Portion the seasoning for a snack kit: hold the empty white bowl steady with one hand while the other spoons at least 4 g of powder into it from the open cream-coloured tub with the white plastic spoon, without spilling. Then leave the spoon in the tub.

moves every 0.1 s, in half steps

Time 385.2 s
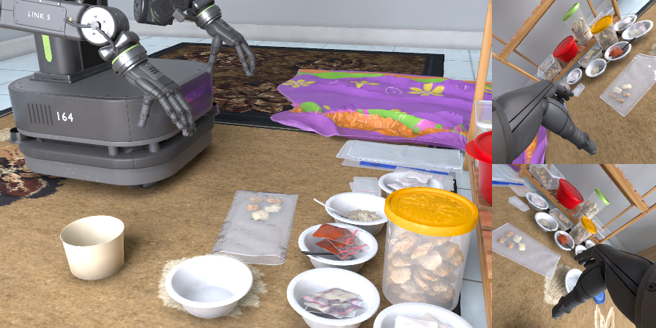C522 R466570479500600500595500468080t513490603i518589604m503590605r489590602l476588586e372510498 L491562555500600500405500532081t513510603i518411604m503410605r489410602l476412586e436535629

R500502500 L500502500
hold
Ri501500500r500491501l500498501
Rm501500500r500464495l502480506
Ri502500500m502500500r502447472l505455497
Rr502458456l506449473
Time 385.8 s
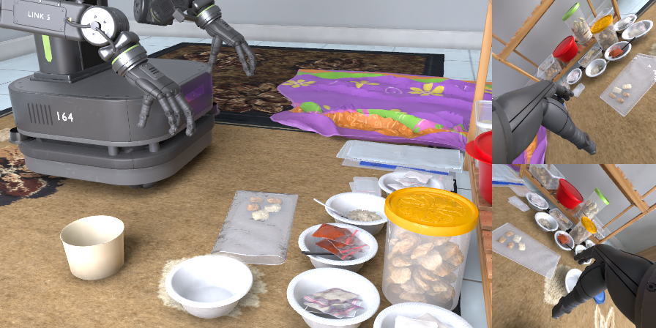C522 R466570479500600500595500468080t513490603i519589604m504590605r489551595l478564591e372510498 L491562555500600500405500532081t513510603i518411604m503410605r489410602l476412586e436535629

Rr502482464l503469461
Rl502491469
Rl500500489
Ri500499500r500500496l500501496 Lm500501500r500501500
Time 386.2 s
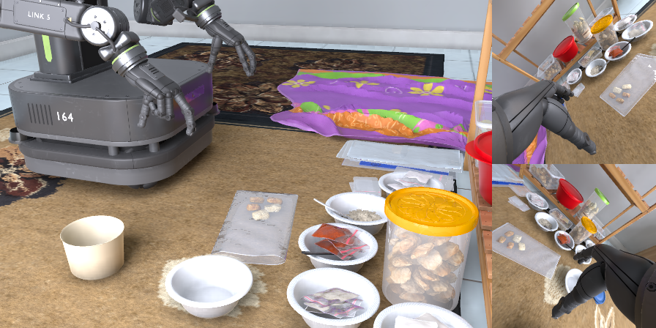C522 R466570479500600500595500468080t513489603i520589604m505590605r491533559l482532552e372510498 L491562555500600500405500532081t513510603i518411604m503410605r489410602l476412586e436535629

R502500494497504498500t500506501i500491501m500494500 L506502509t500494501i500506501m500506500r500506500l500504502
R506502485495510494500t500511501i500486501m500488500 L516500523500502500500t500489501i500511501m500512500r500512500l500509504e515504517
R512502465490524486500t500512501i500487500m500488500 L534498546500506500500t500488501i500513501m500512500r500512500e519506535
R517504444483538479500t500512500i500488500m500488500 L555496572500508500500t500488500i500511500m500512500r500512500l500505503e522506552
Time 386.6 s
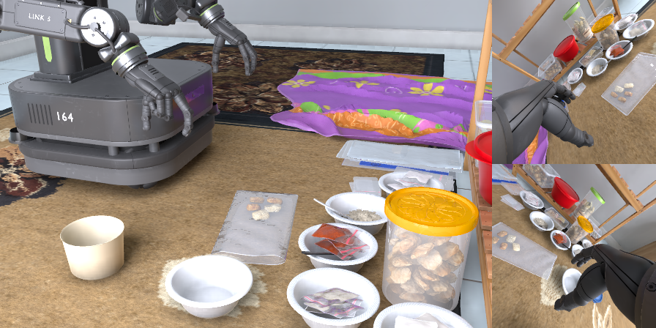C522 R467570476503600497593496463065t513500605i520575605m505579605r491533556l482533551e373513501 L494562558500600500406500533066t513500605i518422606m503421605r490421602l477420589e437536632

R521504427478548472500t500512500i500488500m500488500 L570494592500510500500t500488500i500511500m500512500r500512500l500507502
R527506416476556468500t500512500i500495500m500488500 L575494603500512500500t500489500i500510500m500511500r500510500l500511502e548502585
R528506415475558466500t500505500i500495500m500495500 L580492609500512500500t500490500i500504500m500503500r500505500e559498594
R527508416474558467500t500504500i500498500m500496500 L585492613500512500500t500499500i500501500m500502500l500503500e562490599
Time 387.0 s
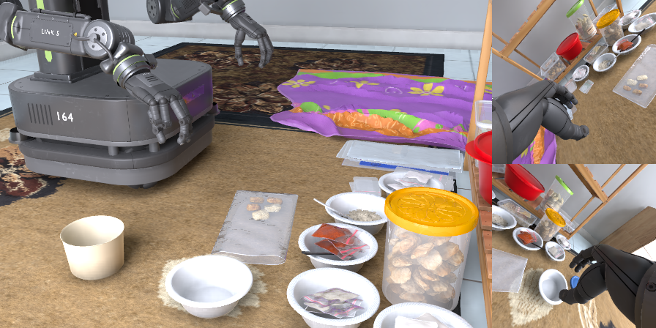C522 R472570462517597482575475439041t513512605i520566605m505566605r491533556l482533550e380525516 L506560575499600500408499539041t513487605i518434606m503434605r490433602l477430592e444536645

R522508430478550472500e585556581 L585492613501512498500t500498500i500503500m500502500r500502500l500503500e559484597
R517506448482538480500t501513498i500494499m500492498r500500498l501500498e565536550 L583492611499512497500t501486497i500510498m500506499e554478594
R513504468487524486500t500502500i500498500m500498500r500500499l501500500e539518525 L570492595499510497500t500500499i500501500m500501500r500501500
Ri500501500m500501500e519508511 L555494572500508500500t500503500
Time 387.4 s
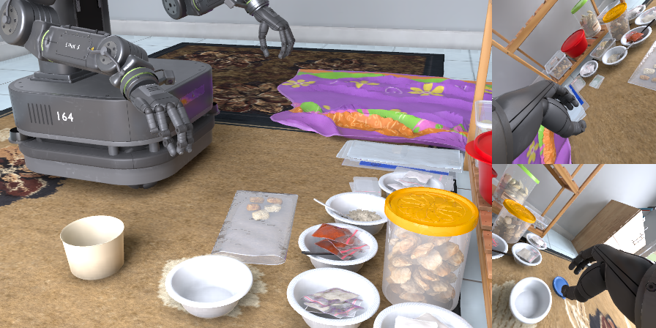C522 R475571452524591467555459427028t513520604i520561605m505560604r492533555l482533549e391532527 L520559593500600500411500546028t513479603i518440605m503437605r490435602l477433592e453533661

Rr500500501 L534498546t499507501
L516500523
Rt500499500
hold
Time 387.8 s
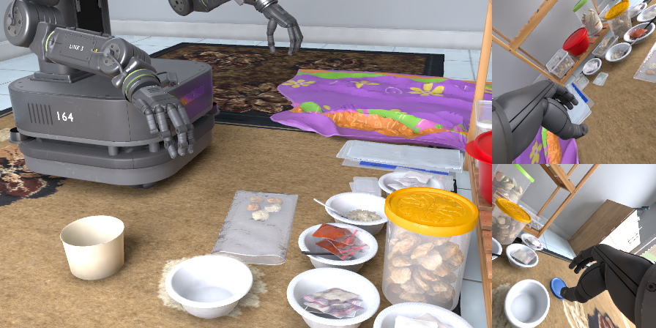C522 R476571451524591465553458426035t513516605i520563605m505563605r492533556l482533550e393533528 L524558599500600500412500548038t513486604i518435606m503435605r490435602l477433592e456531665

L500502500
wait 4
L500504500
hold
hold
hold
R498504499
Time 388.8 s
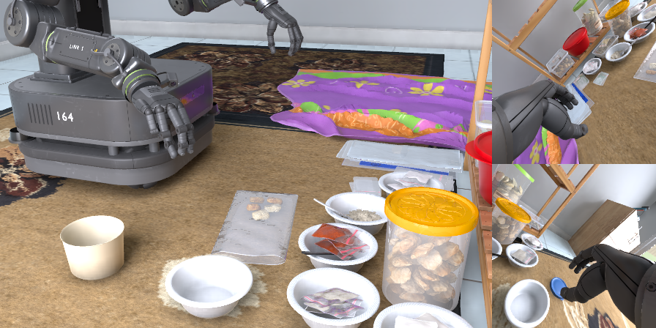C522 R476571451524591465553458426035t513516604i520563605m505563605r492533556l482533550e393533528 L524559599500600500412500548038t513486604i518435606m503435605r490435602l477433592e456531665

R498514499e497510498 L499512502e502510501
R500528500e497526498 L499528502e502526501
R499546502e498542499 L500546500e502542501
R499560502e500550500 L500562500e500550500
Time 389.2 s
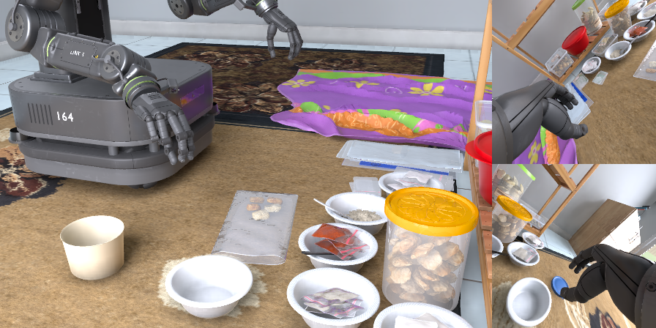C522 R475575451524591465553458426035t513516604i520563605m505563605r492533556l482533550e393536528 L524562599500600500412500548038t513486604i518435606m503435605r490435602l477433592e455534665

R500566500e502552501 L498566499e500552500
R500560500e498552499 L498560499e500552500
R500554500e497552498 L500554500e502552501
R500554500e495552497 L500554500e502552501
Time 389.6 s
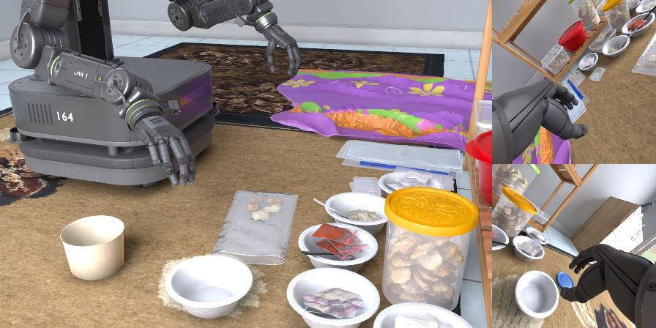C522 R475585451524591465553458426035t513516604i520563605m505563605r492533556l482533550e393545528 L524573599500600500412500548038t513486604i518435606m503435605r490435602l477433592e455543665

R500552500e495552497 L500554500e502552501
R500544500e492550494 L500546500e504552501
R500528500e492538494 L500528500e506540502
Le506522502
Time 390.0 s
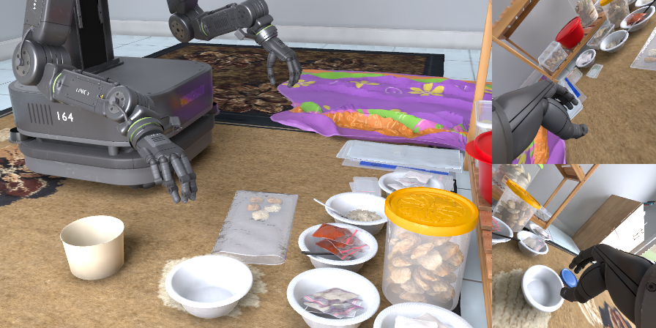C522 R475592451525591465553458426035t513516604i520563605m505563605r492533556l482533550e393554528 L524580599500600500412500548038t513486604i518435606m503435605r490435602l477433592e455552665

hold
hold
hold
R500516500e496498492
R501534498e498498489
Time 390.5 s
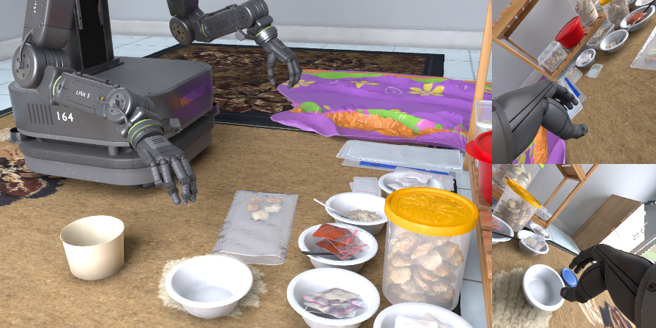C522 R475593451524591465553458426035t513516604i520563605m505563605r492533556l482533550e393555528 L524580599500600500412500548038t513486604i518435606m503435605r490435602l477433592e456553665

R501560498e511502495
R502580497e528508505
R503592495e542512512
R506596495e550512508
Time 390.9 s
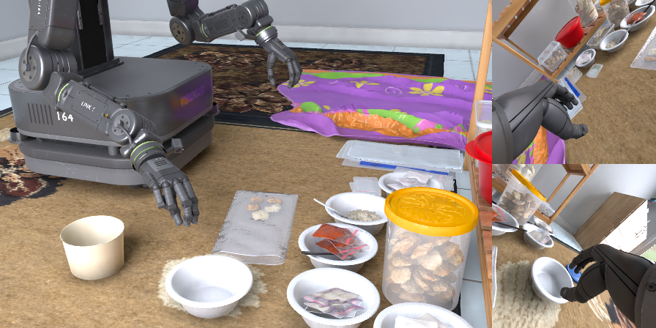C522 R476605450524591465553458426035t513516604i520563605m505563605r492533556l482533550e397556528 L524580599500600500412500548038t513486604i518435606m503435605r490435602l477433592e456553665

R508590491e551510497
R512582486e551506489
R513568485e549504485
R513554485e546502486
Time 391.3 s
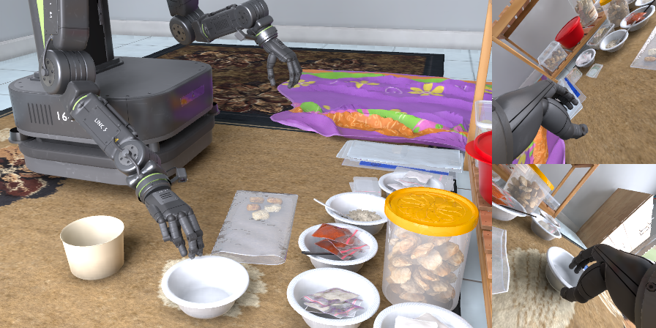C522 R477619448525591465553457426035t513516604i520563605m505563605r492533556l482533550e407557528 L524580599500600500412500548038t513486604i518435606m503435605r490435602l477433592e456553665

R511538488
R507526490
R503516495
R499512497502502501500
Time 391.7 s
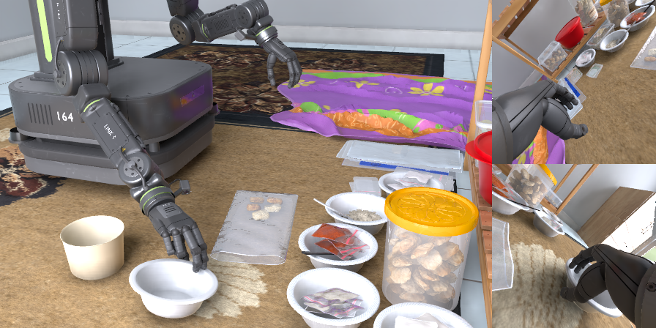C522 R479623447525591465553458426036t513516604i520564605m505563605r492533556l482533550e414557527 L524580599500600500412500548038t513486604i518435606m503435605r490435602l477433592e456553665

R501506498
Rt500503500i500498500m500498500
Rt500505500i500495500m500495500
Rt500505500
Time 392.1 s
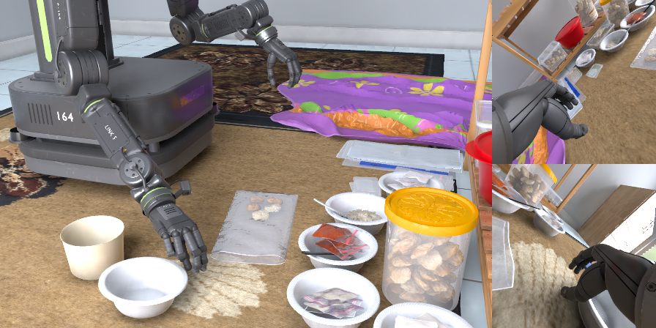C522 R479624447524591466552458426031t513518605i520562605m505561605r492533556l482533550e414557527 L524580599500600500412500548038t513486604i518435606m503435605r490435602l477433592e456553665

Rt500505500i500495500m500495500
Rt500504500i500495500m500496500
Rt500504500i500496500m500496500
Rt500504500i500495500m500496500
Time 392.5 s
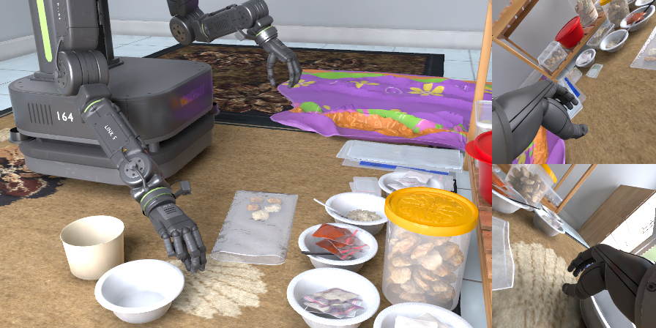C522 R479624447524591466552458426020t513523605i520555605m505556605r492533556l482533550e414557527 L524580599500600500412500548038t513486604i518435606m503435605r490435602l477433592e456553665

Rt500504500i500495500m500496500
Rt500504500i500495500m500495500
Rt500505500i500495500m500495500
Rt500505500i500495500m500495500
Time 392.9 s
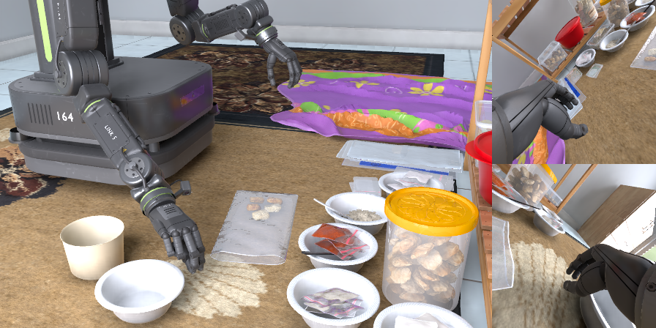C522 R479624447524591466552458426009t513528605i520549605m505550605r492533556l482533550e414557527 L524580599500600500412500548038t513486604i518435606m503435605r490435602l477433592e456553665

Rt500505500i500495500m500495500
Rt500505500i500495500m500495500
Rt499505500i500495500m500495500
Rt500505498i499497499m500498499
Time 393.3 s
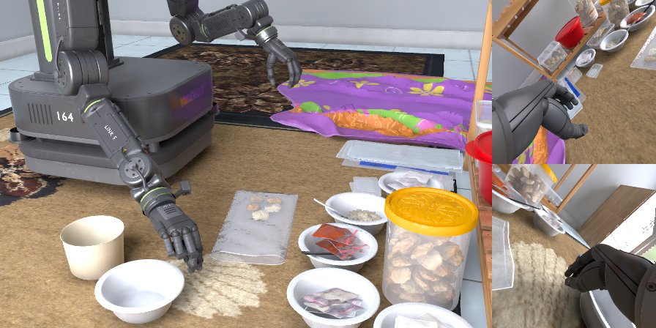C522 R479624447524591466552458426000t513534605i520544606m505544605r492533556l482533550e414557527 L524580599500600500412500548038t513486604i518435606m503435605r490435602l477433592e456553665

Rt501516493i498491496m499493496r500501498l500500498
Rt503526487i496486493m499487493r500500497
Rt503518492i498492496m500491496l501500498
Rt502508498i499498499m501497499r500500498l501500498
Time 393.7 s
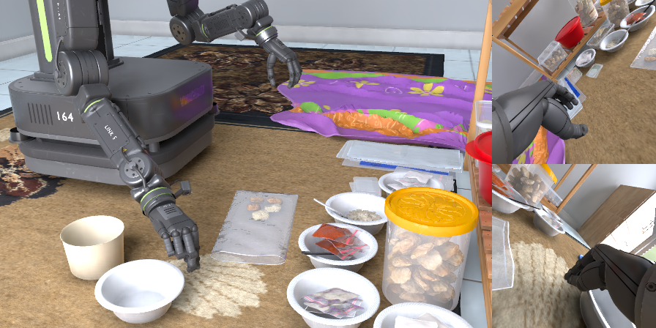C522 R479624447524591466552458426000t512538603i519539604m505541604r492534553l482533548e414557527 L524580599500600500412500548038t513486604i518435606m503435605r490435602l477433592e456553665

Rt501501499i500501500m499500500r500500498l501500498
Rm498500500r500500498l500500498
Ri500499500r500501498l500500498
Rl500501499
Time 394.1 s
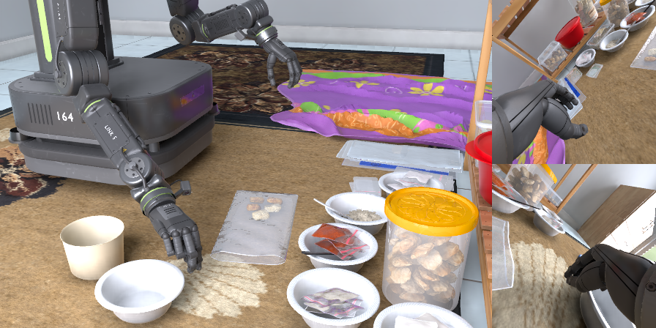C522 R479624447524591466552458426000t513537603i520542605m505542605r492534551l482533546e414557527 L524580599500600500412500548038t513486604i518435606m503435605r490435602l477433592e456553665

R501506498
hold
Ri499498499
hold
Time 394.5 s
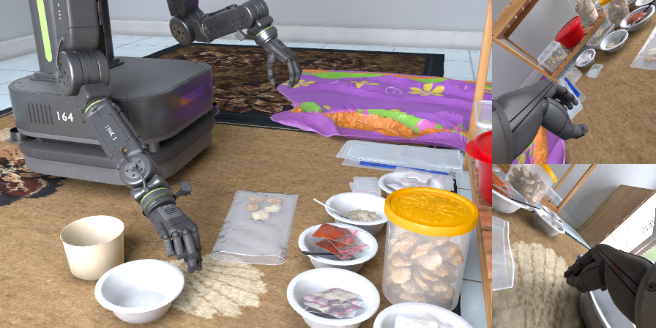C522 R479624447524591466552458426000t513537603i521542605m505542605r492534550l482534546e414557527 L524580599500600500412500548038t513486604i518435606m503435605r490435602l477433592e456553665

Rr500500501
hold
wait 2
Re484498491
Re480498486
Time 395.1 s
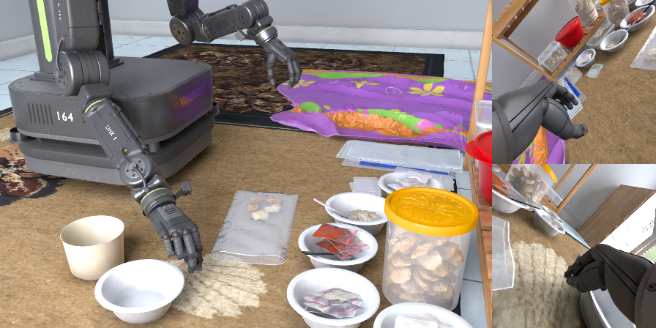C522 R479624447524591466552458426000t513537603i520542605m505542605r492534551l482534546e414557527 L524580599500600500412500548038t513486604i518435606m503435605r490435602l477433592e456553665

R499502497t500502500e472496481
R501492496498500499500t500496501i501504501m500505501r500500501l500500501e461494473
R499480497t500485501i502513501m500515501r500500502e447490468
R496466502498502499500t500479501i501519501m500519501l500500501e435488467
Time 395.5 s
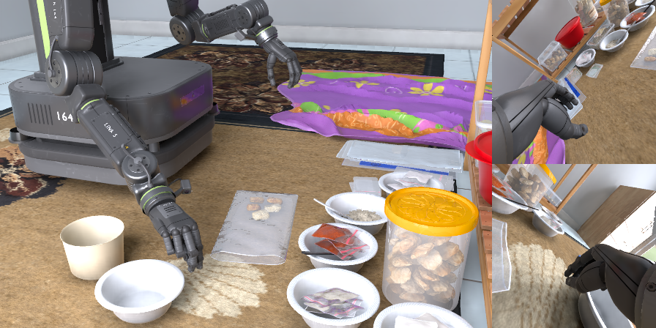C522 R479622446524591465552458426002t513532604i521547606m505548606r492534552l482534546e410557524 L524580599500600500412500548038t513486604i518435606m503435605r490435602l477433592e456553665

R494458505500508500500t500482500i499517500m500516500r500500502l500500501
R486460510500518500500i499511499l500500501
R478468511500530500500i499504499r500500502l500500501e470500516
R468480512500546500500t500499500i499501499l500500501e486504527
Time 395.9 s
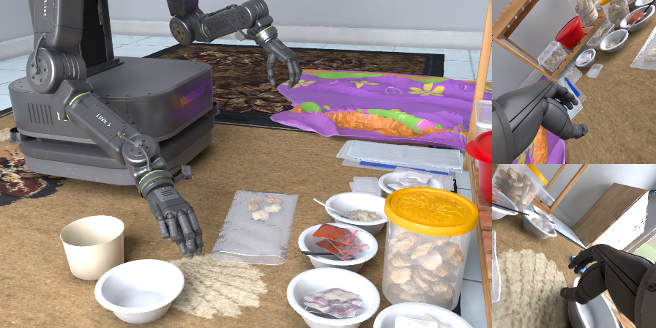C522 R477615448521591463545458421036t513515604i521563606m505564606r492534554l482534548e402556523 L524580599500600500412500548038t513486604i518435606m503435605r490435602l477433592e456553665

R460488511500556500500l500500501e496504527
R456494511500562500500e505504521
R455496512498564499500l501499502e511502512
R458498512498562499500e513502502
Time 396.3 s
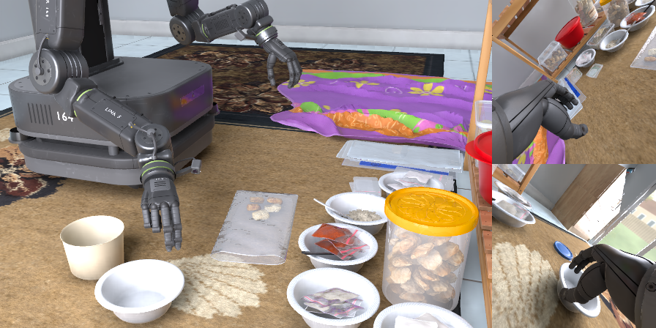C522 R469613449508591459516458411036t513515604i520563605m505564606r492534555l482534549e403557526 L524580599500600500412500548038t513486604i518435606m503435605r490435602l477433592e456553665

R462502510497558501500l500499501e516500491
R469510503499546502500e520500485
R476520493499534502500e521500483
R483534486500520500500e524500483
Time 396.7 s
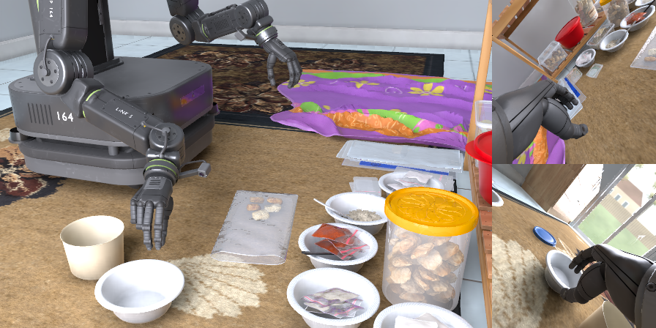C522 R463614450496591458490458410036t513515604i520563605m505564606r492534555l482533550e406557524 L524580599500600500412500548038t513486604i518435606m503435605r490435602l477433592e456553665

R492544480500510500500e525500481
R495546479
R498542479
R499534484
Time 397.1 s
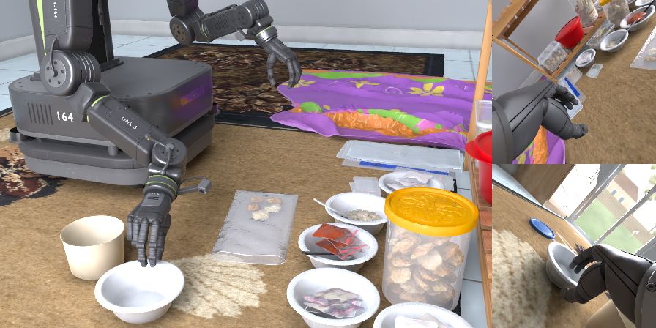C522 R462621447494590458486457411036t513515604i520563605m505564606r492534555l482533550e411556521 L524580599500600500412500548038t513486604i518435606m503435605r490435602l477433592e456553665

R500524490t500503500i500498500m501496499
Rt500505500i500496500m501494499
Ri500496500
Rt500504500i500496500m500495500
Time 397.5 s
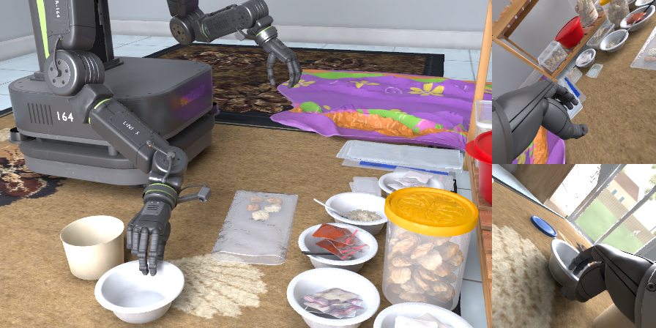C522 R462624446494591458487458410028t513518604i520560605m506559605r492534555l482533550e413556520 L524580599500600500412500548038t513486604i518435606m503435605r490435602l477433592e456553665

Rt500504500i500496500m500496500
Rt500504500i500496500m500496500
Rt500504500i500496500m500495500
Rt500504500i500496500
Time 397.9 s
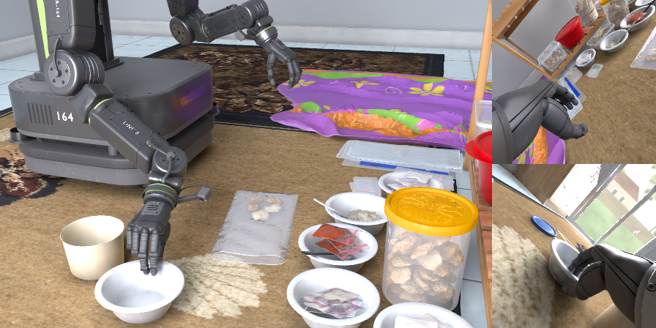C522 R462624446494591458487458410019t513523604i520555605m506554605r492534555l482533550e413556520 L524580599500600500412500548038t513486604i518435606m503435605r490435602l477433592e456553665

Rt500504500i500496500m500495500
Rt500504500i500496500m500495500
Rt500504500i500496500m500495500
Rt500504500i500496500m500495500
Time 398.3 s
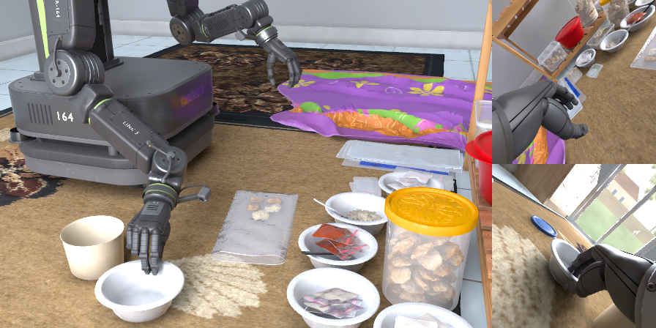C522 R462624446494591458487458410009t513528604i520550605m506548605r492534555l482533550e413556520 L524580599500600500412500548038t513486604i518435606m503435605r490435602l477433592e456553665

Rt500504500i500495500m500495500
Rt500501500i500495500m499500500
Rt500499500
Rt501512496i499496498m499493497l501500499
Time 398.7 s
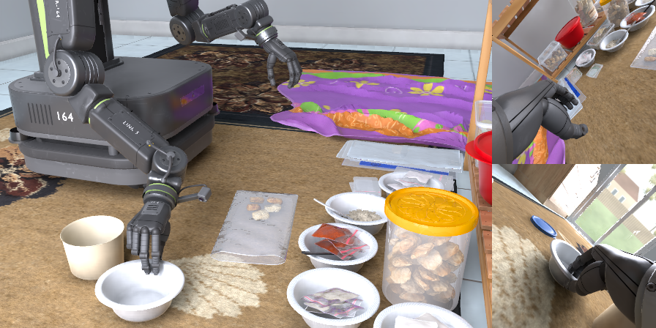C522 R462624446494591458487458410006t513528605i520547606m505547606r492534555l482533550e413556520 L524580599500600500412500548038t513486604i518435606m503435605r490435602l477433592e456553665

Rt502523490i497491495m499488494r500500498l501500498
Rt503529486i497487494m499485492
Rt503524488i497486493r500500498l500500498
Rt503521490m500485491r500500498l500500498
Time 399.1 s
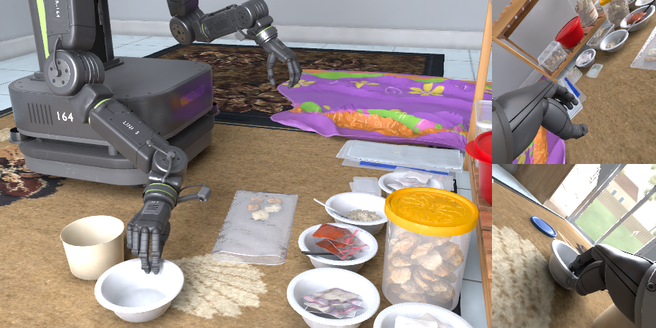C522 R462624446494590457487457411000t513535602i521547605m505545605r492534553l482533548e413556520 L524580599500600500412500548038t513486604i518435606m503435605r490435602l477433592e456553665

R500506500i496485493m499484491r500500498
Rr500500498l501500498
hold
Rr500500498l500500498
hold
R500500500r499500498
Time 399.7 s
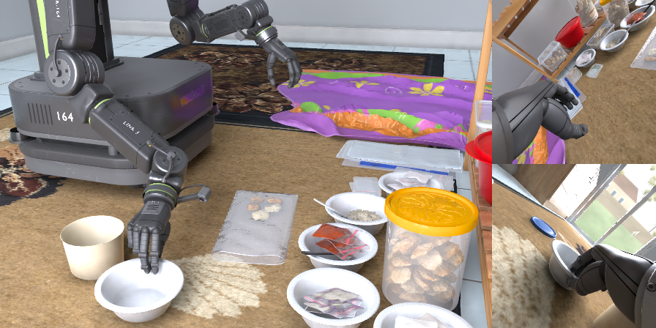C522 R462624446494590457487457411000t513535602i519547605m504545605r492534550l482533545e413556520 L524580599500600500412500548038t513486604i518435606m503435605r490435602l477433592e456553665

R499492502
R501480516503492499500
R505466538503480499500t503520491r500501499l500501499
R509460567503464499500
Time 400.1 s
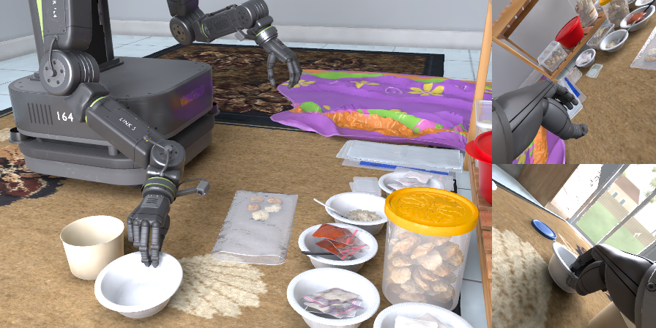C522 R462620448496590457491457410000t513535602i519546605m504544605r491534548l482533544e408556522 L524580599500600500412500548038t513486604i518435606m503435605r490435602l477433592e456553665

R511460593503448499500e385484522
R506468611503432499500e368470508
R497480617503418499500e359452492
R484490618501406498500t501520490r500501499l500501499e359438475
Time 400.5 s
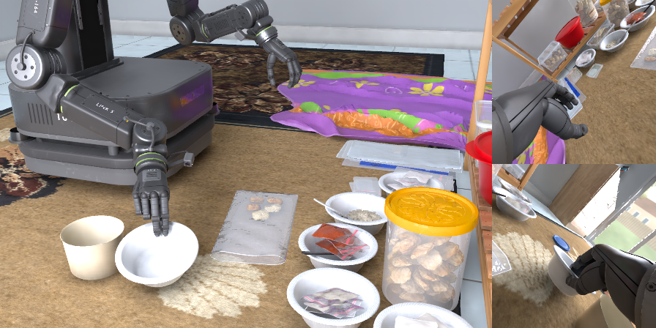C522 R463614464510591459522458412000t514535603i519546605m504543605r492535548l482534543e389553524 L524580599500600500412500548038t513486604i518435606m503435605r490435602l477433592e456553665

R471500616501396498500e368424459
R461508609502390497500e386418447
R455516600502390497500e411416436
R452524586503396499500e447416400
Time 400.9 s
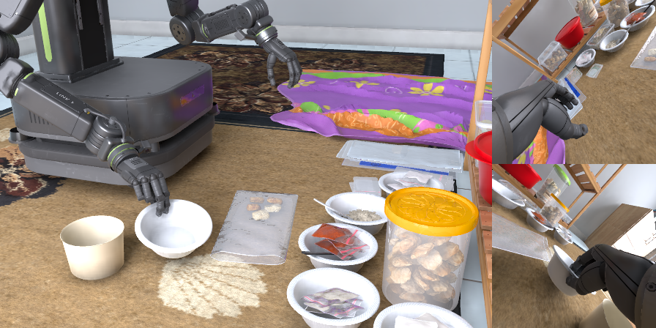C522 R459614482533590472568457441000t513535603i518546605m504543605r492536547l482535542e370541517 L524580599500600500412500548038t513486604i518435606m503435605r490435602l477433592e456553665

R451534573503404502500e490420367
R458540556503420502500e522436369
R468542536503444502500t500519491
R479538520503466502500
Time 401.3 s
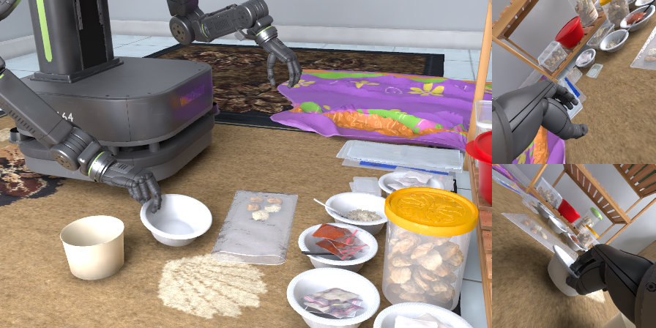C522 R453619494541590490588457478000t513535603i518546605m504543605r492536547l482535542e371531499 L524580599500600500412500548038t513486604i518435606m503435605r490435602l477433592e456553665

R489530509
R495522504502492501500
hold
hold
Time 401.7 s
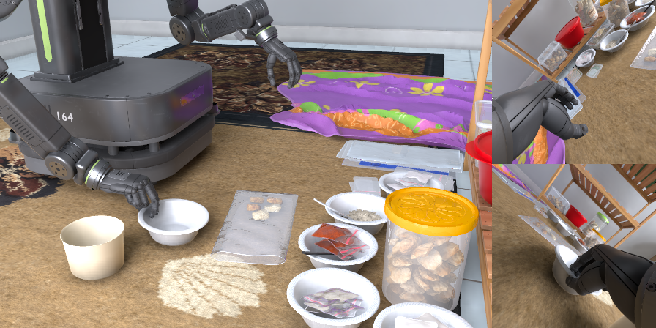C522 R451623495542590493589457484000t514535603i518547605m504543604r492536547l482535542e374532496 L524580599500600500412500548038t513486604i518435606m503435605r490435602l477433592e456553665

hold
hold
R504504505
R505504511t498519491i498484492m500487492
R506506516
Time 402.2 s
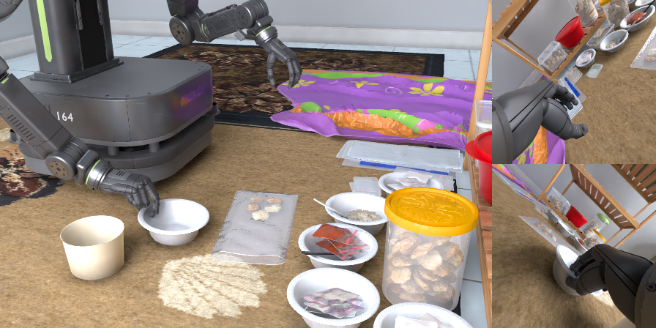C522 R452623495542590493589457484000t514534603i519547605m504542604r492536547l482535542e374532496 L524580599500600500412500548038t513486604i518435606m503435605r490435602l477433592e456553665

R506508519t498515494i498488495m500490495
Rt499506499i499496499m500497499
Rt500501500i499501500m500501501
Rt500500499i500501500m500502500
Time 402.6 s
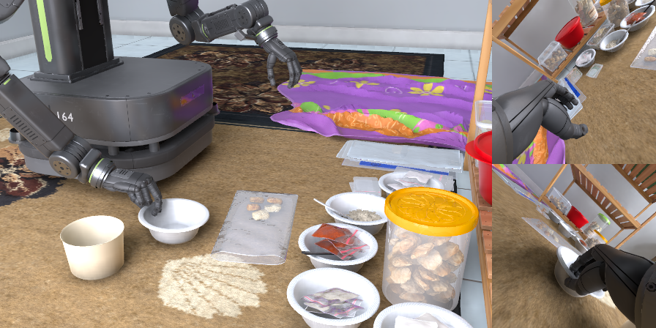C522 R452623498542591493589457484001t514532604i519548606m505542604r492536547l482535542e374533497 L524580599500600500412500548038t513486604i518435606m503435605r490435602l477433592e456553665

R502504501t499500499i500502500m500503500
Rt499499499i500502500m500503500
Rt499494500i500506499m499508500r500499501l500500501
Rt499487501i500511500m499514501r500498503l501498502
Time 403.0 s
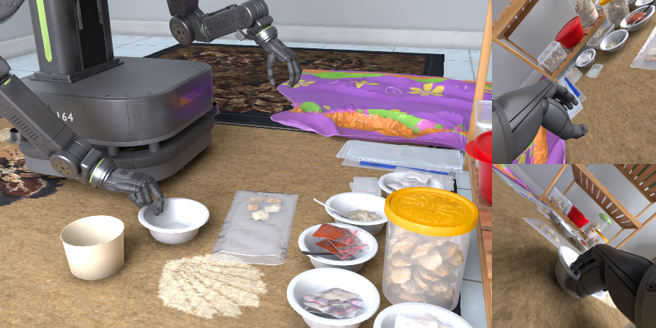C522 R453623498542591494589458484007t514530603i518551605m505547604r492535547l482535543e374533497 L524580599500600500412500548038t513486604i518435606m503435605r490435602l477433592e456553665

Rt499484501i501514500m500517501r500499505l500499503
Rt500489501i501510500l501498504
Rt500494501m501506500r500500502l500499505
Rm501502500r500500502
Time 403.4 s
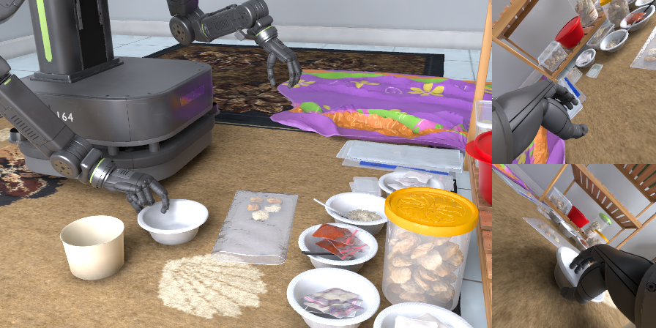C522 R453623498542591494589458484036t513515604i519564605m505564605r492534552l482532547e374533497 L524580599500600500412500548038t513486604i518435606m503435605r490435602l477433592e456553665

hold
Rr500500502
Rr500500502
R498492499l501500501
R498478499
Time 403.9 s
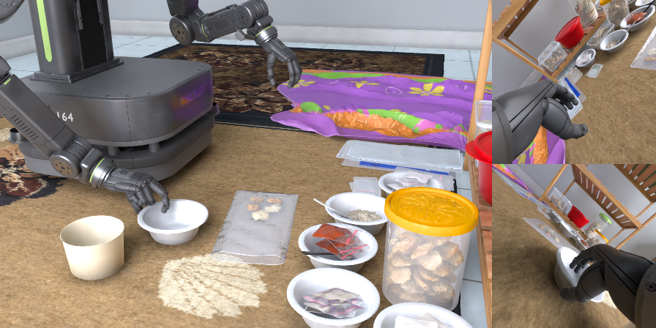C522 R453623498542591494589458484038t513514605i519565605m505564605r492534555l482532550e374533497 L524580599500600500412500548038t513486604i518435606m503435605r490435602l477433592e456553665

R499456497501502498500
R506436495501508496500e455464505 L500502500498502499500
R530422482499520487500e453478526 L501502498498506499500
R554416467498534479500e459504552 L502502497497512498500
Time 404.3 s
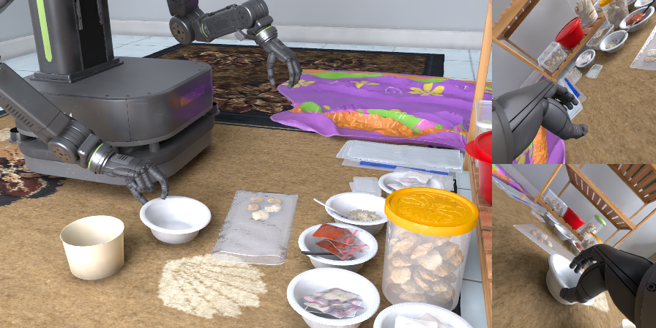C522 R454613497543590492588456480038t513514605i519565605m505564605r492534555l482532550e368528498 L524580598500600500413500549038t513486604i518435606m503435605r490435602l477433592e456553666

R581412449497546469500e478534577 L507502490495522497500
R598410439495554465500t500503500i501498500m500497500e502558592 L509500484493532495500
R612410434492548470500t500505500i501496500m500495500e527568580 L512498479492538494500
R619412434488534479500t500506500i500496500m500495500e550564544 L512500479490542493500
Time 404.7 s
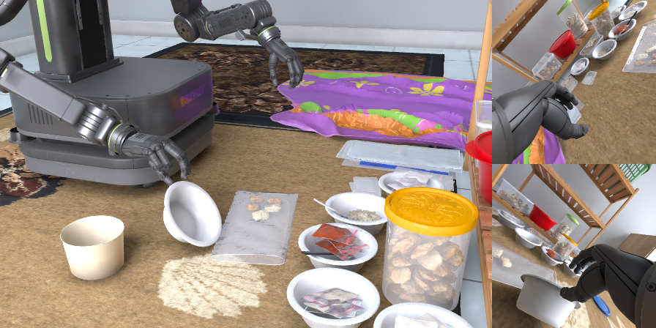C522 R470597487554581477570441459033t513516605i520563605m505562605r492534555l482532550e368536511 L526580596502600497422504562038t513486604i518435606m503435605r490435602l477433592e460551669

R620420442478508497500i500496500m500496500e564536478 L510500478489544495500
R618428456468484514500t500501500i500500501m500499500e574498408 L510500478489544495500
R611444473457458534500t500508498i500497500m500496499l500501499e583450341 L513498478489544495500
R603460489449440550500t500501500i500498500m500499500l500501500e601410309 L513498478488546492500
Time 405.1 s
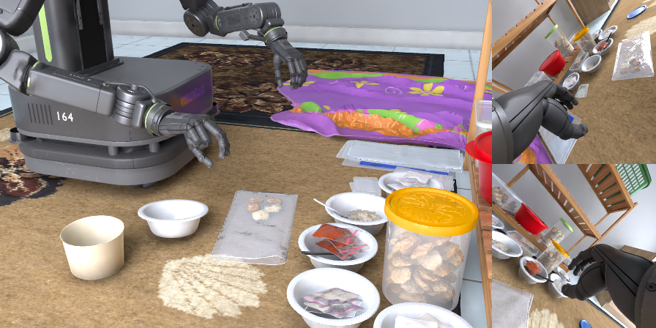C522 R490584479552578466574439472025t513521604i520560606m505558605r492534555l482533550e380540501 L527580592504599490440510580038t513486604i518435606m503435605r490435602l477433592e467547673

R588478500443430561500i500497500e618382312 L513498478488546492500
R574488505439428567500i500499500e628376343 L512498476489544495500
R559498507435430572500e629388385 L513498478489544495500
R551504511433432573500 L513498478489544495500
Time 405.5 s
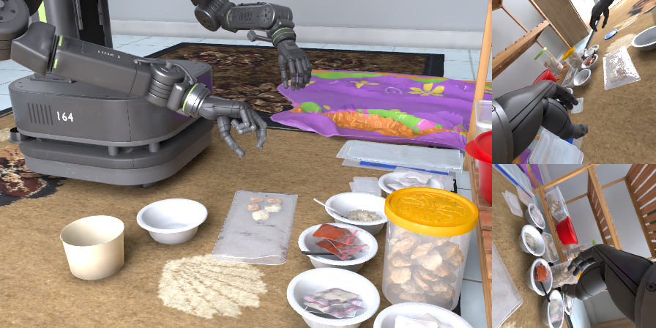C522 R505581480538582457592469523023t513521605i520558605m505557605r492534555l482533550e401523475 L530579588504599483464517592038t513486604i518435606m503435605r490435602l477433592e475543675

R547510516431432574500 L512498479490544493500
R548512521431430574500 L512498479490540493500
R549512527433430573500 L511498484492532494500
R548510529434430571500 L508498488492524497500
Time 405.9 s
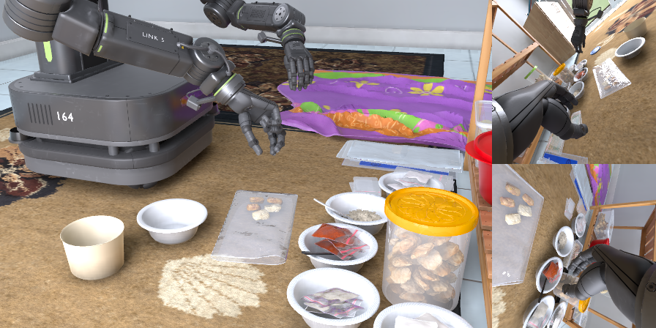C522 R513583483526573437577524559023t513521605i520558605m505557605r492534555l482533550e422516470 L531579584503597477487523596038t513486604i518435606m503435605r490435602l477433592e482541673

R544512531435432569500 L505498493
R542514531434434566500
R539516532436436565500
R537516531437438563500
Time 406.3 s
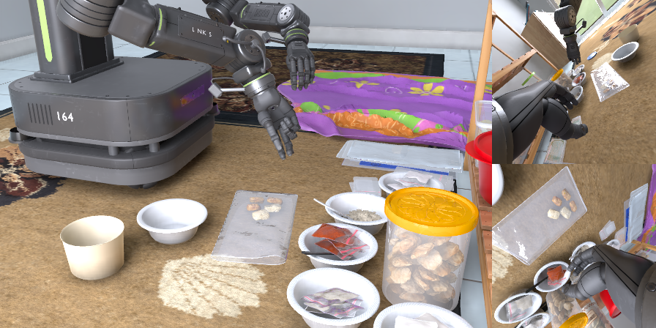C522 R520585487528556422533571562023t513521605i520558605m505557605r492534555l482533550e442516475 L532579583502597475493525597038t513486604i518435606m503435605r490435602l477433592e484540672

R536516530437440563500
R534516528436440560500e603494569
R533518530436438560500e607478577
R532518527436438560500e610462586
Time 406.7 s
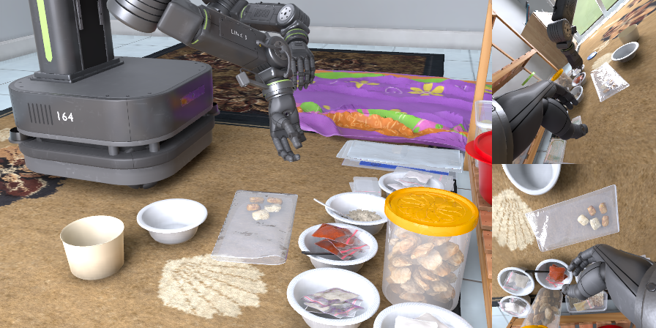C522 R526587492540537417485593534023t513521605i520558605m505557605r492534555l482533550e461515487 L532579583502597475493525597038t513486604i518435606m503435605r490435602l477433592e484540672

R532516524439440560500e607458599
R532512520441446557500e584474600
R527508517452456545500e556490580
R518508513466468532500
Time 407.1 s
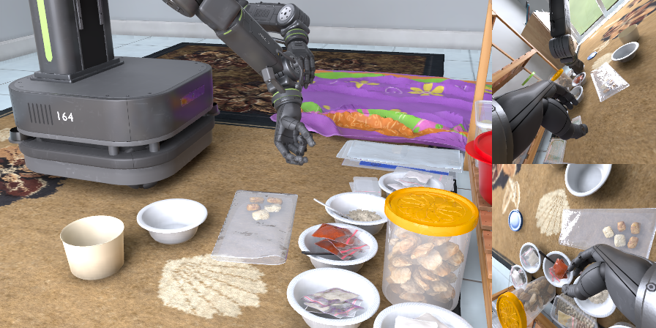C522 R532589496557525422450586491023t513521605i520558605m505557605r492534555l482533550e476511504 L532579583502597475493525597038t513486604i518435606m503435605r490435602l477433592e483540672

R509506508480482518500
hold
R501504503498496503500
hold
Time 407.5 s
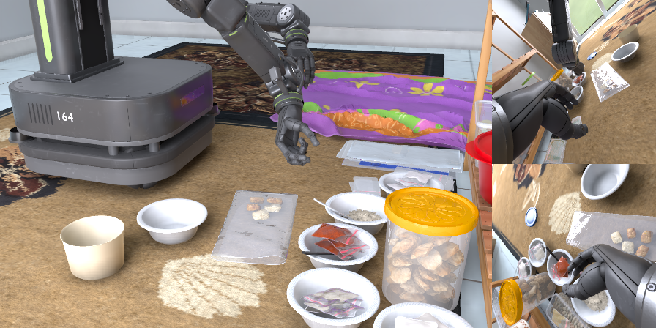C522 R533589497561523425444580479023t513521605i520558605m505557605r492534555l482533550e477512508 L532579583502597475493525597038t513486604i518435606m503435605r490435602l477433592e483541672

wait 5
R500500500
hold
hold
hold
R500502500 L500502500
R500510500e501502498 L500510500e500506500
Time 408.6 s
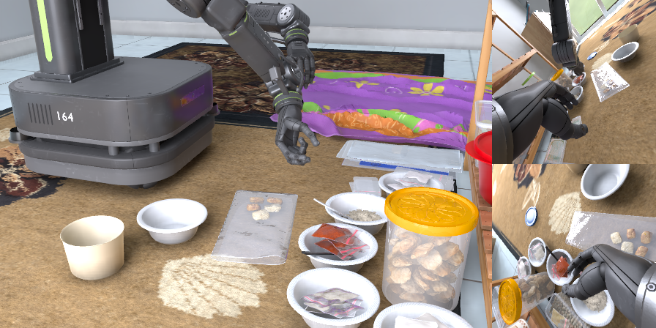C522 R533589497562524425444580479023t513521605i520558605m505557605r492534555l482533550e477512508 L532579583502597475493525597038t513486604i518435606m503435605r490435602l477433592e483541672

R500524500e501516498 L500524500e500520500
R500542500e501532498 L500542500e502536501
R500558500e500548500 L500556500e502548501
R500564500e502554501 L500564500e502552501
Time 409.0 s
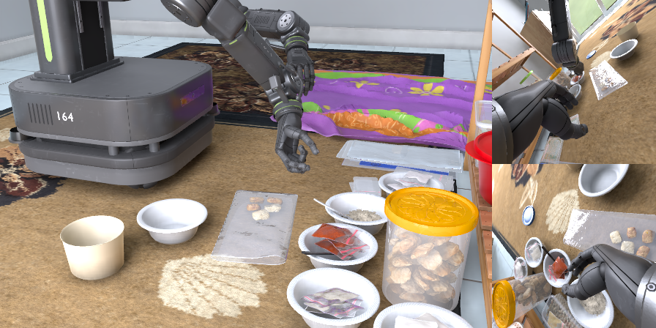C522 R533595497562524425444580479023t513521605i520558605m505557605r492534555l482533550e477518508 L532584583502597475493525597038t513486604i518435606m503435605r490435602l477433592e483546672

R500564500e500554500 L500562500e500554500
R500558500e501548498 L500556500e502552501
R500556500e501546496 L500554500e502550501
R500554500e501546496 L500554500e503548502
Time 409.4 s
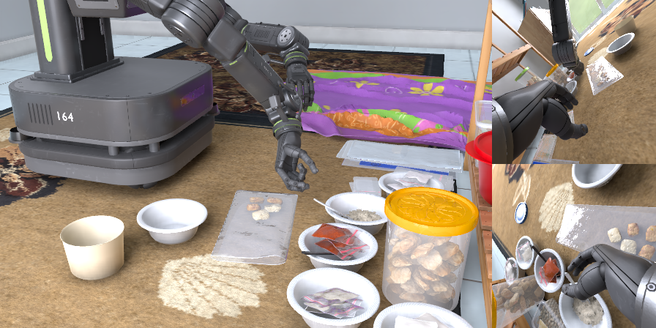C522 R533605497562524425444580479023t513521605i520558605m505557605r492534555l482533550e477528509 L532594583502597475493525597038t513486604i518435606m503435605r490435602l477433592e483555671

R500552500e501546496 L500554500e503548502
R500550500e502544494 L500550500e503548502
R500544500e501538491 L500544500e505548503
R500532500e504528488 L500532500e505540506
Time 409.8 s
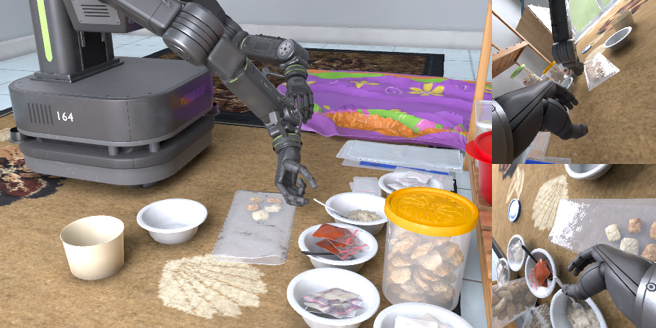C522 R533614497562524425444580479023t513521605i520558605m505557605r492534555l482533550e477536509 L532603583502597475493525597038t513486604i518435606m503435605r490435602l477433592e483564671

hold
hold
hold
hold
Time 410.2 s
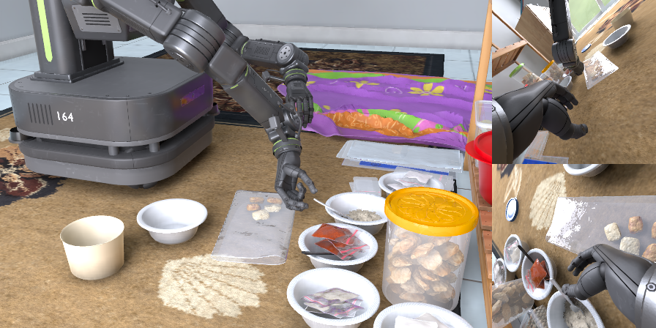C522 R533616497562524425444580479023t513521605i520558605m505557605r492534555l482533550e477538507 L532605583502597475493525597038t513486604i518435606m503435605r490435602l477433592e483567672

R504500498497504498500
R509496494493510495500
R514494487489516495500
R519496484486520493500e512510542
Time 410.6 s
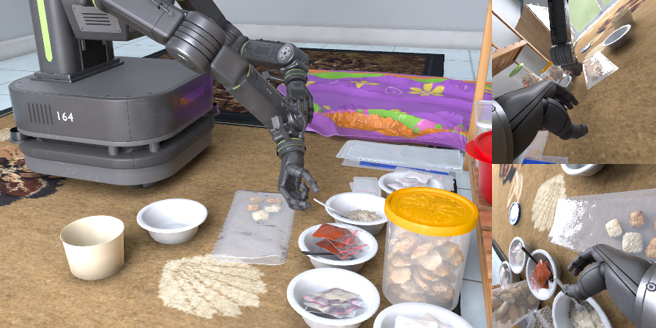C522 R535614496557519420444580479023t513521605i520558605m505557605r492534555l482533550e478540510 L532605583502597475493525597038t513486604i518435606m503435605r490435602l477433592e483567672

R521500480487518494500e511514547
R519504479489514495500e508514542
R516504480
R513506482497504498500
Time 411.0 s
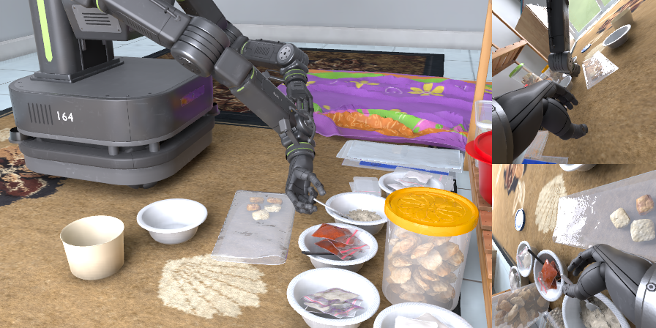C522 R537614492552513415445581479023t513521605i520558605m505557605r492534555l482533550e479543518 L532605583502597475493525597038t513486604i518435606m503435605r490435602l477433592e483567672

R511504488
R507504490
hold
hold
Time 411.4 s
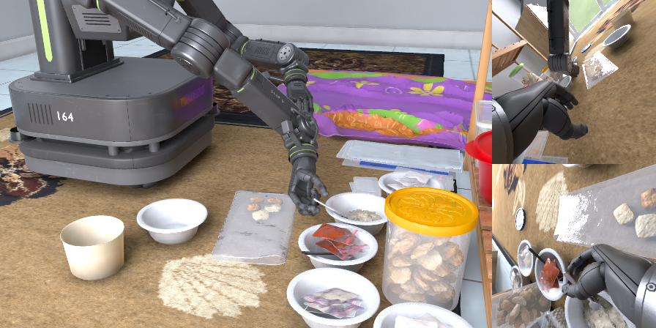C522 R538615490551512415445581479023t513521605i520558605m505557605r492534555l482533550e479544519 L532605583502597475493525597038t513486604i518435606m503435605r490435602l477433592e483567672

hold
Rt500506500i500495500m500495500
hold
Rt500506500i500495500m500495500
Rt500506500i500495500m500495500
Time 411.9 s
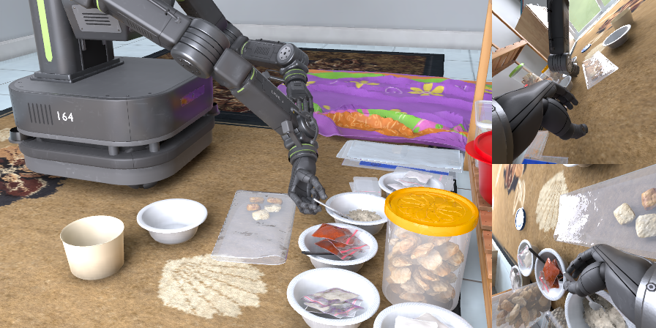C522 R538615490551512415445581479012t513527605i520552605m505552605r492534555l482533550e479544519 L532605583502597475493525597038t513486604i518435606m503435605r490435602l477433592e483567672

Rt500505500i500495500m500495500
Rt500505500i500494500m500495500
Rt500506500i500494500m500495500
Rt500506500i500494500m500495500
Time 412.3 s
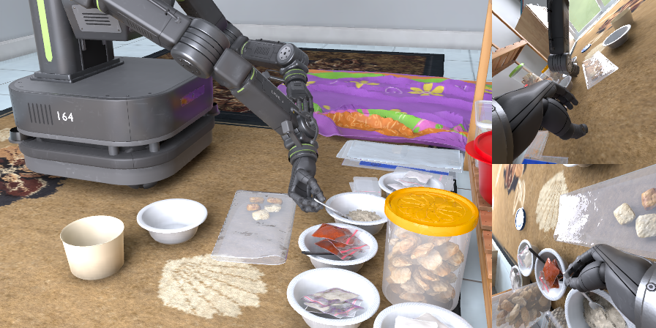C522 R538615490551512415445581479001t513533605i520546606m505546606r492534555l482533550e479544519 L532605583502597475493525597038t513486604i518435606m503435605r490435602l477433592e483567672

Rt500505498i499497499m500498499
Rt501514494i498494497m499495496r500500499l500500498
Rt502522489i497491495m499491494r500500497
Rt503523488i497489494m499490494
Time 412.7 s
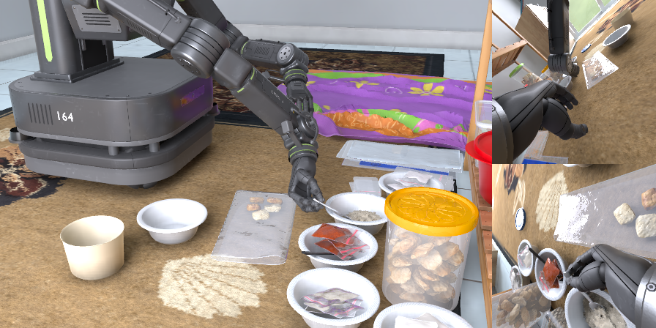C522 R538615490551512415445581479000t513536604i520545605m505546605r492534553l482533548e479544519 L532605583502597475493525597038t513486604i518435606m503435605r490435602l477433592e483567672

Rt503522489i497488494m499489494r500500498l501500498
Rt503521490r500500498
Rr500500498l501500498
Rr500500498l500500498
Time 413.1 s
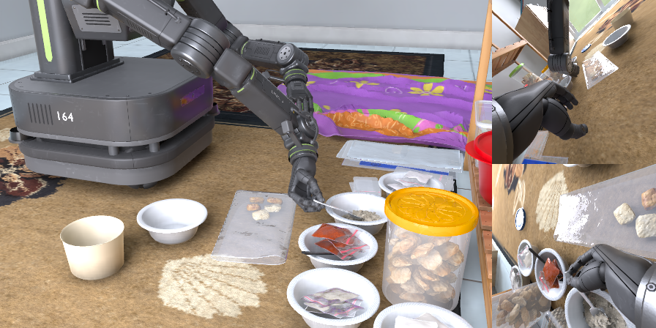C522 R538615490551512415445581479000t512535604i518546605m501544604r492534551l483533546e479544519 L532605583502597475493525597038t513486604i518435606m503435605r490435602l477433592e483567672

hold
Ri499487495r500500498l500500498
hold
hold
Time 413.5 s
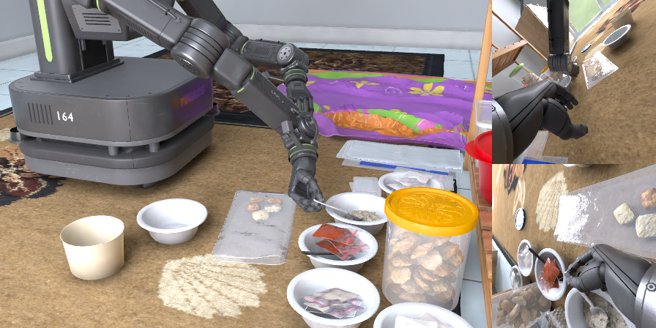C522 R538615490551512415445581479000t513535604i520545605m501544604r492534549l482533544e479544519 L532605583502597475493525597038t513486604i518435606m503435605r490435602l477433592e483567672

Rt502522489r500501499l500501499
hold
hold
hold
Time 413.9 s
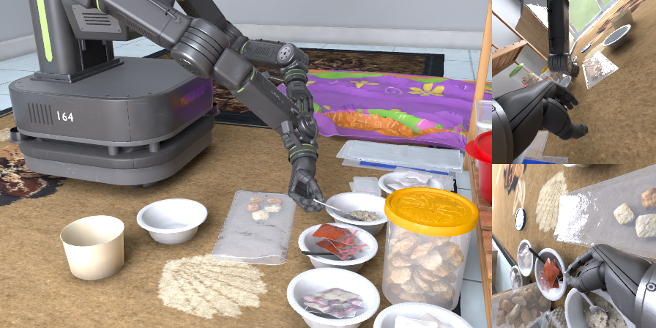C522 R538615490551512415445581479000t512535604i520545605m501544604r492535548l482534544e479544519 L532605583502597475493525597038t513486604i518435606m503435605r490435602l477433592e483567672

Rm503490495r499501499l500501499
hold
hold
hold
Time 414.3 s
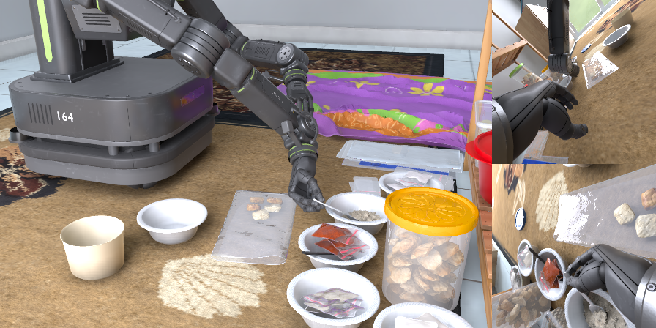C522 R538615490551512415445581479000t512535604i520545605m502544605r491536547l482535543e479544519 L532605583502597475493525597038t513486604i518435606m503435605r490435602l477433592e483567672

hold
Rt501522490i496487494r500501500
hold
hold
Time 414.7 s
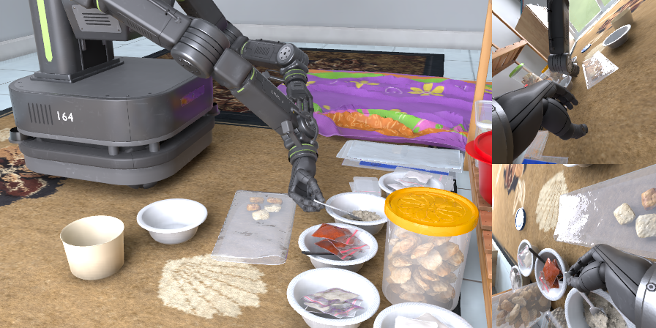C522 R538615490551512415445581479000t511535604i516545605m502544605r491536547l482535543e479544519 L532605583502597475493525597038t513486604i518435606m503435605r490435602l477433592e483567672

hold
hold
hold
hold
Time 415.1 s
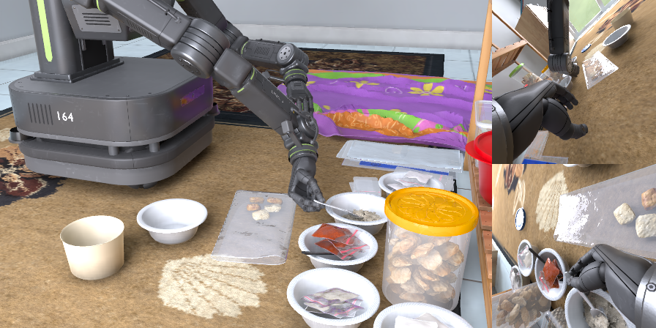C522 R538615490551512415445581479000t511535604i515545605m502544605r491536547l482535543e479544519 L532605583502597475493525597038t513486604i518435606m503435605r490435602l477433592e483567672

hold
hold
hold
Rt501521490
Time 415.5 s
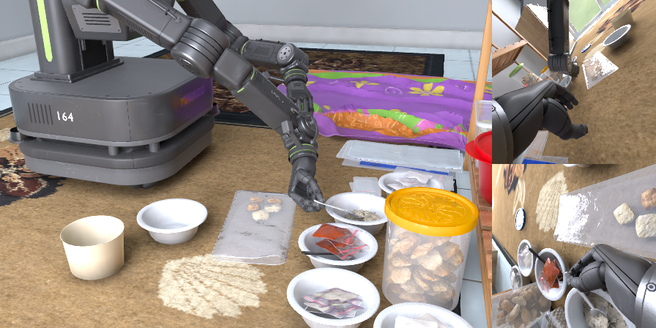C522 R538615490551512415445581479000t511535604i515545605m502544605r491536547l482535543e479544519 L532605583502597475493525597038t513486604i518435606m503435605r490435602l477433592e483567672

hold
hold
hold
hold
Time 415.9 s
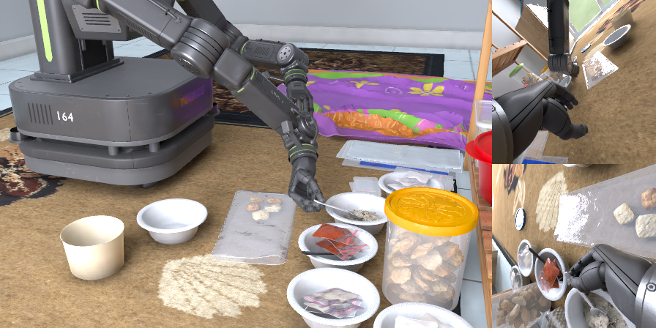C522 R538615490551512415445581479000t511535604i515545605m502544605r491536547l482535543e479544519 L532605583502597475493525597038t513486604i518435606m503435605r490435602l477433592e483567672

hold
hold
R502496497499498504500t500521490m502491495
R505490493497492508500
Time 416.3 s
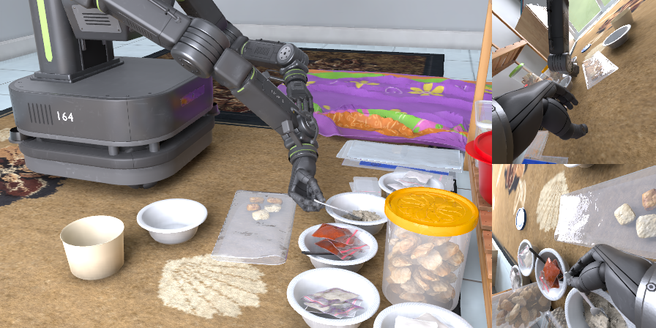C522 R539614490552513415444580478000t511535604i515545605m504544605r491536547l482535543e479544519 L532605583502597475493525597038t513486604i518435606m503435605r490435602l477433592e483567672

R512476486495482518500
R518464481492472526500
R528456481489464536500
R539456483486458541500
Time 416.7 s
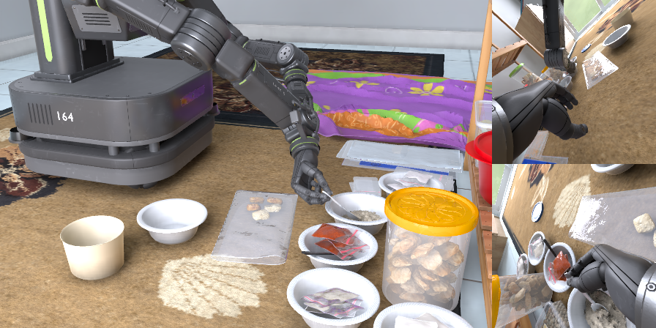C522 R542608488563518424437569464000t510535604i516545605m505545605r491536547l482535543e480539514 L532605583502597475493525597038t513486604i518435606m503435605r490435602l477433592e483567672

R551456489484452547500
R563458493482446553500
R569458495483444556500e509466494
R570460497483444556500e508468496
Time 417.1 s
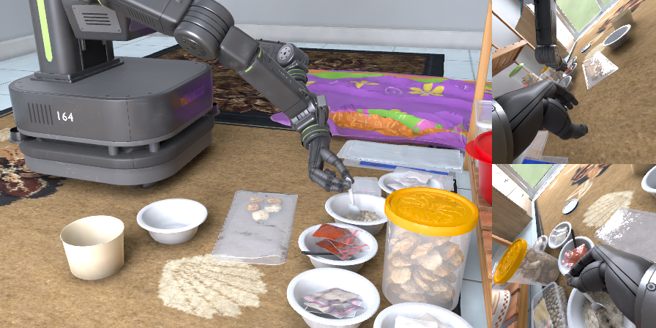C522 R553601487575533443434544439000t510535604i516545605m505545605r491536547l482535543e482533513 L532605583502597475493525597038t513486604i518435606m503435605r490435602l477433592e483567672

R570462497484444555500e504474491
R567462498483446552500e506476495
R556468497486456541500
R538478497489468529500
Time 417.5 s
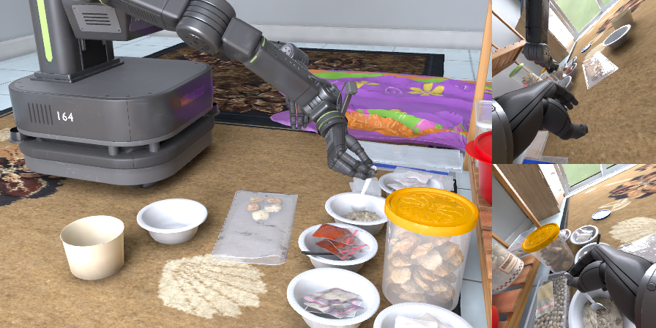C522 R564596487577551462446520418000t510535604i516545605m505545605r491536547l482535543e483530513 L532605583502597475493525597038t513486604i518435606m503435605r490435602l477433592e483567672

R522490500
R510496500498492506500
hold
hold
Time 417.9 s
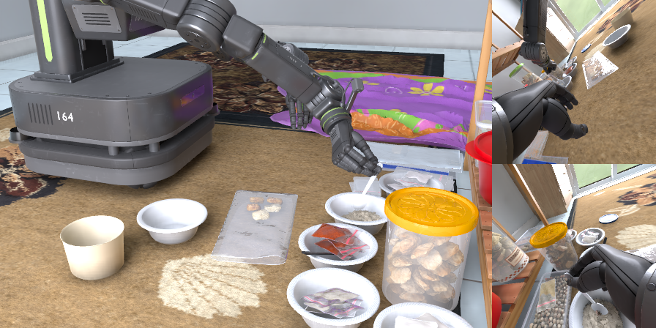C522 R565595487576554465450517415000t510535604i516545605m505545605r491536547l482535543e483530513 L532605583502597475493525597038t513486604i518435606m503435605r490435602l477433592e483567672

hold
hold
hold
R500502500498498499500
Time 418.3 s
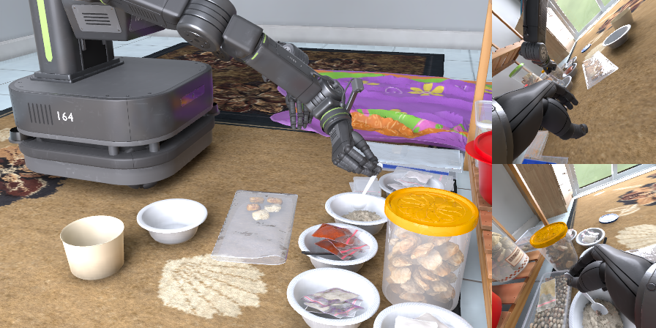C522 R565595487577554465450517415000t510535604i516545605m505545605r491536547l482535543e483530513 L532605583502597475493525597038t513486604i518435606m503435605r490435602l477433592e483567672

R502498508492494502500
R502496518482488502500
R502490536466478503500
R502488546454470502500t502521490i501486493e505500513
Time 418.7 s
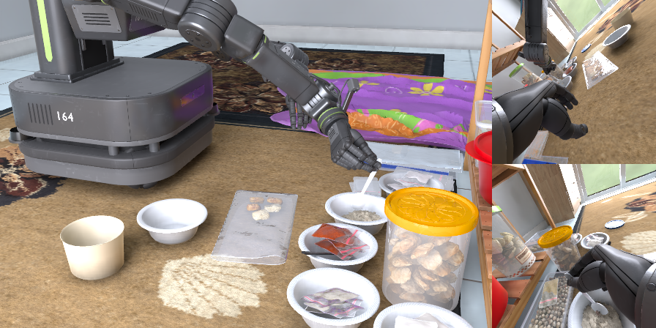C522 R566593491579551465457505410000t510535604i516545605m505545605r491536547l482535543e484529514 L532605583502597475493525597038t513486604i518435606m503435605r490435602l477433592e483567672

R502486546454468502500e503500507
R501484537466470500500
R499478512492474497500t503522490i501488495
R494474488519478494500
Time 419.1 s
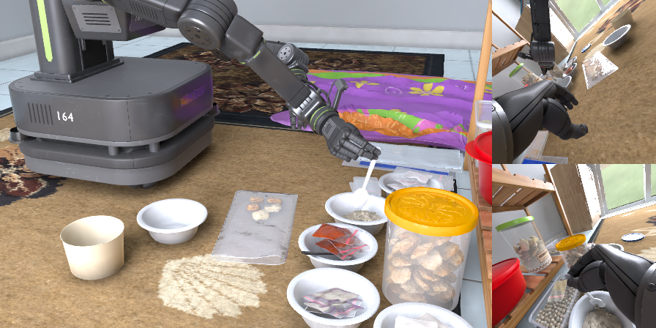C522 R566590496584546472473490404000t510535604i518543605m505545605r491536547l482535543e484528513 L532605583502597475493525597038t513486604i518435606m503435605r490435602l477433592e483567672

R494480481525484495500i500489495m499489494e479450425 L500500500e523476516
Ri499492496 Le543452530
Le555436536
Rt503522490m501490495 L500502500e558430533
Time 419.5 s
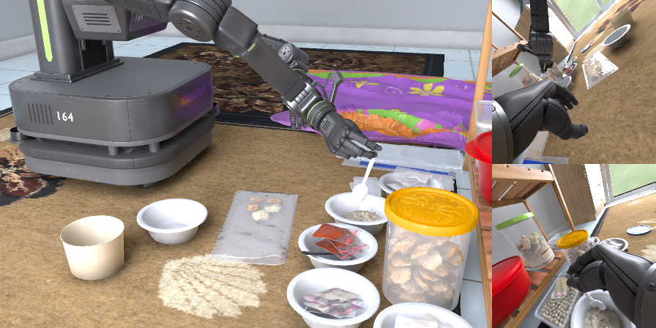C522 R565588495586547481478500402000t510535604i519544605m503545605r491536547l482535543e481523505 L532605583502597475493525597038t513486604i518435606m503435605r490435602l477433592e488561675

Le555428526
Le552430519
Le551430514
R499500497504500498500t503521490m500488493 Le548434509
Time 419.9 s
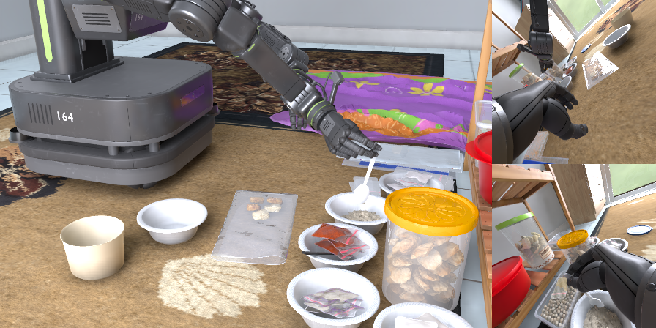C522 R565588494586547481478500402000t510535604i519544605m505546605r491536547l482535543e481523504 L532605583502597475493525597038t513486604i518435606m503435605r490435602l477433592e497550678

R496484478527490497500e472468439 L500500500500502500500
R490468459555480492500 L496500495
R480460445572472487500t503521490i499492497m497487492 L486498471498508499500
R469464447579468484500 L472496442497516498500
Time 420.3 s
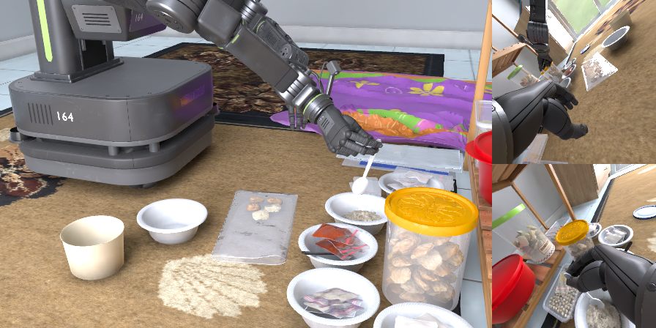C522 R564583488589545504489530405000t511535604i520544605m506545605r491536547l482535543e474517491 L531605580502597475495525597038t513486604i518435606m503435605r490435602l477433592e502545678

R451480451578468479500 L458494410495526497500
R429496458574472474500i498492497m499489494 L446492385493532495500
R401506463558478465500 L439492370492536494500
R376508468537486460500t503521490m501490495 L435490365492536494500
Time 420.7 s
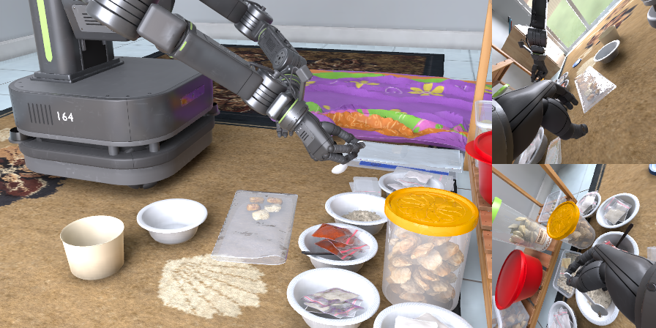C522 R552582483592523531510564424000t511535604i521545606m501545605r491536547l482535543e453517473 L522603561499596471514529595038t513486604i518435606m503435605r490435602l477433592e505551666

R360504471518494457500t504521490i497491496m503493496 L435490365492536494500
R353498473505498455500 L435490365492536494500e517516380
R347492474495500458500m500489494 L429492371492536494500e510512380
R341490473486502464500i498490496m499487493 L420496376492534494500e501512384
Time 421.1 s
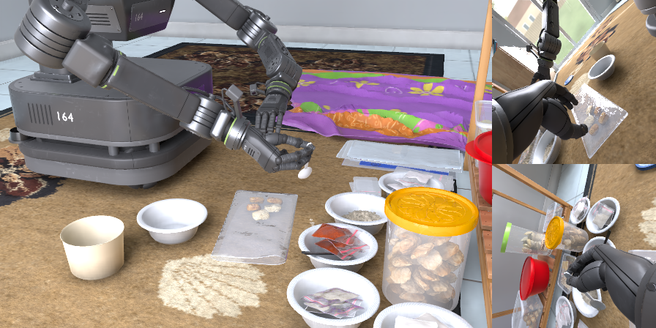C522 R527581478595500532525562426000t512536604i520545605m506546605r491536547l482535543e426526465 L510602538495594468534532588038t513486604i518435606m503435605r490435602l477433592e508555646

R338490470479502474500 L405502388492530494500e491514394
R338490468474500482500m498486492 L395506398492526497500e488508402
R342490468472500488500i497492496 L389510408494522498500e485504409
R346490469471500489500m499488493 L390512416495520497500
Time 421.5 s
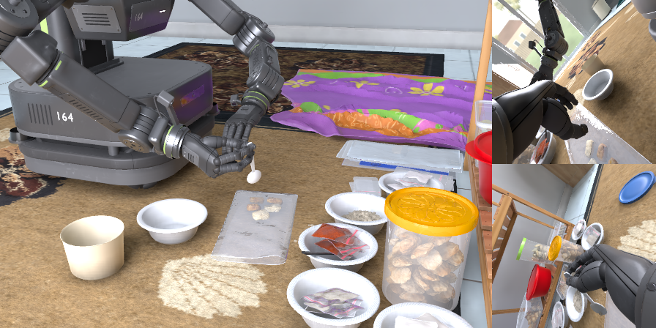C522 R500579472595495531530547417000t512535604i521545605m502544605r491536547l482535543e405522463 L492602521492593465548534581038t513486604i518435606m503435605r490435602l477433592e506557628

R347492467470502494500t504521490i497491496m502491495 L393516423495518497500
R344492465467500499500i497490496m502492496 L399522432495516497500
R344494462465500512500 L413536450497512498500
R346498459461498524500m499488494 L430546468
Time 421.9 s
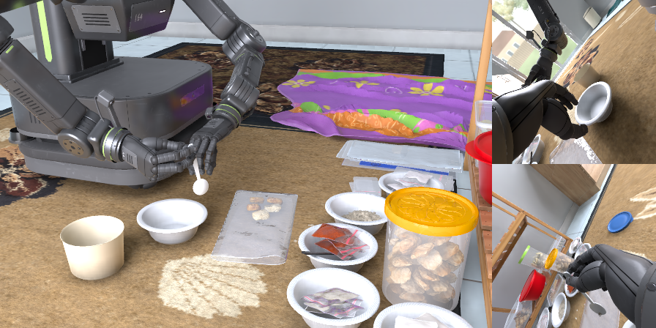C522 R474577466595503531529531409000t512535604i521545605m504545605r491536547l482535543e390512465 L476607510490593464556535575038t513486604i518435606m503435605r490435602l477433592e499560615

R351500455459498535500 L450546485
R355502453459498542500 L466538493
R370508459463498540500i497489495m500490494
R392514466470498536500 L491512499
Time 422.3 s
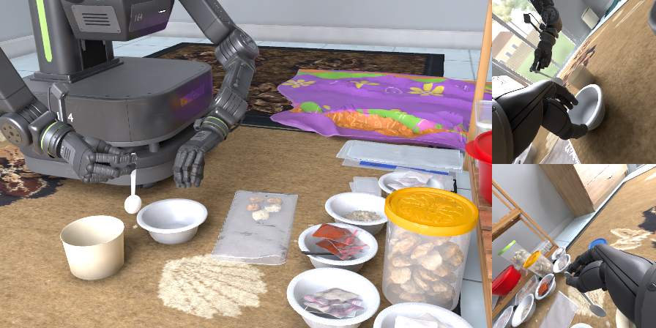C522 R451579458591531528524516404000t512535604i521545605m503545605r491536547l482535543e379498470 L470612509490593464556535575038t513486604i518435606m503435605r490435602l477433592e494563612

R427520476478498524500e479468517
R456522486487498515500e486486510
R479518495m502491495
R492510497498500503500
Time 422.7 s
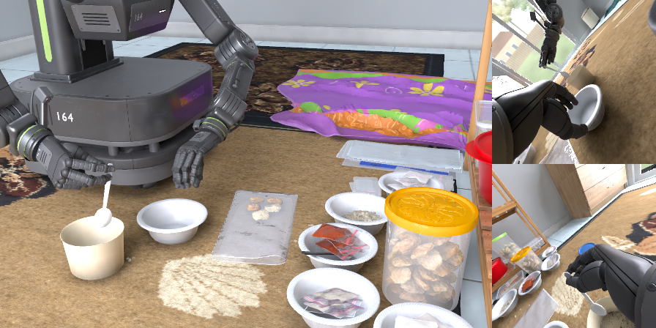C522 R443582456587541526524511404000t512535604i521545605m505545605r491536547l482535543e377496472 L470613509490593464556535575038t513486604i518435606m503435605r490435602l477433592e494563612

R498504499
Rt504520491m499488494
hold
Rm498487493
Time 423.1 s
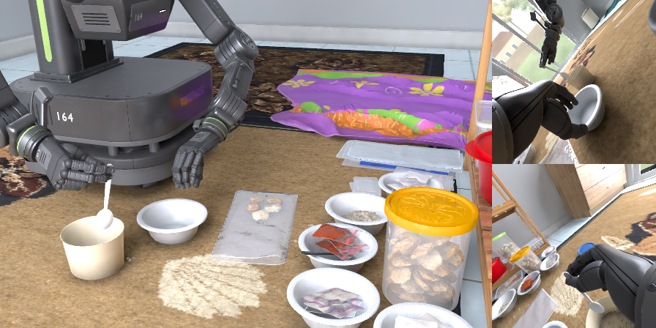C522 R443582456587541526524511403000t513535604i521545605m507545605r491536547l482535543e377496472 L470613509490593464556535575038t513486604i518435606m503435605r490435602l477433592e494563612

hold
L503502499
Rt504522490m502493496
hold
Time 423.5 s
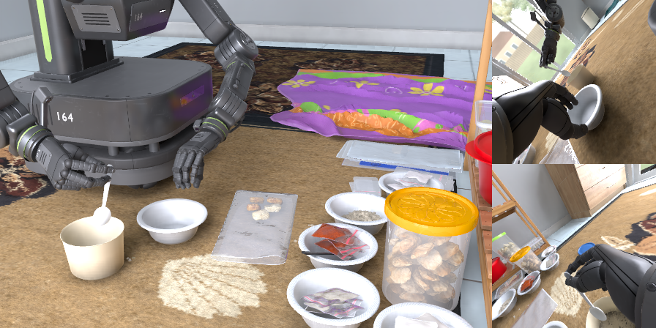C522 R443582456587541526524511403000t513535604i521545605m503544605r491536547l482535543e377496472 L470613509490593464556535575038t513486604i518435606m503435605r490435602l477433592e494563612

hold
Rm501491494 Le511492498
Le527474492
L501500498e543452484
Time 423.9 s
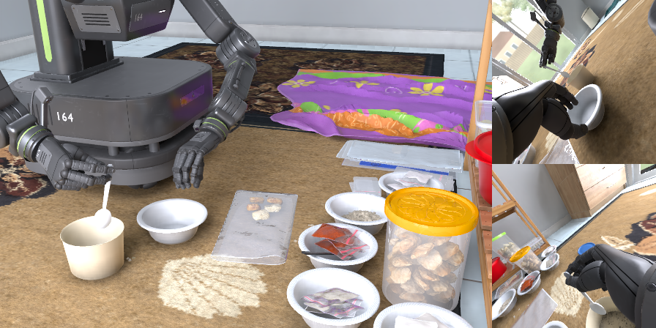C522 R443582456587541526524511403000t513535604i521545605m505545605r491536547l482535543e377496472 L470613509490593464556535575038t513486604i518435606m503435605r490435602l477433592e495562611

Le550436477
Le547432471
Le541434470
Le532440471
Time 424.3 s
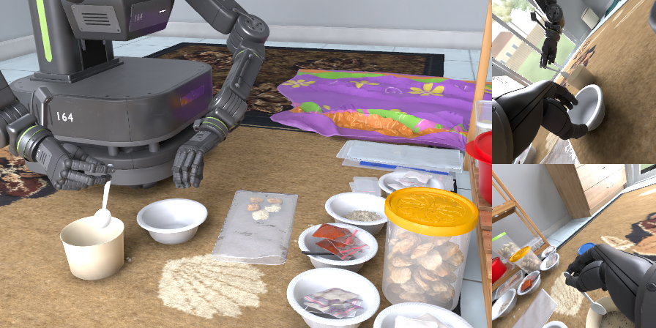C522 R443582456587541526524511403000t513535604i521545605m505545605r491536547l482535543e377496472 L470612508490593464556535575038t513486604i518435606m503435605r490435602l477433592e502553607

L502510497e515464479
L500522493499502502500e492500487
L497538483e467534492
L494550477e446552490
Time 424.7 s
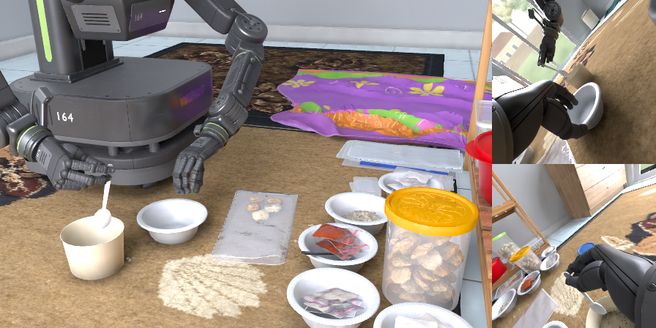C522 R443582456587541526524511403000t513535604i521545605m505545605r491536547l482535543e377496472 L470616507489592464557536574038t513486604i518435606m503435605r490435602l477433592e501552605

L494552477e443550487
L497546483t500499500i500501500m500501500r500501500l500501500e450538487
Ri496488495m499489495 L498534489t500495500i500506500m500505500r500505500l500505500
Ll500505500
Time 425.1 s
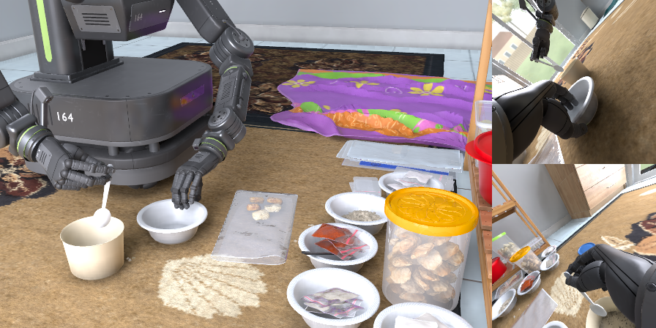C522 R443582456587541526524511403000t513535604i520545605m503544605r491536547l482535543e377496472 L469623504489592463557536574032t513483604i518439606m503438605r490438602l477436592e491560603

Lt500495500i500506500m500505500r500505500l500505500
Ri498486494m502492496 Lt500496500i500506500m500505500r500505500l500505500
Lt500496500i500506500m500505500r500505500l500505500
Lt500496500i500507500m500505500r500505500l500505500
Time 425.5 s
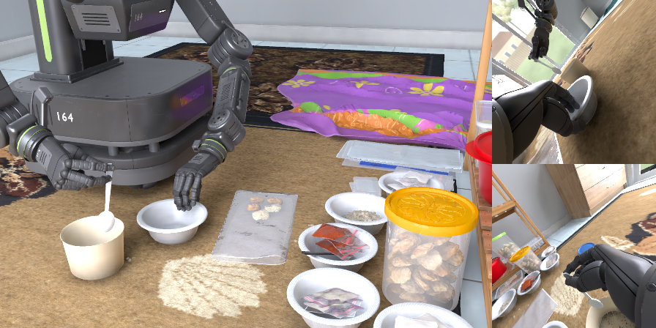C522 R443582456587541526524511403000t513534604i524542605m504545606r491536547l482535543e377496472 L469623504489592463557536574020t513478604i518446606m503444605r490444602l477442592e490561602

Rt503522490i494492496m501489494 Lt500496500i500507500m500505500r500505500l500505500
Lt500496500i500507500m500505500r500505500l500505500
Lt500496500i500507499m500505500r500505500l500505500
Ri497489495m497488493 Lt500496500i500507499m500505500r500505500l500505500
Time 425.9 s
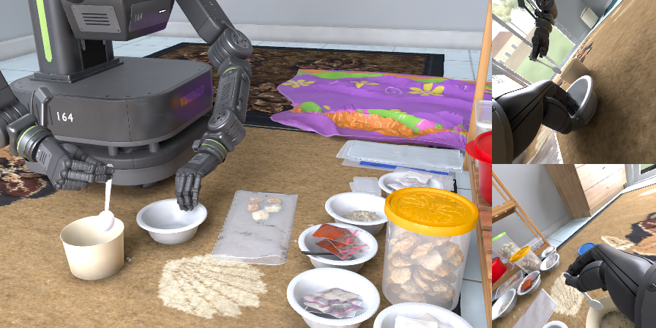C522 R443582456587541526524511403000t513535604i520544605m508545605r491536547l482535543e377496472 L469623504489592463557536574009t513474605i518454606m504450605r490450602l477449592e490561602

Li500503500m500505500r500505500l500505500
Lt500501500i500501500m500505500r500506500l500505500
Rt505522490m502491495 Li500501499m500506500r500505500l500505500
Lt501489497i499508497m500501499r500507500l500506500
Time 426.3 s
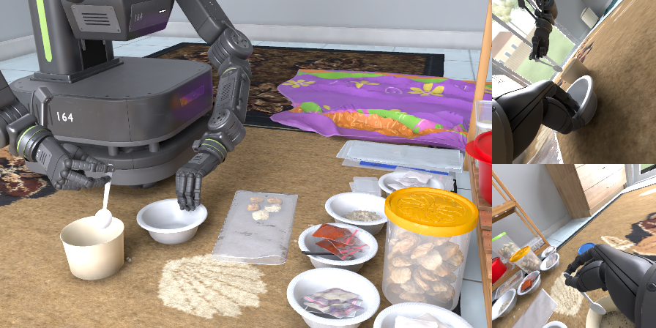C522 R443582456587541526524511403000t513534605i522544605m503544605r491536547l482535543e377496472 L469623504489592463557536574007t513475605i518455606m503457606r489456603l477455592e490561602

Lt502479493i499511496m500502498r500505500
Lt502473489i499514494m500503496r501504498
Lt502477491i499515494m500503498r501507497
Li497516493r501508496
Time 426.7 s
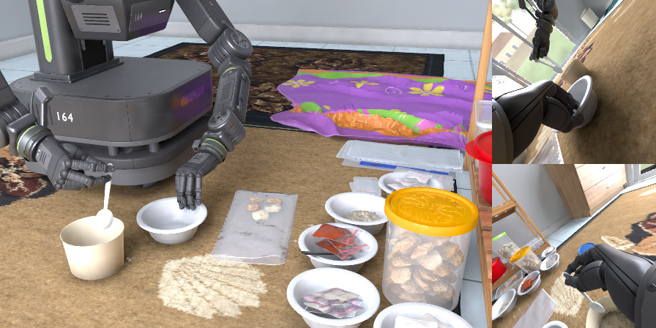C522 R443582456587541526524511403000t513534605i522544605m504544605r491536547l482535543e377496472 L469623504489592463557537574001t514470603i518455606m503458603r489457603l477459592e490561603

R499510502498500499500 Lt500480492r501507496
R499524502494498498500 Lr502508496
R496542502489494495500t503523489
R495560504485492494500
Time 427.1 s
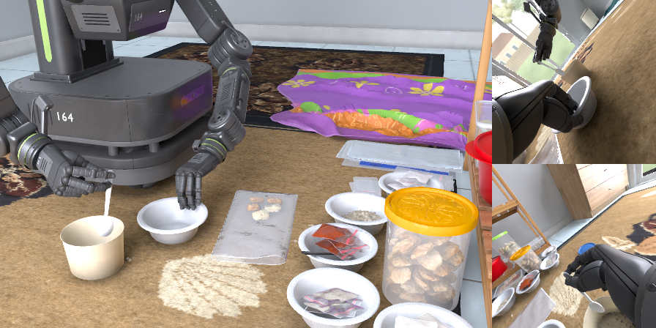C522 R443587456587541526526507404000t513534605i522544605m504544605r491536547l482535543e379499470 L469623504489592463557537574001t514469603i518455606m503458604r488457603l477459592e490561603

R495568504483492493500
R497570505483492496500
R498562503486494495500i495488494m501490494
R497554505490496498500
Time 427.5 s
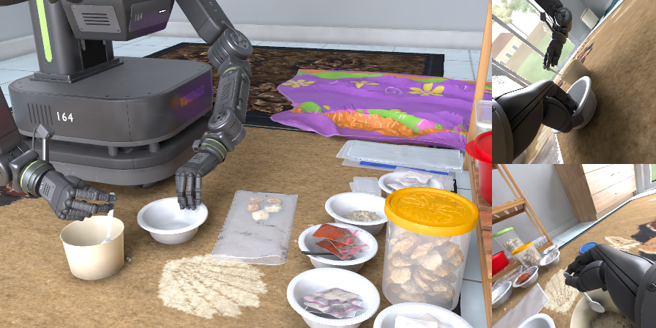C522 R442598456588540527530497405000t513534604i520544605m506544605r491536547l482535543e387511466 L469623504489592463557537574001t514469603i518455606m503458604r488457603l477459592e490561603

R496540509 Lt499481492
R495528518
R495516525501504503500
R492508529502508504500
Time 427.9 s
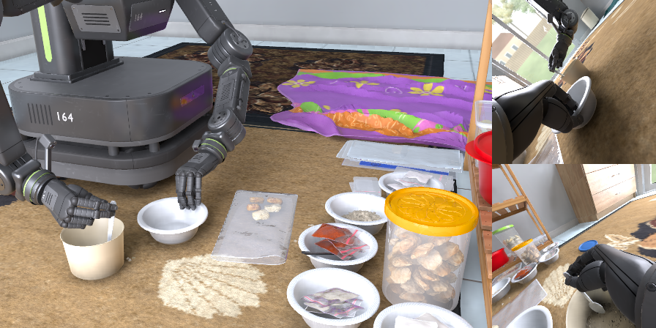C522 R441602459588541525530496405000t513534604i519544605m507544605r491536547l482535543e391517465 L469623504489592463557537574000t513469603i518455606m503458604r488457603l477459592e490561603

R489504529507522505500
R486504527512540504500
R485504521518550505500 Lm500502499r503509496
R485508511525554505500
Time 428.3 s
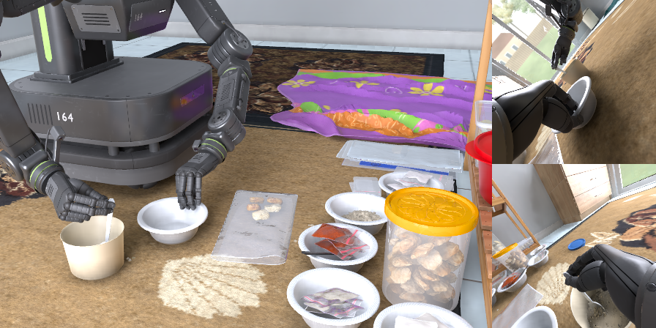C522 R439603463590542509508504400000t513534604i519544605m507544605r491536547l482535543e391517465 L469623504489592463557537574000t513469603i518455606m503458604r489457603l477459592e490561603

R487508501527544504500
R490508493526532501500 Lt499482493r501508496
R492508490524520500500
R492508487523514499500i498489495
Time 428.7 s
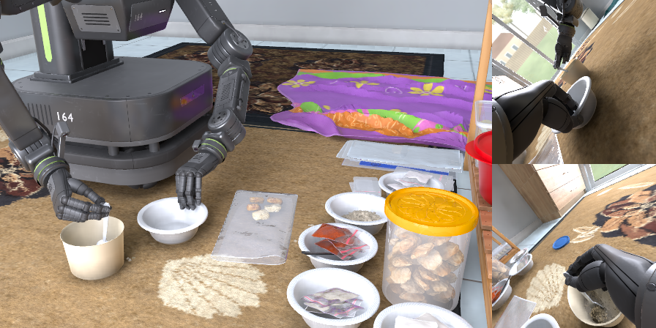C522 R438604462590543498489519402000t513534605i519544605m507544605r491536547l482535543e390516466 L469623504489592463557537574001t513470603i518455606m503458604r489457603l477459592e490561603

R493508485522508500500
R495508487522504500500
R497508486522500500500
R499506484522500500500
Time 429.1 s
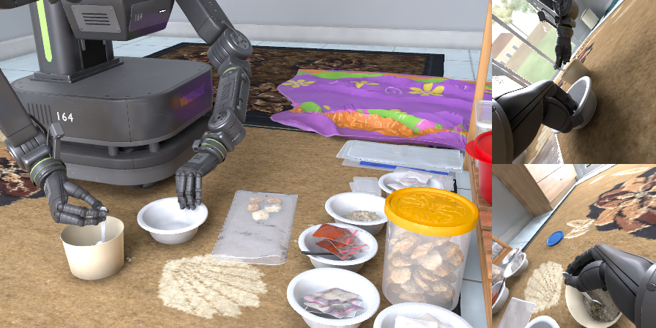C522 R437605459591542502487532406000t514534605i522544605m508544605r491536547l482535543e388513466 L469623504489592463557537574001t513470603i518455606m503458604r489457603l477459592e490561603

R498502482526500498500
R495496475531500497500
R496490468539500493500
R493484464546500493500
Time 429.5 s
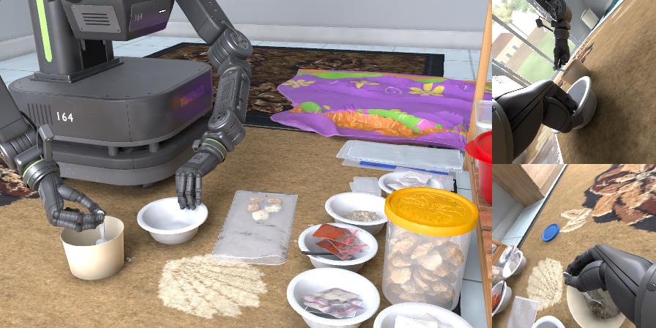C522 R437604455592539510488550414000t514534604i522544605m508545605r491536547l482535543e385508467 L469623504489592463557537574001t513470603i518455606m503458604r489457603l477459592e490561603

R487484459551504489500 Lt498482493i499517492m501501499r502509495
R480486459555510484500
R476490457557512481500
R480492455560508481500 Lm500501500r501508495
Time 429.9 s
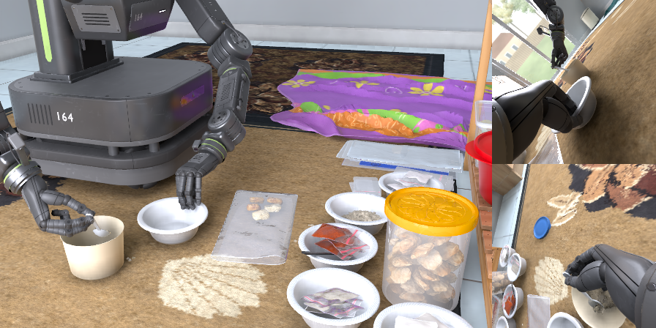C522 R434601448595526516491575435000t514534604i522544605m508545605r491536547l482535543e382503468 L469623504489592463557537574000t512470603i515456606m504457603r490458603l477459592e490561603

R485494458557502484500
R492496465550498488500
R496498478535498492500 Lr500507496
R498498489519498496500
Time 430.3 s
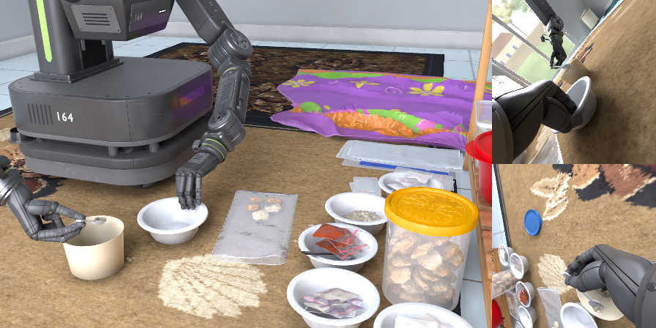C522 R433599443597514522497590457000t514534604i522544605m508545605r491536547l482535543e384504467 L469623504489592463557537574000t512469603i515456606m504457604r489457602l476458592e490561603

R498500496
hold
hold
hold
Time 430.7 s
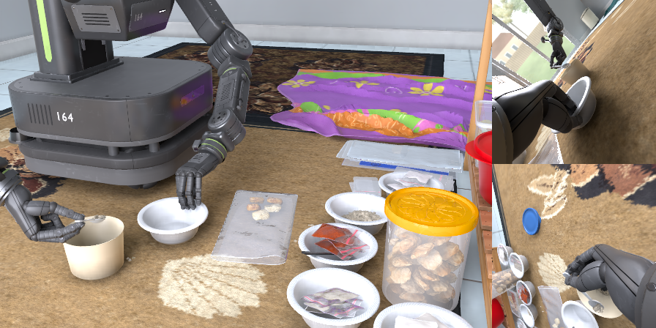C522 R432599443596513523497591458000t514534604i522544605m508545605r491536547l482535543e385504467 L469623504489592463557537574000t511469603i515456606m504457604r489457602l476458592e490561603

hold
R502502497509500501500 Lt501483494r502508496l500501500
R503504495519498501500
R511506495529494501500t504523489i496490496m497489494
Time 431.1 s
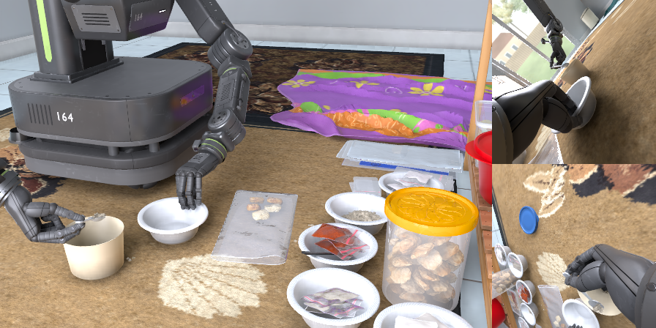C522 R433599442596512524497593464000t514534604i522544605m508544605r491536547l482535543e385505467 L469623504489592463557537574001t511470604i515456606m504457604r489457602l476459592e490561603

R522506500533492501500
R542508517526490501500
R564508537516488501500
R580508553507486500500
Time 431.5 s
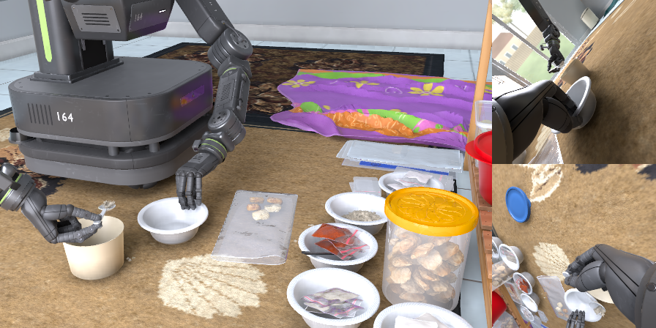C522 R441600446595509531498598478000t514535604i521544605m508544605r491536547l482535543e387507466 L469623504489592463557537574001t512470604i515456606m504457604r489457602l476459592e490561603

R587506560502484501500
R589506562496484499500
R589504562488484499500
R585498559476484496500
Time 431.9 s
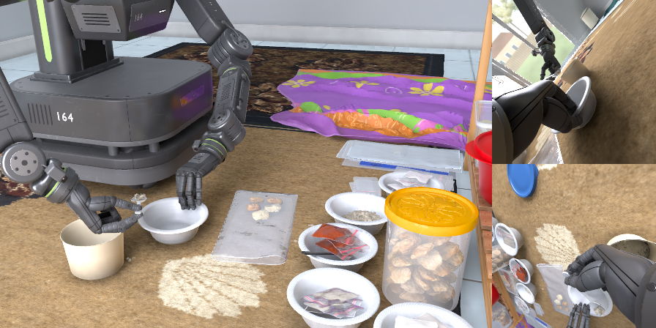C522 R456601457591510540501597475000t514535604i521544605m507544605r491536547l482535543e389509465 L469623504489592463557537574001t512470604i515456606m504457604r489457602l476459592e490561603

R579494558463482494500
R564490554451480493500
R550488554443478494500
R537488555439476494500
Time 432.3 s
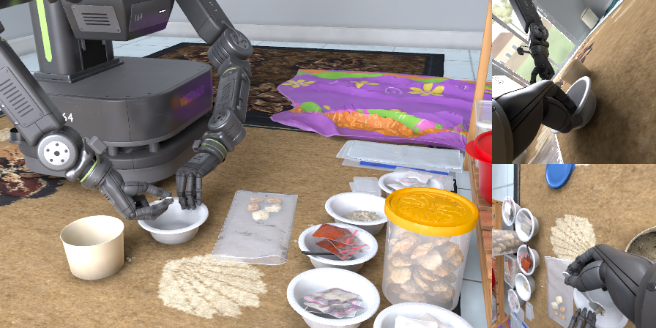C522 R467599466587518546509586449000t514535604i521544605m507544605r491536547l482535543e390510465 L469623504489592463557537574001t512470604i515456606m504457604r489457602l476459592e490561603

R530488555435476492500
R522490556432474492500
R516494557427474493500
R509498560424472494500
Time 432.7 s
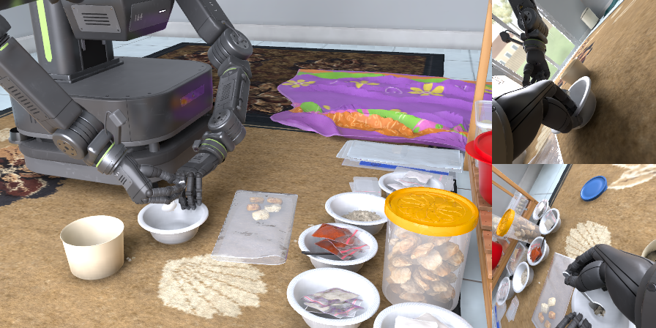C522 R470598476581533548522559422000t514535604i521544605m507544605r491536547l482535543e390511465 L469623504489592463557537574001t512470604i515456606m504457604r489457602l476459592e490561603

R504502561425472492500
R501502562425472492500 Li501517492l499500500
R499502565426474490500
R499500558435476492500
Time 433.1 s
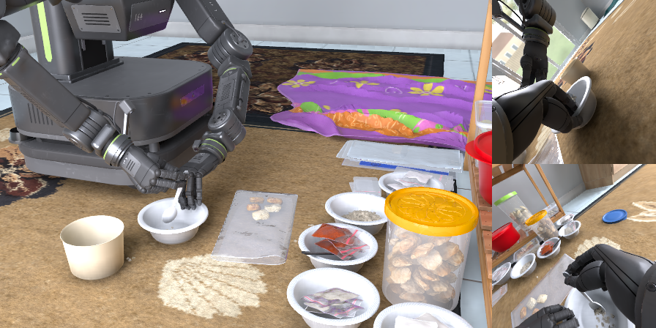C522 R471598486576549543538520410000t514535604i521544605m507544605r491536547l482535543e392515465 L469623504489592463557537574001t512470604i517456606m504457604r489457602l476459592e490561603

R499500543451482493500 Li500515493
R498484523471492497500
R497458501488502499500
R486434478500510500500 Lt501483494i501517492
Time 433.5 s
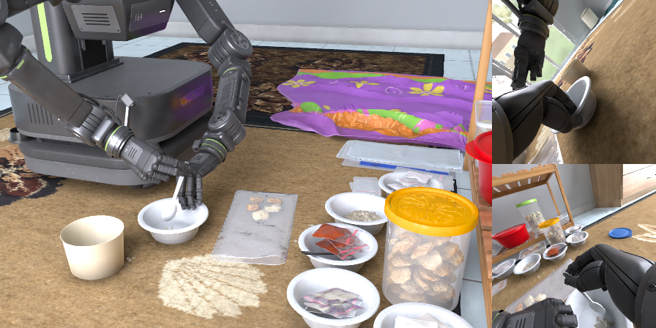C522 R470594489575555537541505409000t515535604i521544605m507544605r491536547l482535543e393516465 L469623504489592463557537574001t512470604i515456605m504457604r489457602l475459592e490561603

R470418459507516500500e434410518
R449420443510520500500
R431432428510522500500 Li499515494l500501499
R417452416510522500500
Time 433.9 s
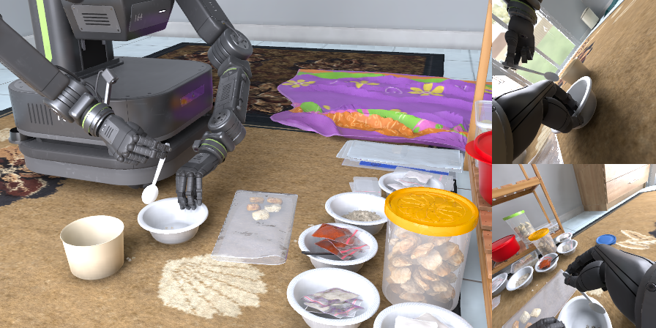C522 R461581479579553531531510405000t515535604i521544605m507544605r491536547l482535543e382501468 L469623504489592463556537574001t513470604i519456606m504458604r489458602l476459591e490561603

R409474407510520500500 Li498514494l501500500
R404492404507520500500e450440541 Li497513495
R401504404508518498500
R406514411508518496500
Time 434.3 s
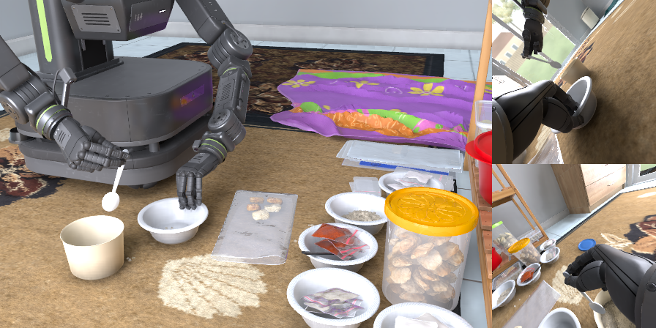C522 R445579462582551525520514403000t515535604i521544605m507544605r491536547l482535543e374491474 L469623504489592463556537574001t513470604i519455606m504458604r489458602l476459592e490561603

R416528425508516491500 Li497514494
R434542444505512489500
R457556468501508491500 Li499515493
R476568486497504493500 Li502518491
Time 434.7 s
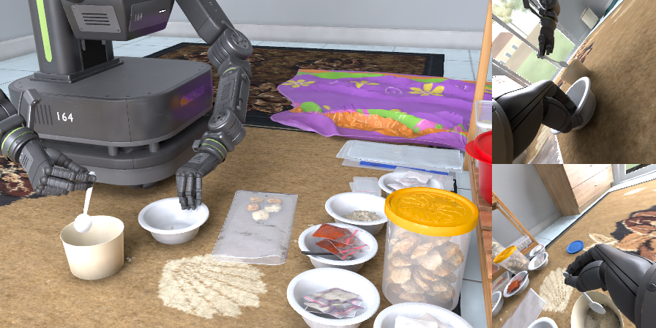C522 R435586453586546521515516402000t515535604i521544605m507544605r491536547l482535543e375494473 L469623504489592463557537574001t512470604i516456606m504458604r489458602l476459592e490561603

R490574498495502494500 L501504498
R494572501493502495500 Li500516493
R498564503492500497500
R498554506
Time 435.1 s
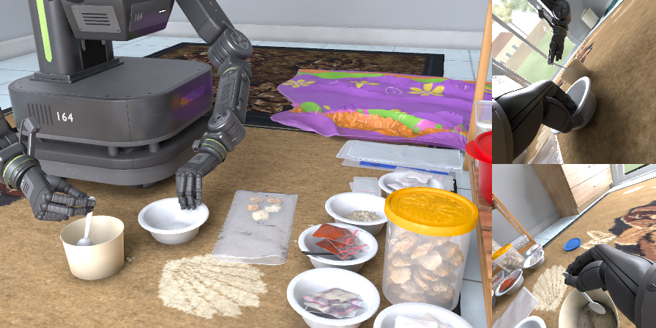C522 R434598453588544519515512402000t515535604i521544605m507544605r491536547l482535543e383506468 L469623504489592463557537574001t513470604i516455606m504458604r489458602l476459592e490561603

R499544509496500499500
R499530516497502501500
R497518525501502503500
R496510531502496504500
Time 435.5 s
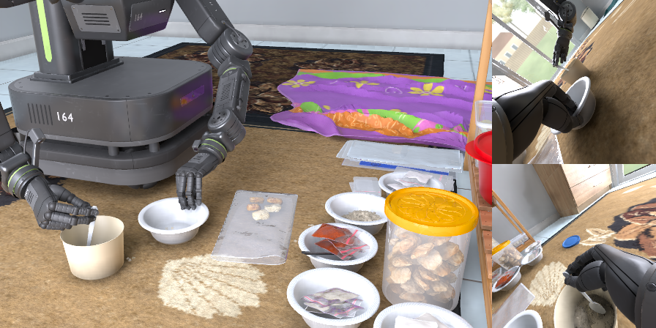C522 R434603456588545518515512402000t515535604i521544605m507544605r491536547l482535543e387511466 L469623504489592463557537574001t513470604i516455606m504458604r489458602l476459592e490561603

R496504534504488505500
R497504532508476506500
R498502530511466505500
R503504527517460507500 Li500517492l499500500
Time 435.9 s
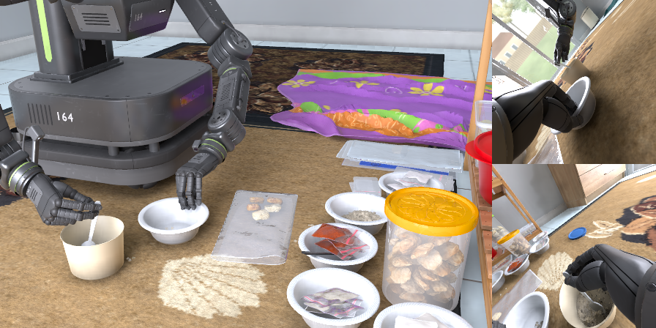C522 R433603462583546533528517406000t515535604i521544605m507544605r491536547l482535543e386510467 L469623504489592463557537574001t513470604i516455606m504458604r489458602l476459592e490561603

R508506520522460510500
R510508510524464514500
R512510501525474517500 Lt499483494i499515493
R512510494523482516500
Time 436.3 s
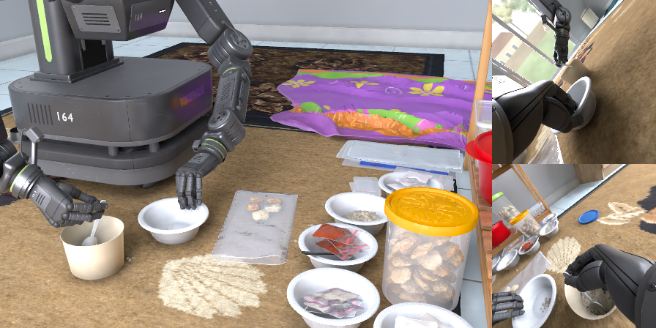C522 R435604465571545554544533416000t514535604i521544605m507544605r491536547l482535543e385508467 L469623504489592463556537574001t513470604i518455606m504458604r489458602l476459592e490561603

R511510491521490515500
R511508491517494514500
R510506492514496515500i496491496m497488494
R511504491516498516500
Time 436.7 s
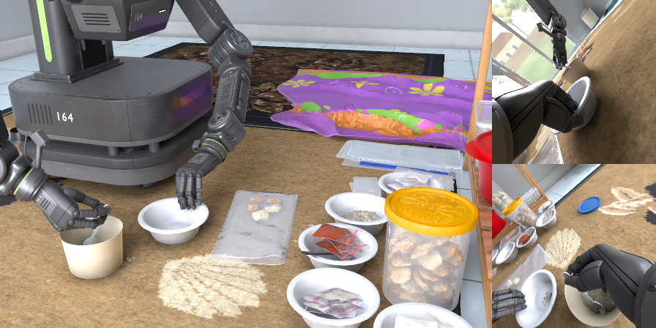C522 R437605463564545562544545422000t513535604i520544605m503544605r491536547l482535543e385507467 L469623504489592463556537574001t513470604i518455606m504458604r489458602l476459592e490561603

R514502487517498517500i497490495m499490495
R514498483522498518500i498488495m503496498
R514492476529500518500
R513488470535504520500i497489495m500492495
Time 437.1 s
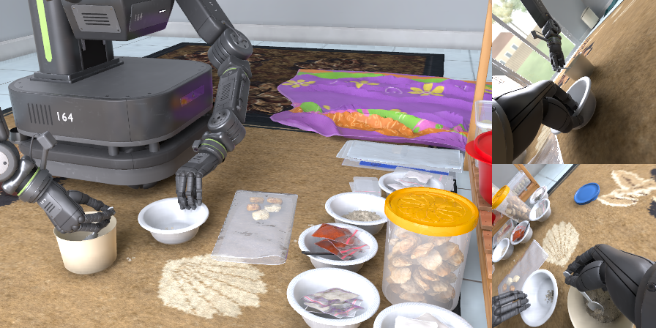C522 R439604460559542569539560430000t514536604i521545606m505546606r491536547l482535543e386506467 L469623504489592463556537574001t513470604i518455606m504458604r489458602l476459592e490561603

R512486465541508521500t503521490m499488494
R506488460546516522500
R495492458548526519500
R485494455549536514500
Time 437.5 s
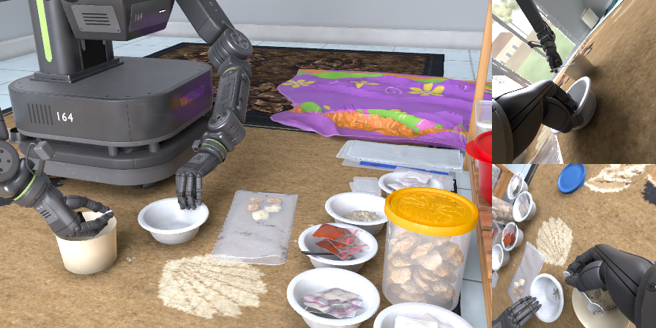C522 R440602454562530572525580445000t514535604i521545605m506545606r491536547l482535543e388507466 L469623504489592463556537574001t513470604i518455606m504458604r489458602l476459592e490561603

R478496455545544509500
R474496457543548508500
R469496461540552506500 Ll501500500
R470494467535548505500
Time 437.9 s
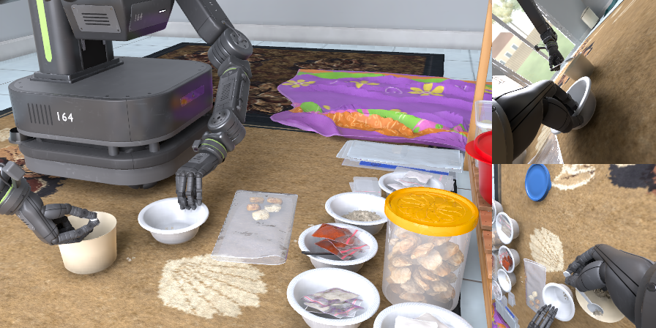C522 R436600446580517558508593463000t514535604i521545605m506545606r491536547l482535543e389508466 L469623504489592463556537574001t513470604i518455606m504458604r489458602l476459592e490561603

R473496472529542503500
R480496479520530502500
hold
R495500497
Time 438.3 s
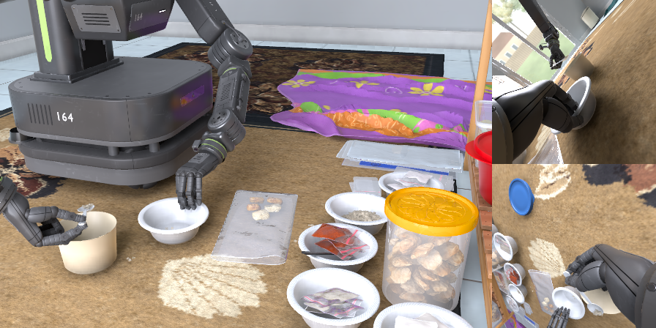C522 R433599442588512546501596473000t514535604i521545605m506545606r491536547l482535543e388508466 L469623504489592463556537574001t513470604i518455606m504458604r489458602l476459592e490561603

hold
hold
hold
hold
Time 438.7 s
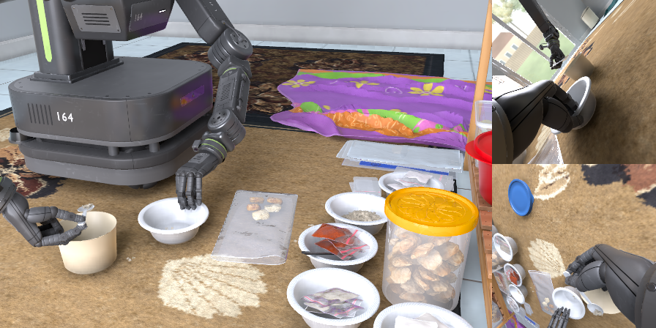C522 R433600442588512545501596473000t514535604i521545605m506545606r491536547l482535543e388508466 L469623504489592463556537574001t513470604i518455606m504458604r489458602l476459592e490561603

R515502513499502502500
R533502526498504503500
R555504540495506504500
R567504551495506504500
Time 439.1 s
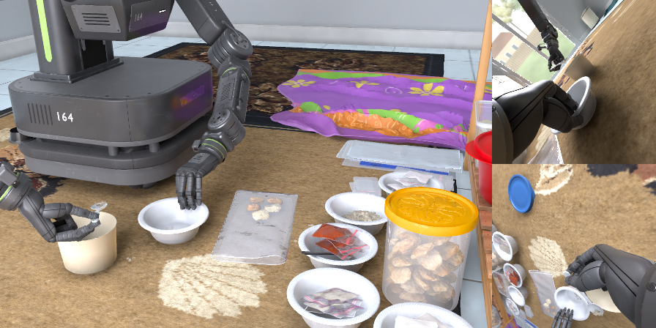C522 R439600447589514543499596472000t514535604i521545605m506545606r491536547l482535543e388507466 L469623504489592463556537574001t513470604i518455606m504458604r489458602l476459592e490561603

R578504559495506504500
R585504564494506505500
R588504563486504503500
R587500560476500500500
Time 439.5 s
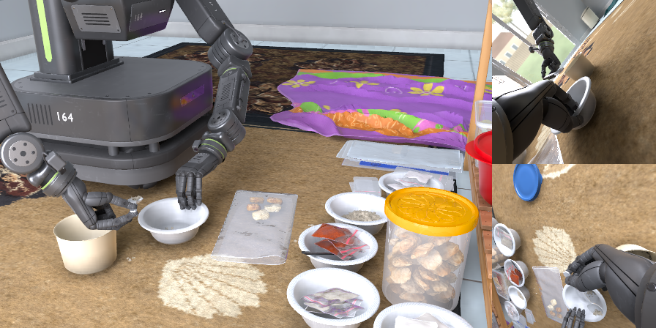C522 R454601457590518539496594466000t514535604i521545605m506545606r491536547l482535543e388505466 L469623504489592463556537574001t513470604i518455606m504458604r489458602l476459592e490561603

R579496555466494496500
R568494550460488494500
R553492546454484492500
R537492545450482492500t502520490m499488493 Ll501501499
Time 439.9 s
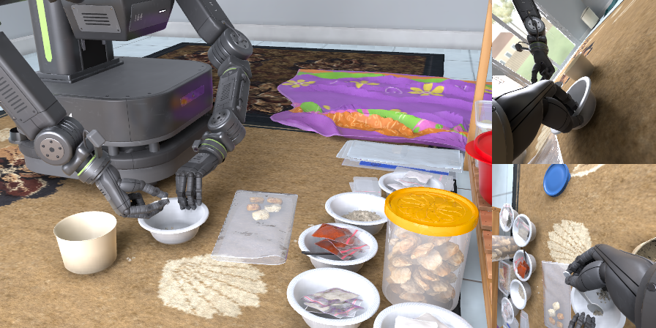C522 R465599465589524540503584445000t514535604i521545605m506545606r491536547l482535543e388508466 L469623504489592463556537574001t513470604i518455606m504458604r489458602l476459592e490561603

R525492544445480491500
R521492546436478490500
R519492550429478490500
R514494554426476488500
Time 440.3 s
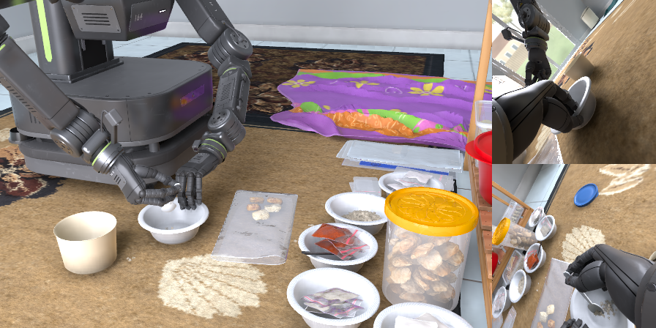C522 R469598473585533541516558420000t514535604i521545605m506545605r491536547l482535543e389510465 L469623504489592463556537574001t513470604i518455606m504458604r489458602l477460591e490561603

R504498557428476489500
R499500560427476486500
R497500564427476486500
R497500561431476487500
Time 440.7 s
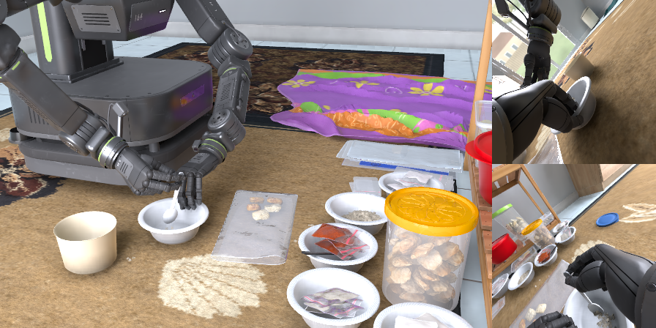C522 R469598483583543536531518407000t514535604i521545605m506545605r491536547l482535543e393516465 L469623504489592463556537574001t513470604i518455606m504458604r489458602l477460591e490561603

R497498554438480488500
R498494538457486492500 Li498516493r502508496l499500501
R496484519476494496500
R491454499493504500500
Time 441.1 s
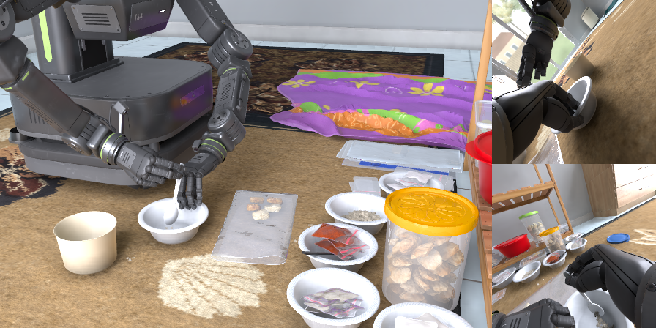C522 R468596489582548531538495408000t514535604i521545605m506545605r491536547l482535543e395521465 L469623504489592463556537574001t514471604i521456606m504458604r489459602l476460592e490561603

R482426480501512503500 Lt497482493i496513494m500502498r502507497l498499500
R463414462504518505500
R443418448508522506500e424386525 Lt496482493i496514494m500501499l501499500
R425440433508522506500 Li497516493r501507496
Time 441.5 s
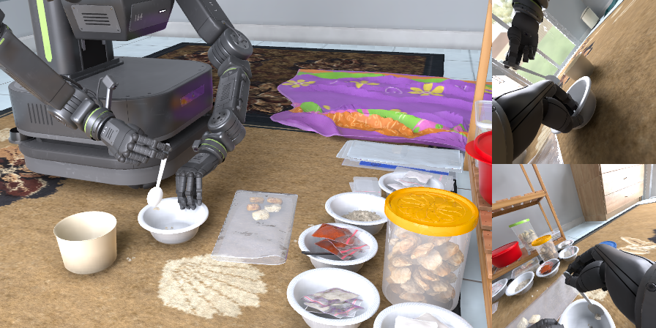C522 R461582482583550524528498404000t514535604i521545605m506545605r491536547l482535543e387507466 L469623504489592463556537574001t513470603i518455606m504458603r490458602l476459592e490561603

R411462421508522506500
R403482411508522506500 Lt498483494l498500500
R401496407507520505500 Li496514494
R408508415507518500500 Lr501506497l501500500
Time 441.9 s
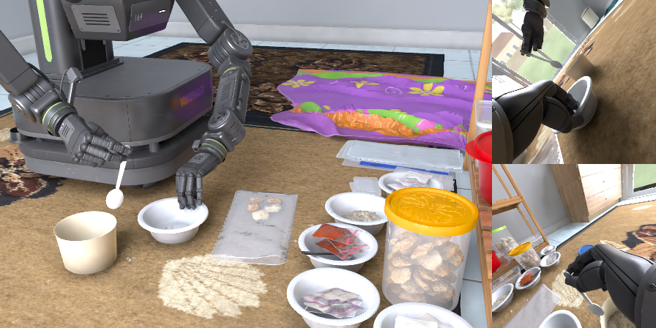C522 R446579467584552516517503401000t514535604i521545605m506545605r491536547l482535543e378493472 L469623504489592463556537574001t513471604i519456606m504458603r490458602l475458592e490561603

R418518426507516497500
R432524443506514495500e490496508 Li497516492
R448526459505510493500 Lr501507496l498500500
R469518478
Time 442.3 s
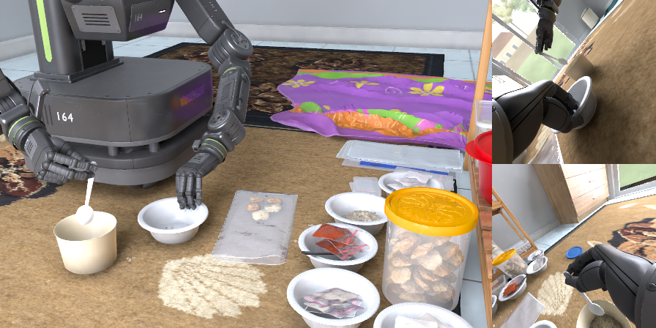C522 R435582458587549512510507401000t514535604i521545605m506545605r491536547l482535543e377492473 L469623504489592463556537574001t513471604i520456606m504458603r489458602l476459592e490561603

R485510490 Lt499482493i496515493
R495504497501502498500 Ll502501500
hold
hold
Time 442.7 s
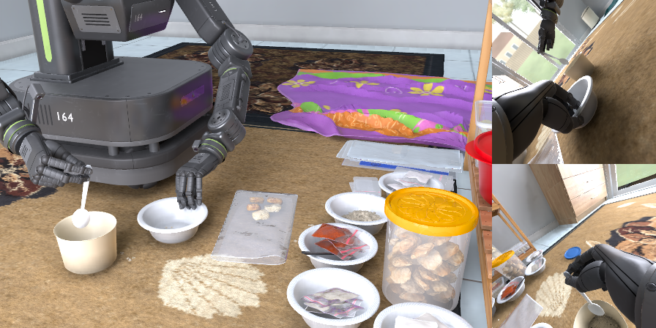C522 R433583457587548511509507401000t514535604i521545605m506545605r491536547l482535543e377493472 L469623504489592463556537574001t513471604i522457606m504458603r489458602l476459592e490561603

Li495513494l499500500
R501508503498498499500
R501522503497498498500
R498540503495496497500 Li493513494l502500500
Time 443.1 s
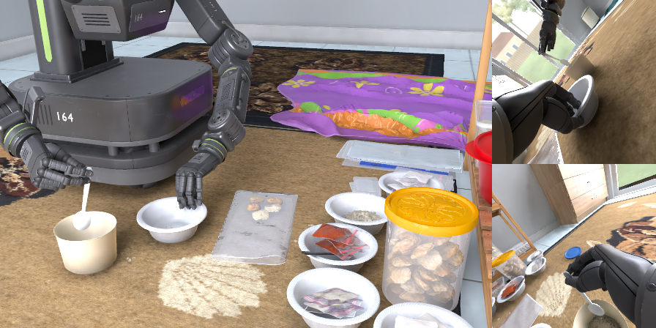C522 R434585457587547512510506401000t514535604i521545605m506545605r491536547l482535543e377494472 L469623504489592463556537574002t513472604i523457605m504458603r489458602l475459592e490561603

R497558505493494495500
R495566507493492495500 Lt499480493i493514493
R495570507493492495500
R497562505493494495500 Li494515493l498500500
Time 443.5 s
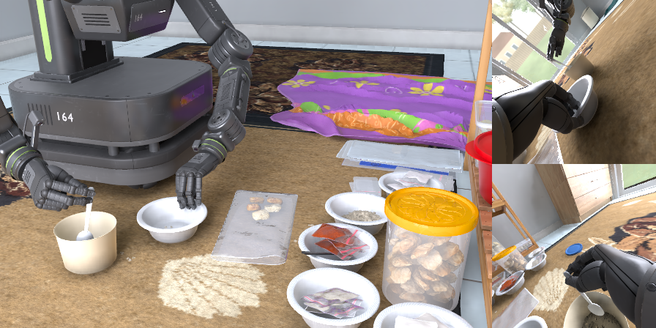C522 R433596458588545514514502401000t514535604i521545605m506545605r491536547l482535543e383505468 L469623504489592463556537574001t513472604i521457605m504458603r489458602l477459592e490561603

R499554504
R499540509496498499500
R497530515
R494518523501500503500
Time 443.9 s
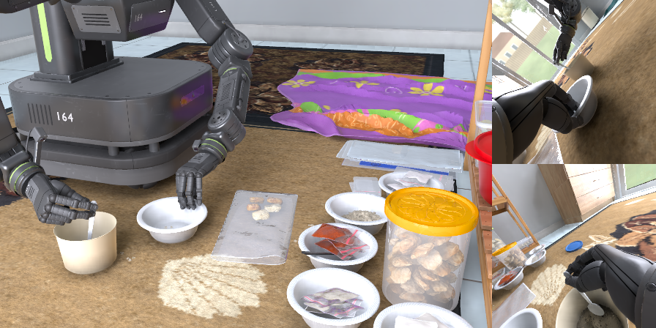C522 R433602459588544514516500401000t514535604i521545605m506545605r491536547l482535543e388514466 L469623504489592463557537574001t512471604i519457606m504458603r489457602l475459592e490561603

R492510529 Lt501481494i497516492l502500500
R493504534504498505500 Ll499500500
R492504536507496505500
R493504534511492505500t501520491m498488492 Lt501481493l501500500
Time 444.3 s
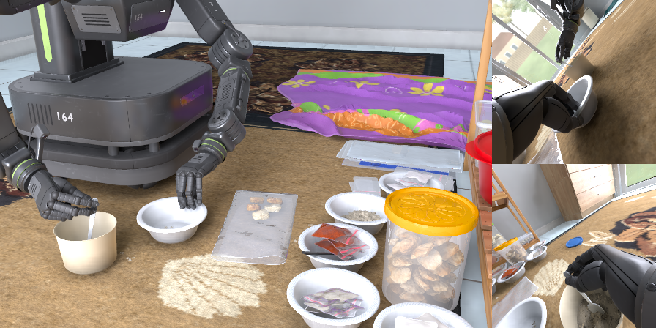C522 R431603465587546516517503401000t514535604i521545605m506545605r491536547l482535543e389515466 L469623504489592463556537574001t512471604i520457606m504458603r489457602l475459592e490561603

R494504530515490506500
R498506520520490509500
R503506509528490512500 Li496517492l499500500
R507508497531492514500
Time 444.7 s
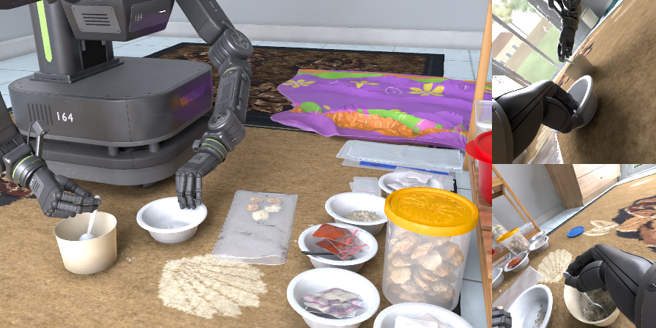C522 R431604469583548527522517404000t514534604i521544605m507544604r491536547l482535543e387512466 L469623504489592463556537574001t513471604i519457606m504458603r489457602l476459592e490561603

R507510490530494513500
R506510487525496513500 Li497517491l502500500
R506508487524498512500
R506504487522498510500 Ll499500500
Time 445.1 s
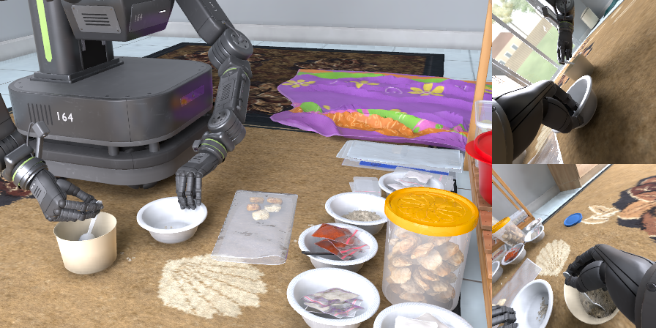C522 R432605467579549537522533408000t514534604i521544605m507544604r491536547l482535543e385507467 L469623504489592463557537574001t513471604i518456605m504458603r489457602l476458592e490561603

R507502483522500510500
R509496480526500511500
R511490474532500513500t502521490i497491496m497488493 Ll502501500
R510486468541500514500
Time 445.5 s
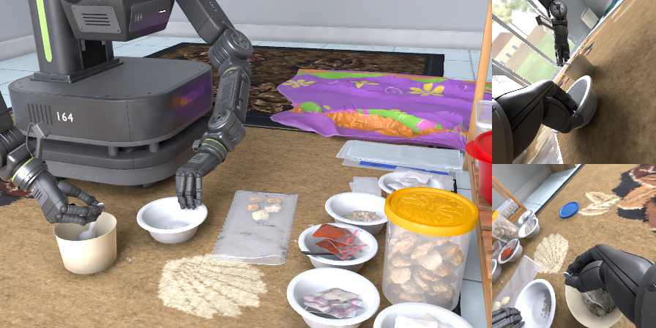C522 R434604464576547546520550416000t513534604i520544605m505544604r491536547l482535543e383504468 L469623504489592463557537574001t512470604i517456605m504458603r489457602l476459592e490561603

R507484461547502516500 Ll499500500
R504486456551510514500i497490496m500491495
R497490452555518512500
R490492452558524508500 Lt501482494l502500500
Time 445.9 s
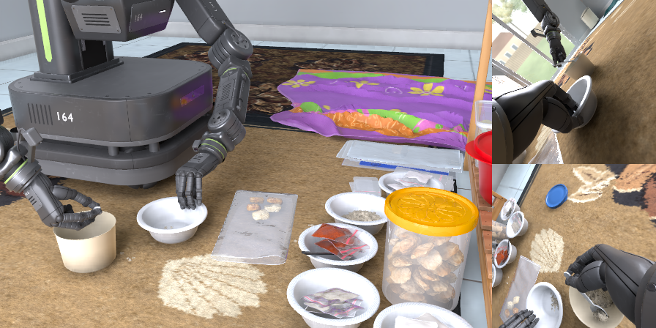C522 R435601457576537554511574434000t513535604i520545605m504544604r491536547l482535543e384500468 L469623504489592463557537574001t512470604i517456605m504458603r489457602l475458592e490561603

R484494453559530507500
R481494457553530508500i498488495 Ll500500499
R483494464544528506500
R488496475531522504500 Ll498500500
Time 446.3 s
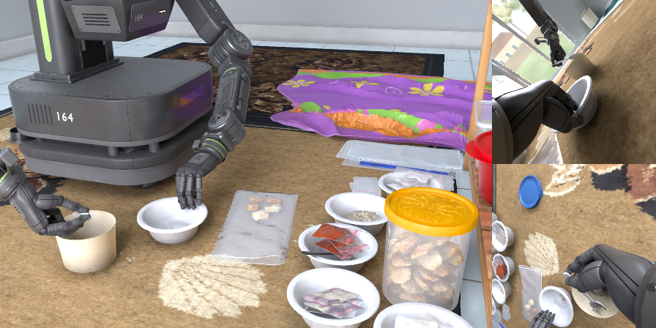C522 R432600449583524550499590457000t513534604i522543605m504545605r491536547l482535543e387501466 L469623504489592463557537574001t512471604i517456605m504458603r489457602l475459591e490561603

Ri496492496 Ll501500500
R497500493507506500500
hold
Ri497489495
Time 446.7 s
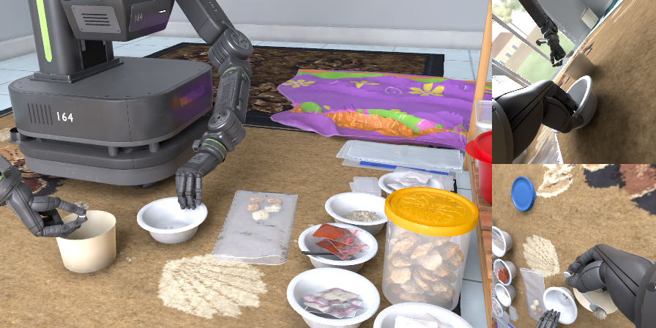C522 R432599448585522548497593462000t513535604i520545605m504544605r491536547l482535543e388502466 L469623504489592463557537574001t512471604i517456605m504458603r489457602l476459591e490561603

hold
hold
hold
hold
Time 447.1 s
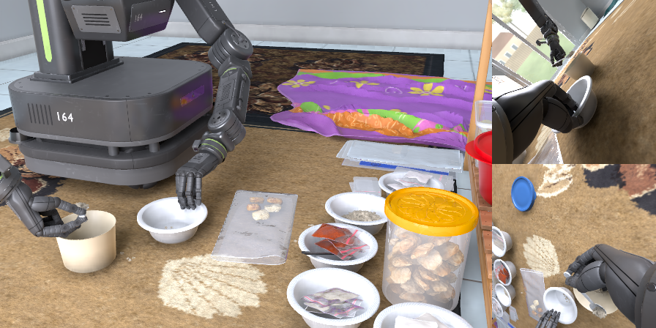C522 R432599448585522548497593462000t513535604i520545605m504544605r491536547l482535543e388502466 L469623504489592463557537574001t512471604i517456605m504458603r489457602l476459591e490561603

hold
hold
R503502495506504499500
R508504488512508496500
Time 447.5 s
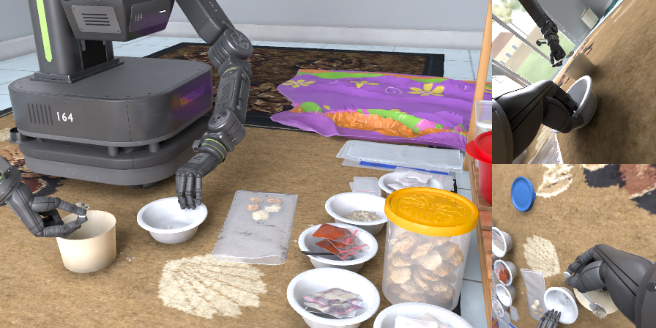C522 R432599448586521547497593464000t513535604i520545605m504544605r491536547l482535543e388502466 L469623504489592463557537574001t512471604i517456605m504458603r489457602l476459591e490561603

R517508485519512496500
R527508489522516496500
R541508507518520498500
R554504523511520498500
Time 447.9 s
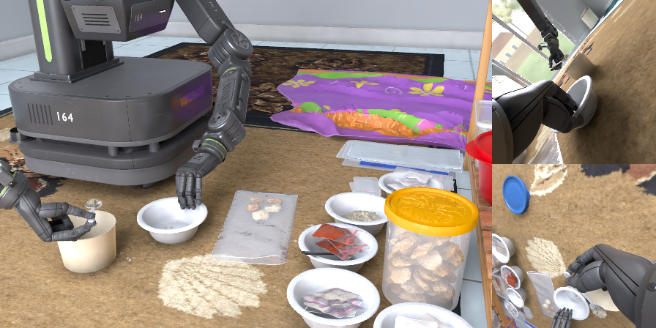C522 R437600447590514541496597475000t513535604i520545605m504544605r491536547l482535543e389505466 L469623504489592463557537574001t512471604i517456605m504458603r489457602l476459591e490561603

R569506538506514499500
R578508545503508499500
R586508548498504499500
R586508548494500498500
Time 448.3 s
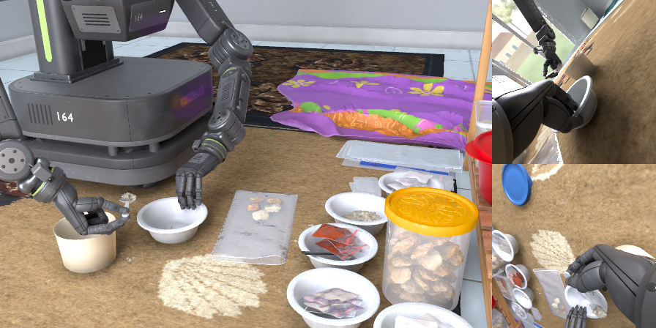C522 R451601454592513536496597476000t513535604i520545605m504544605r491536547l482535543e389506465 L469623504489592463557537574001t512471604i517456605m504458603r489457602l476459591e490561603

R582504547482496497500
R577500546470490494500
R566494548458486490500
R554490552448482488500
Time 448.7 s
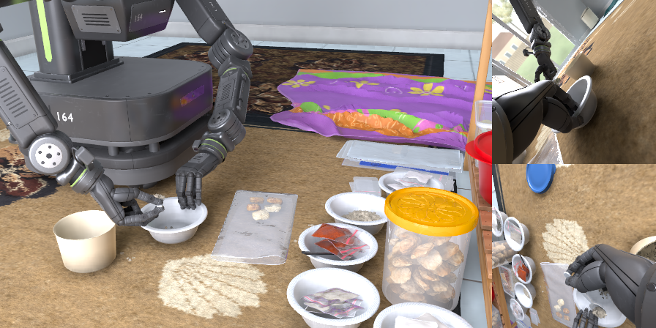C522 R464601462591516539501591459000t513535604i520545605m504544605r491536547l482535543e390509465 L469623504489592463557537574001t512471604i517456605m504458603r489457602l476459591e490561603

R538488553438480488500
R528486554433478488500
R522486552426478488500
R518486554421476487500t502520491
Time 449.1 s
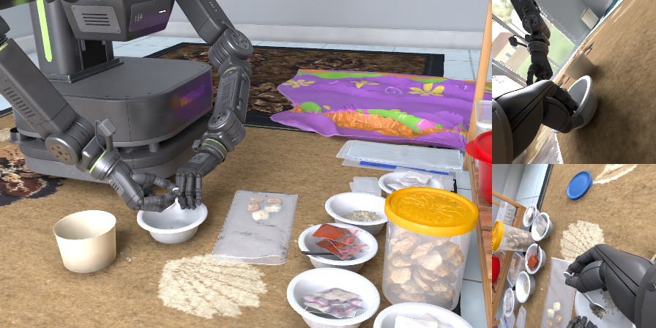C522 R469598471587524542515568429000t513535604i520545605m504544605r491536547l482535543e390510465 L469623504489592463557537574001t512471604i517456605m504458603r489457602l476459591e490561603

R511490558420476486500
R504494561420476486500
R499498565421476484500
R496500565423476485500
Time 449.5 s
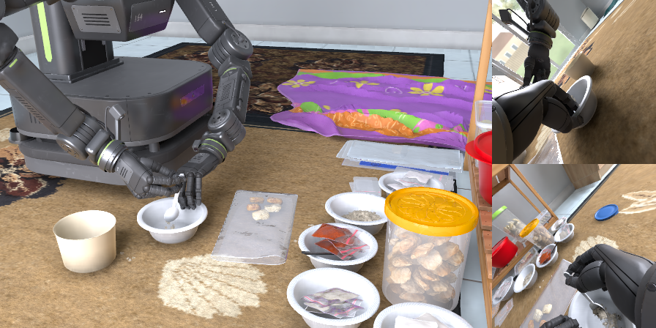C522 R470597481584537540531528409000t513535604i520544605m504544605r491536547l482535543e392515465 L469623504489592463557537574001t512471604i517456605m504458603r489457602l476459591e490561603

R495500563430478485500
R494500554440482488500
R495492535460488491500
R494480515479496495500
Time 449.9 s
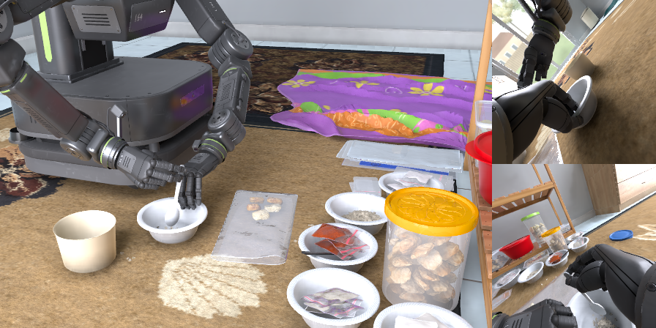C522 R469597489583544535541496409000t513535604i520544605m504544605r491536547l482535543e394522465 L469623504489592463557537574001t512471604i517456605m504458603r489457602l476459591e490561603

R489448495494504501500
R477420477502510504500
R455410459505514506500
R433418446508516506500e447370520
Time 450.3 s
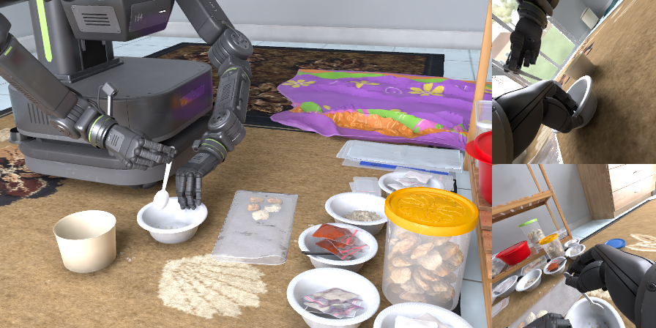C522 R464584485584546530535497406000t513535604i520544605m504544605r491536547l482535543e390511465 L469623504489592463557537574001t512471604i517456605m504458603r489457602l476459591e490561603

R413444432508518506500e451376525
R400468423508518506500
R397488421508516506500
R398500422507514505500
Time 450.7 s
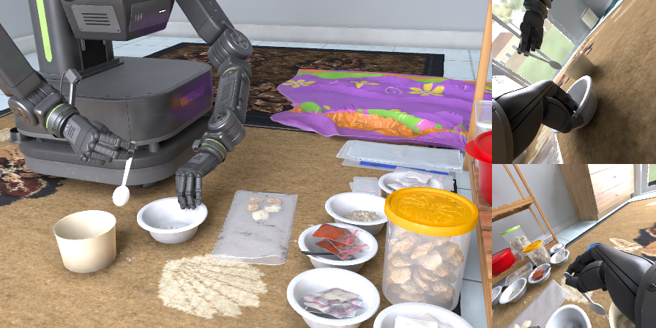C522 R447579472585548524526503403000t513535604i520544605m504544605r491536547l482535543e383494469 L469623504489592463557537574001t512471604i517456605m504458603r489457602l476459591e490561603

R403510426506512502500
R409520432507512497500
R426524446507510493500
R445524460506508492500t501520491i497488494
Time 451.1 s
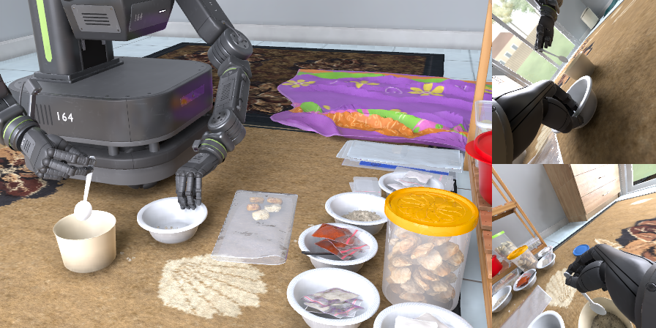C522 R433581461587545521520507402000t513535604i520544605m504544605r491536547l482535543e383491470 L469623504489592463557537574001t512471604i517456605m504458603r489457602l476459591e490561603

R467518477
hold
Rt502521491i496491496
hold
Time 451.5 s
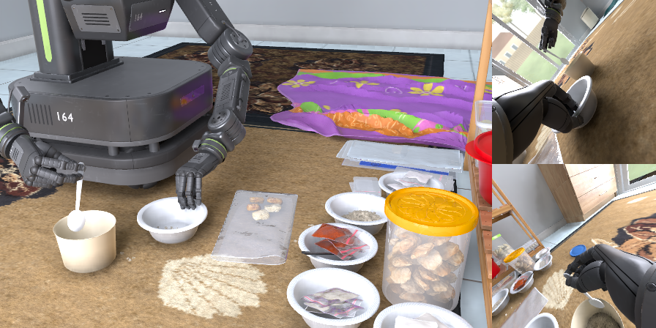C522 R430583459588543520519507402000t512534604i521543605m504545605r491536547l482535543e383493469 L469623504489592463557537574001t512471604i517456605m504458603r489457602l476459591e490561603

hold
R501514498502500501500i496489495
R501530498503498502500
R503550499508496503500
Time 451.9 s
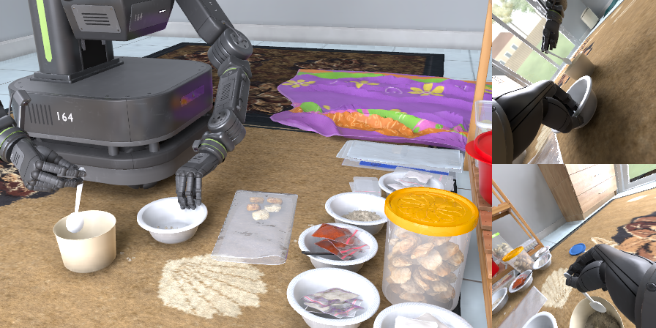C522 R430586458587544521519509402000t512535604i519544605m504545605r491536547l482535543e384495469 L469623504489592463557537574001t512471604i517456605m504458603r489457602l476459591e490561603

R503564499508496506500
R503570499508496506500i498487494
R501568498507496505500
R500558500
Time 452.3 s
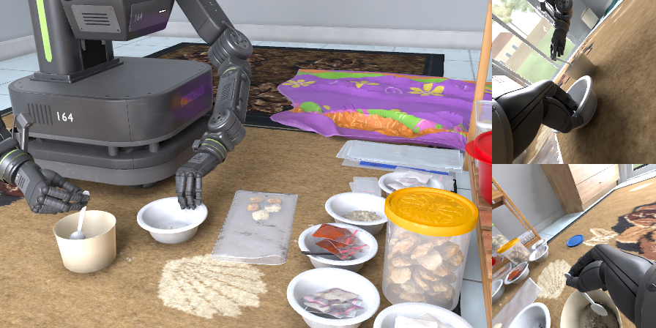C522 R430597458586545526522514403000t511534604i516544605m504544604r491536547l482535543e386504467 L469623504489592463557537574001t512471604i517456605m504458603r489457602l476459591e490561603

R499548504501500503500
R496534512i501486493
R495524521
R493512527501498503500
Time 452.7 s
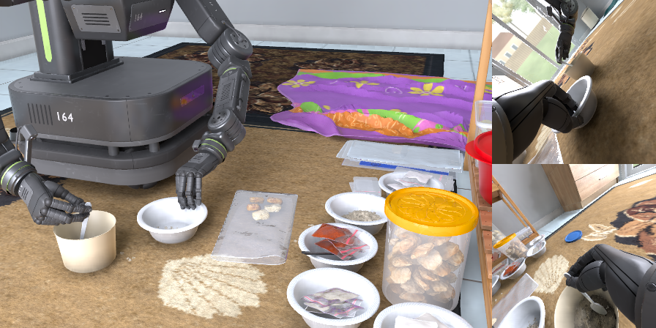C522 R430603461585546526521514403000t511534604i517544605m504544604r491536547l482535543e388510466 L469623504489592463557537574001t512471604i517456605m504458603r489457602l476459591e490561603

R494506533502494504500t503521490i500487494
R494502533507484505500
R494502533508474506500
R498504530514466507500
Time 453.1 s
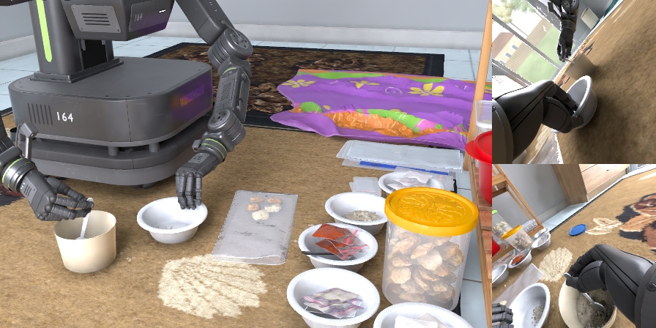C522 R429603466581547536530518407000t511534604i517544605m504544604r491536547l482535543e387510466 L469623504489592463557537574001t512471604i517456605m504458603r489457602l476459591e490561603

R500506524518462510500
R505506513521466515500
R509508504524472519500
R512510496524480519500
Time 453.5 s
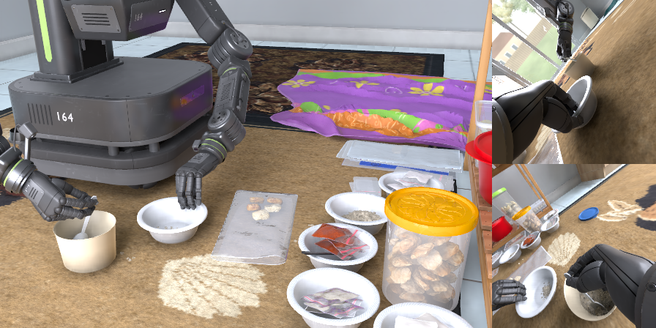C522 R430604470568547556545533417000t511534604i517544605m504544604r491536547l482535543e387507466 L469623504489592463557537574001t512471604i517456605m504458603r489457602l476459591e490561603

R513510492522486518500
R513508492520492516500
R511508491516496516500i499488494
R512504489516498516500
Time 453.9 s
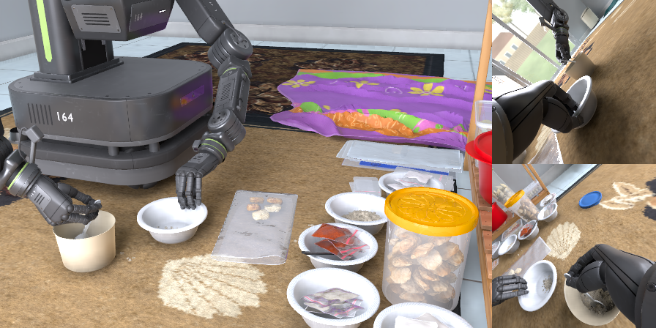C522 R432605468561546565545547424000t511534604i516544604m504544604r491536547l482535543e387505466 L469623504489592463557537574001t512471604i517456605m504458603r489457602l476459591e490561603

R512502486517498517500
R514496483524498519500
R516492477528500522500i501487494m500491496
R518486471535502524500
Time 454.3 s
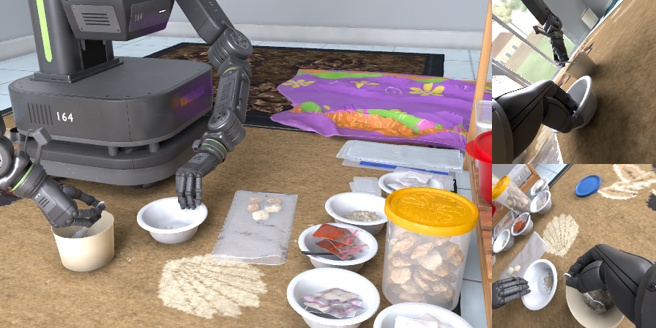C522 R434604466555543572540562432000t511534604i520543604m504545605r491536547l482535543e388503466 L469623504489592463557537574001t512471604i517456605m504458603r489457602l476459591e490561603

R517484465539506527500t503522490i500489495
R509488460546516525500i497496498m500490494
R499492453548528521500i497498499m500489494
R490494452548538519500i497495498
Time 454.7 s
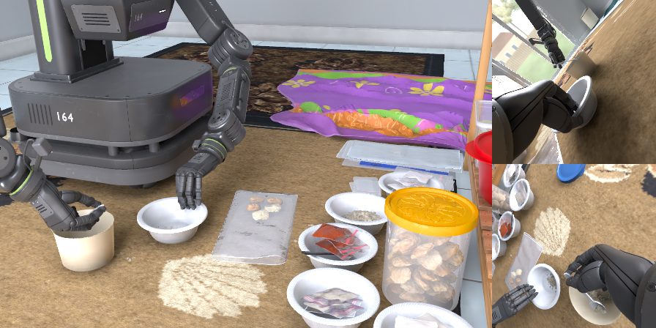C522 R435602459558531576524582448000t511535604i521545605m502545605r491536547l482535543e390503465 L469623504489592463557537574001t512471604i517456605m504458603r489457602l476459591e490561603

R483494451546544515500i497491496m502491495
R478494455542548512500
R474496457540548509500t503520491i497489495m501490495
R475496466534544507500m499489494
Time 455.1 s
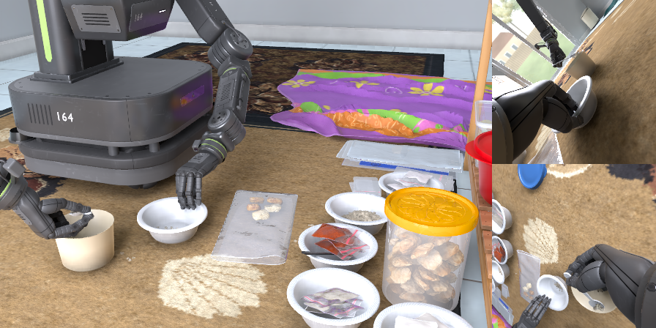C522 R432600451575517564506594467000t512535604i520544605m506545605r491536547l482535543e390506465 L469623504489592463557537574001t512471604i517456605m504458603r489457602l476459591e490561603

R479496474525536505500
R487498484517524504500
Ri497491496m496488492
hold
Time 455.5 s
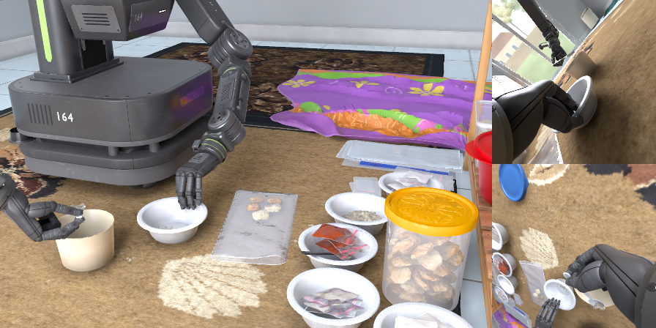C522 R430600448583513555500597476000t512535604i520544605m508545604r491536547l482535543e390507465 L469623504489592463557537574001t512471604i517456605m504458603r489457602l476459591e490561603

hold
hold
hold
Rt503521490m497488494
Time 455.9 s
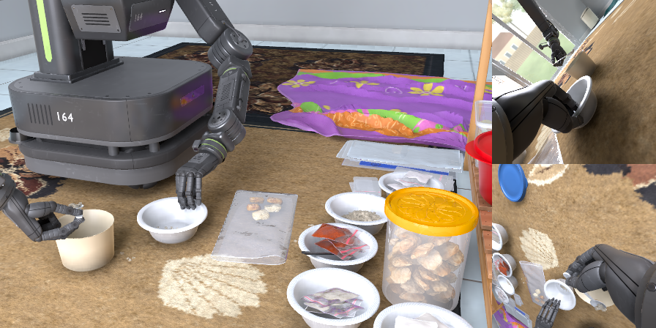C522 R430600448583513554500597476000t512535604i520544605m507545604r491536547l482535543e390507465 L469623504489592463557537574001t512471604i517456605m504458603r489457602l476459591e490561603

hold
Rm499489495
Rt504522490m503494497
hold
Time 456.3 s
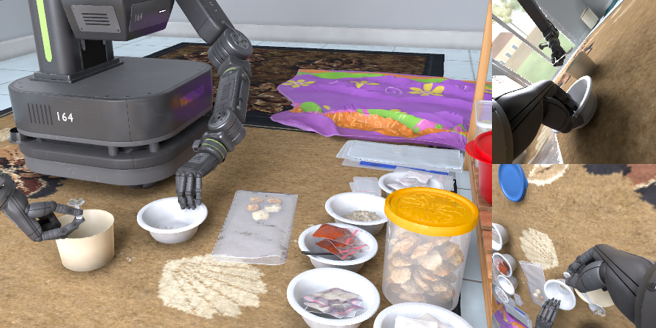C522 R430600448583513554500597476000t513535604i520544605m505545605r491536547l482535543e390507465 L469623504489592463557537574001t512471604i517456605m504458603r489457602l476459591e490561603

Rt503522490m499490494 Lt502482494m500502499r502507497
hold
hold
hold
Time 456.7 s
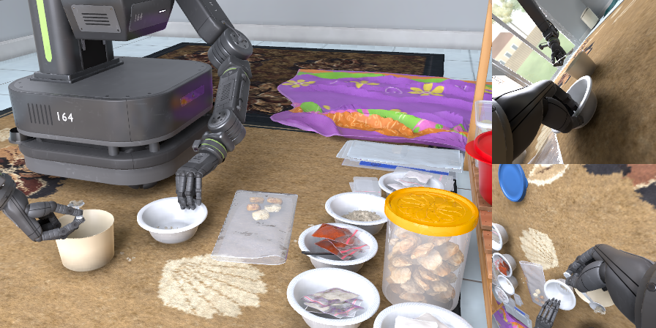C522 R430600448583513555500597476000t513535604i520544605m506545605r491536547l482535543e390507465 L469623504489592463557537574001t513471604i517456605m504458603r490457602l476459591e490561603

Lr501506497
hold
R501500498
R506502495502504497500
R513504492506512495500
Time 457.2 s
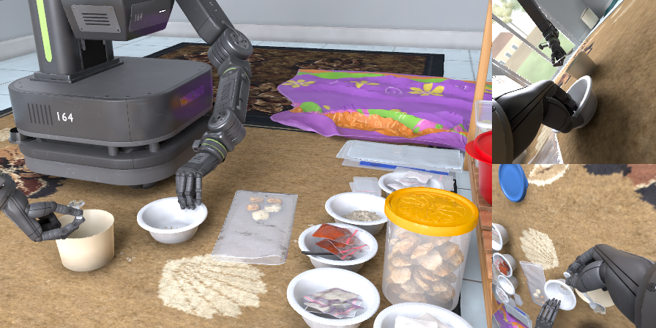C522 R431600447583513554500597476000t513535604i520544605m506545605r491536547l482535543e390507465 L469623504489592463557537574001t513470604i517456605m504458603r490457602l476459591e490561603

R527506499511520495500
R542506510512528496500
R557506523509526497500
R569506533506520499500
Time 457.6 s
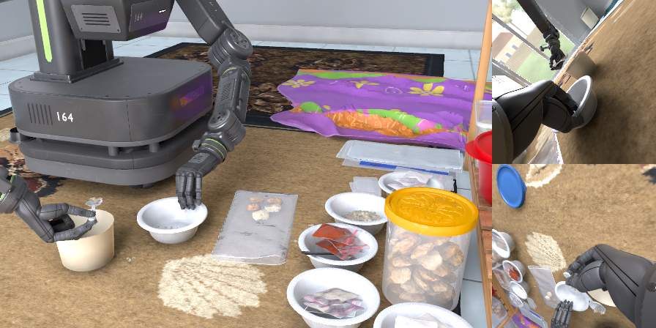C522 R437600448590508543500598482000t513535604i520544605m506545605r491536547l482535543e390508465 L469623504489592463557537574001t513470604i517456605m504458603r490457602l476459591e490561603

R577508539
R585508542500504500500
R586508545494500498500
R584506544488496496500
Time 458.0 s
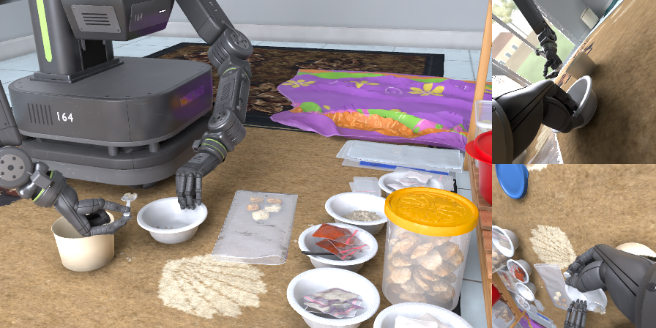C522 R451602455592507539500598482000t513535604i520544605m506545605r491536547l482535543e391508465 L469623504489592463557537574001t513470604i517456605m504458603r490457602l476459591e490561603

R578502545475492495500
R572498543462488491500
R559492545451484490500
R546488546442482489500
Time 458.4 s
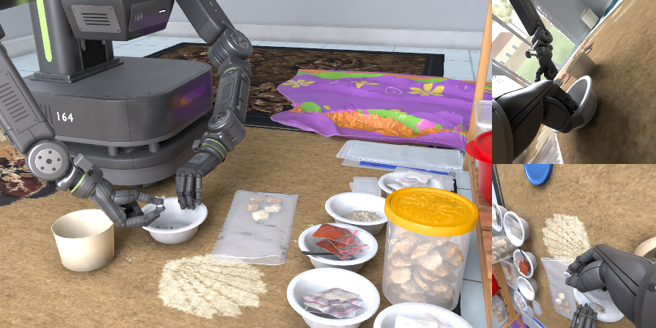C522 R464601462590511543506593464000t513535604i520544605m506545605r491536547l482535543e392510465 L469623504489592463557537574001t513470604i517456605m504458603r490457602l476459591e490561603

R533484550433478488500
R526482554427476486500
R518484554423476485500
R512488557421476484500
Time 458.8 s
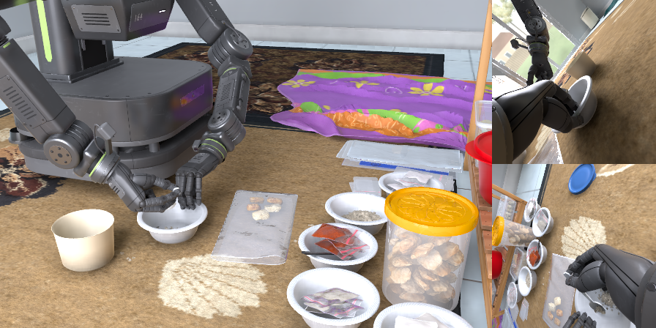C522 R469598471585522548520571432000t513535604i520544605m506545605r491536547l482535543e391510465 L469623504489592463557537574001t513470604i517456605m504458603r490457602l476459591e490561603

R505494559420476486500
R500498563420476486500
R498498567421476484500
R495500567423476485500
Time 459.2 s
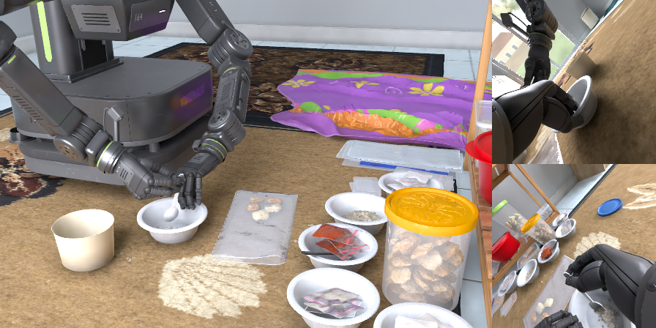C522 R469598482581536546535532412000t513535604i520544605m506545605r491536547l482535543e392515465 L469623504489592463557537574001t513470604i517456605m504458603r490457602l476459591e490561603

R496500555436480487500t504521490m499489493
R496498541454484490500
R496478519475492495500m498488493
R493456503491500499500
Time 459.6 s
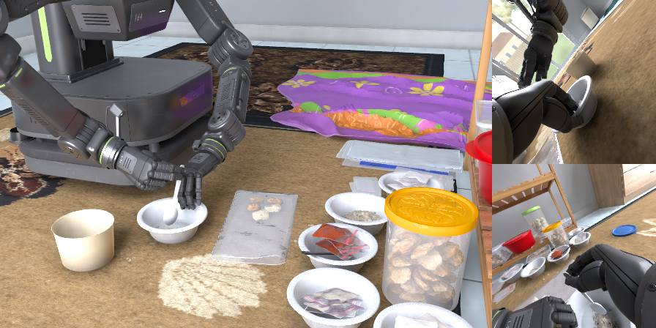C522 R468597489579545541545502411000t513535604i520544605m506544604r491536547l482535543e392520465 L469623504489592463557537574001t513470604i517456605m504458603r490457602l476459591e490561603

R478430482501510503500m499489494
R461414465505514506500i497489495m502494497e475382505
R438418449507518507500m503497499
R420432437510518507500m503496498
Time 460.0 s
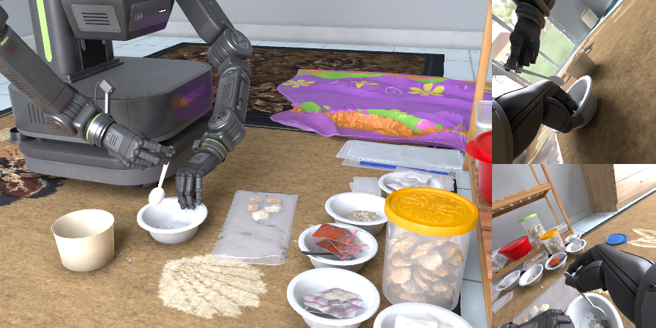C522 R463584484581547536539504408000t513535604i520545605m503544605r491536547l482535543e389503466 L469623504489592463557537574001t513470604i517456605m504458603r490457602l476459591e490561603

R409460427510520507500m501491495
R409482420508518506500
R411504421508516503500m499489494
R413518425508514498500
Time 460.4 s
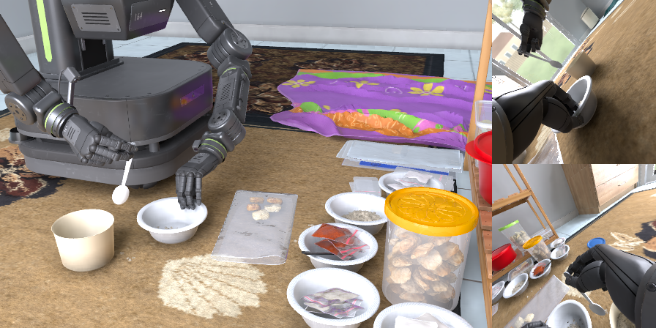C522 R448579471582548530529511405000t513535604i520545605m504545605r491536547l482535543e386490469 L469623504489592463557537574001t513470604i517456605m504458603r490457602l476459591e490561603

R426524441508512496500t503521491m501491495
R445524457507510493500m503494497
R465518476
Rt502521490m499490494
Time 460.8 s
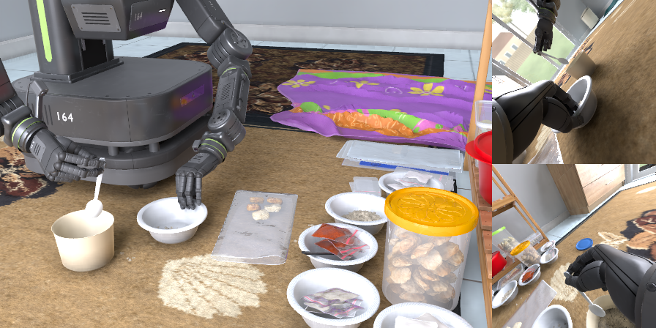C522 R437583463585544527523514404000t513535604i520545605m505545605r491536547l482535543e387491468 L469623504489592463557537574001t513470604i517456605m504458603r490457602l476459591e490561603

hold
hold
R500502500i497488495m502492496
hold
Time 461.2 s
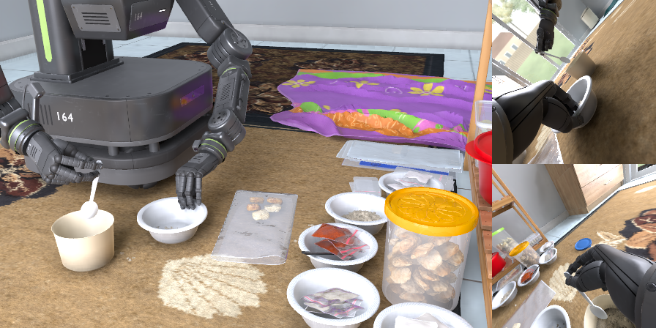C522 R436583462586544527523514404000t513535604i519545605m503544605r491536547l482535543e387492468 L469623504489592463557537574001t513470604i517456605m504458603r490457602l476459591e490561603

R500508500497500498500
R496522499493502495500i498487494m499490494
R494538498490502493500
R491554499486504493500
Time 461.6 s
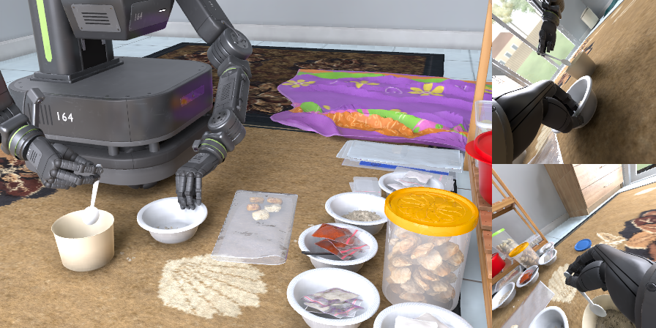C522 R436586462587543525523511403000t513535604i520545605m504544605r491536547l482535543e387496467 L469623504489592463557537574001t513470604i517456605m504458603r490457602l476459591e490561603

R490564498484504491500i497489495m501491495
R488568499484504491500
R490564500486504493500
R494554501489502495500m498489494
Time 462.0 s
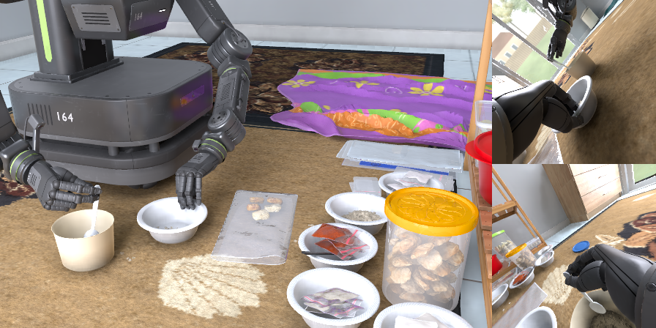C522 R434596461589540520521501402000t513535604i521544605m507545605r491536547l482535543e388510466 L469623504489592463557537574001t513470604i517456605m504458603r490457602l476459591e490561603

R495542507
R495530514
R495520521499502502500
R495510528501502503500
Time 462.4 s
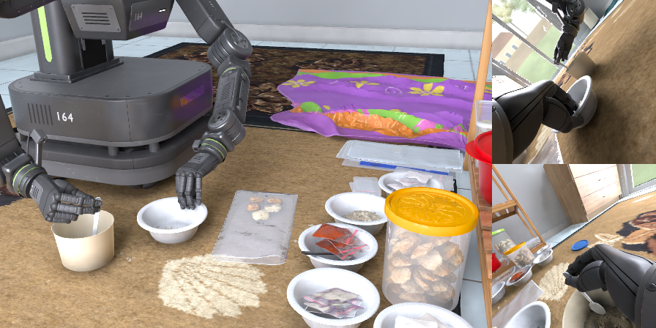C522 R434602463590540518521498402000t514535604i521544605m507544605r491536547l482535543e389517466 L469623504489592463557537574001t513470604i517456605m504458603r490457602l476459591e490561603

R494506530502504504500
R492504529505510503500
R493502524508514503500
R494502520509518504500
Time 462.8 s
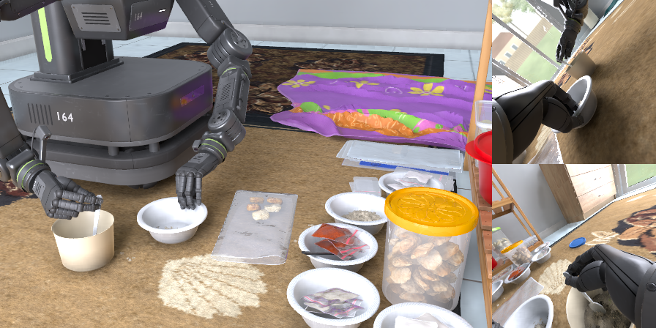C522 R432603468590541515516501401000t514535604i521544605m507544605r491536547l482535543e389518466 L469623504489592463557537574001t513470604i517456605m504458603r490457602l476459591e490561603

R493504514517524504500
R492506512523528506500
R493508503528526505500
R493508495528520505500m497488493
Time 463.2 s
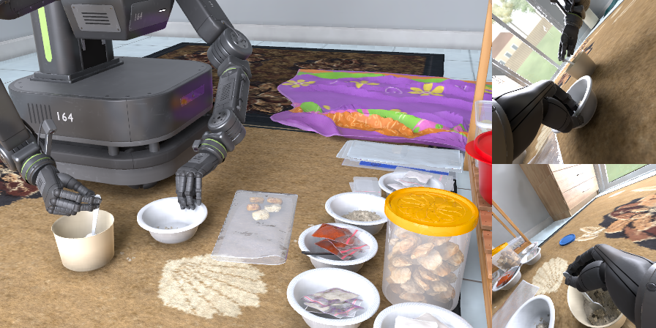C522 R431604470590543507501513401000t514535604i521544605m507544605r491536547l482535543e389517466 L469623504489592463557537574001t513470604i517456605m504458603r490457602l476459591e490561603

R495508489527512504500
R497508486525506503500i497490496m498489494
R499510487523504502500m501491496e501468496
R499510487522502503500m502493497e509470494 Le511496498
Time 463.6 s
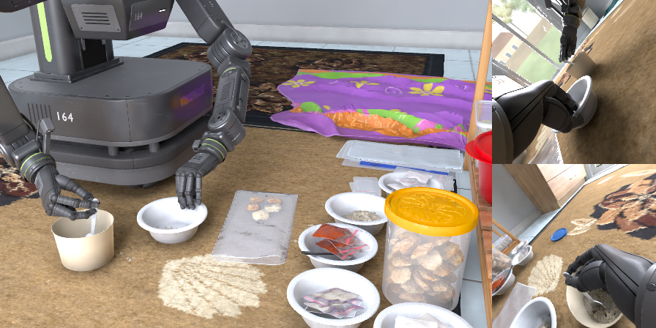C522 R431604467590543508495528404000t513535604i520544605m502545605r491536547l482535543e389513466 L469623504489592463557537574001t513470604i517456605m504458603r490457602l476459591e490561603

R499508487522500503500
R500504486525498503500m500490494
R500500478530498502500 Lt500482494i499517492
R501492471536498501500
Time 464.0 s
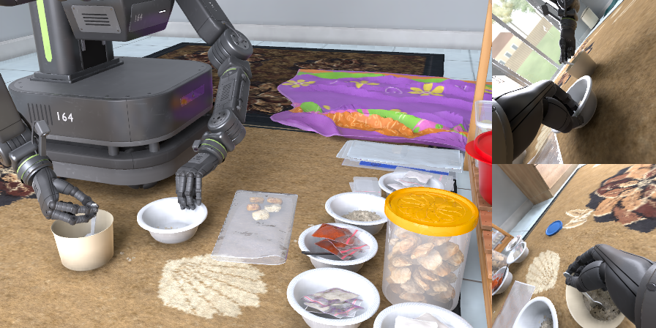C522 R431605465589543514495542409000t513535604i520545605m504545605r491536547l482535543e390509465 L469623504489592463557537574001t513470604i517456606m504458603r490457602l476459591e490562603

R500486466542500500500
R497484462547502499500
R491486460552506495500
R484490457557512491500
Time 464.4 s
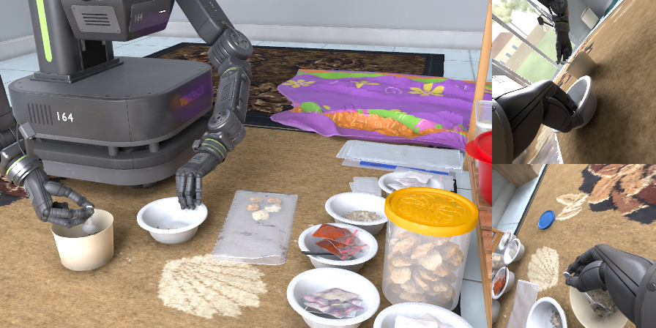C522 R431602459590536524495564423000t513535604i520545605m504545605r491536547l482535543e392501465 L469623504489592463557537574001t512470604i516456606m504458603r490457602l476459591e490561603

R485492455558512489500i497489495
R486492456558510489500
R493492461552506492500
R494494467545502495500
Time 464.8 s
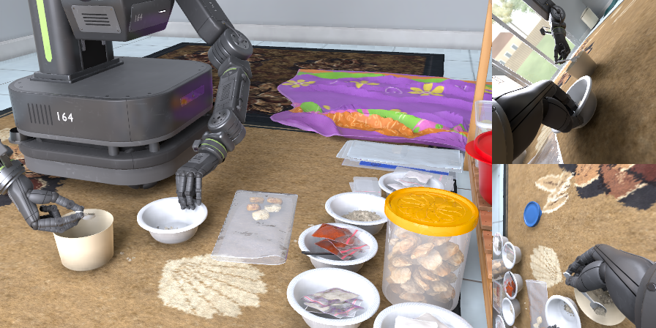C522 R429600452593521529496586449000t513535604i520544605m504545605r491536547l482535543e393500465 L469623504489592463557537574001t512470604i516456606m504458603r490457602l476459591e490561603

R498498479531500497500
R498500489
hold
hold
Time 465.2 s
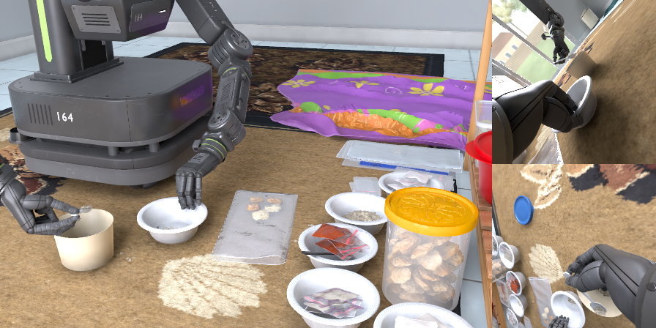C522 R428600449594516531497592461000t513535604i520544605m504545605r491536547l482535543e393502464 L469623504489592463557537574001t512470604i516456606m504458603r490457602l476459591e490561603

hold
hold
hold
R505502493506500502500
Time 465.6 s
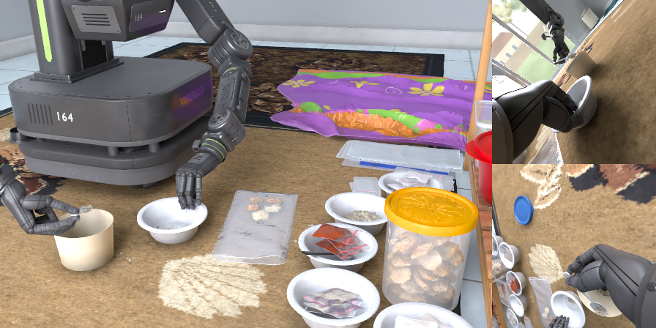C522 R428600449594516531497592461000t513535604i520544605m504545605r491536547l482535543e393502464 L469623504489592463557537574001t512470604i516456606m504458603r490457602l476459591e490561603

R507502486513502506500
R515504481522502510500t501520490i497488494m501491495
R524504483525502513500
R544504496522500510500i496490495m500490495
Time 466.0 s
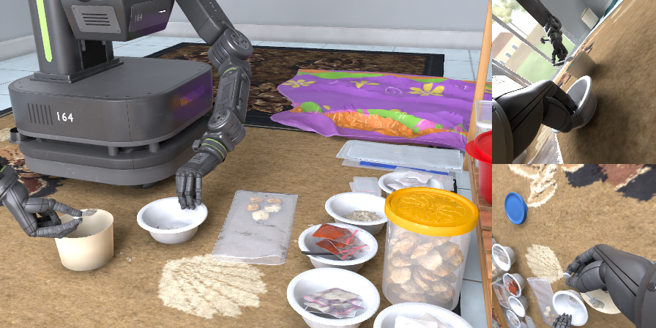C522 R431600447593517532492595471000t512534604i522543604m505545605r491536547l482535543e394501464 L469623504489592463557537574001t512470604i516456606m504458603r490457602l476459591e490561603

R562504512514500507500t502522490i496493496
R578504525
R585506532t503521491i498489496
R590506536
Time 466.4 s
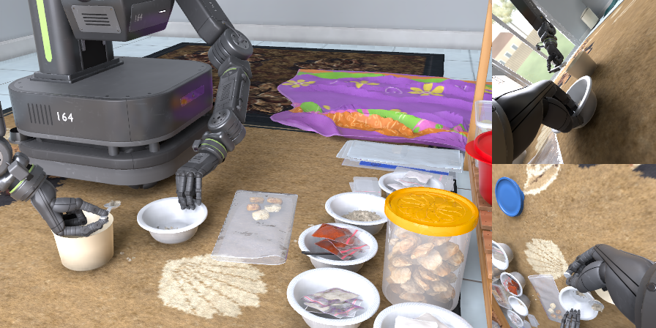C522 R442601450593518533489597477000t512535604i521544605m504546605r491536547l482535543e395501464 L469623504489592463557537574001t512470604i516456606m504458603r490457602l476459591e490561603

R589508537
R589506537494498498500i496491495m500489494
R586504538485494497500
R580500539473492493500
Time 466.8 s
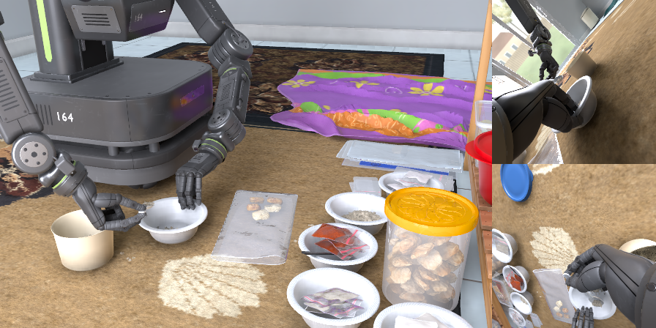C522 R457602456592518534490596474000t512534604i521543604m505545605r491536547l482535543e395504464 L469623504489592463557537574001t512470604i516456606m504458603r490457602l476459591e490561603

R575496540462488491500
R558494543455484491500
R541490543448482491500
R528488544442480489500
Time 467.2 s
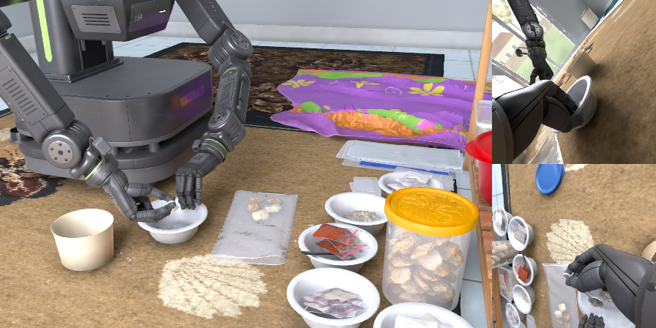C522 R468600463591521537499587452000t512534604i521543604m505545605r491536547l482535543e393508464 L469623504489592463557537574001t512470604i516456606m504458603r490457602l476459591e490561603

R524486546433480488500
R519488550426478488500t504522490
R516490555421478487500
R508492559419476487500
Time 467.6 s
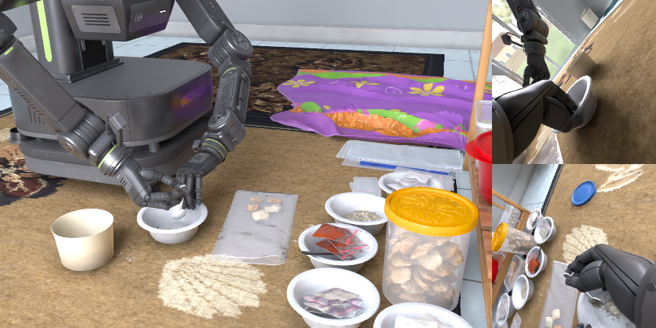C522 R472598472588529537513561422000t513535604i521543604m505545605r491536547l482535543e393512464 L469623504489592463557537574001t512470604i516456606m504458603r490457602l476459591e490561603

R503496563420476486500
R498498567421476484500
R495500567424476484500
R495500560431478487500
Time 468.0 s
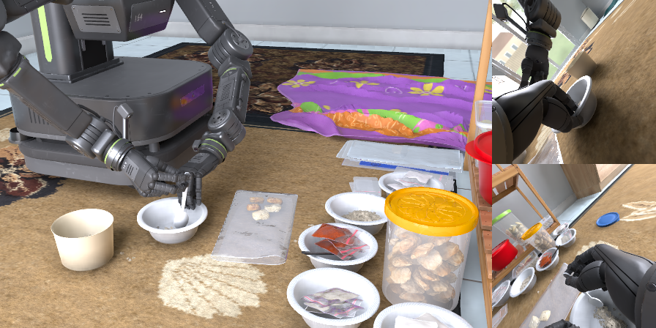C522 R472598482586539534529518406000t513535604i521543604m505545605r491536547l482535543e391521466 L469623504489592463557537574001t512470604i516456606m504458603r490457602l476459591e490561603

R496500544449484489500
R496486527469490493500
R493458507487496498500
R481430489498500503500
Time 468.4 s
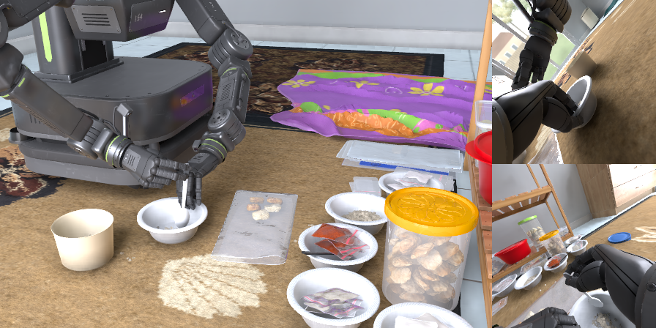C522 R471595488585543530536495407000t513535604i521543604m505545605r491536547l482535543e391524467 L469623504489592463557537574001t512470604i516456606m504458603r490457602l476459591e490561603

R461412473504504505500
R438416459507506507500i496490496 Lt502483494m500503499r500506497
R417434447507508507500
R402458434507508507500
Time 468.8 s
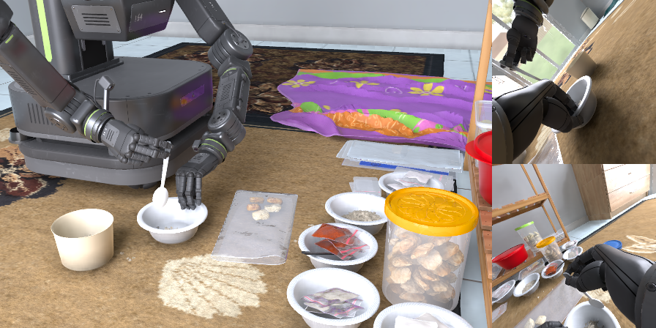C522 R462581482584546529533499406000t513535604i521544605m505545605r491536547l482535543e393502464 L469623504489592463557537574000t513470604i516456606m503458603r489457602l476459591e490561603

R393480426508508506500t504521490i496489495
R391496422508508506500
R394510421509506501500
R407520431508506498500e489492505
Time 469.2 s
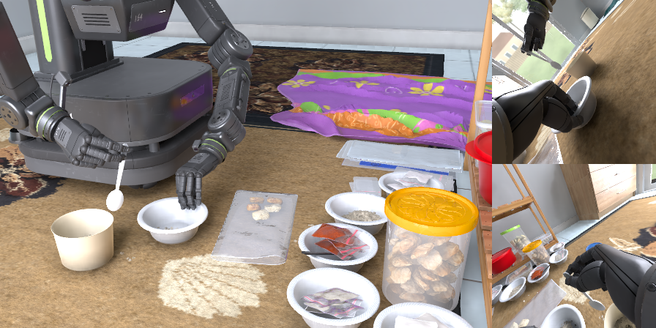C522 R444579469584547527529504404000t513535604i521544605m505545605r491536547l482535543e396490465 L469623504489592463557537574000t513470604i516456606m503458603r489457602l476459591e490561603

R426526446509506494500
R449524465507504493500
R472518481
hold
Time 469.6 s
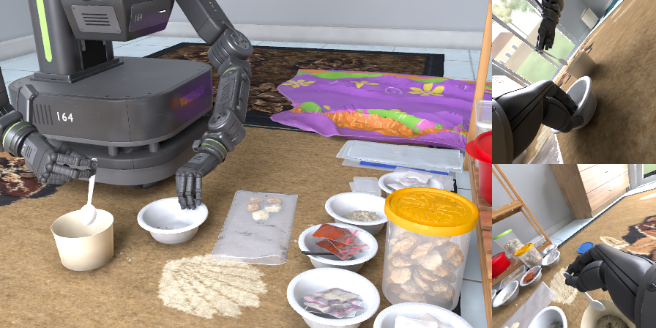C522 R434583462586543528527508404000t513535604i521544605m505545605r491536547l482535543e394494465 L469623504489592463557537574000t513470604i516456606m503458603r489457602l476459591e490561603

hold
Lt500483493i500517492
hold
hold
R502512504500498500500
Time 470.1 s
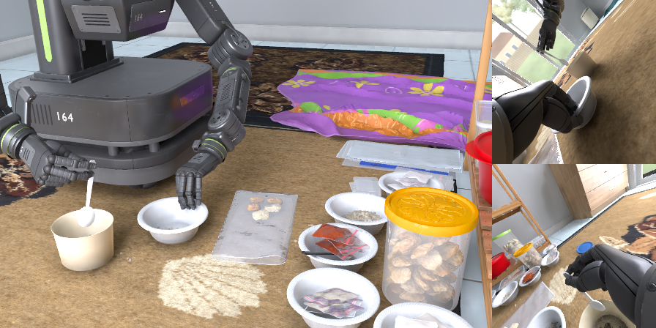C522 R434583461586543528527508404000t513535604i521544605m505545605r491536547l482535543e393494465 L469623504489592463557537574000t513470603i517456606m503458603r489457602l476459591e490561603

R506526509502494501500
R510544517502490501500
R514556522502486501500
R516564523502484501500
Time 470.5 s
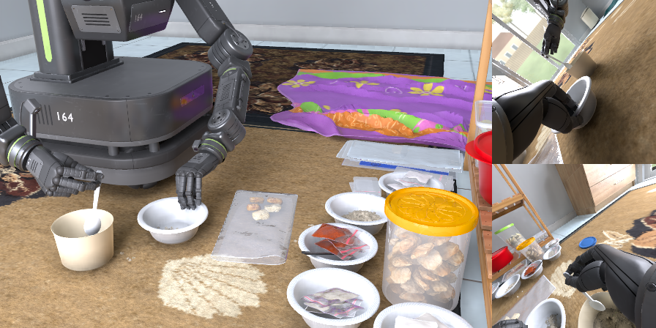C522 R436590464584543533533509406000t513535604i521544605m505545605r491536547l482535543e392500465 L469623504489592463557537574000t513470603i517456606m503458603r489457602l476459591e490561603

R514566522503484502500
R510560517501488503500
R505550513499492502500
R500538514
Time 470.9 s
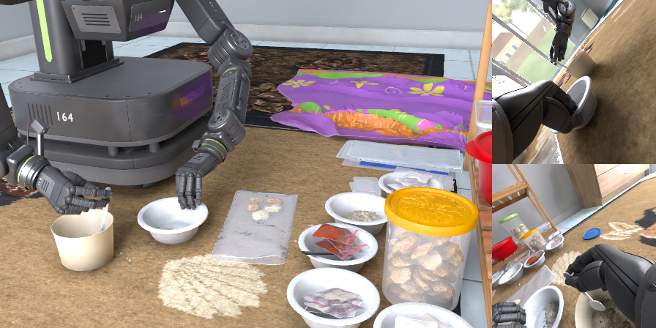C522 R437600467581543539539510408000t513535604i521544605m505545605r491536547l482535543e390509465 L469623504489592463557537574000t513470603i517456606m503458603r489457602l476459591e490561603

R494528515
R491518520501506503500
R487510522501512506500
R488504521504528505500
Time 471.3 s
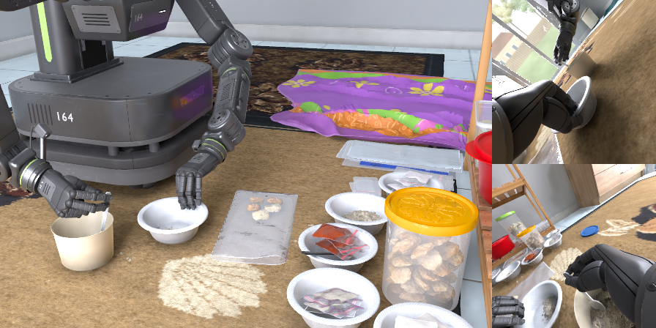C522 R436603471582544536535511407000t513535604i521544605m505545605r491536547l482535543e389513465 L469623504489592463557537574000t513470603i517456606m503458603r489457602l476459591e490561603

R487502515509544504500 Lt500483494i499516492m501503498l499500500
R486502510512556504500
R487504505514562505500
R487506498518558505500 Li497514494l501500500
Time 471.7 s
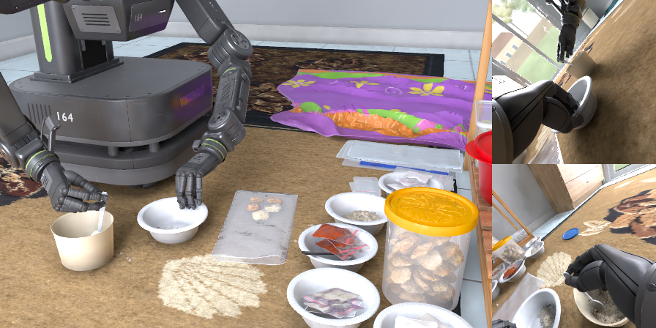C522 R434603471589545512504518402000t513535604i521544605m505545605r491536547l482535543e389514466 L469623504489592463556537574000t513470604i520456606m504459603r489458602l475459591e490562603

R488508492521552505500
R489508488522540503500
R490508486523528502500 Li495512495
R493506485523520499500
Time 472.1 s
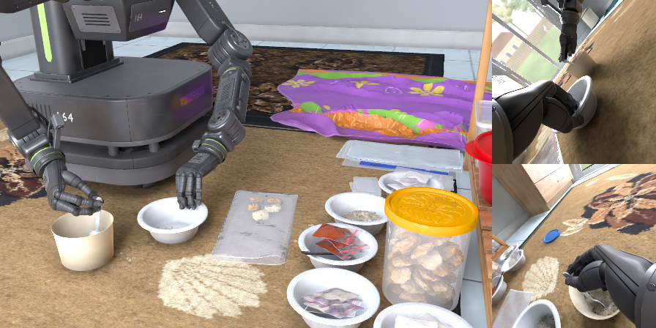C522 R432604469589546497481531407000t513535604i521544605m505545605r491536547l482535543e389514466 L469623504489592463556537574000t513470604i518456606m504459603r489458602l477459591e490562603

R493506485521514498500 Li496514494
R496506485520508499500 Li499517492r502506497
R497506486519502501500 Li501519491
R499506484520500499500
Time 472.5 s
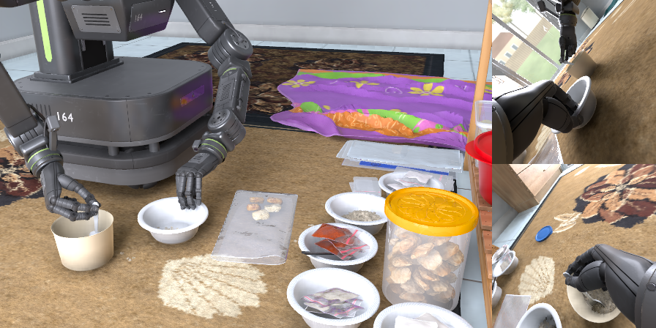C522 R431605466589546499478542412000t513535604i521544605m505545605r491536547l482535543e390511465 L469623504489592463557537574000t513470603i517456606m504458603r490458602l477459591e490561603

R497502483523500499500 Li499516492
R498498479527500497500
R497492473532500496500
R496488468542498492500
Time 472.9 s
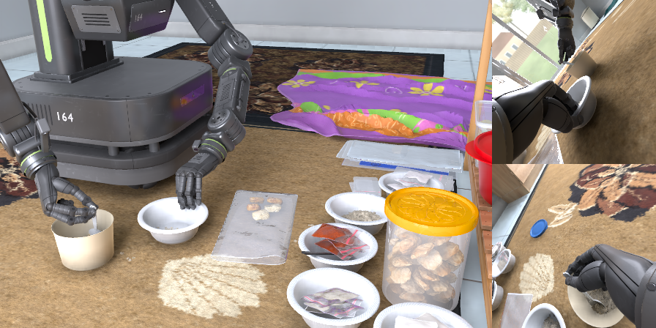C522 R431604463590543506479556420000t513535604i521544605m505545605r491536547l482535543e391506465 L469623504489592463556537574000t514470603i518456606m504458603r490458602l477459591e490561603

R495484462547498491500
R494484459554496489500
R494488457556494486500
R493490454559494485500t502521490i496488494
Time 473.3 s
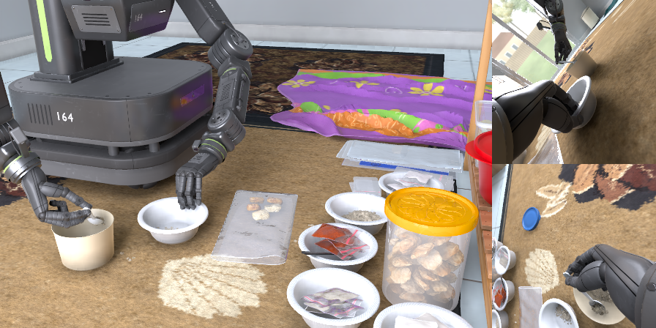C522 R431601457593531521487580441000t513535604i520544605m505545605r491536547l482535543e393498465 L469623504489592463556537574000t514470603i518456606m504458603r490458602l477459591e490561603

R492492455561492486500
R489494463556494490500
R491496472546494493500
R493498483531496497500
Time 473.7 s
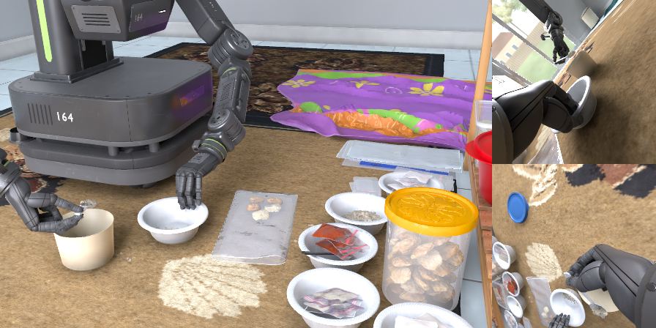C522 R429600451593517532494594467000t512535604i517544605m505545605r491536547l482535543e393500464 L469623504489592463556537574000t514470603i518456606m504458603r490458602l477459591e490561603

hold
R498500499506500499500 Lr500505497l501501500
hold
hold
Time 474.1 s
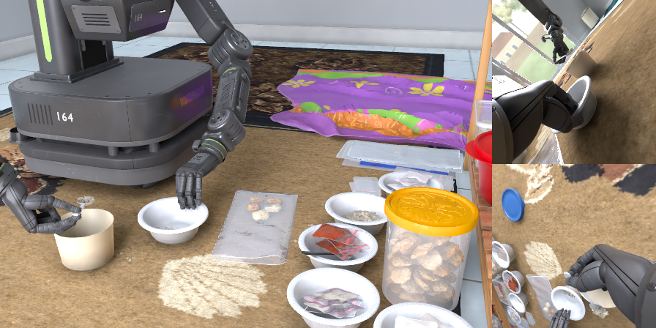C522 R429599450593516533494596471000t512535604i517544605m505545605r491536547l482535543e393501464 L469623504489592463556537574000t514470603i518456606m504458603r489458601l477459592e490561603

hold
hold
R501504491503500499500
R505506482504500501500
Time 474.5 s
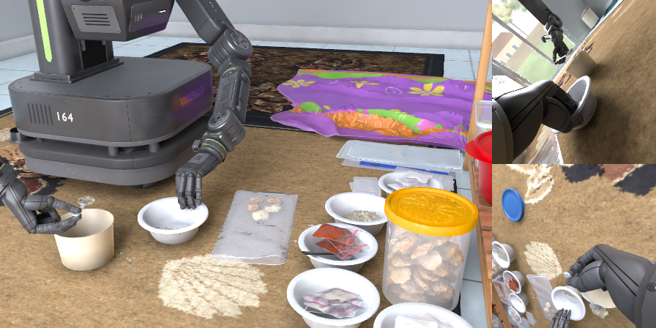C522 R429599449593515533494596472000t512535604i517544605m505545605r491536547l482535543e393501464 L469623504489592463556537574000t514470603i518456606m504458603r489458601l477459592e490561603

R515506479507498500500
R528506481509498501500
R548504497509498501500
R566504514506498502500
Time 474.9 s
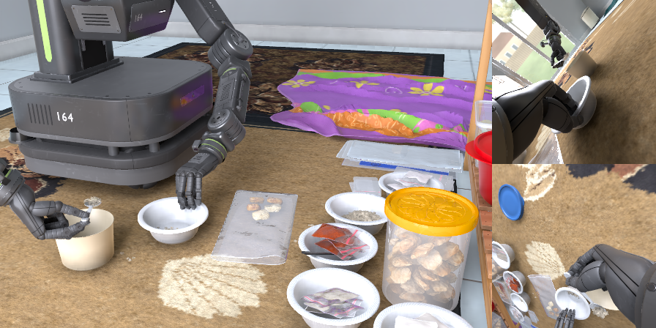C522 R435600447593514535494597477000t512535604i517544605m505545605r491536547l482535543e393503464 L469623504489592463556537574000t514470603i518456606m504458603r489458601l477459592e490561603

R578506528
R585506535
R589508540
R589508540498498499500
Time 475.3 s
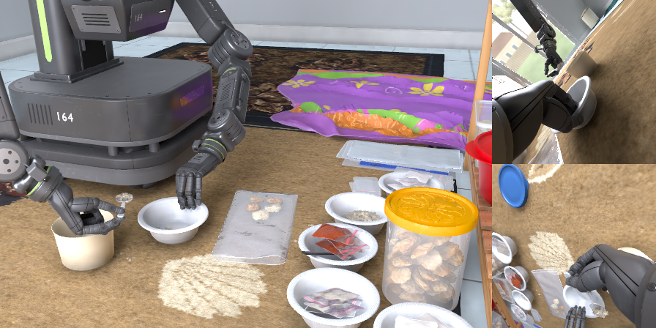C522 R449601453592514535494597478000t512535604i517544605m505545605r491536547l482535543e394504464 L469623504489592463556537574000t514470603i518456606m504458603r489458601l477459592e490561603

R588506542490496498500
R584502541477492494500
R576498541464488492500
R566494541454486490500t502521490
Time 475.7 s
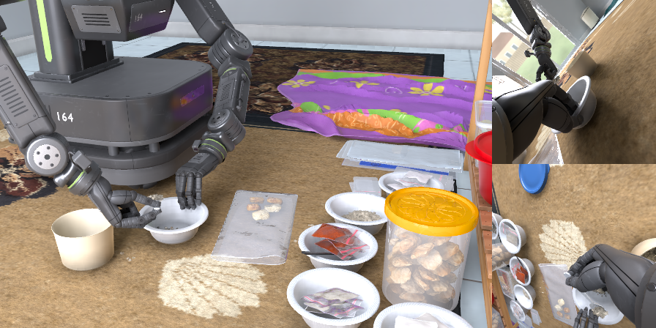C522 R463601460591516538499593464000t512535604i517544605m505545605r491536547l482535543e393507464 L469623504489592463556537574000t514470603i518456606m504458603r489458601l477459592e490561603

R551490545445482488500
R536486550439480489500
R526484550432478489500
R521484551426476488500 Lt498483494l501501500
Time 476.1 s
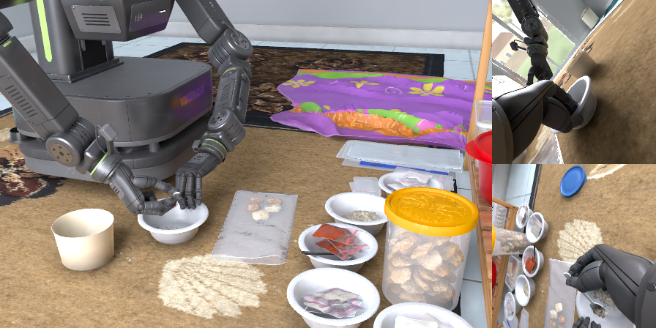C522 R470599468588523541511575434000t512535604i517544605m505545605r491536547l482535543e392509464 L469623504489592463556537574000t514470603i518456606m504458603r489458601l477459592e490561603

R514488554421476487500
R508492559420476486500
R503496563421476484500
R498498567421476484500
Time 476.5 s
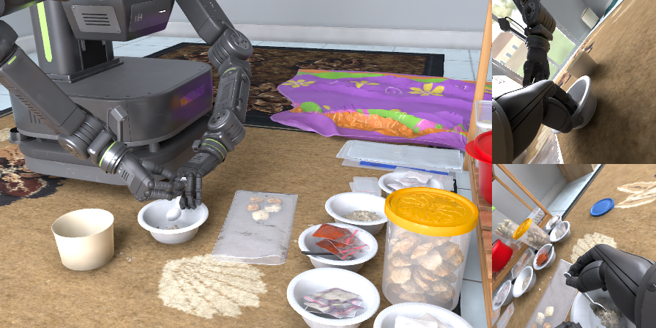C522 R471598478585535540527537411000t512535604i517544605m505545605r491536547l482535543e392514465 L469623504489592463556537574000t513470604i518456606m504459603r489458601l477460592e490561603

R496500565425476485500
R495500560430478485500
R497498547448482488500
R497492529466490493500
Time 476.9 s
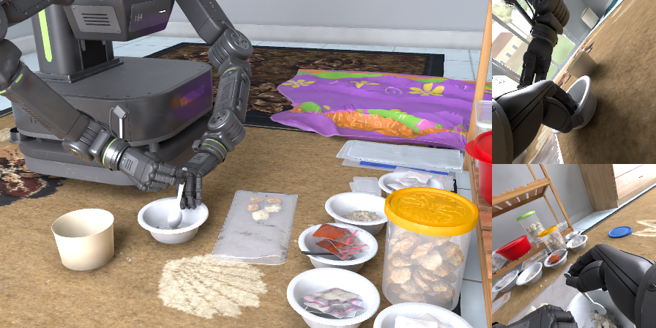C522 R470597488583543535539500408000t512535604i517544605m505545605r491536547l482535543e391523466 L469623504489592463556537574000t513470604i518456606m504459603r489458601l477460592e490561603

R493468510
R487436494496502502500
R468416476504506505500t501521490i500489495m499489494 Li498516493m499502499r502504498l500501499
R446412462507508507500
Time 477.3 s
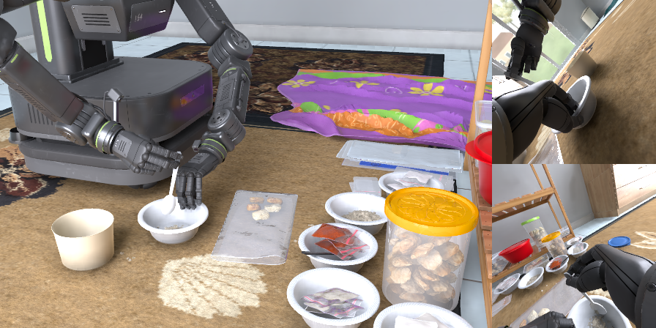C522 R467587486583545533538497408000t511535604i519544605m502544605r491536547l482535543e391514465 L469623504489592463556537574000t513470604i519456606m504458603r490458601l477460591e490561603

R423430446514510505500
R406452435520512502500i498492496m503492495
R397478424527512497500 Li497515493r500503499
R393494419531512494500
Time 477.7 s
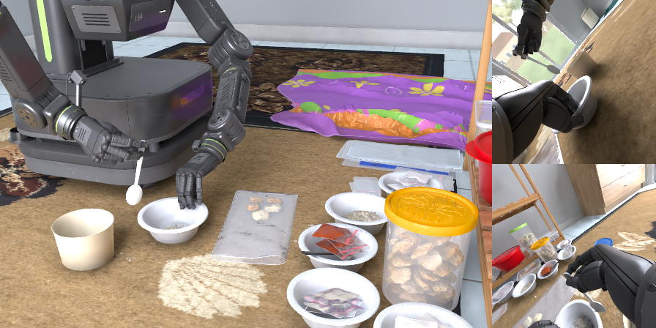C522 R451579475585542533532509406000t511535604i520544605m503545605r491536547l482535543e394494465 L469623504489592463556537574000t514470604i519456606m503458603r490457602l477460591e490562603

R390506416535512495500m502490495
R388510415535512495500
R404526424533512494500i497491497m500489494
R427548437529510493500m498487493
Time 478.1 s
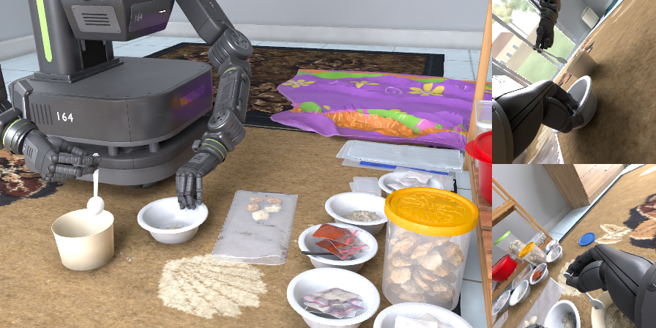C522 R434581461588532535527526407000t512535604i520545605m504545605r491536547l482535543e395491466 L469623504489592463556537574000t514470604i520456606m503458603r490457602l477460591e490561603

R454572451525508495500
R475590463521506495500t502521491i498489495m500489494
R489592470519506496500
R495586475519506496500
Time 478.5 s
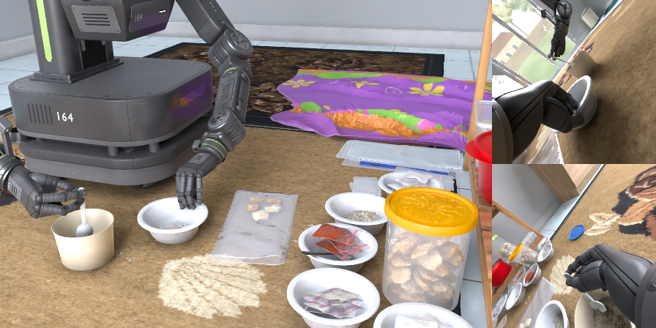C522 R430595455590525536525537411000t511534604i521543605m503545605r491536547l482535543e391505465 L469623504489592463556537574000t514470604i520456606m503458603r490457602l477460591e490561603

R499572477517506500500t503522490i497492496
R501558481514504500500
R502544487510504502500
R501530491508502503500i498490496m502490495
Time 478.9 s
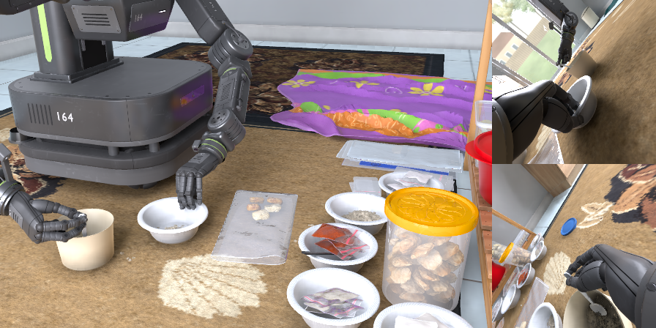C522 R430604452591522536523545414000t512535604i520545605m502544605r491536547l482535543e389515466 L469623504489592463556537574000t514470604i520456606m503458603r490457602l477460591e490561603

R501518496
R501510498
hold
Rm500489494
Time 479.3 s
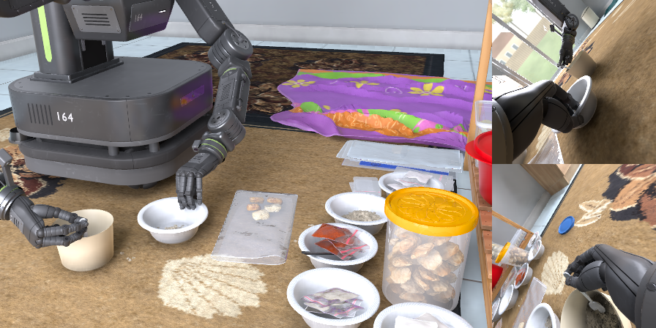C522 R430606452591522536523546414000t513535604i521544605m505545605r491536547l482535543e389517466 L469623504489592463556537574000t514470604i520456606m503458603r490457602l477460591e490561603

Li496516492m501502499l501501500
hold
hold
hold
hold
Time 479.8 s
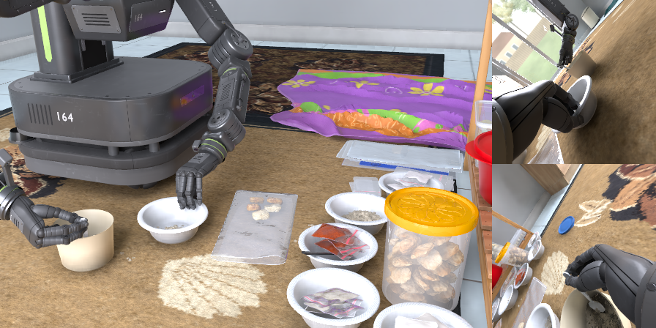C522 R430606452591522536523546414000t513534605i522544605m508544605r491536547l482535543e389517466 L469623504489592463556537574000t514470604i520456606m504458603r490457602l477461591e490562603

Rm497489493
hold
hold
Rm501491495
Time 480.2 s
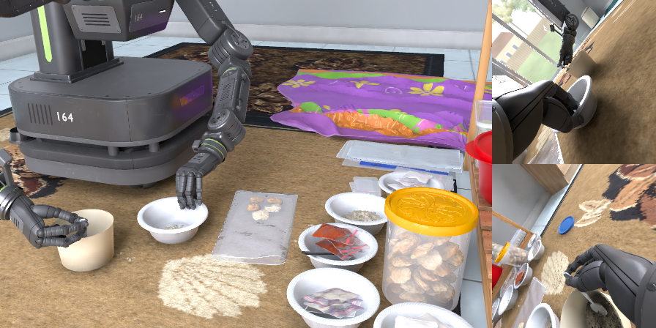C522 R430606452591522536523546414000t512534604i521544605m502544604r491536547l482535543e389517466 L469623504489592463556537574000t514470604i520456606m504458603r490457602l477461591e490562603

hold
hold
hold
Li496517492l502501499
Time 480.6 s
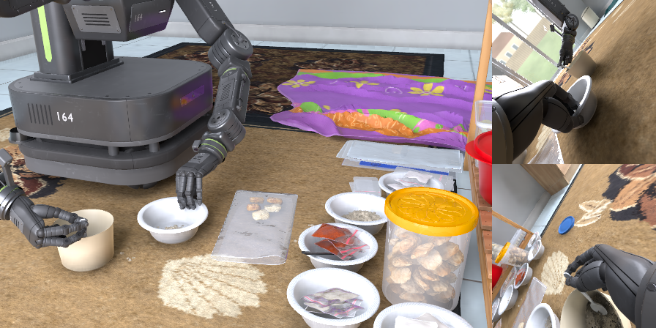C522 R430606452591522536523546414000t512534604i521544605m502544604r491536547l482535543e389517466 L469623504489592463556537574000t514470604i520456606m504458603r490457602l477461591e490562603

hold
Ri496489495
hold
hold
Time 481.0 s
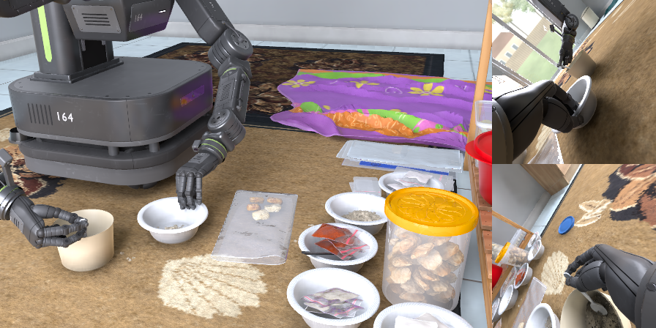C522 R430606452591522536523546414000t512534604i521544605m502544604r491536547l482535543e389517466 L469623504489592463556537574000t514470604i519456606m504458603r490457602l478461591e490561603

hold
hold
hold
hold
hold
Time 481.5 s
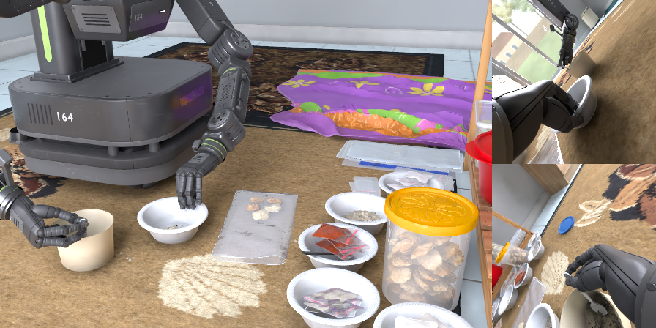C522 R430606452591522536523546414000t512534604i521544605m502544604r491536547l482535543e389517466 L469623504489592463556537574000t514470604i519456606m504458603r490457602l478461591e490561603

Ri496488494m502490494
hold
hold
hold
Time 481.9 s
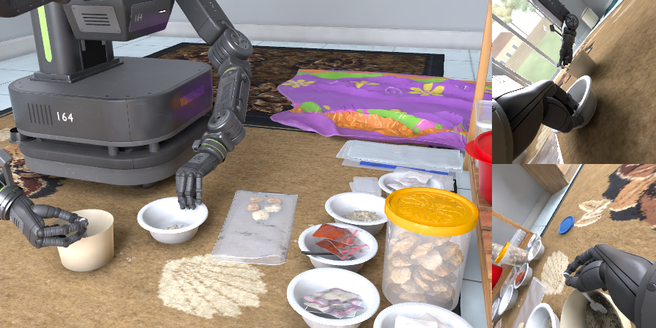C522 R430606452591522536523546414000t512534605i522543605m503544604r491536547l482535543e389517466 L469623504489592463556537574000t514470604i519456606m504458603r490457602l478461591e490561603

Ll500501500
hold
hold
hold
hold
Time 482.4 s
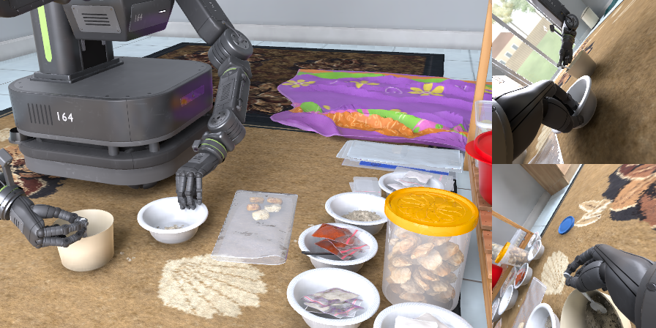C522 R430606452591522536523546414000t512534605i522543605m503544604r491536547l482535543e389516466 L469623504489592463556537574000t513470604i519456606m504458603r490457602l478461591e490561603

Ri495488494m502490495
hold
Rt502523489m500491495
Ri493487494m498494497
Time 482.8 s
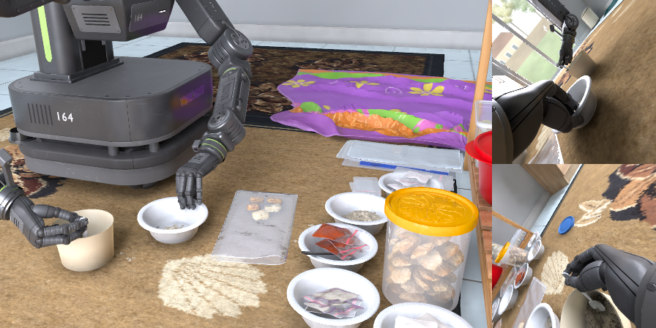C522 R430606452591522536523546414000t513534605i523543604m507544605r491536547l482535543e389516466 L469623504489592463556537574000t513470604i519456606m504458603r490457602l478461591e490561603

Li497518491l499500500
Rt502523489m499492496
hold
hold
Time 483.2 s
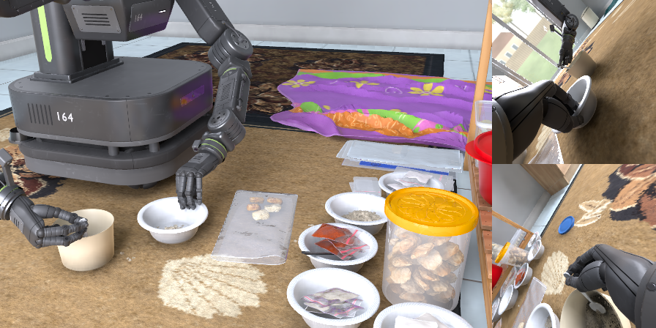C522 R430606452591522536523546414000t512534604i520544605m505545605r491536547l482535543e389516466 L469623504489592463556537574000t513470604i519456606m504458603r490457602l478461591e490561603

Ri497487494m500491495
hold
hold
hold
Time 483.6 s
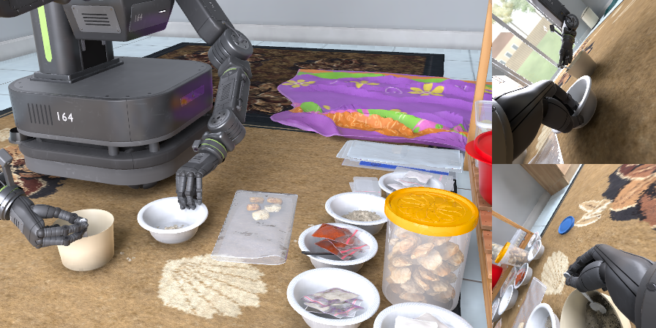C522 R430606452591522536523546414000t512535604i519544605m506544605r491536547l482535543e389517466 L469623504489592463556537574000t513470604i519456606m504458603r490457602l478461591e490561603

hold
hold
Ll498500500
hold
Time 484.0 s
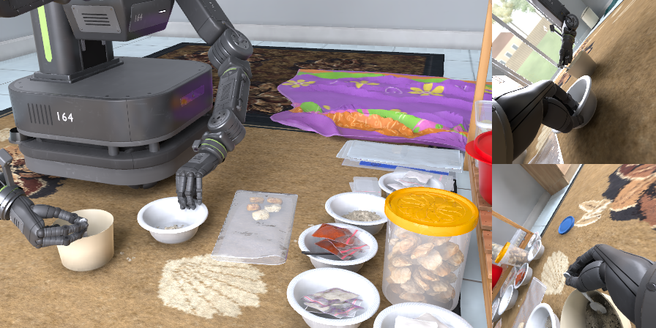C522 R430606452591522536523546414000t512535604i519544605m506544605r491536547l482535543e389517466 L469623504489592463556537574000t513470604i519456606m504458603r490457602l478461591e490561603

hold
hold
hold
hold
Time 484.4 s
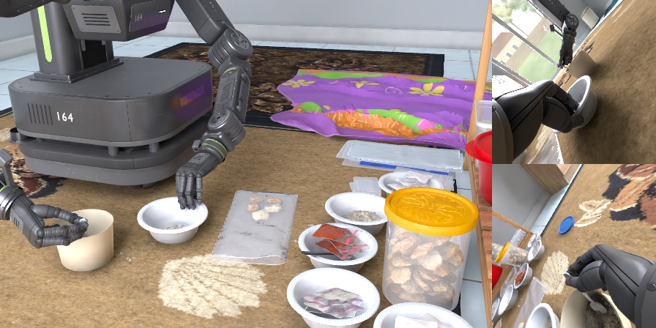C522 R430606452591522536523546414000t512535604i519544605m506544605r491536547l482535543e389517466 L469623504489592463556537574000t513470604i519456606m504458603r490457602l477461591e490561603

hold
hold
hold
hold
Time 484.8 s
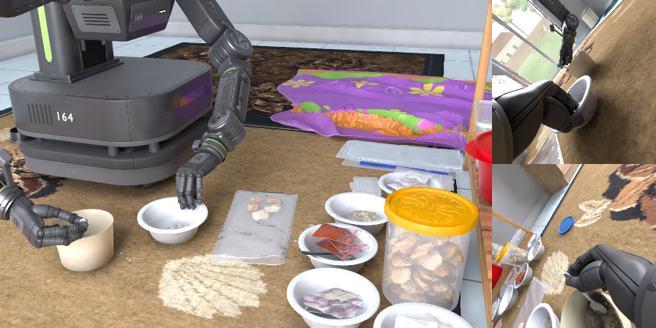C522 R430606452591522536523546414000t512535604i519544605m506544605r491536547l482535543e389517466 L469623504489592463556537574000t513470604i519456606m504458603r490457602l477461591e490561603

hold
Ll497500500
hold
hold
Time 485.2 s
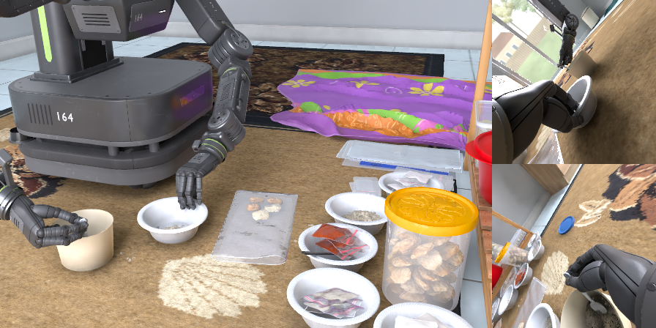C522 R430606452591522536523546414000t512535604i519544605m506544605r491536547l482535543e389517466 L469623504489592463556537574000t513470604i519456606m504458603r490457602l477460591e490561603

Rt504522489
hold
hold
hold
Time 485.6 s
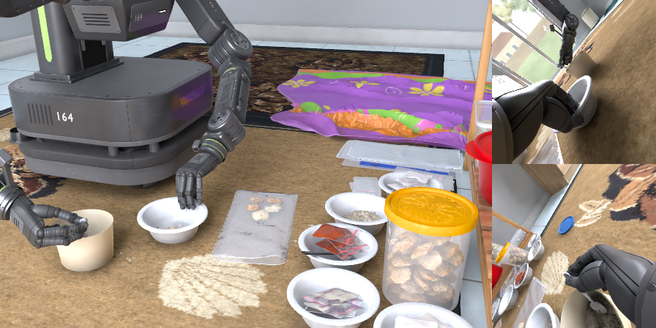C522 R430606452591522536523546414000t513535604i519544605m506545605r491536547l482535543e389517466 L469623504489592463556537574000t513470604i519456606m504458603r490457602l476460591e490561603

hold
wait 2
Lm500501500l499502500
hold
hold
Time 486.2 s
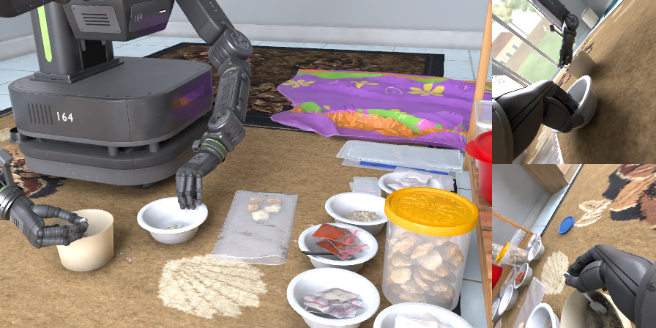C522 R430606452591522536523546414000t513535604i519544605m506545605r491536547l482535543e389517466 L469623504489592463556537574000t513470604i519456606m504458603r490457602l476460591e490561603

hold
hold
hold
hold
Lm500502499r500503499l500502499
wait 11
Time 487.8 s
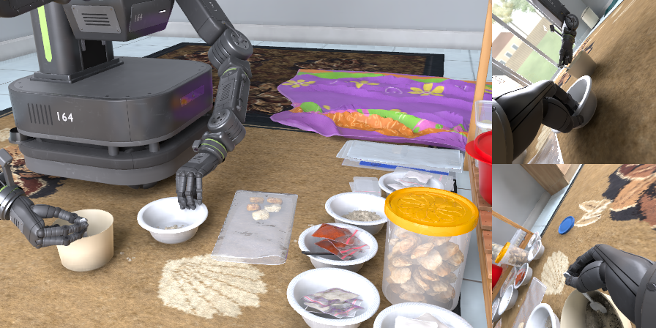C522 R430606452591522536523546414000t513535604i519544605m506545605r491536547l482535543e389517466 L469623504489592463556537574000t513470604i519456606m504458603r489457602l477461591e490561603

Rt504522490i498488494m498490495
hold
Li497519491r501504498
hold
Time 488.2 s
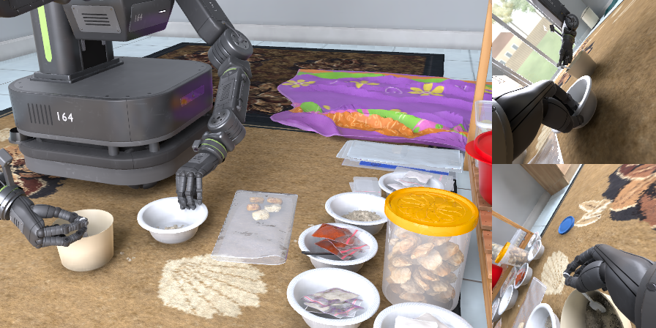C522 R430606452591522536523546414000t513534605i523543605m504544605r491536547l482535543e389517466 L469623504489592463556537574000t513470604i518456606m504458603r490457602l477461591e490561603

Ri494490495m501492495
hold
hold
hold
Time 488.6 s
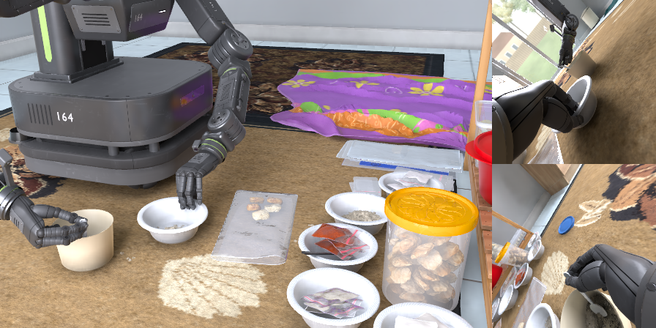C522 R430606452591522536523546414000t513534604i518544605m506544604r491536547l482535543e389517466 L469623504489592463556537574000t513470604i518456606m504458603r490457602l477461591e490561603

hold
hold
hold
hold
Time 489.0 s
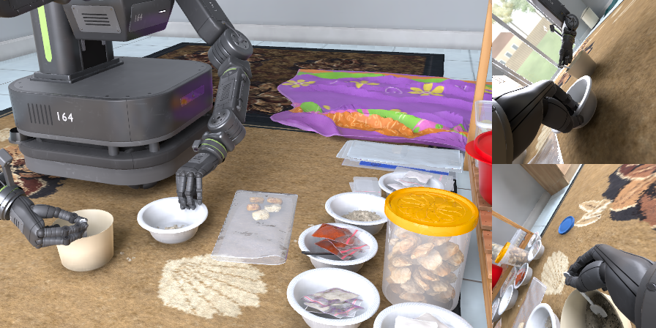C522 R430606452591522536523546414000t513534604i518544605m506544604r491536547l482535543e389517466 L469623504489592463556537574000t513470604i518456606m504458603r490457602l477461591e490561603

hold
hold
hold
hold
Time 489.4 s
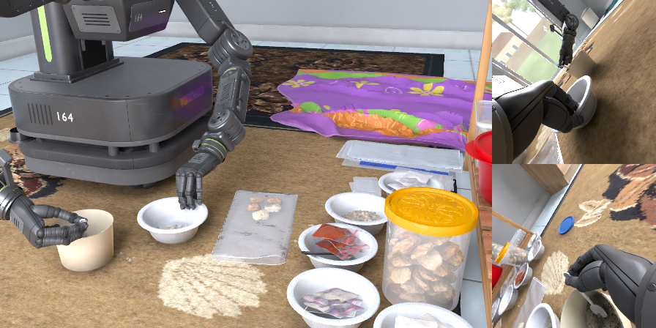C522 R430606452591522536523546414000t513534604i518544605m506544604r491536547l482535543e389517466 L469623504489592463556537574000t513470604i518456606m504458603r490457602l477461591e490561603

hold
hold
hold
hold
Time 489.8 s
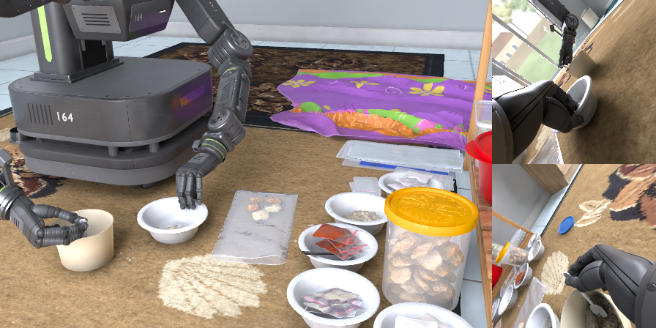C522 R430606452591522536523546414000t513534604i518544605m506544604r491536547l482535543e389517466 L469623504489592463556537574000t513470604i518456606m504458603r490457602l477461591e490561603

hold
Rt501512496i500494498m499495498 Lt499491497i499510496m500501499r500501499l500501500
Rt499500500i500499500m500499500 Lt499500500i500501500m500501500r500501500l500499500
Rt500499500i500501500m500501500 Lt500501500i500499500m500499500r500499500
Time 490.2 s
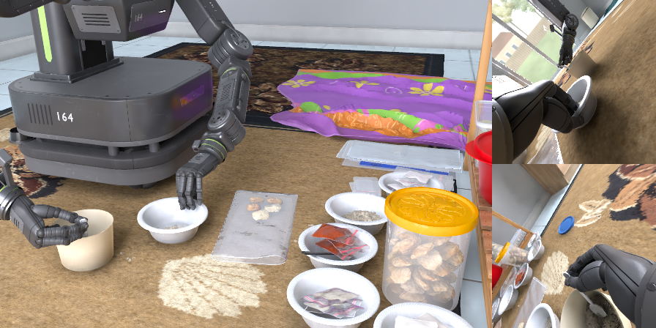C522 R430606452591522536523546414000t513533605i519545606m507545605r491536547l482535543e389517466 L469623504489592463556536574003t514472604i518455606m504458603r490457602l477461591e490562603

Rt500499500i499502500m500502500 Lt500501500i500499500m500498500r500498500l499498500
Rt500499499m500502499 Lt500501500i500497500m500497500r500497500l500497500
Rt500498500i500503500m500503500 Lt500501500i500493501m500497501r500497500l499497500
Rt500492500i500508500m500508500r500498502l500499503 Lt499508499i500486499m500489501r500490500l499488501
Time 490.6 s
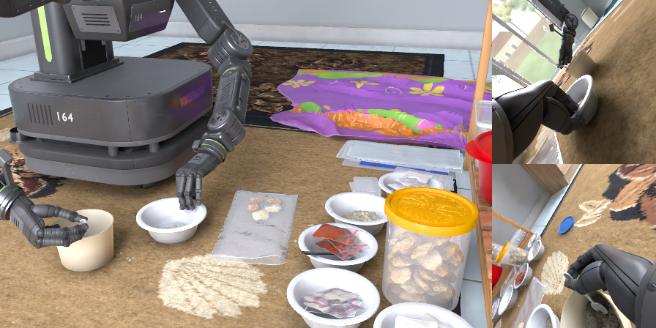C522 R430606452591522536523546414005t513531605i518548605m507548605r491536547l482535543e389516466 L469623504489592463557536574008t514475604i518453607m504454604r490453602l476457591e490561603

Rt500490500i501510500m500510501r500499502 Lt499516500i500479498m500487501r500487500l500479501
Rm499508501r500498505l501498505 Lt499512500i500484498m500486501r500489500l500483501
Ri501504500r500500504l500500503 Lt500505500i500492499m500490501r500490500l501489500
Rm499502500r500500502l500500502 Lt500499500m500494501l501494500
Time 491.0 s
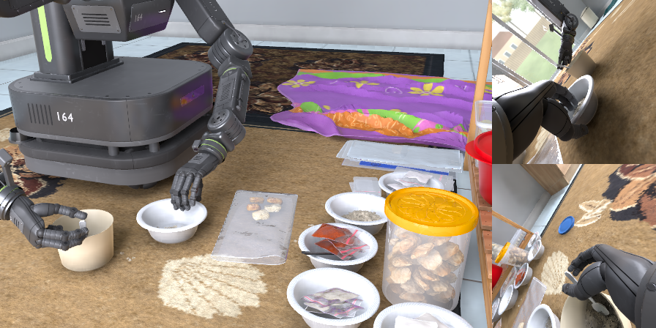C522 R430606452591522536523546414023t513522604i519557605m506557606r491535552l482534548e389516466 L469623504489592463557536574037t513487604i518436605m504439605r490438602l476437592e490561602

Rr500500502l500500501
R497498498l500500501 L502498501
R489496495r500500502 L502488504
R477488491501500498500 L505470513e537482523
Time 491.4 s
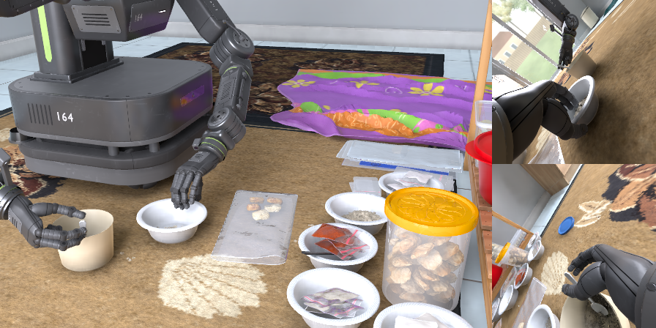C522 R429605451591522536523546414023t513521604i519557605m505558605r492534554l481534549e389516466 L469622505489592464557536574036t513485604i518436605m504437605r490436602l476435592e491561603

R465480488503502499500r500500501l501500501 L509446526e554474538
R462464491512508496500t500494500i500506500m500505500 L516426540e573460556
R470442498530516492500t500493500i500507500m500507500r500499501 L523412558
R485430511552526485500l500499500 L530406572
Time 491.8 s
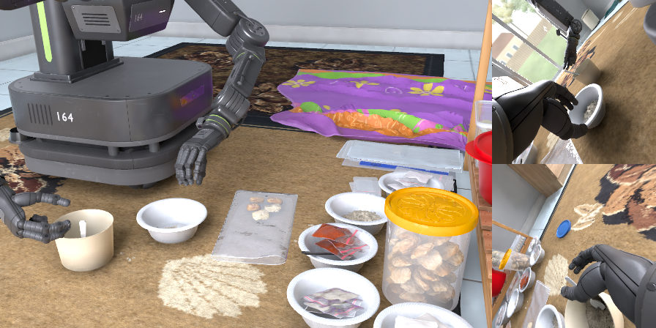C522 R424598450593516532519554418034t513516605i519563605m505563605r492534555l482534550e389512465 L472609512490592463556536574036t513485604i518436605m504437605r490436602l476435592e501556611

R498428523573538480500 L536400586
R509440533585544476500l500499501 L532408583
R515454537591548473500t500499500 L525428566
R519468540594548473500 L516454543
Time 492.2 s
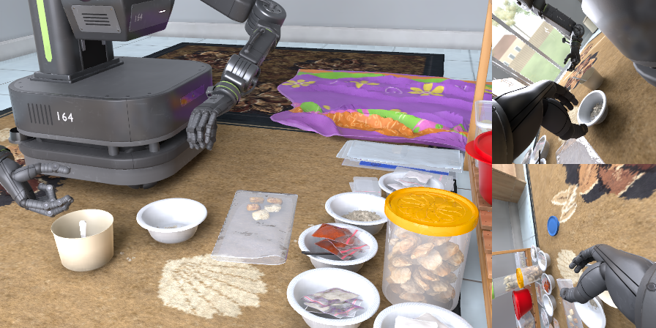C522 R425587455599492509511586450037t513514604i519564605m505565605r492533556l482533550e392502465 L477595524489592463556536574036t513485604i518436605m504437605r490436602l476435592e514545624

R522476545598550471500
R523480550601552470500
R526482554603552471500
R526484557601550473500
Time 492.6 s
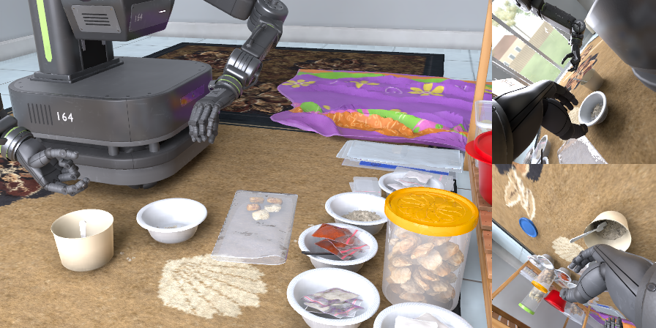C522 R429583462593482469520598501038t513514604i519564605m505565605r492533556l482533550e393498465 L478593526489592463556536574036t513485604i518436605m504437605r490436602l476435592e515543627

R527488555599548474500
R527492555599548474500
R526494557599548474500
R526496557601550473500
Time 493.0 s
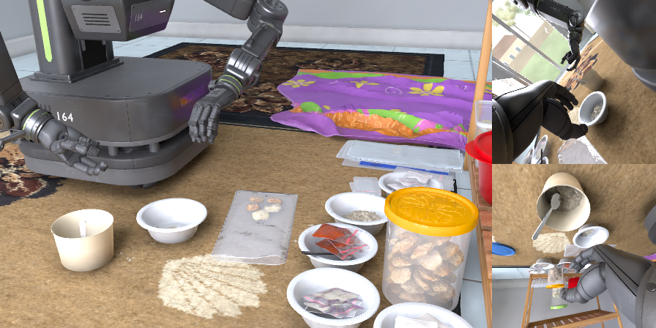C522 R433582470578496437541579546038t513514604i519564605m505565605r492533556l482533550e394495465 L478593526489592464556536574036t513485604i518436605m504437605r490436602l476435592e515543627

R526500557603550474500
R527502555603550474500
R524504553599548476500
R522508549599546476500
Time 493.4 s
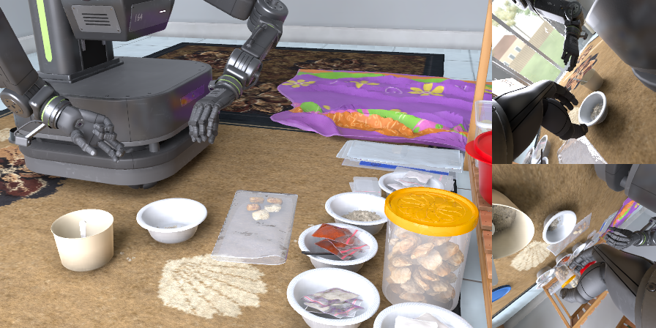C522 R437583479558529424567536565038t513514604i519564605m505565605r492533556l482533550e394494465 L478593526489592464556536574036t513485604i518436605m504437605r490436602l476435592e515543627

R520510545601548477500
R519514543604550477500
R516518540605550478500
R514522536605550478500
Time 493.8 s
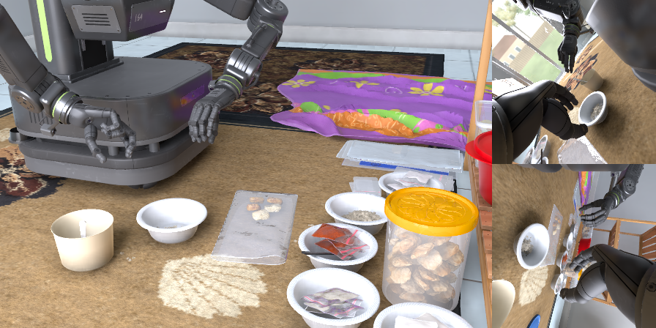C522 R440587486544566439586489550038t513514604i519564605m505565605r492533556l482533550e393495465 L478593526489592464557536574036t513485604i518436605m504437605r490436602l476435592e515543627

R513524531600548479500
R512532528599548481500
R509540526599548481500
R510554521589544484500
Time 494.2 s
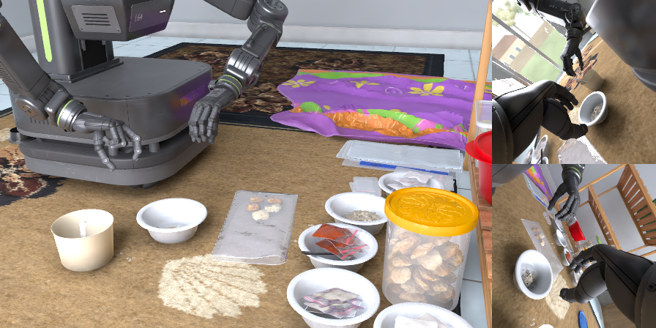C522 R441593492540588473592461509038t513514604i519564605m505565605r492533556l482533550e392499465 L478593526489592464557536574036t513485604i518436605m504437605r490436602l476435592e515543627

R509568516574534488500
R510578510550524491500
R509584504528512495500
R509576501511506498500
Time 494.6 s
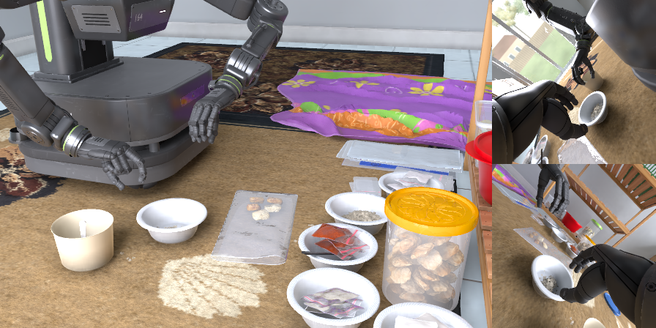C522 R443606494542590493589457485038t513514604i519564605m505565605r492533556l482533550e390512465 L478593526489592464557536574036t513485604i518436605m504437605r490436602l476435592e515543627

R507562500
R504542501
hold
hold
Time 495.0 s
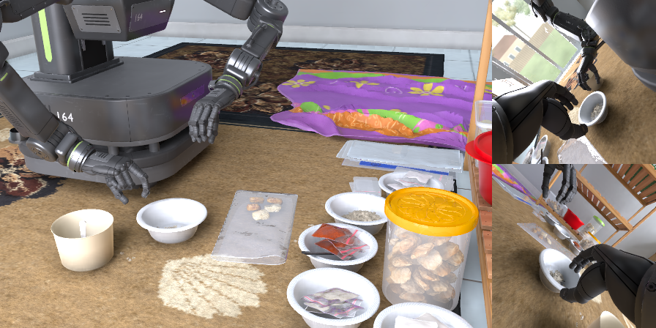C522 R444613495542591494589458484038t513514604i519564605m505565605r492533556l482533550e389520466 L478593526489592464557536574036t513485604i518436605m504437605r490436602l476435592e515543627

hold
R500502500
hold
hold
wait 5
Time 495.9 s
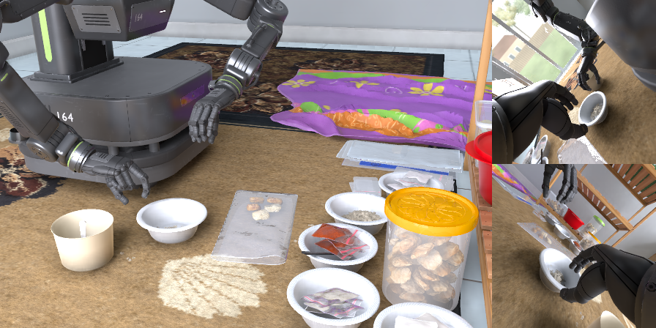C522 R444613495542591493589458484038t513514604i519564605m505565605r492533556l482533550e389520467 L478593526489592464557536574036t513485604i518436605m504437605r490436602l476435592e515543627

R503510499
R507520500
R514534500
R517542500
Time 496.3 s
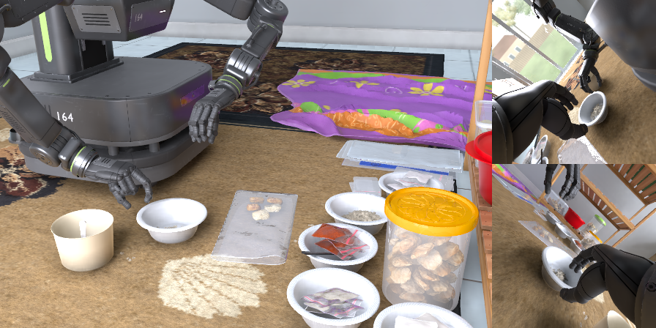C522 R445616495542591493589458484038t513514604i519564605m505565605r492533556l482533550e389523467 L478593526489592464557536574036t513485604i518436605m504437605r490436602l476435592e515543627

R518546498499500502500
R517542500
R513534499
R510524500
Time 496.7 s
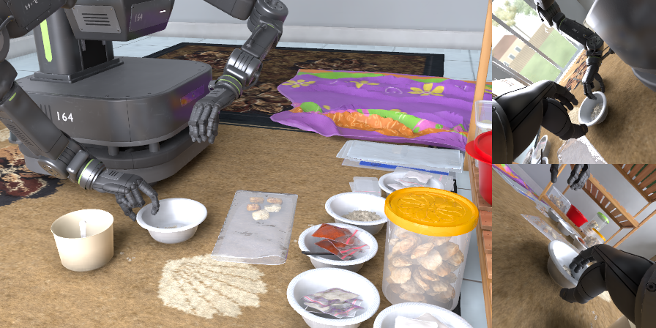C522 R448623494541591493590458485038t513514604i519564605m505565605r492533556l482533550e389530469 L478593526489592464557536574036t513485604i518436605m504437605r490436602l476435592e515543627

R506514499
hold
hold
Rt500503500i500497500m500497500
Rt500505500i500495500m500495500
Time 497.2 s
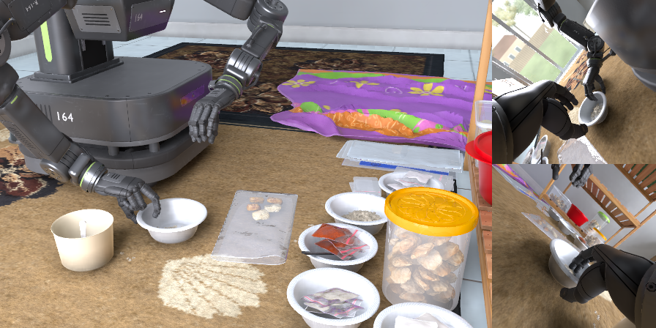C522 R449624494541591493590458485035t513515605i519563605m505563605r492533556l482533550e390531469 L478593526489592464556536574036t513485604i518436605m504437605r490436602l476435592e515543627

Rt500505500i500495500m500495500
Rt500505500i500495500m500495500
Rt500504500i500495500m500495500
Rt500504500i500495500m500495500
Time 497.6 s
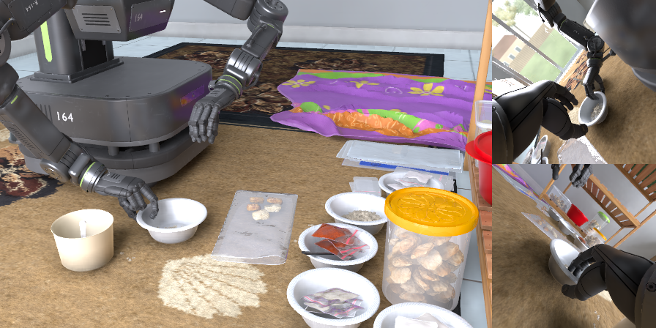C522 R449624494541591493590458485023t513521605i519556605m505557605r492533556l482533550e390531469 L478593526489592464557536574036t513485604i518436605m504437605r490436602l476435592e515543627

Rt500504500i500495500m500495500
Rt500504500i500495500m500495500
Rt500504500i500495500m500495500
Rt500505500i500494500m500495500
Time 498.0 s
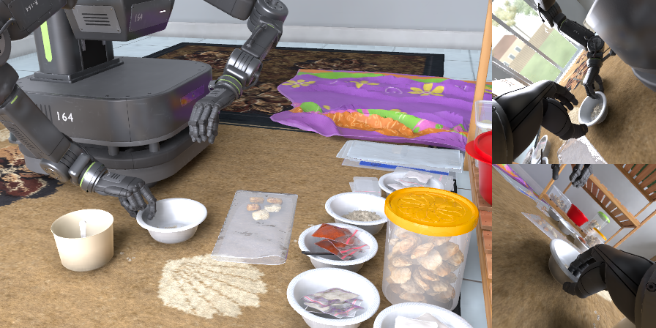C522 R449624494541591493590458485012t513526605i520550606m505550605r492533556l482533550e390531469 L478593526489592464557536574036t513485604i518436605m504437605r490436602l476435592e515543627

Rt500505500i500494500m500494500
Rt500505500i500494500m500494500
Rt500505500i500494500m500494500
Rt500507498i499496498m500497498l500500499
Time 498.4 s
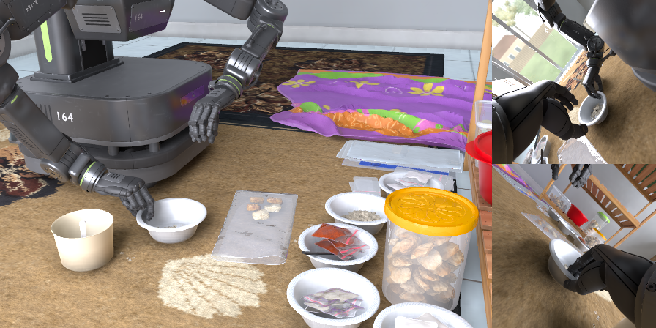C522 R449624494541591493590458485004t513529605i520546607m506546607r492533556l482533550e390531469 L478593526489592464557536574036t513485604i518436605m504437605r490436602l476435592e515543627

Rt501518492i498491495m499492494r500500498l501500498
Rt503527486i497487492m498488491
Rt503526487i496485492m498486492r500500497l501500498
Rt503521490m500486492l501500498
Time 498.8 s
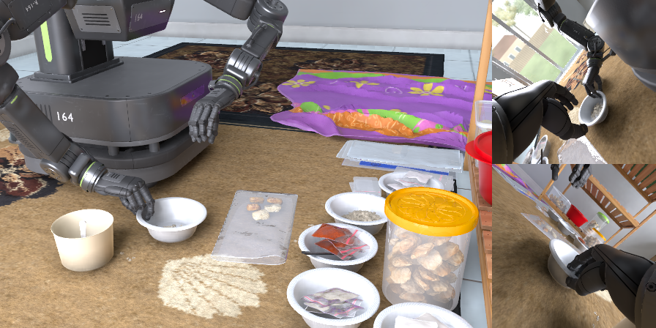C522 R449624494542591493589458485000t514535602i524544605m505546604r492533553l483533548e390531469 L478593526489592463557536574036t513485604i518436605m504437605r490436602l476435592e515543627

Rr500500498
Rt501521490i492485493m498487493r500500498l500500498
hold
Ri494484492r500500498l500500498
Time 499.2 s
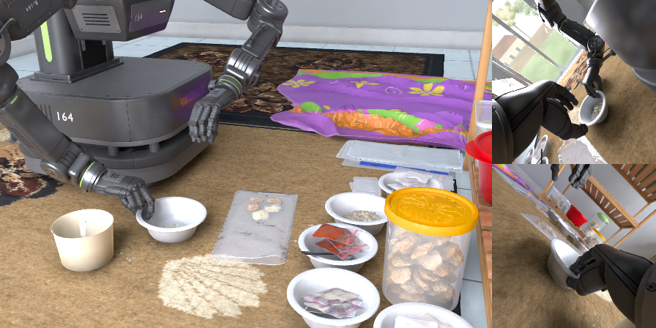C522 R449624494542590493589457485000t513535602i518545605m505546604r492533551l482533546e389531469 L478593526489592464556536574036t513485604i518436605m504437605r490436602l476435592e515543627

hold
Ri499484492r500500498l500501498
hold
R498496499
R501488496499504502500r500501499l500501499
R506476485499514502500
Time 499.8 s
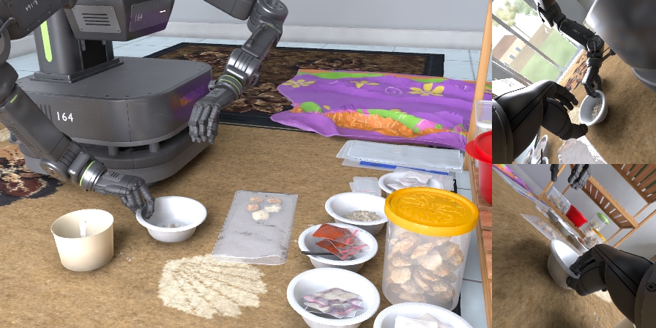C522 R449623494542590493589457484000t513535602i518545605m505545604r492533548l482534543e389530469 L478593526489592464557536574036t513485604i518436605m504437605r490436602l476435592e515543627

R513468470501528503500
R523466453501548503500
R531470441500562500500r500501499l500501500
R534478434499572502500
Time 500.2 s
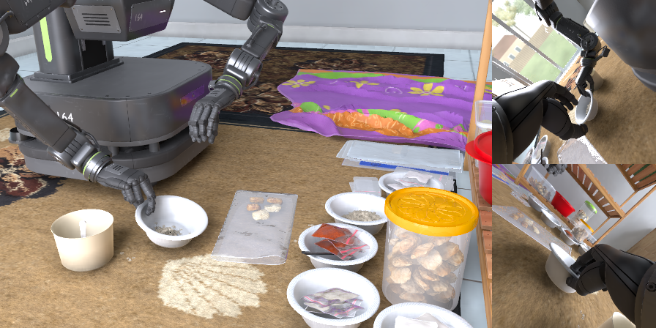C522 R452617487538591484583458464000t513535602i518544605m505545604r492534548l482535543e390528468 L478593526489592464557536574036t513485604i518436605m504437605r490436602l476435592e515543627

R533484428499574502500
R531492424499576502500
R529496423497576501500r499501500
R525502429497570501500
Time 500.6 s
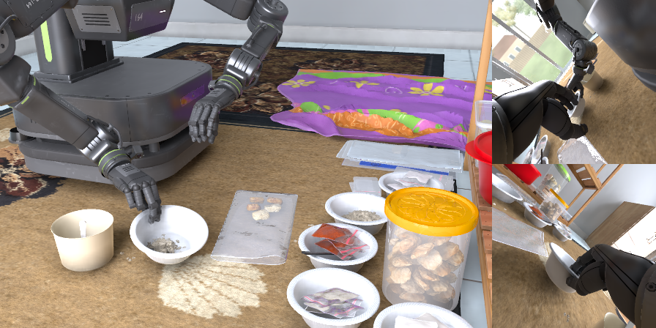C522 R457615474527591469561459432000t513535602i518544605m505545604r492535547l482535543e392532469 L478593526489592464557536574036t513485604i518436605m504437605r490436602l476435592e515543627

R522504440498560499500e494550523
R519506445498552499500e464568545
R515508440498554499500t502520490e440596575
R508510422497562501500e443630614
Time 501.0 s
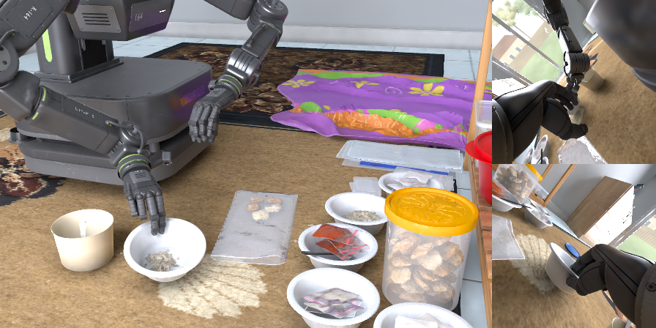C522 R461616464516591462536458416000t513535602i518544605m505545604r491536547l482535543e389544475 L478593526489592464556536574036t513485604i518436605m504437605r490436602l476435592e515543627

R499514410497568501500e469648639
R493522405497570501500e510644643
R490530420499560502500e543618625
R490536447499544502500e551584594
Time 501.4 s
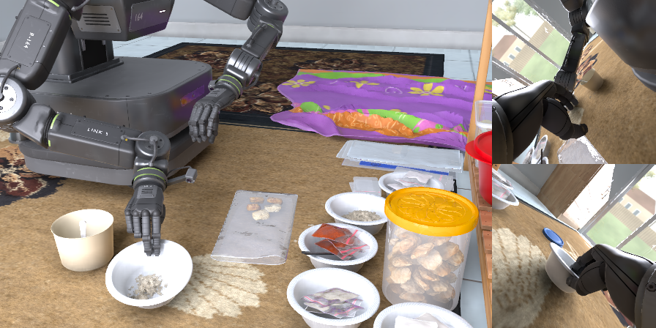C522 R461618449501591458502458409000t512535602i518544605m505545604r491536547l482535543e388567497 L478593526489592464557536574036t513485604i518436605m504437605r490436602l476435592e515543627

R493536471499526502500t502519491e542552563
R496530488e526530543
R499522494e513518526
Re505508513
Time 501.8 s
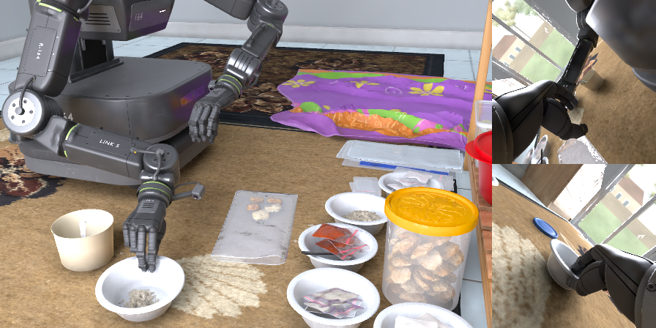C522 R460623445495591458492458410000t512534602i518544605m505545604r491536547l482535543e394575506 L478593526489592463557536574036t513485604i518436605m504437605r490436602l476435592e515543627

hold
R500506500
hold
hold
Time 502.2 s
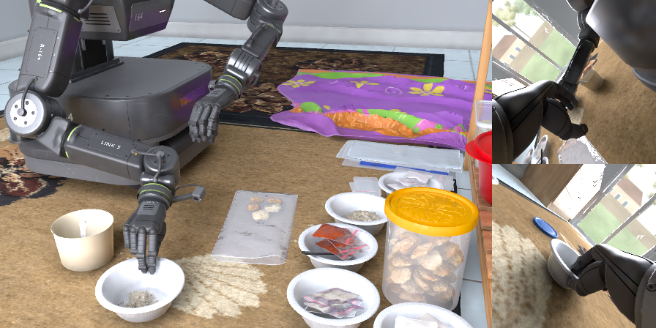C522 R460624445495590457492457410000t512534602i518544605m505545604r491536547l482535543e394575507 L478593526489592463556536574036t513485604i518436605m504437605r490436602l476435592e515543627

hold
hold
hold
hold
hold
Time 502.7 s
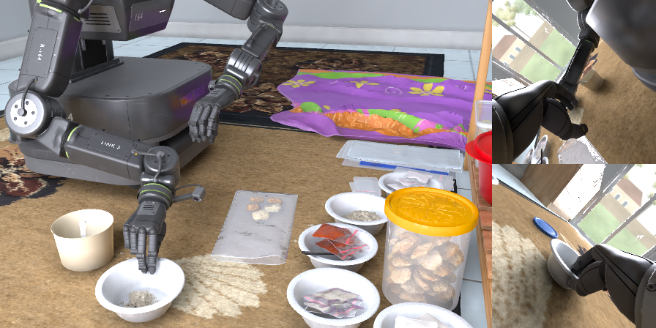C522 R460624445495590457492457410000t512534602i518544605m505545604r491536547l482535543e394575507 L478593526489592463556536574036t513485604i518436605m504437605r490436602l476435592e515543627

R500502500500500500500
hold
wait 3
Rt501511496i499491496m500492496
Rt500501500i500499500m500499500
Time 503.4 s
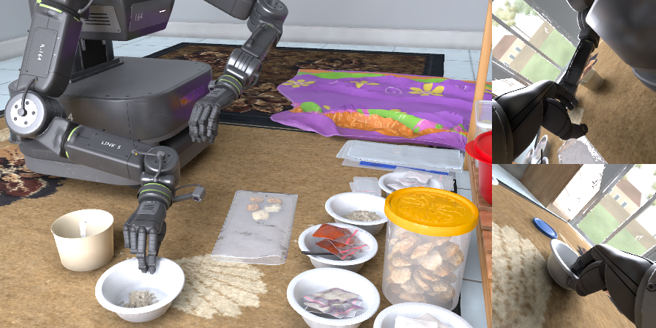C522 R460623445495590457492456410000t512534602i518544605m505545604r491536547l482535543e394575507 L478593526489592463557536574036t513485604i518436605m504437605r490436602l476435592e515543627

Rt500499500i500501500m500501500
Rt500499500i500502500m500502500
Rt500499499
Rt500498500i500502500m500502500
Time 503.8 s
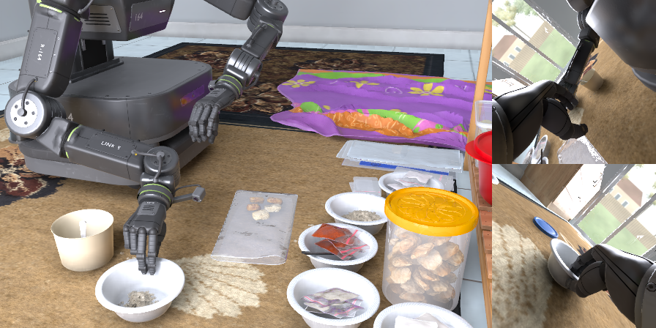C522 R460624445495590457492457410003t512531603i519547605m505547605r491536547l482535543e394575507 L478593526489592464557536574036t513485604i518436605m504437605r490436602l476435592e515543627

Rt500491501i500510500m500509500r500499502l500500501
Rt500485501i500516500m500515500r500499503l501498504
Rt500486501i501515500m500514500l500499503
Rr500499505l500498504
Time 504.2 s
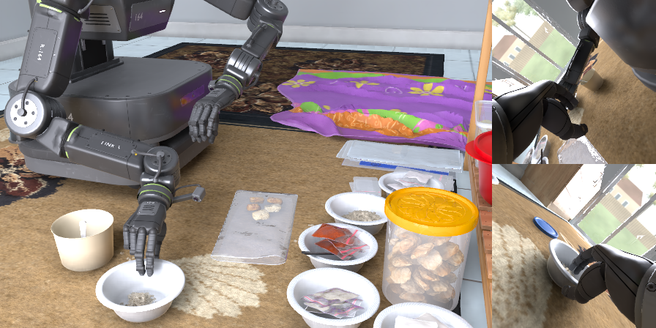C522 R460624445495590457492457410032t512517604i519562605m505562605r491534550l482534546e394575507 L478593526489592464557536574036t513485604i518436605m504437605r490436602l476435592e515543627

Rm500504501l500499503
Rr500500504
Rr500500502l501500501
Rl501500501
R500498500
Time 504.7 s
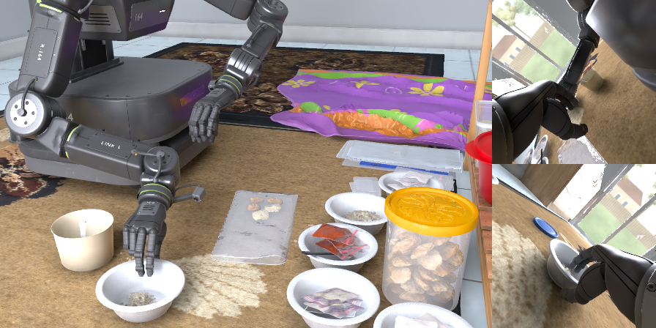C522 R460624445495590457492457410037t512515604i520564605m505565606r491534555l482533549e394575507 L478593526489592464557536574036t513485604i518436605m504437605r490436602l476435592e515543627

R501490503l500500501e495502507
R505476503501500498500t501499500e496506517
R513456506501498498500e501512530
R528434509500492500500e508514530
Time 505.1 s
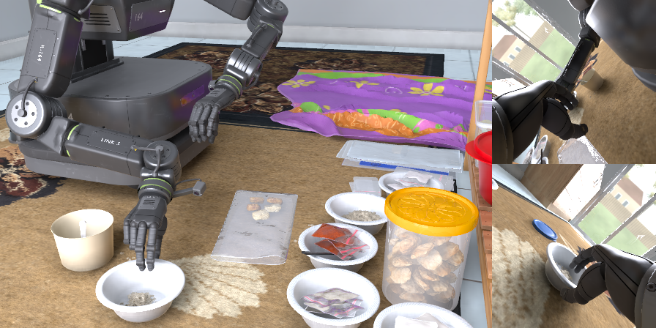C522 R461620446496591458492458410038t513514604i520564605m505565606r491534555l482533550e394576510 L478593526489592464557536574036t513485604i518436605m504437605r490436602l476435592e515543627

R551414511500484500500e518512520
R570402512500478500500e530510506
R580402511500474500500e539506493
R574414510498476499500e540504489
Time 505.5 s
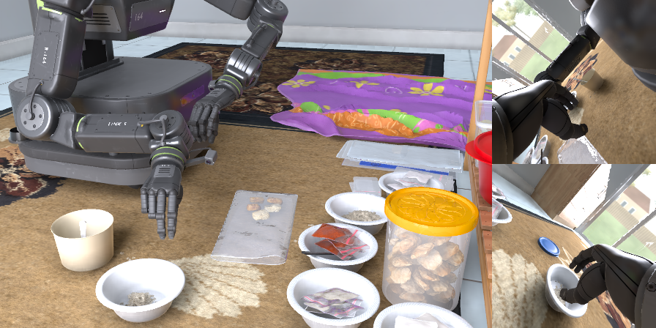C522 R471605448500591458502458409038t513514604i520564605m505565606r491534555l482533550e398578512 L478593526489592464556536574036t513485604i518436605m504437605r490436602l476435592e515543627

R559434507498480499500e536504491
R538456505
R520478502
hold
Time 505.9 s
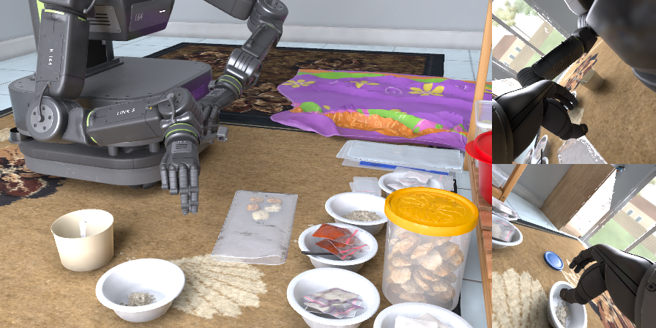C522 R479595449504591458510458410038t513514604i520564605m505565606r491534555l482533550e403579511 L478593526489592464557536574036t513485604i518436605m504437605r490436602l476435592e515543627

R502500501500498500500
hold
hold
hold
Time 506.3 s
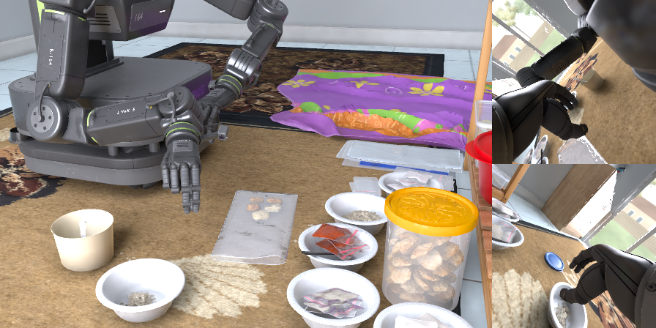C522 R480595449504591458511458410038t513514604i520564605m505565606r491534555l482533550e403579511 L478593526489592464556536574036t513485604i518436605m504437605r490436602l476435592e515543627

hold
hold
hold
hold
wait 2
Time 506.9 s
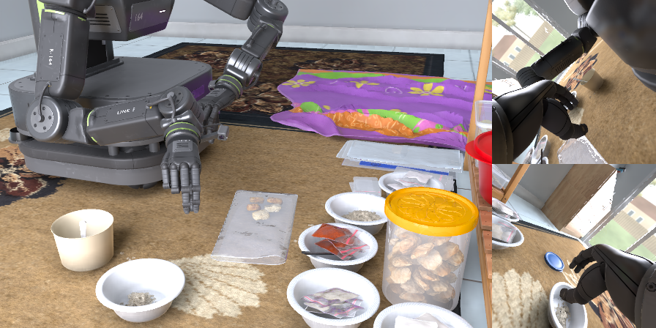C522 R480595449504591458511458410038t513514604i520564605m505565606r491534555l482533550e403579511 L478593526489592464556536574036t513485604i518436605m504437605r490436602l476435592e515543627

hold
hold
hold
hold
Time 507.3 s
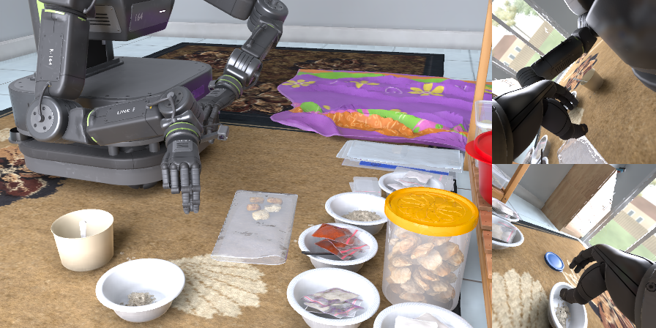C522 R480595449504591458511458410038t513514604i520564605m505565606r491534555l482533550e403579511 L478593526489592464556536574036t513485604i518436605m504437605r490436602l476435592e515543627

hold
hold
hold
hold
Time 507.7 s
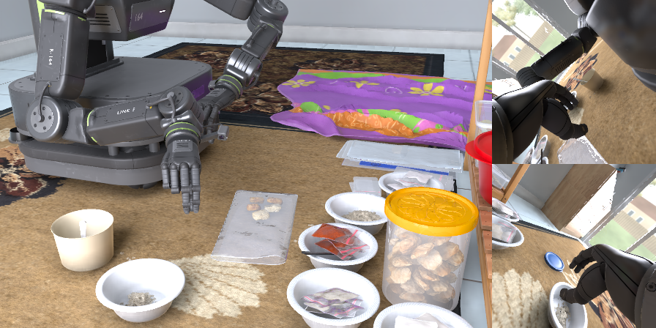C522 R480595449504591458511458410038t513514604i520564605m505565606r491534555l482533550e403579511 L478593526489592464556536574036t513485604i518436605m504437605r490436602l476435592e515543627

done
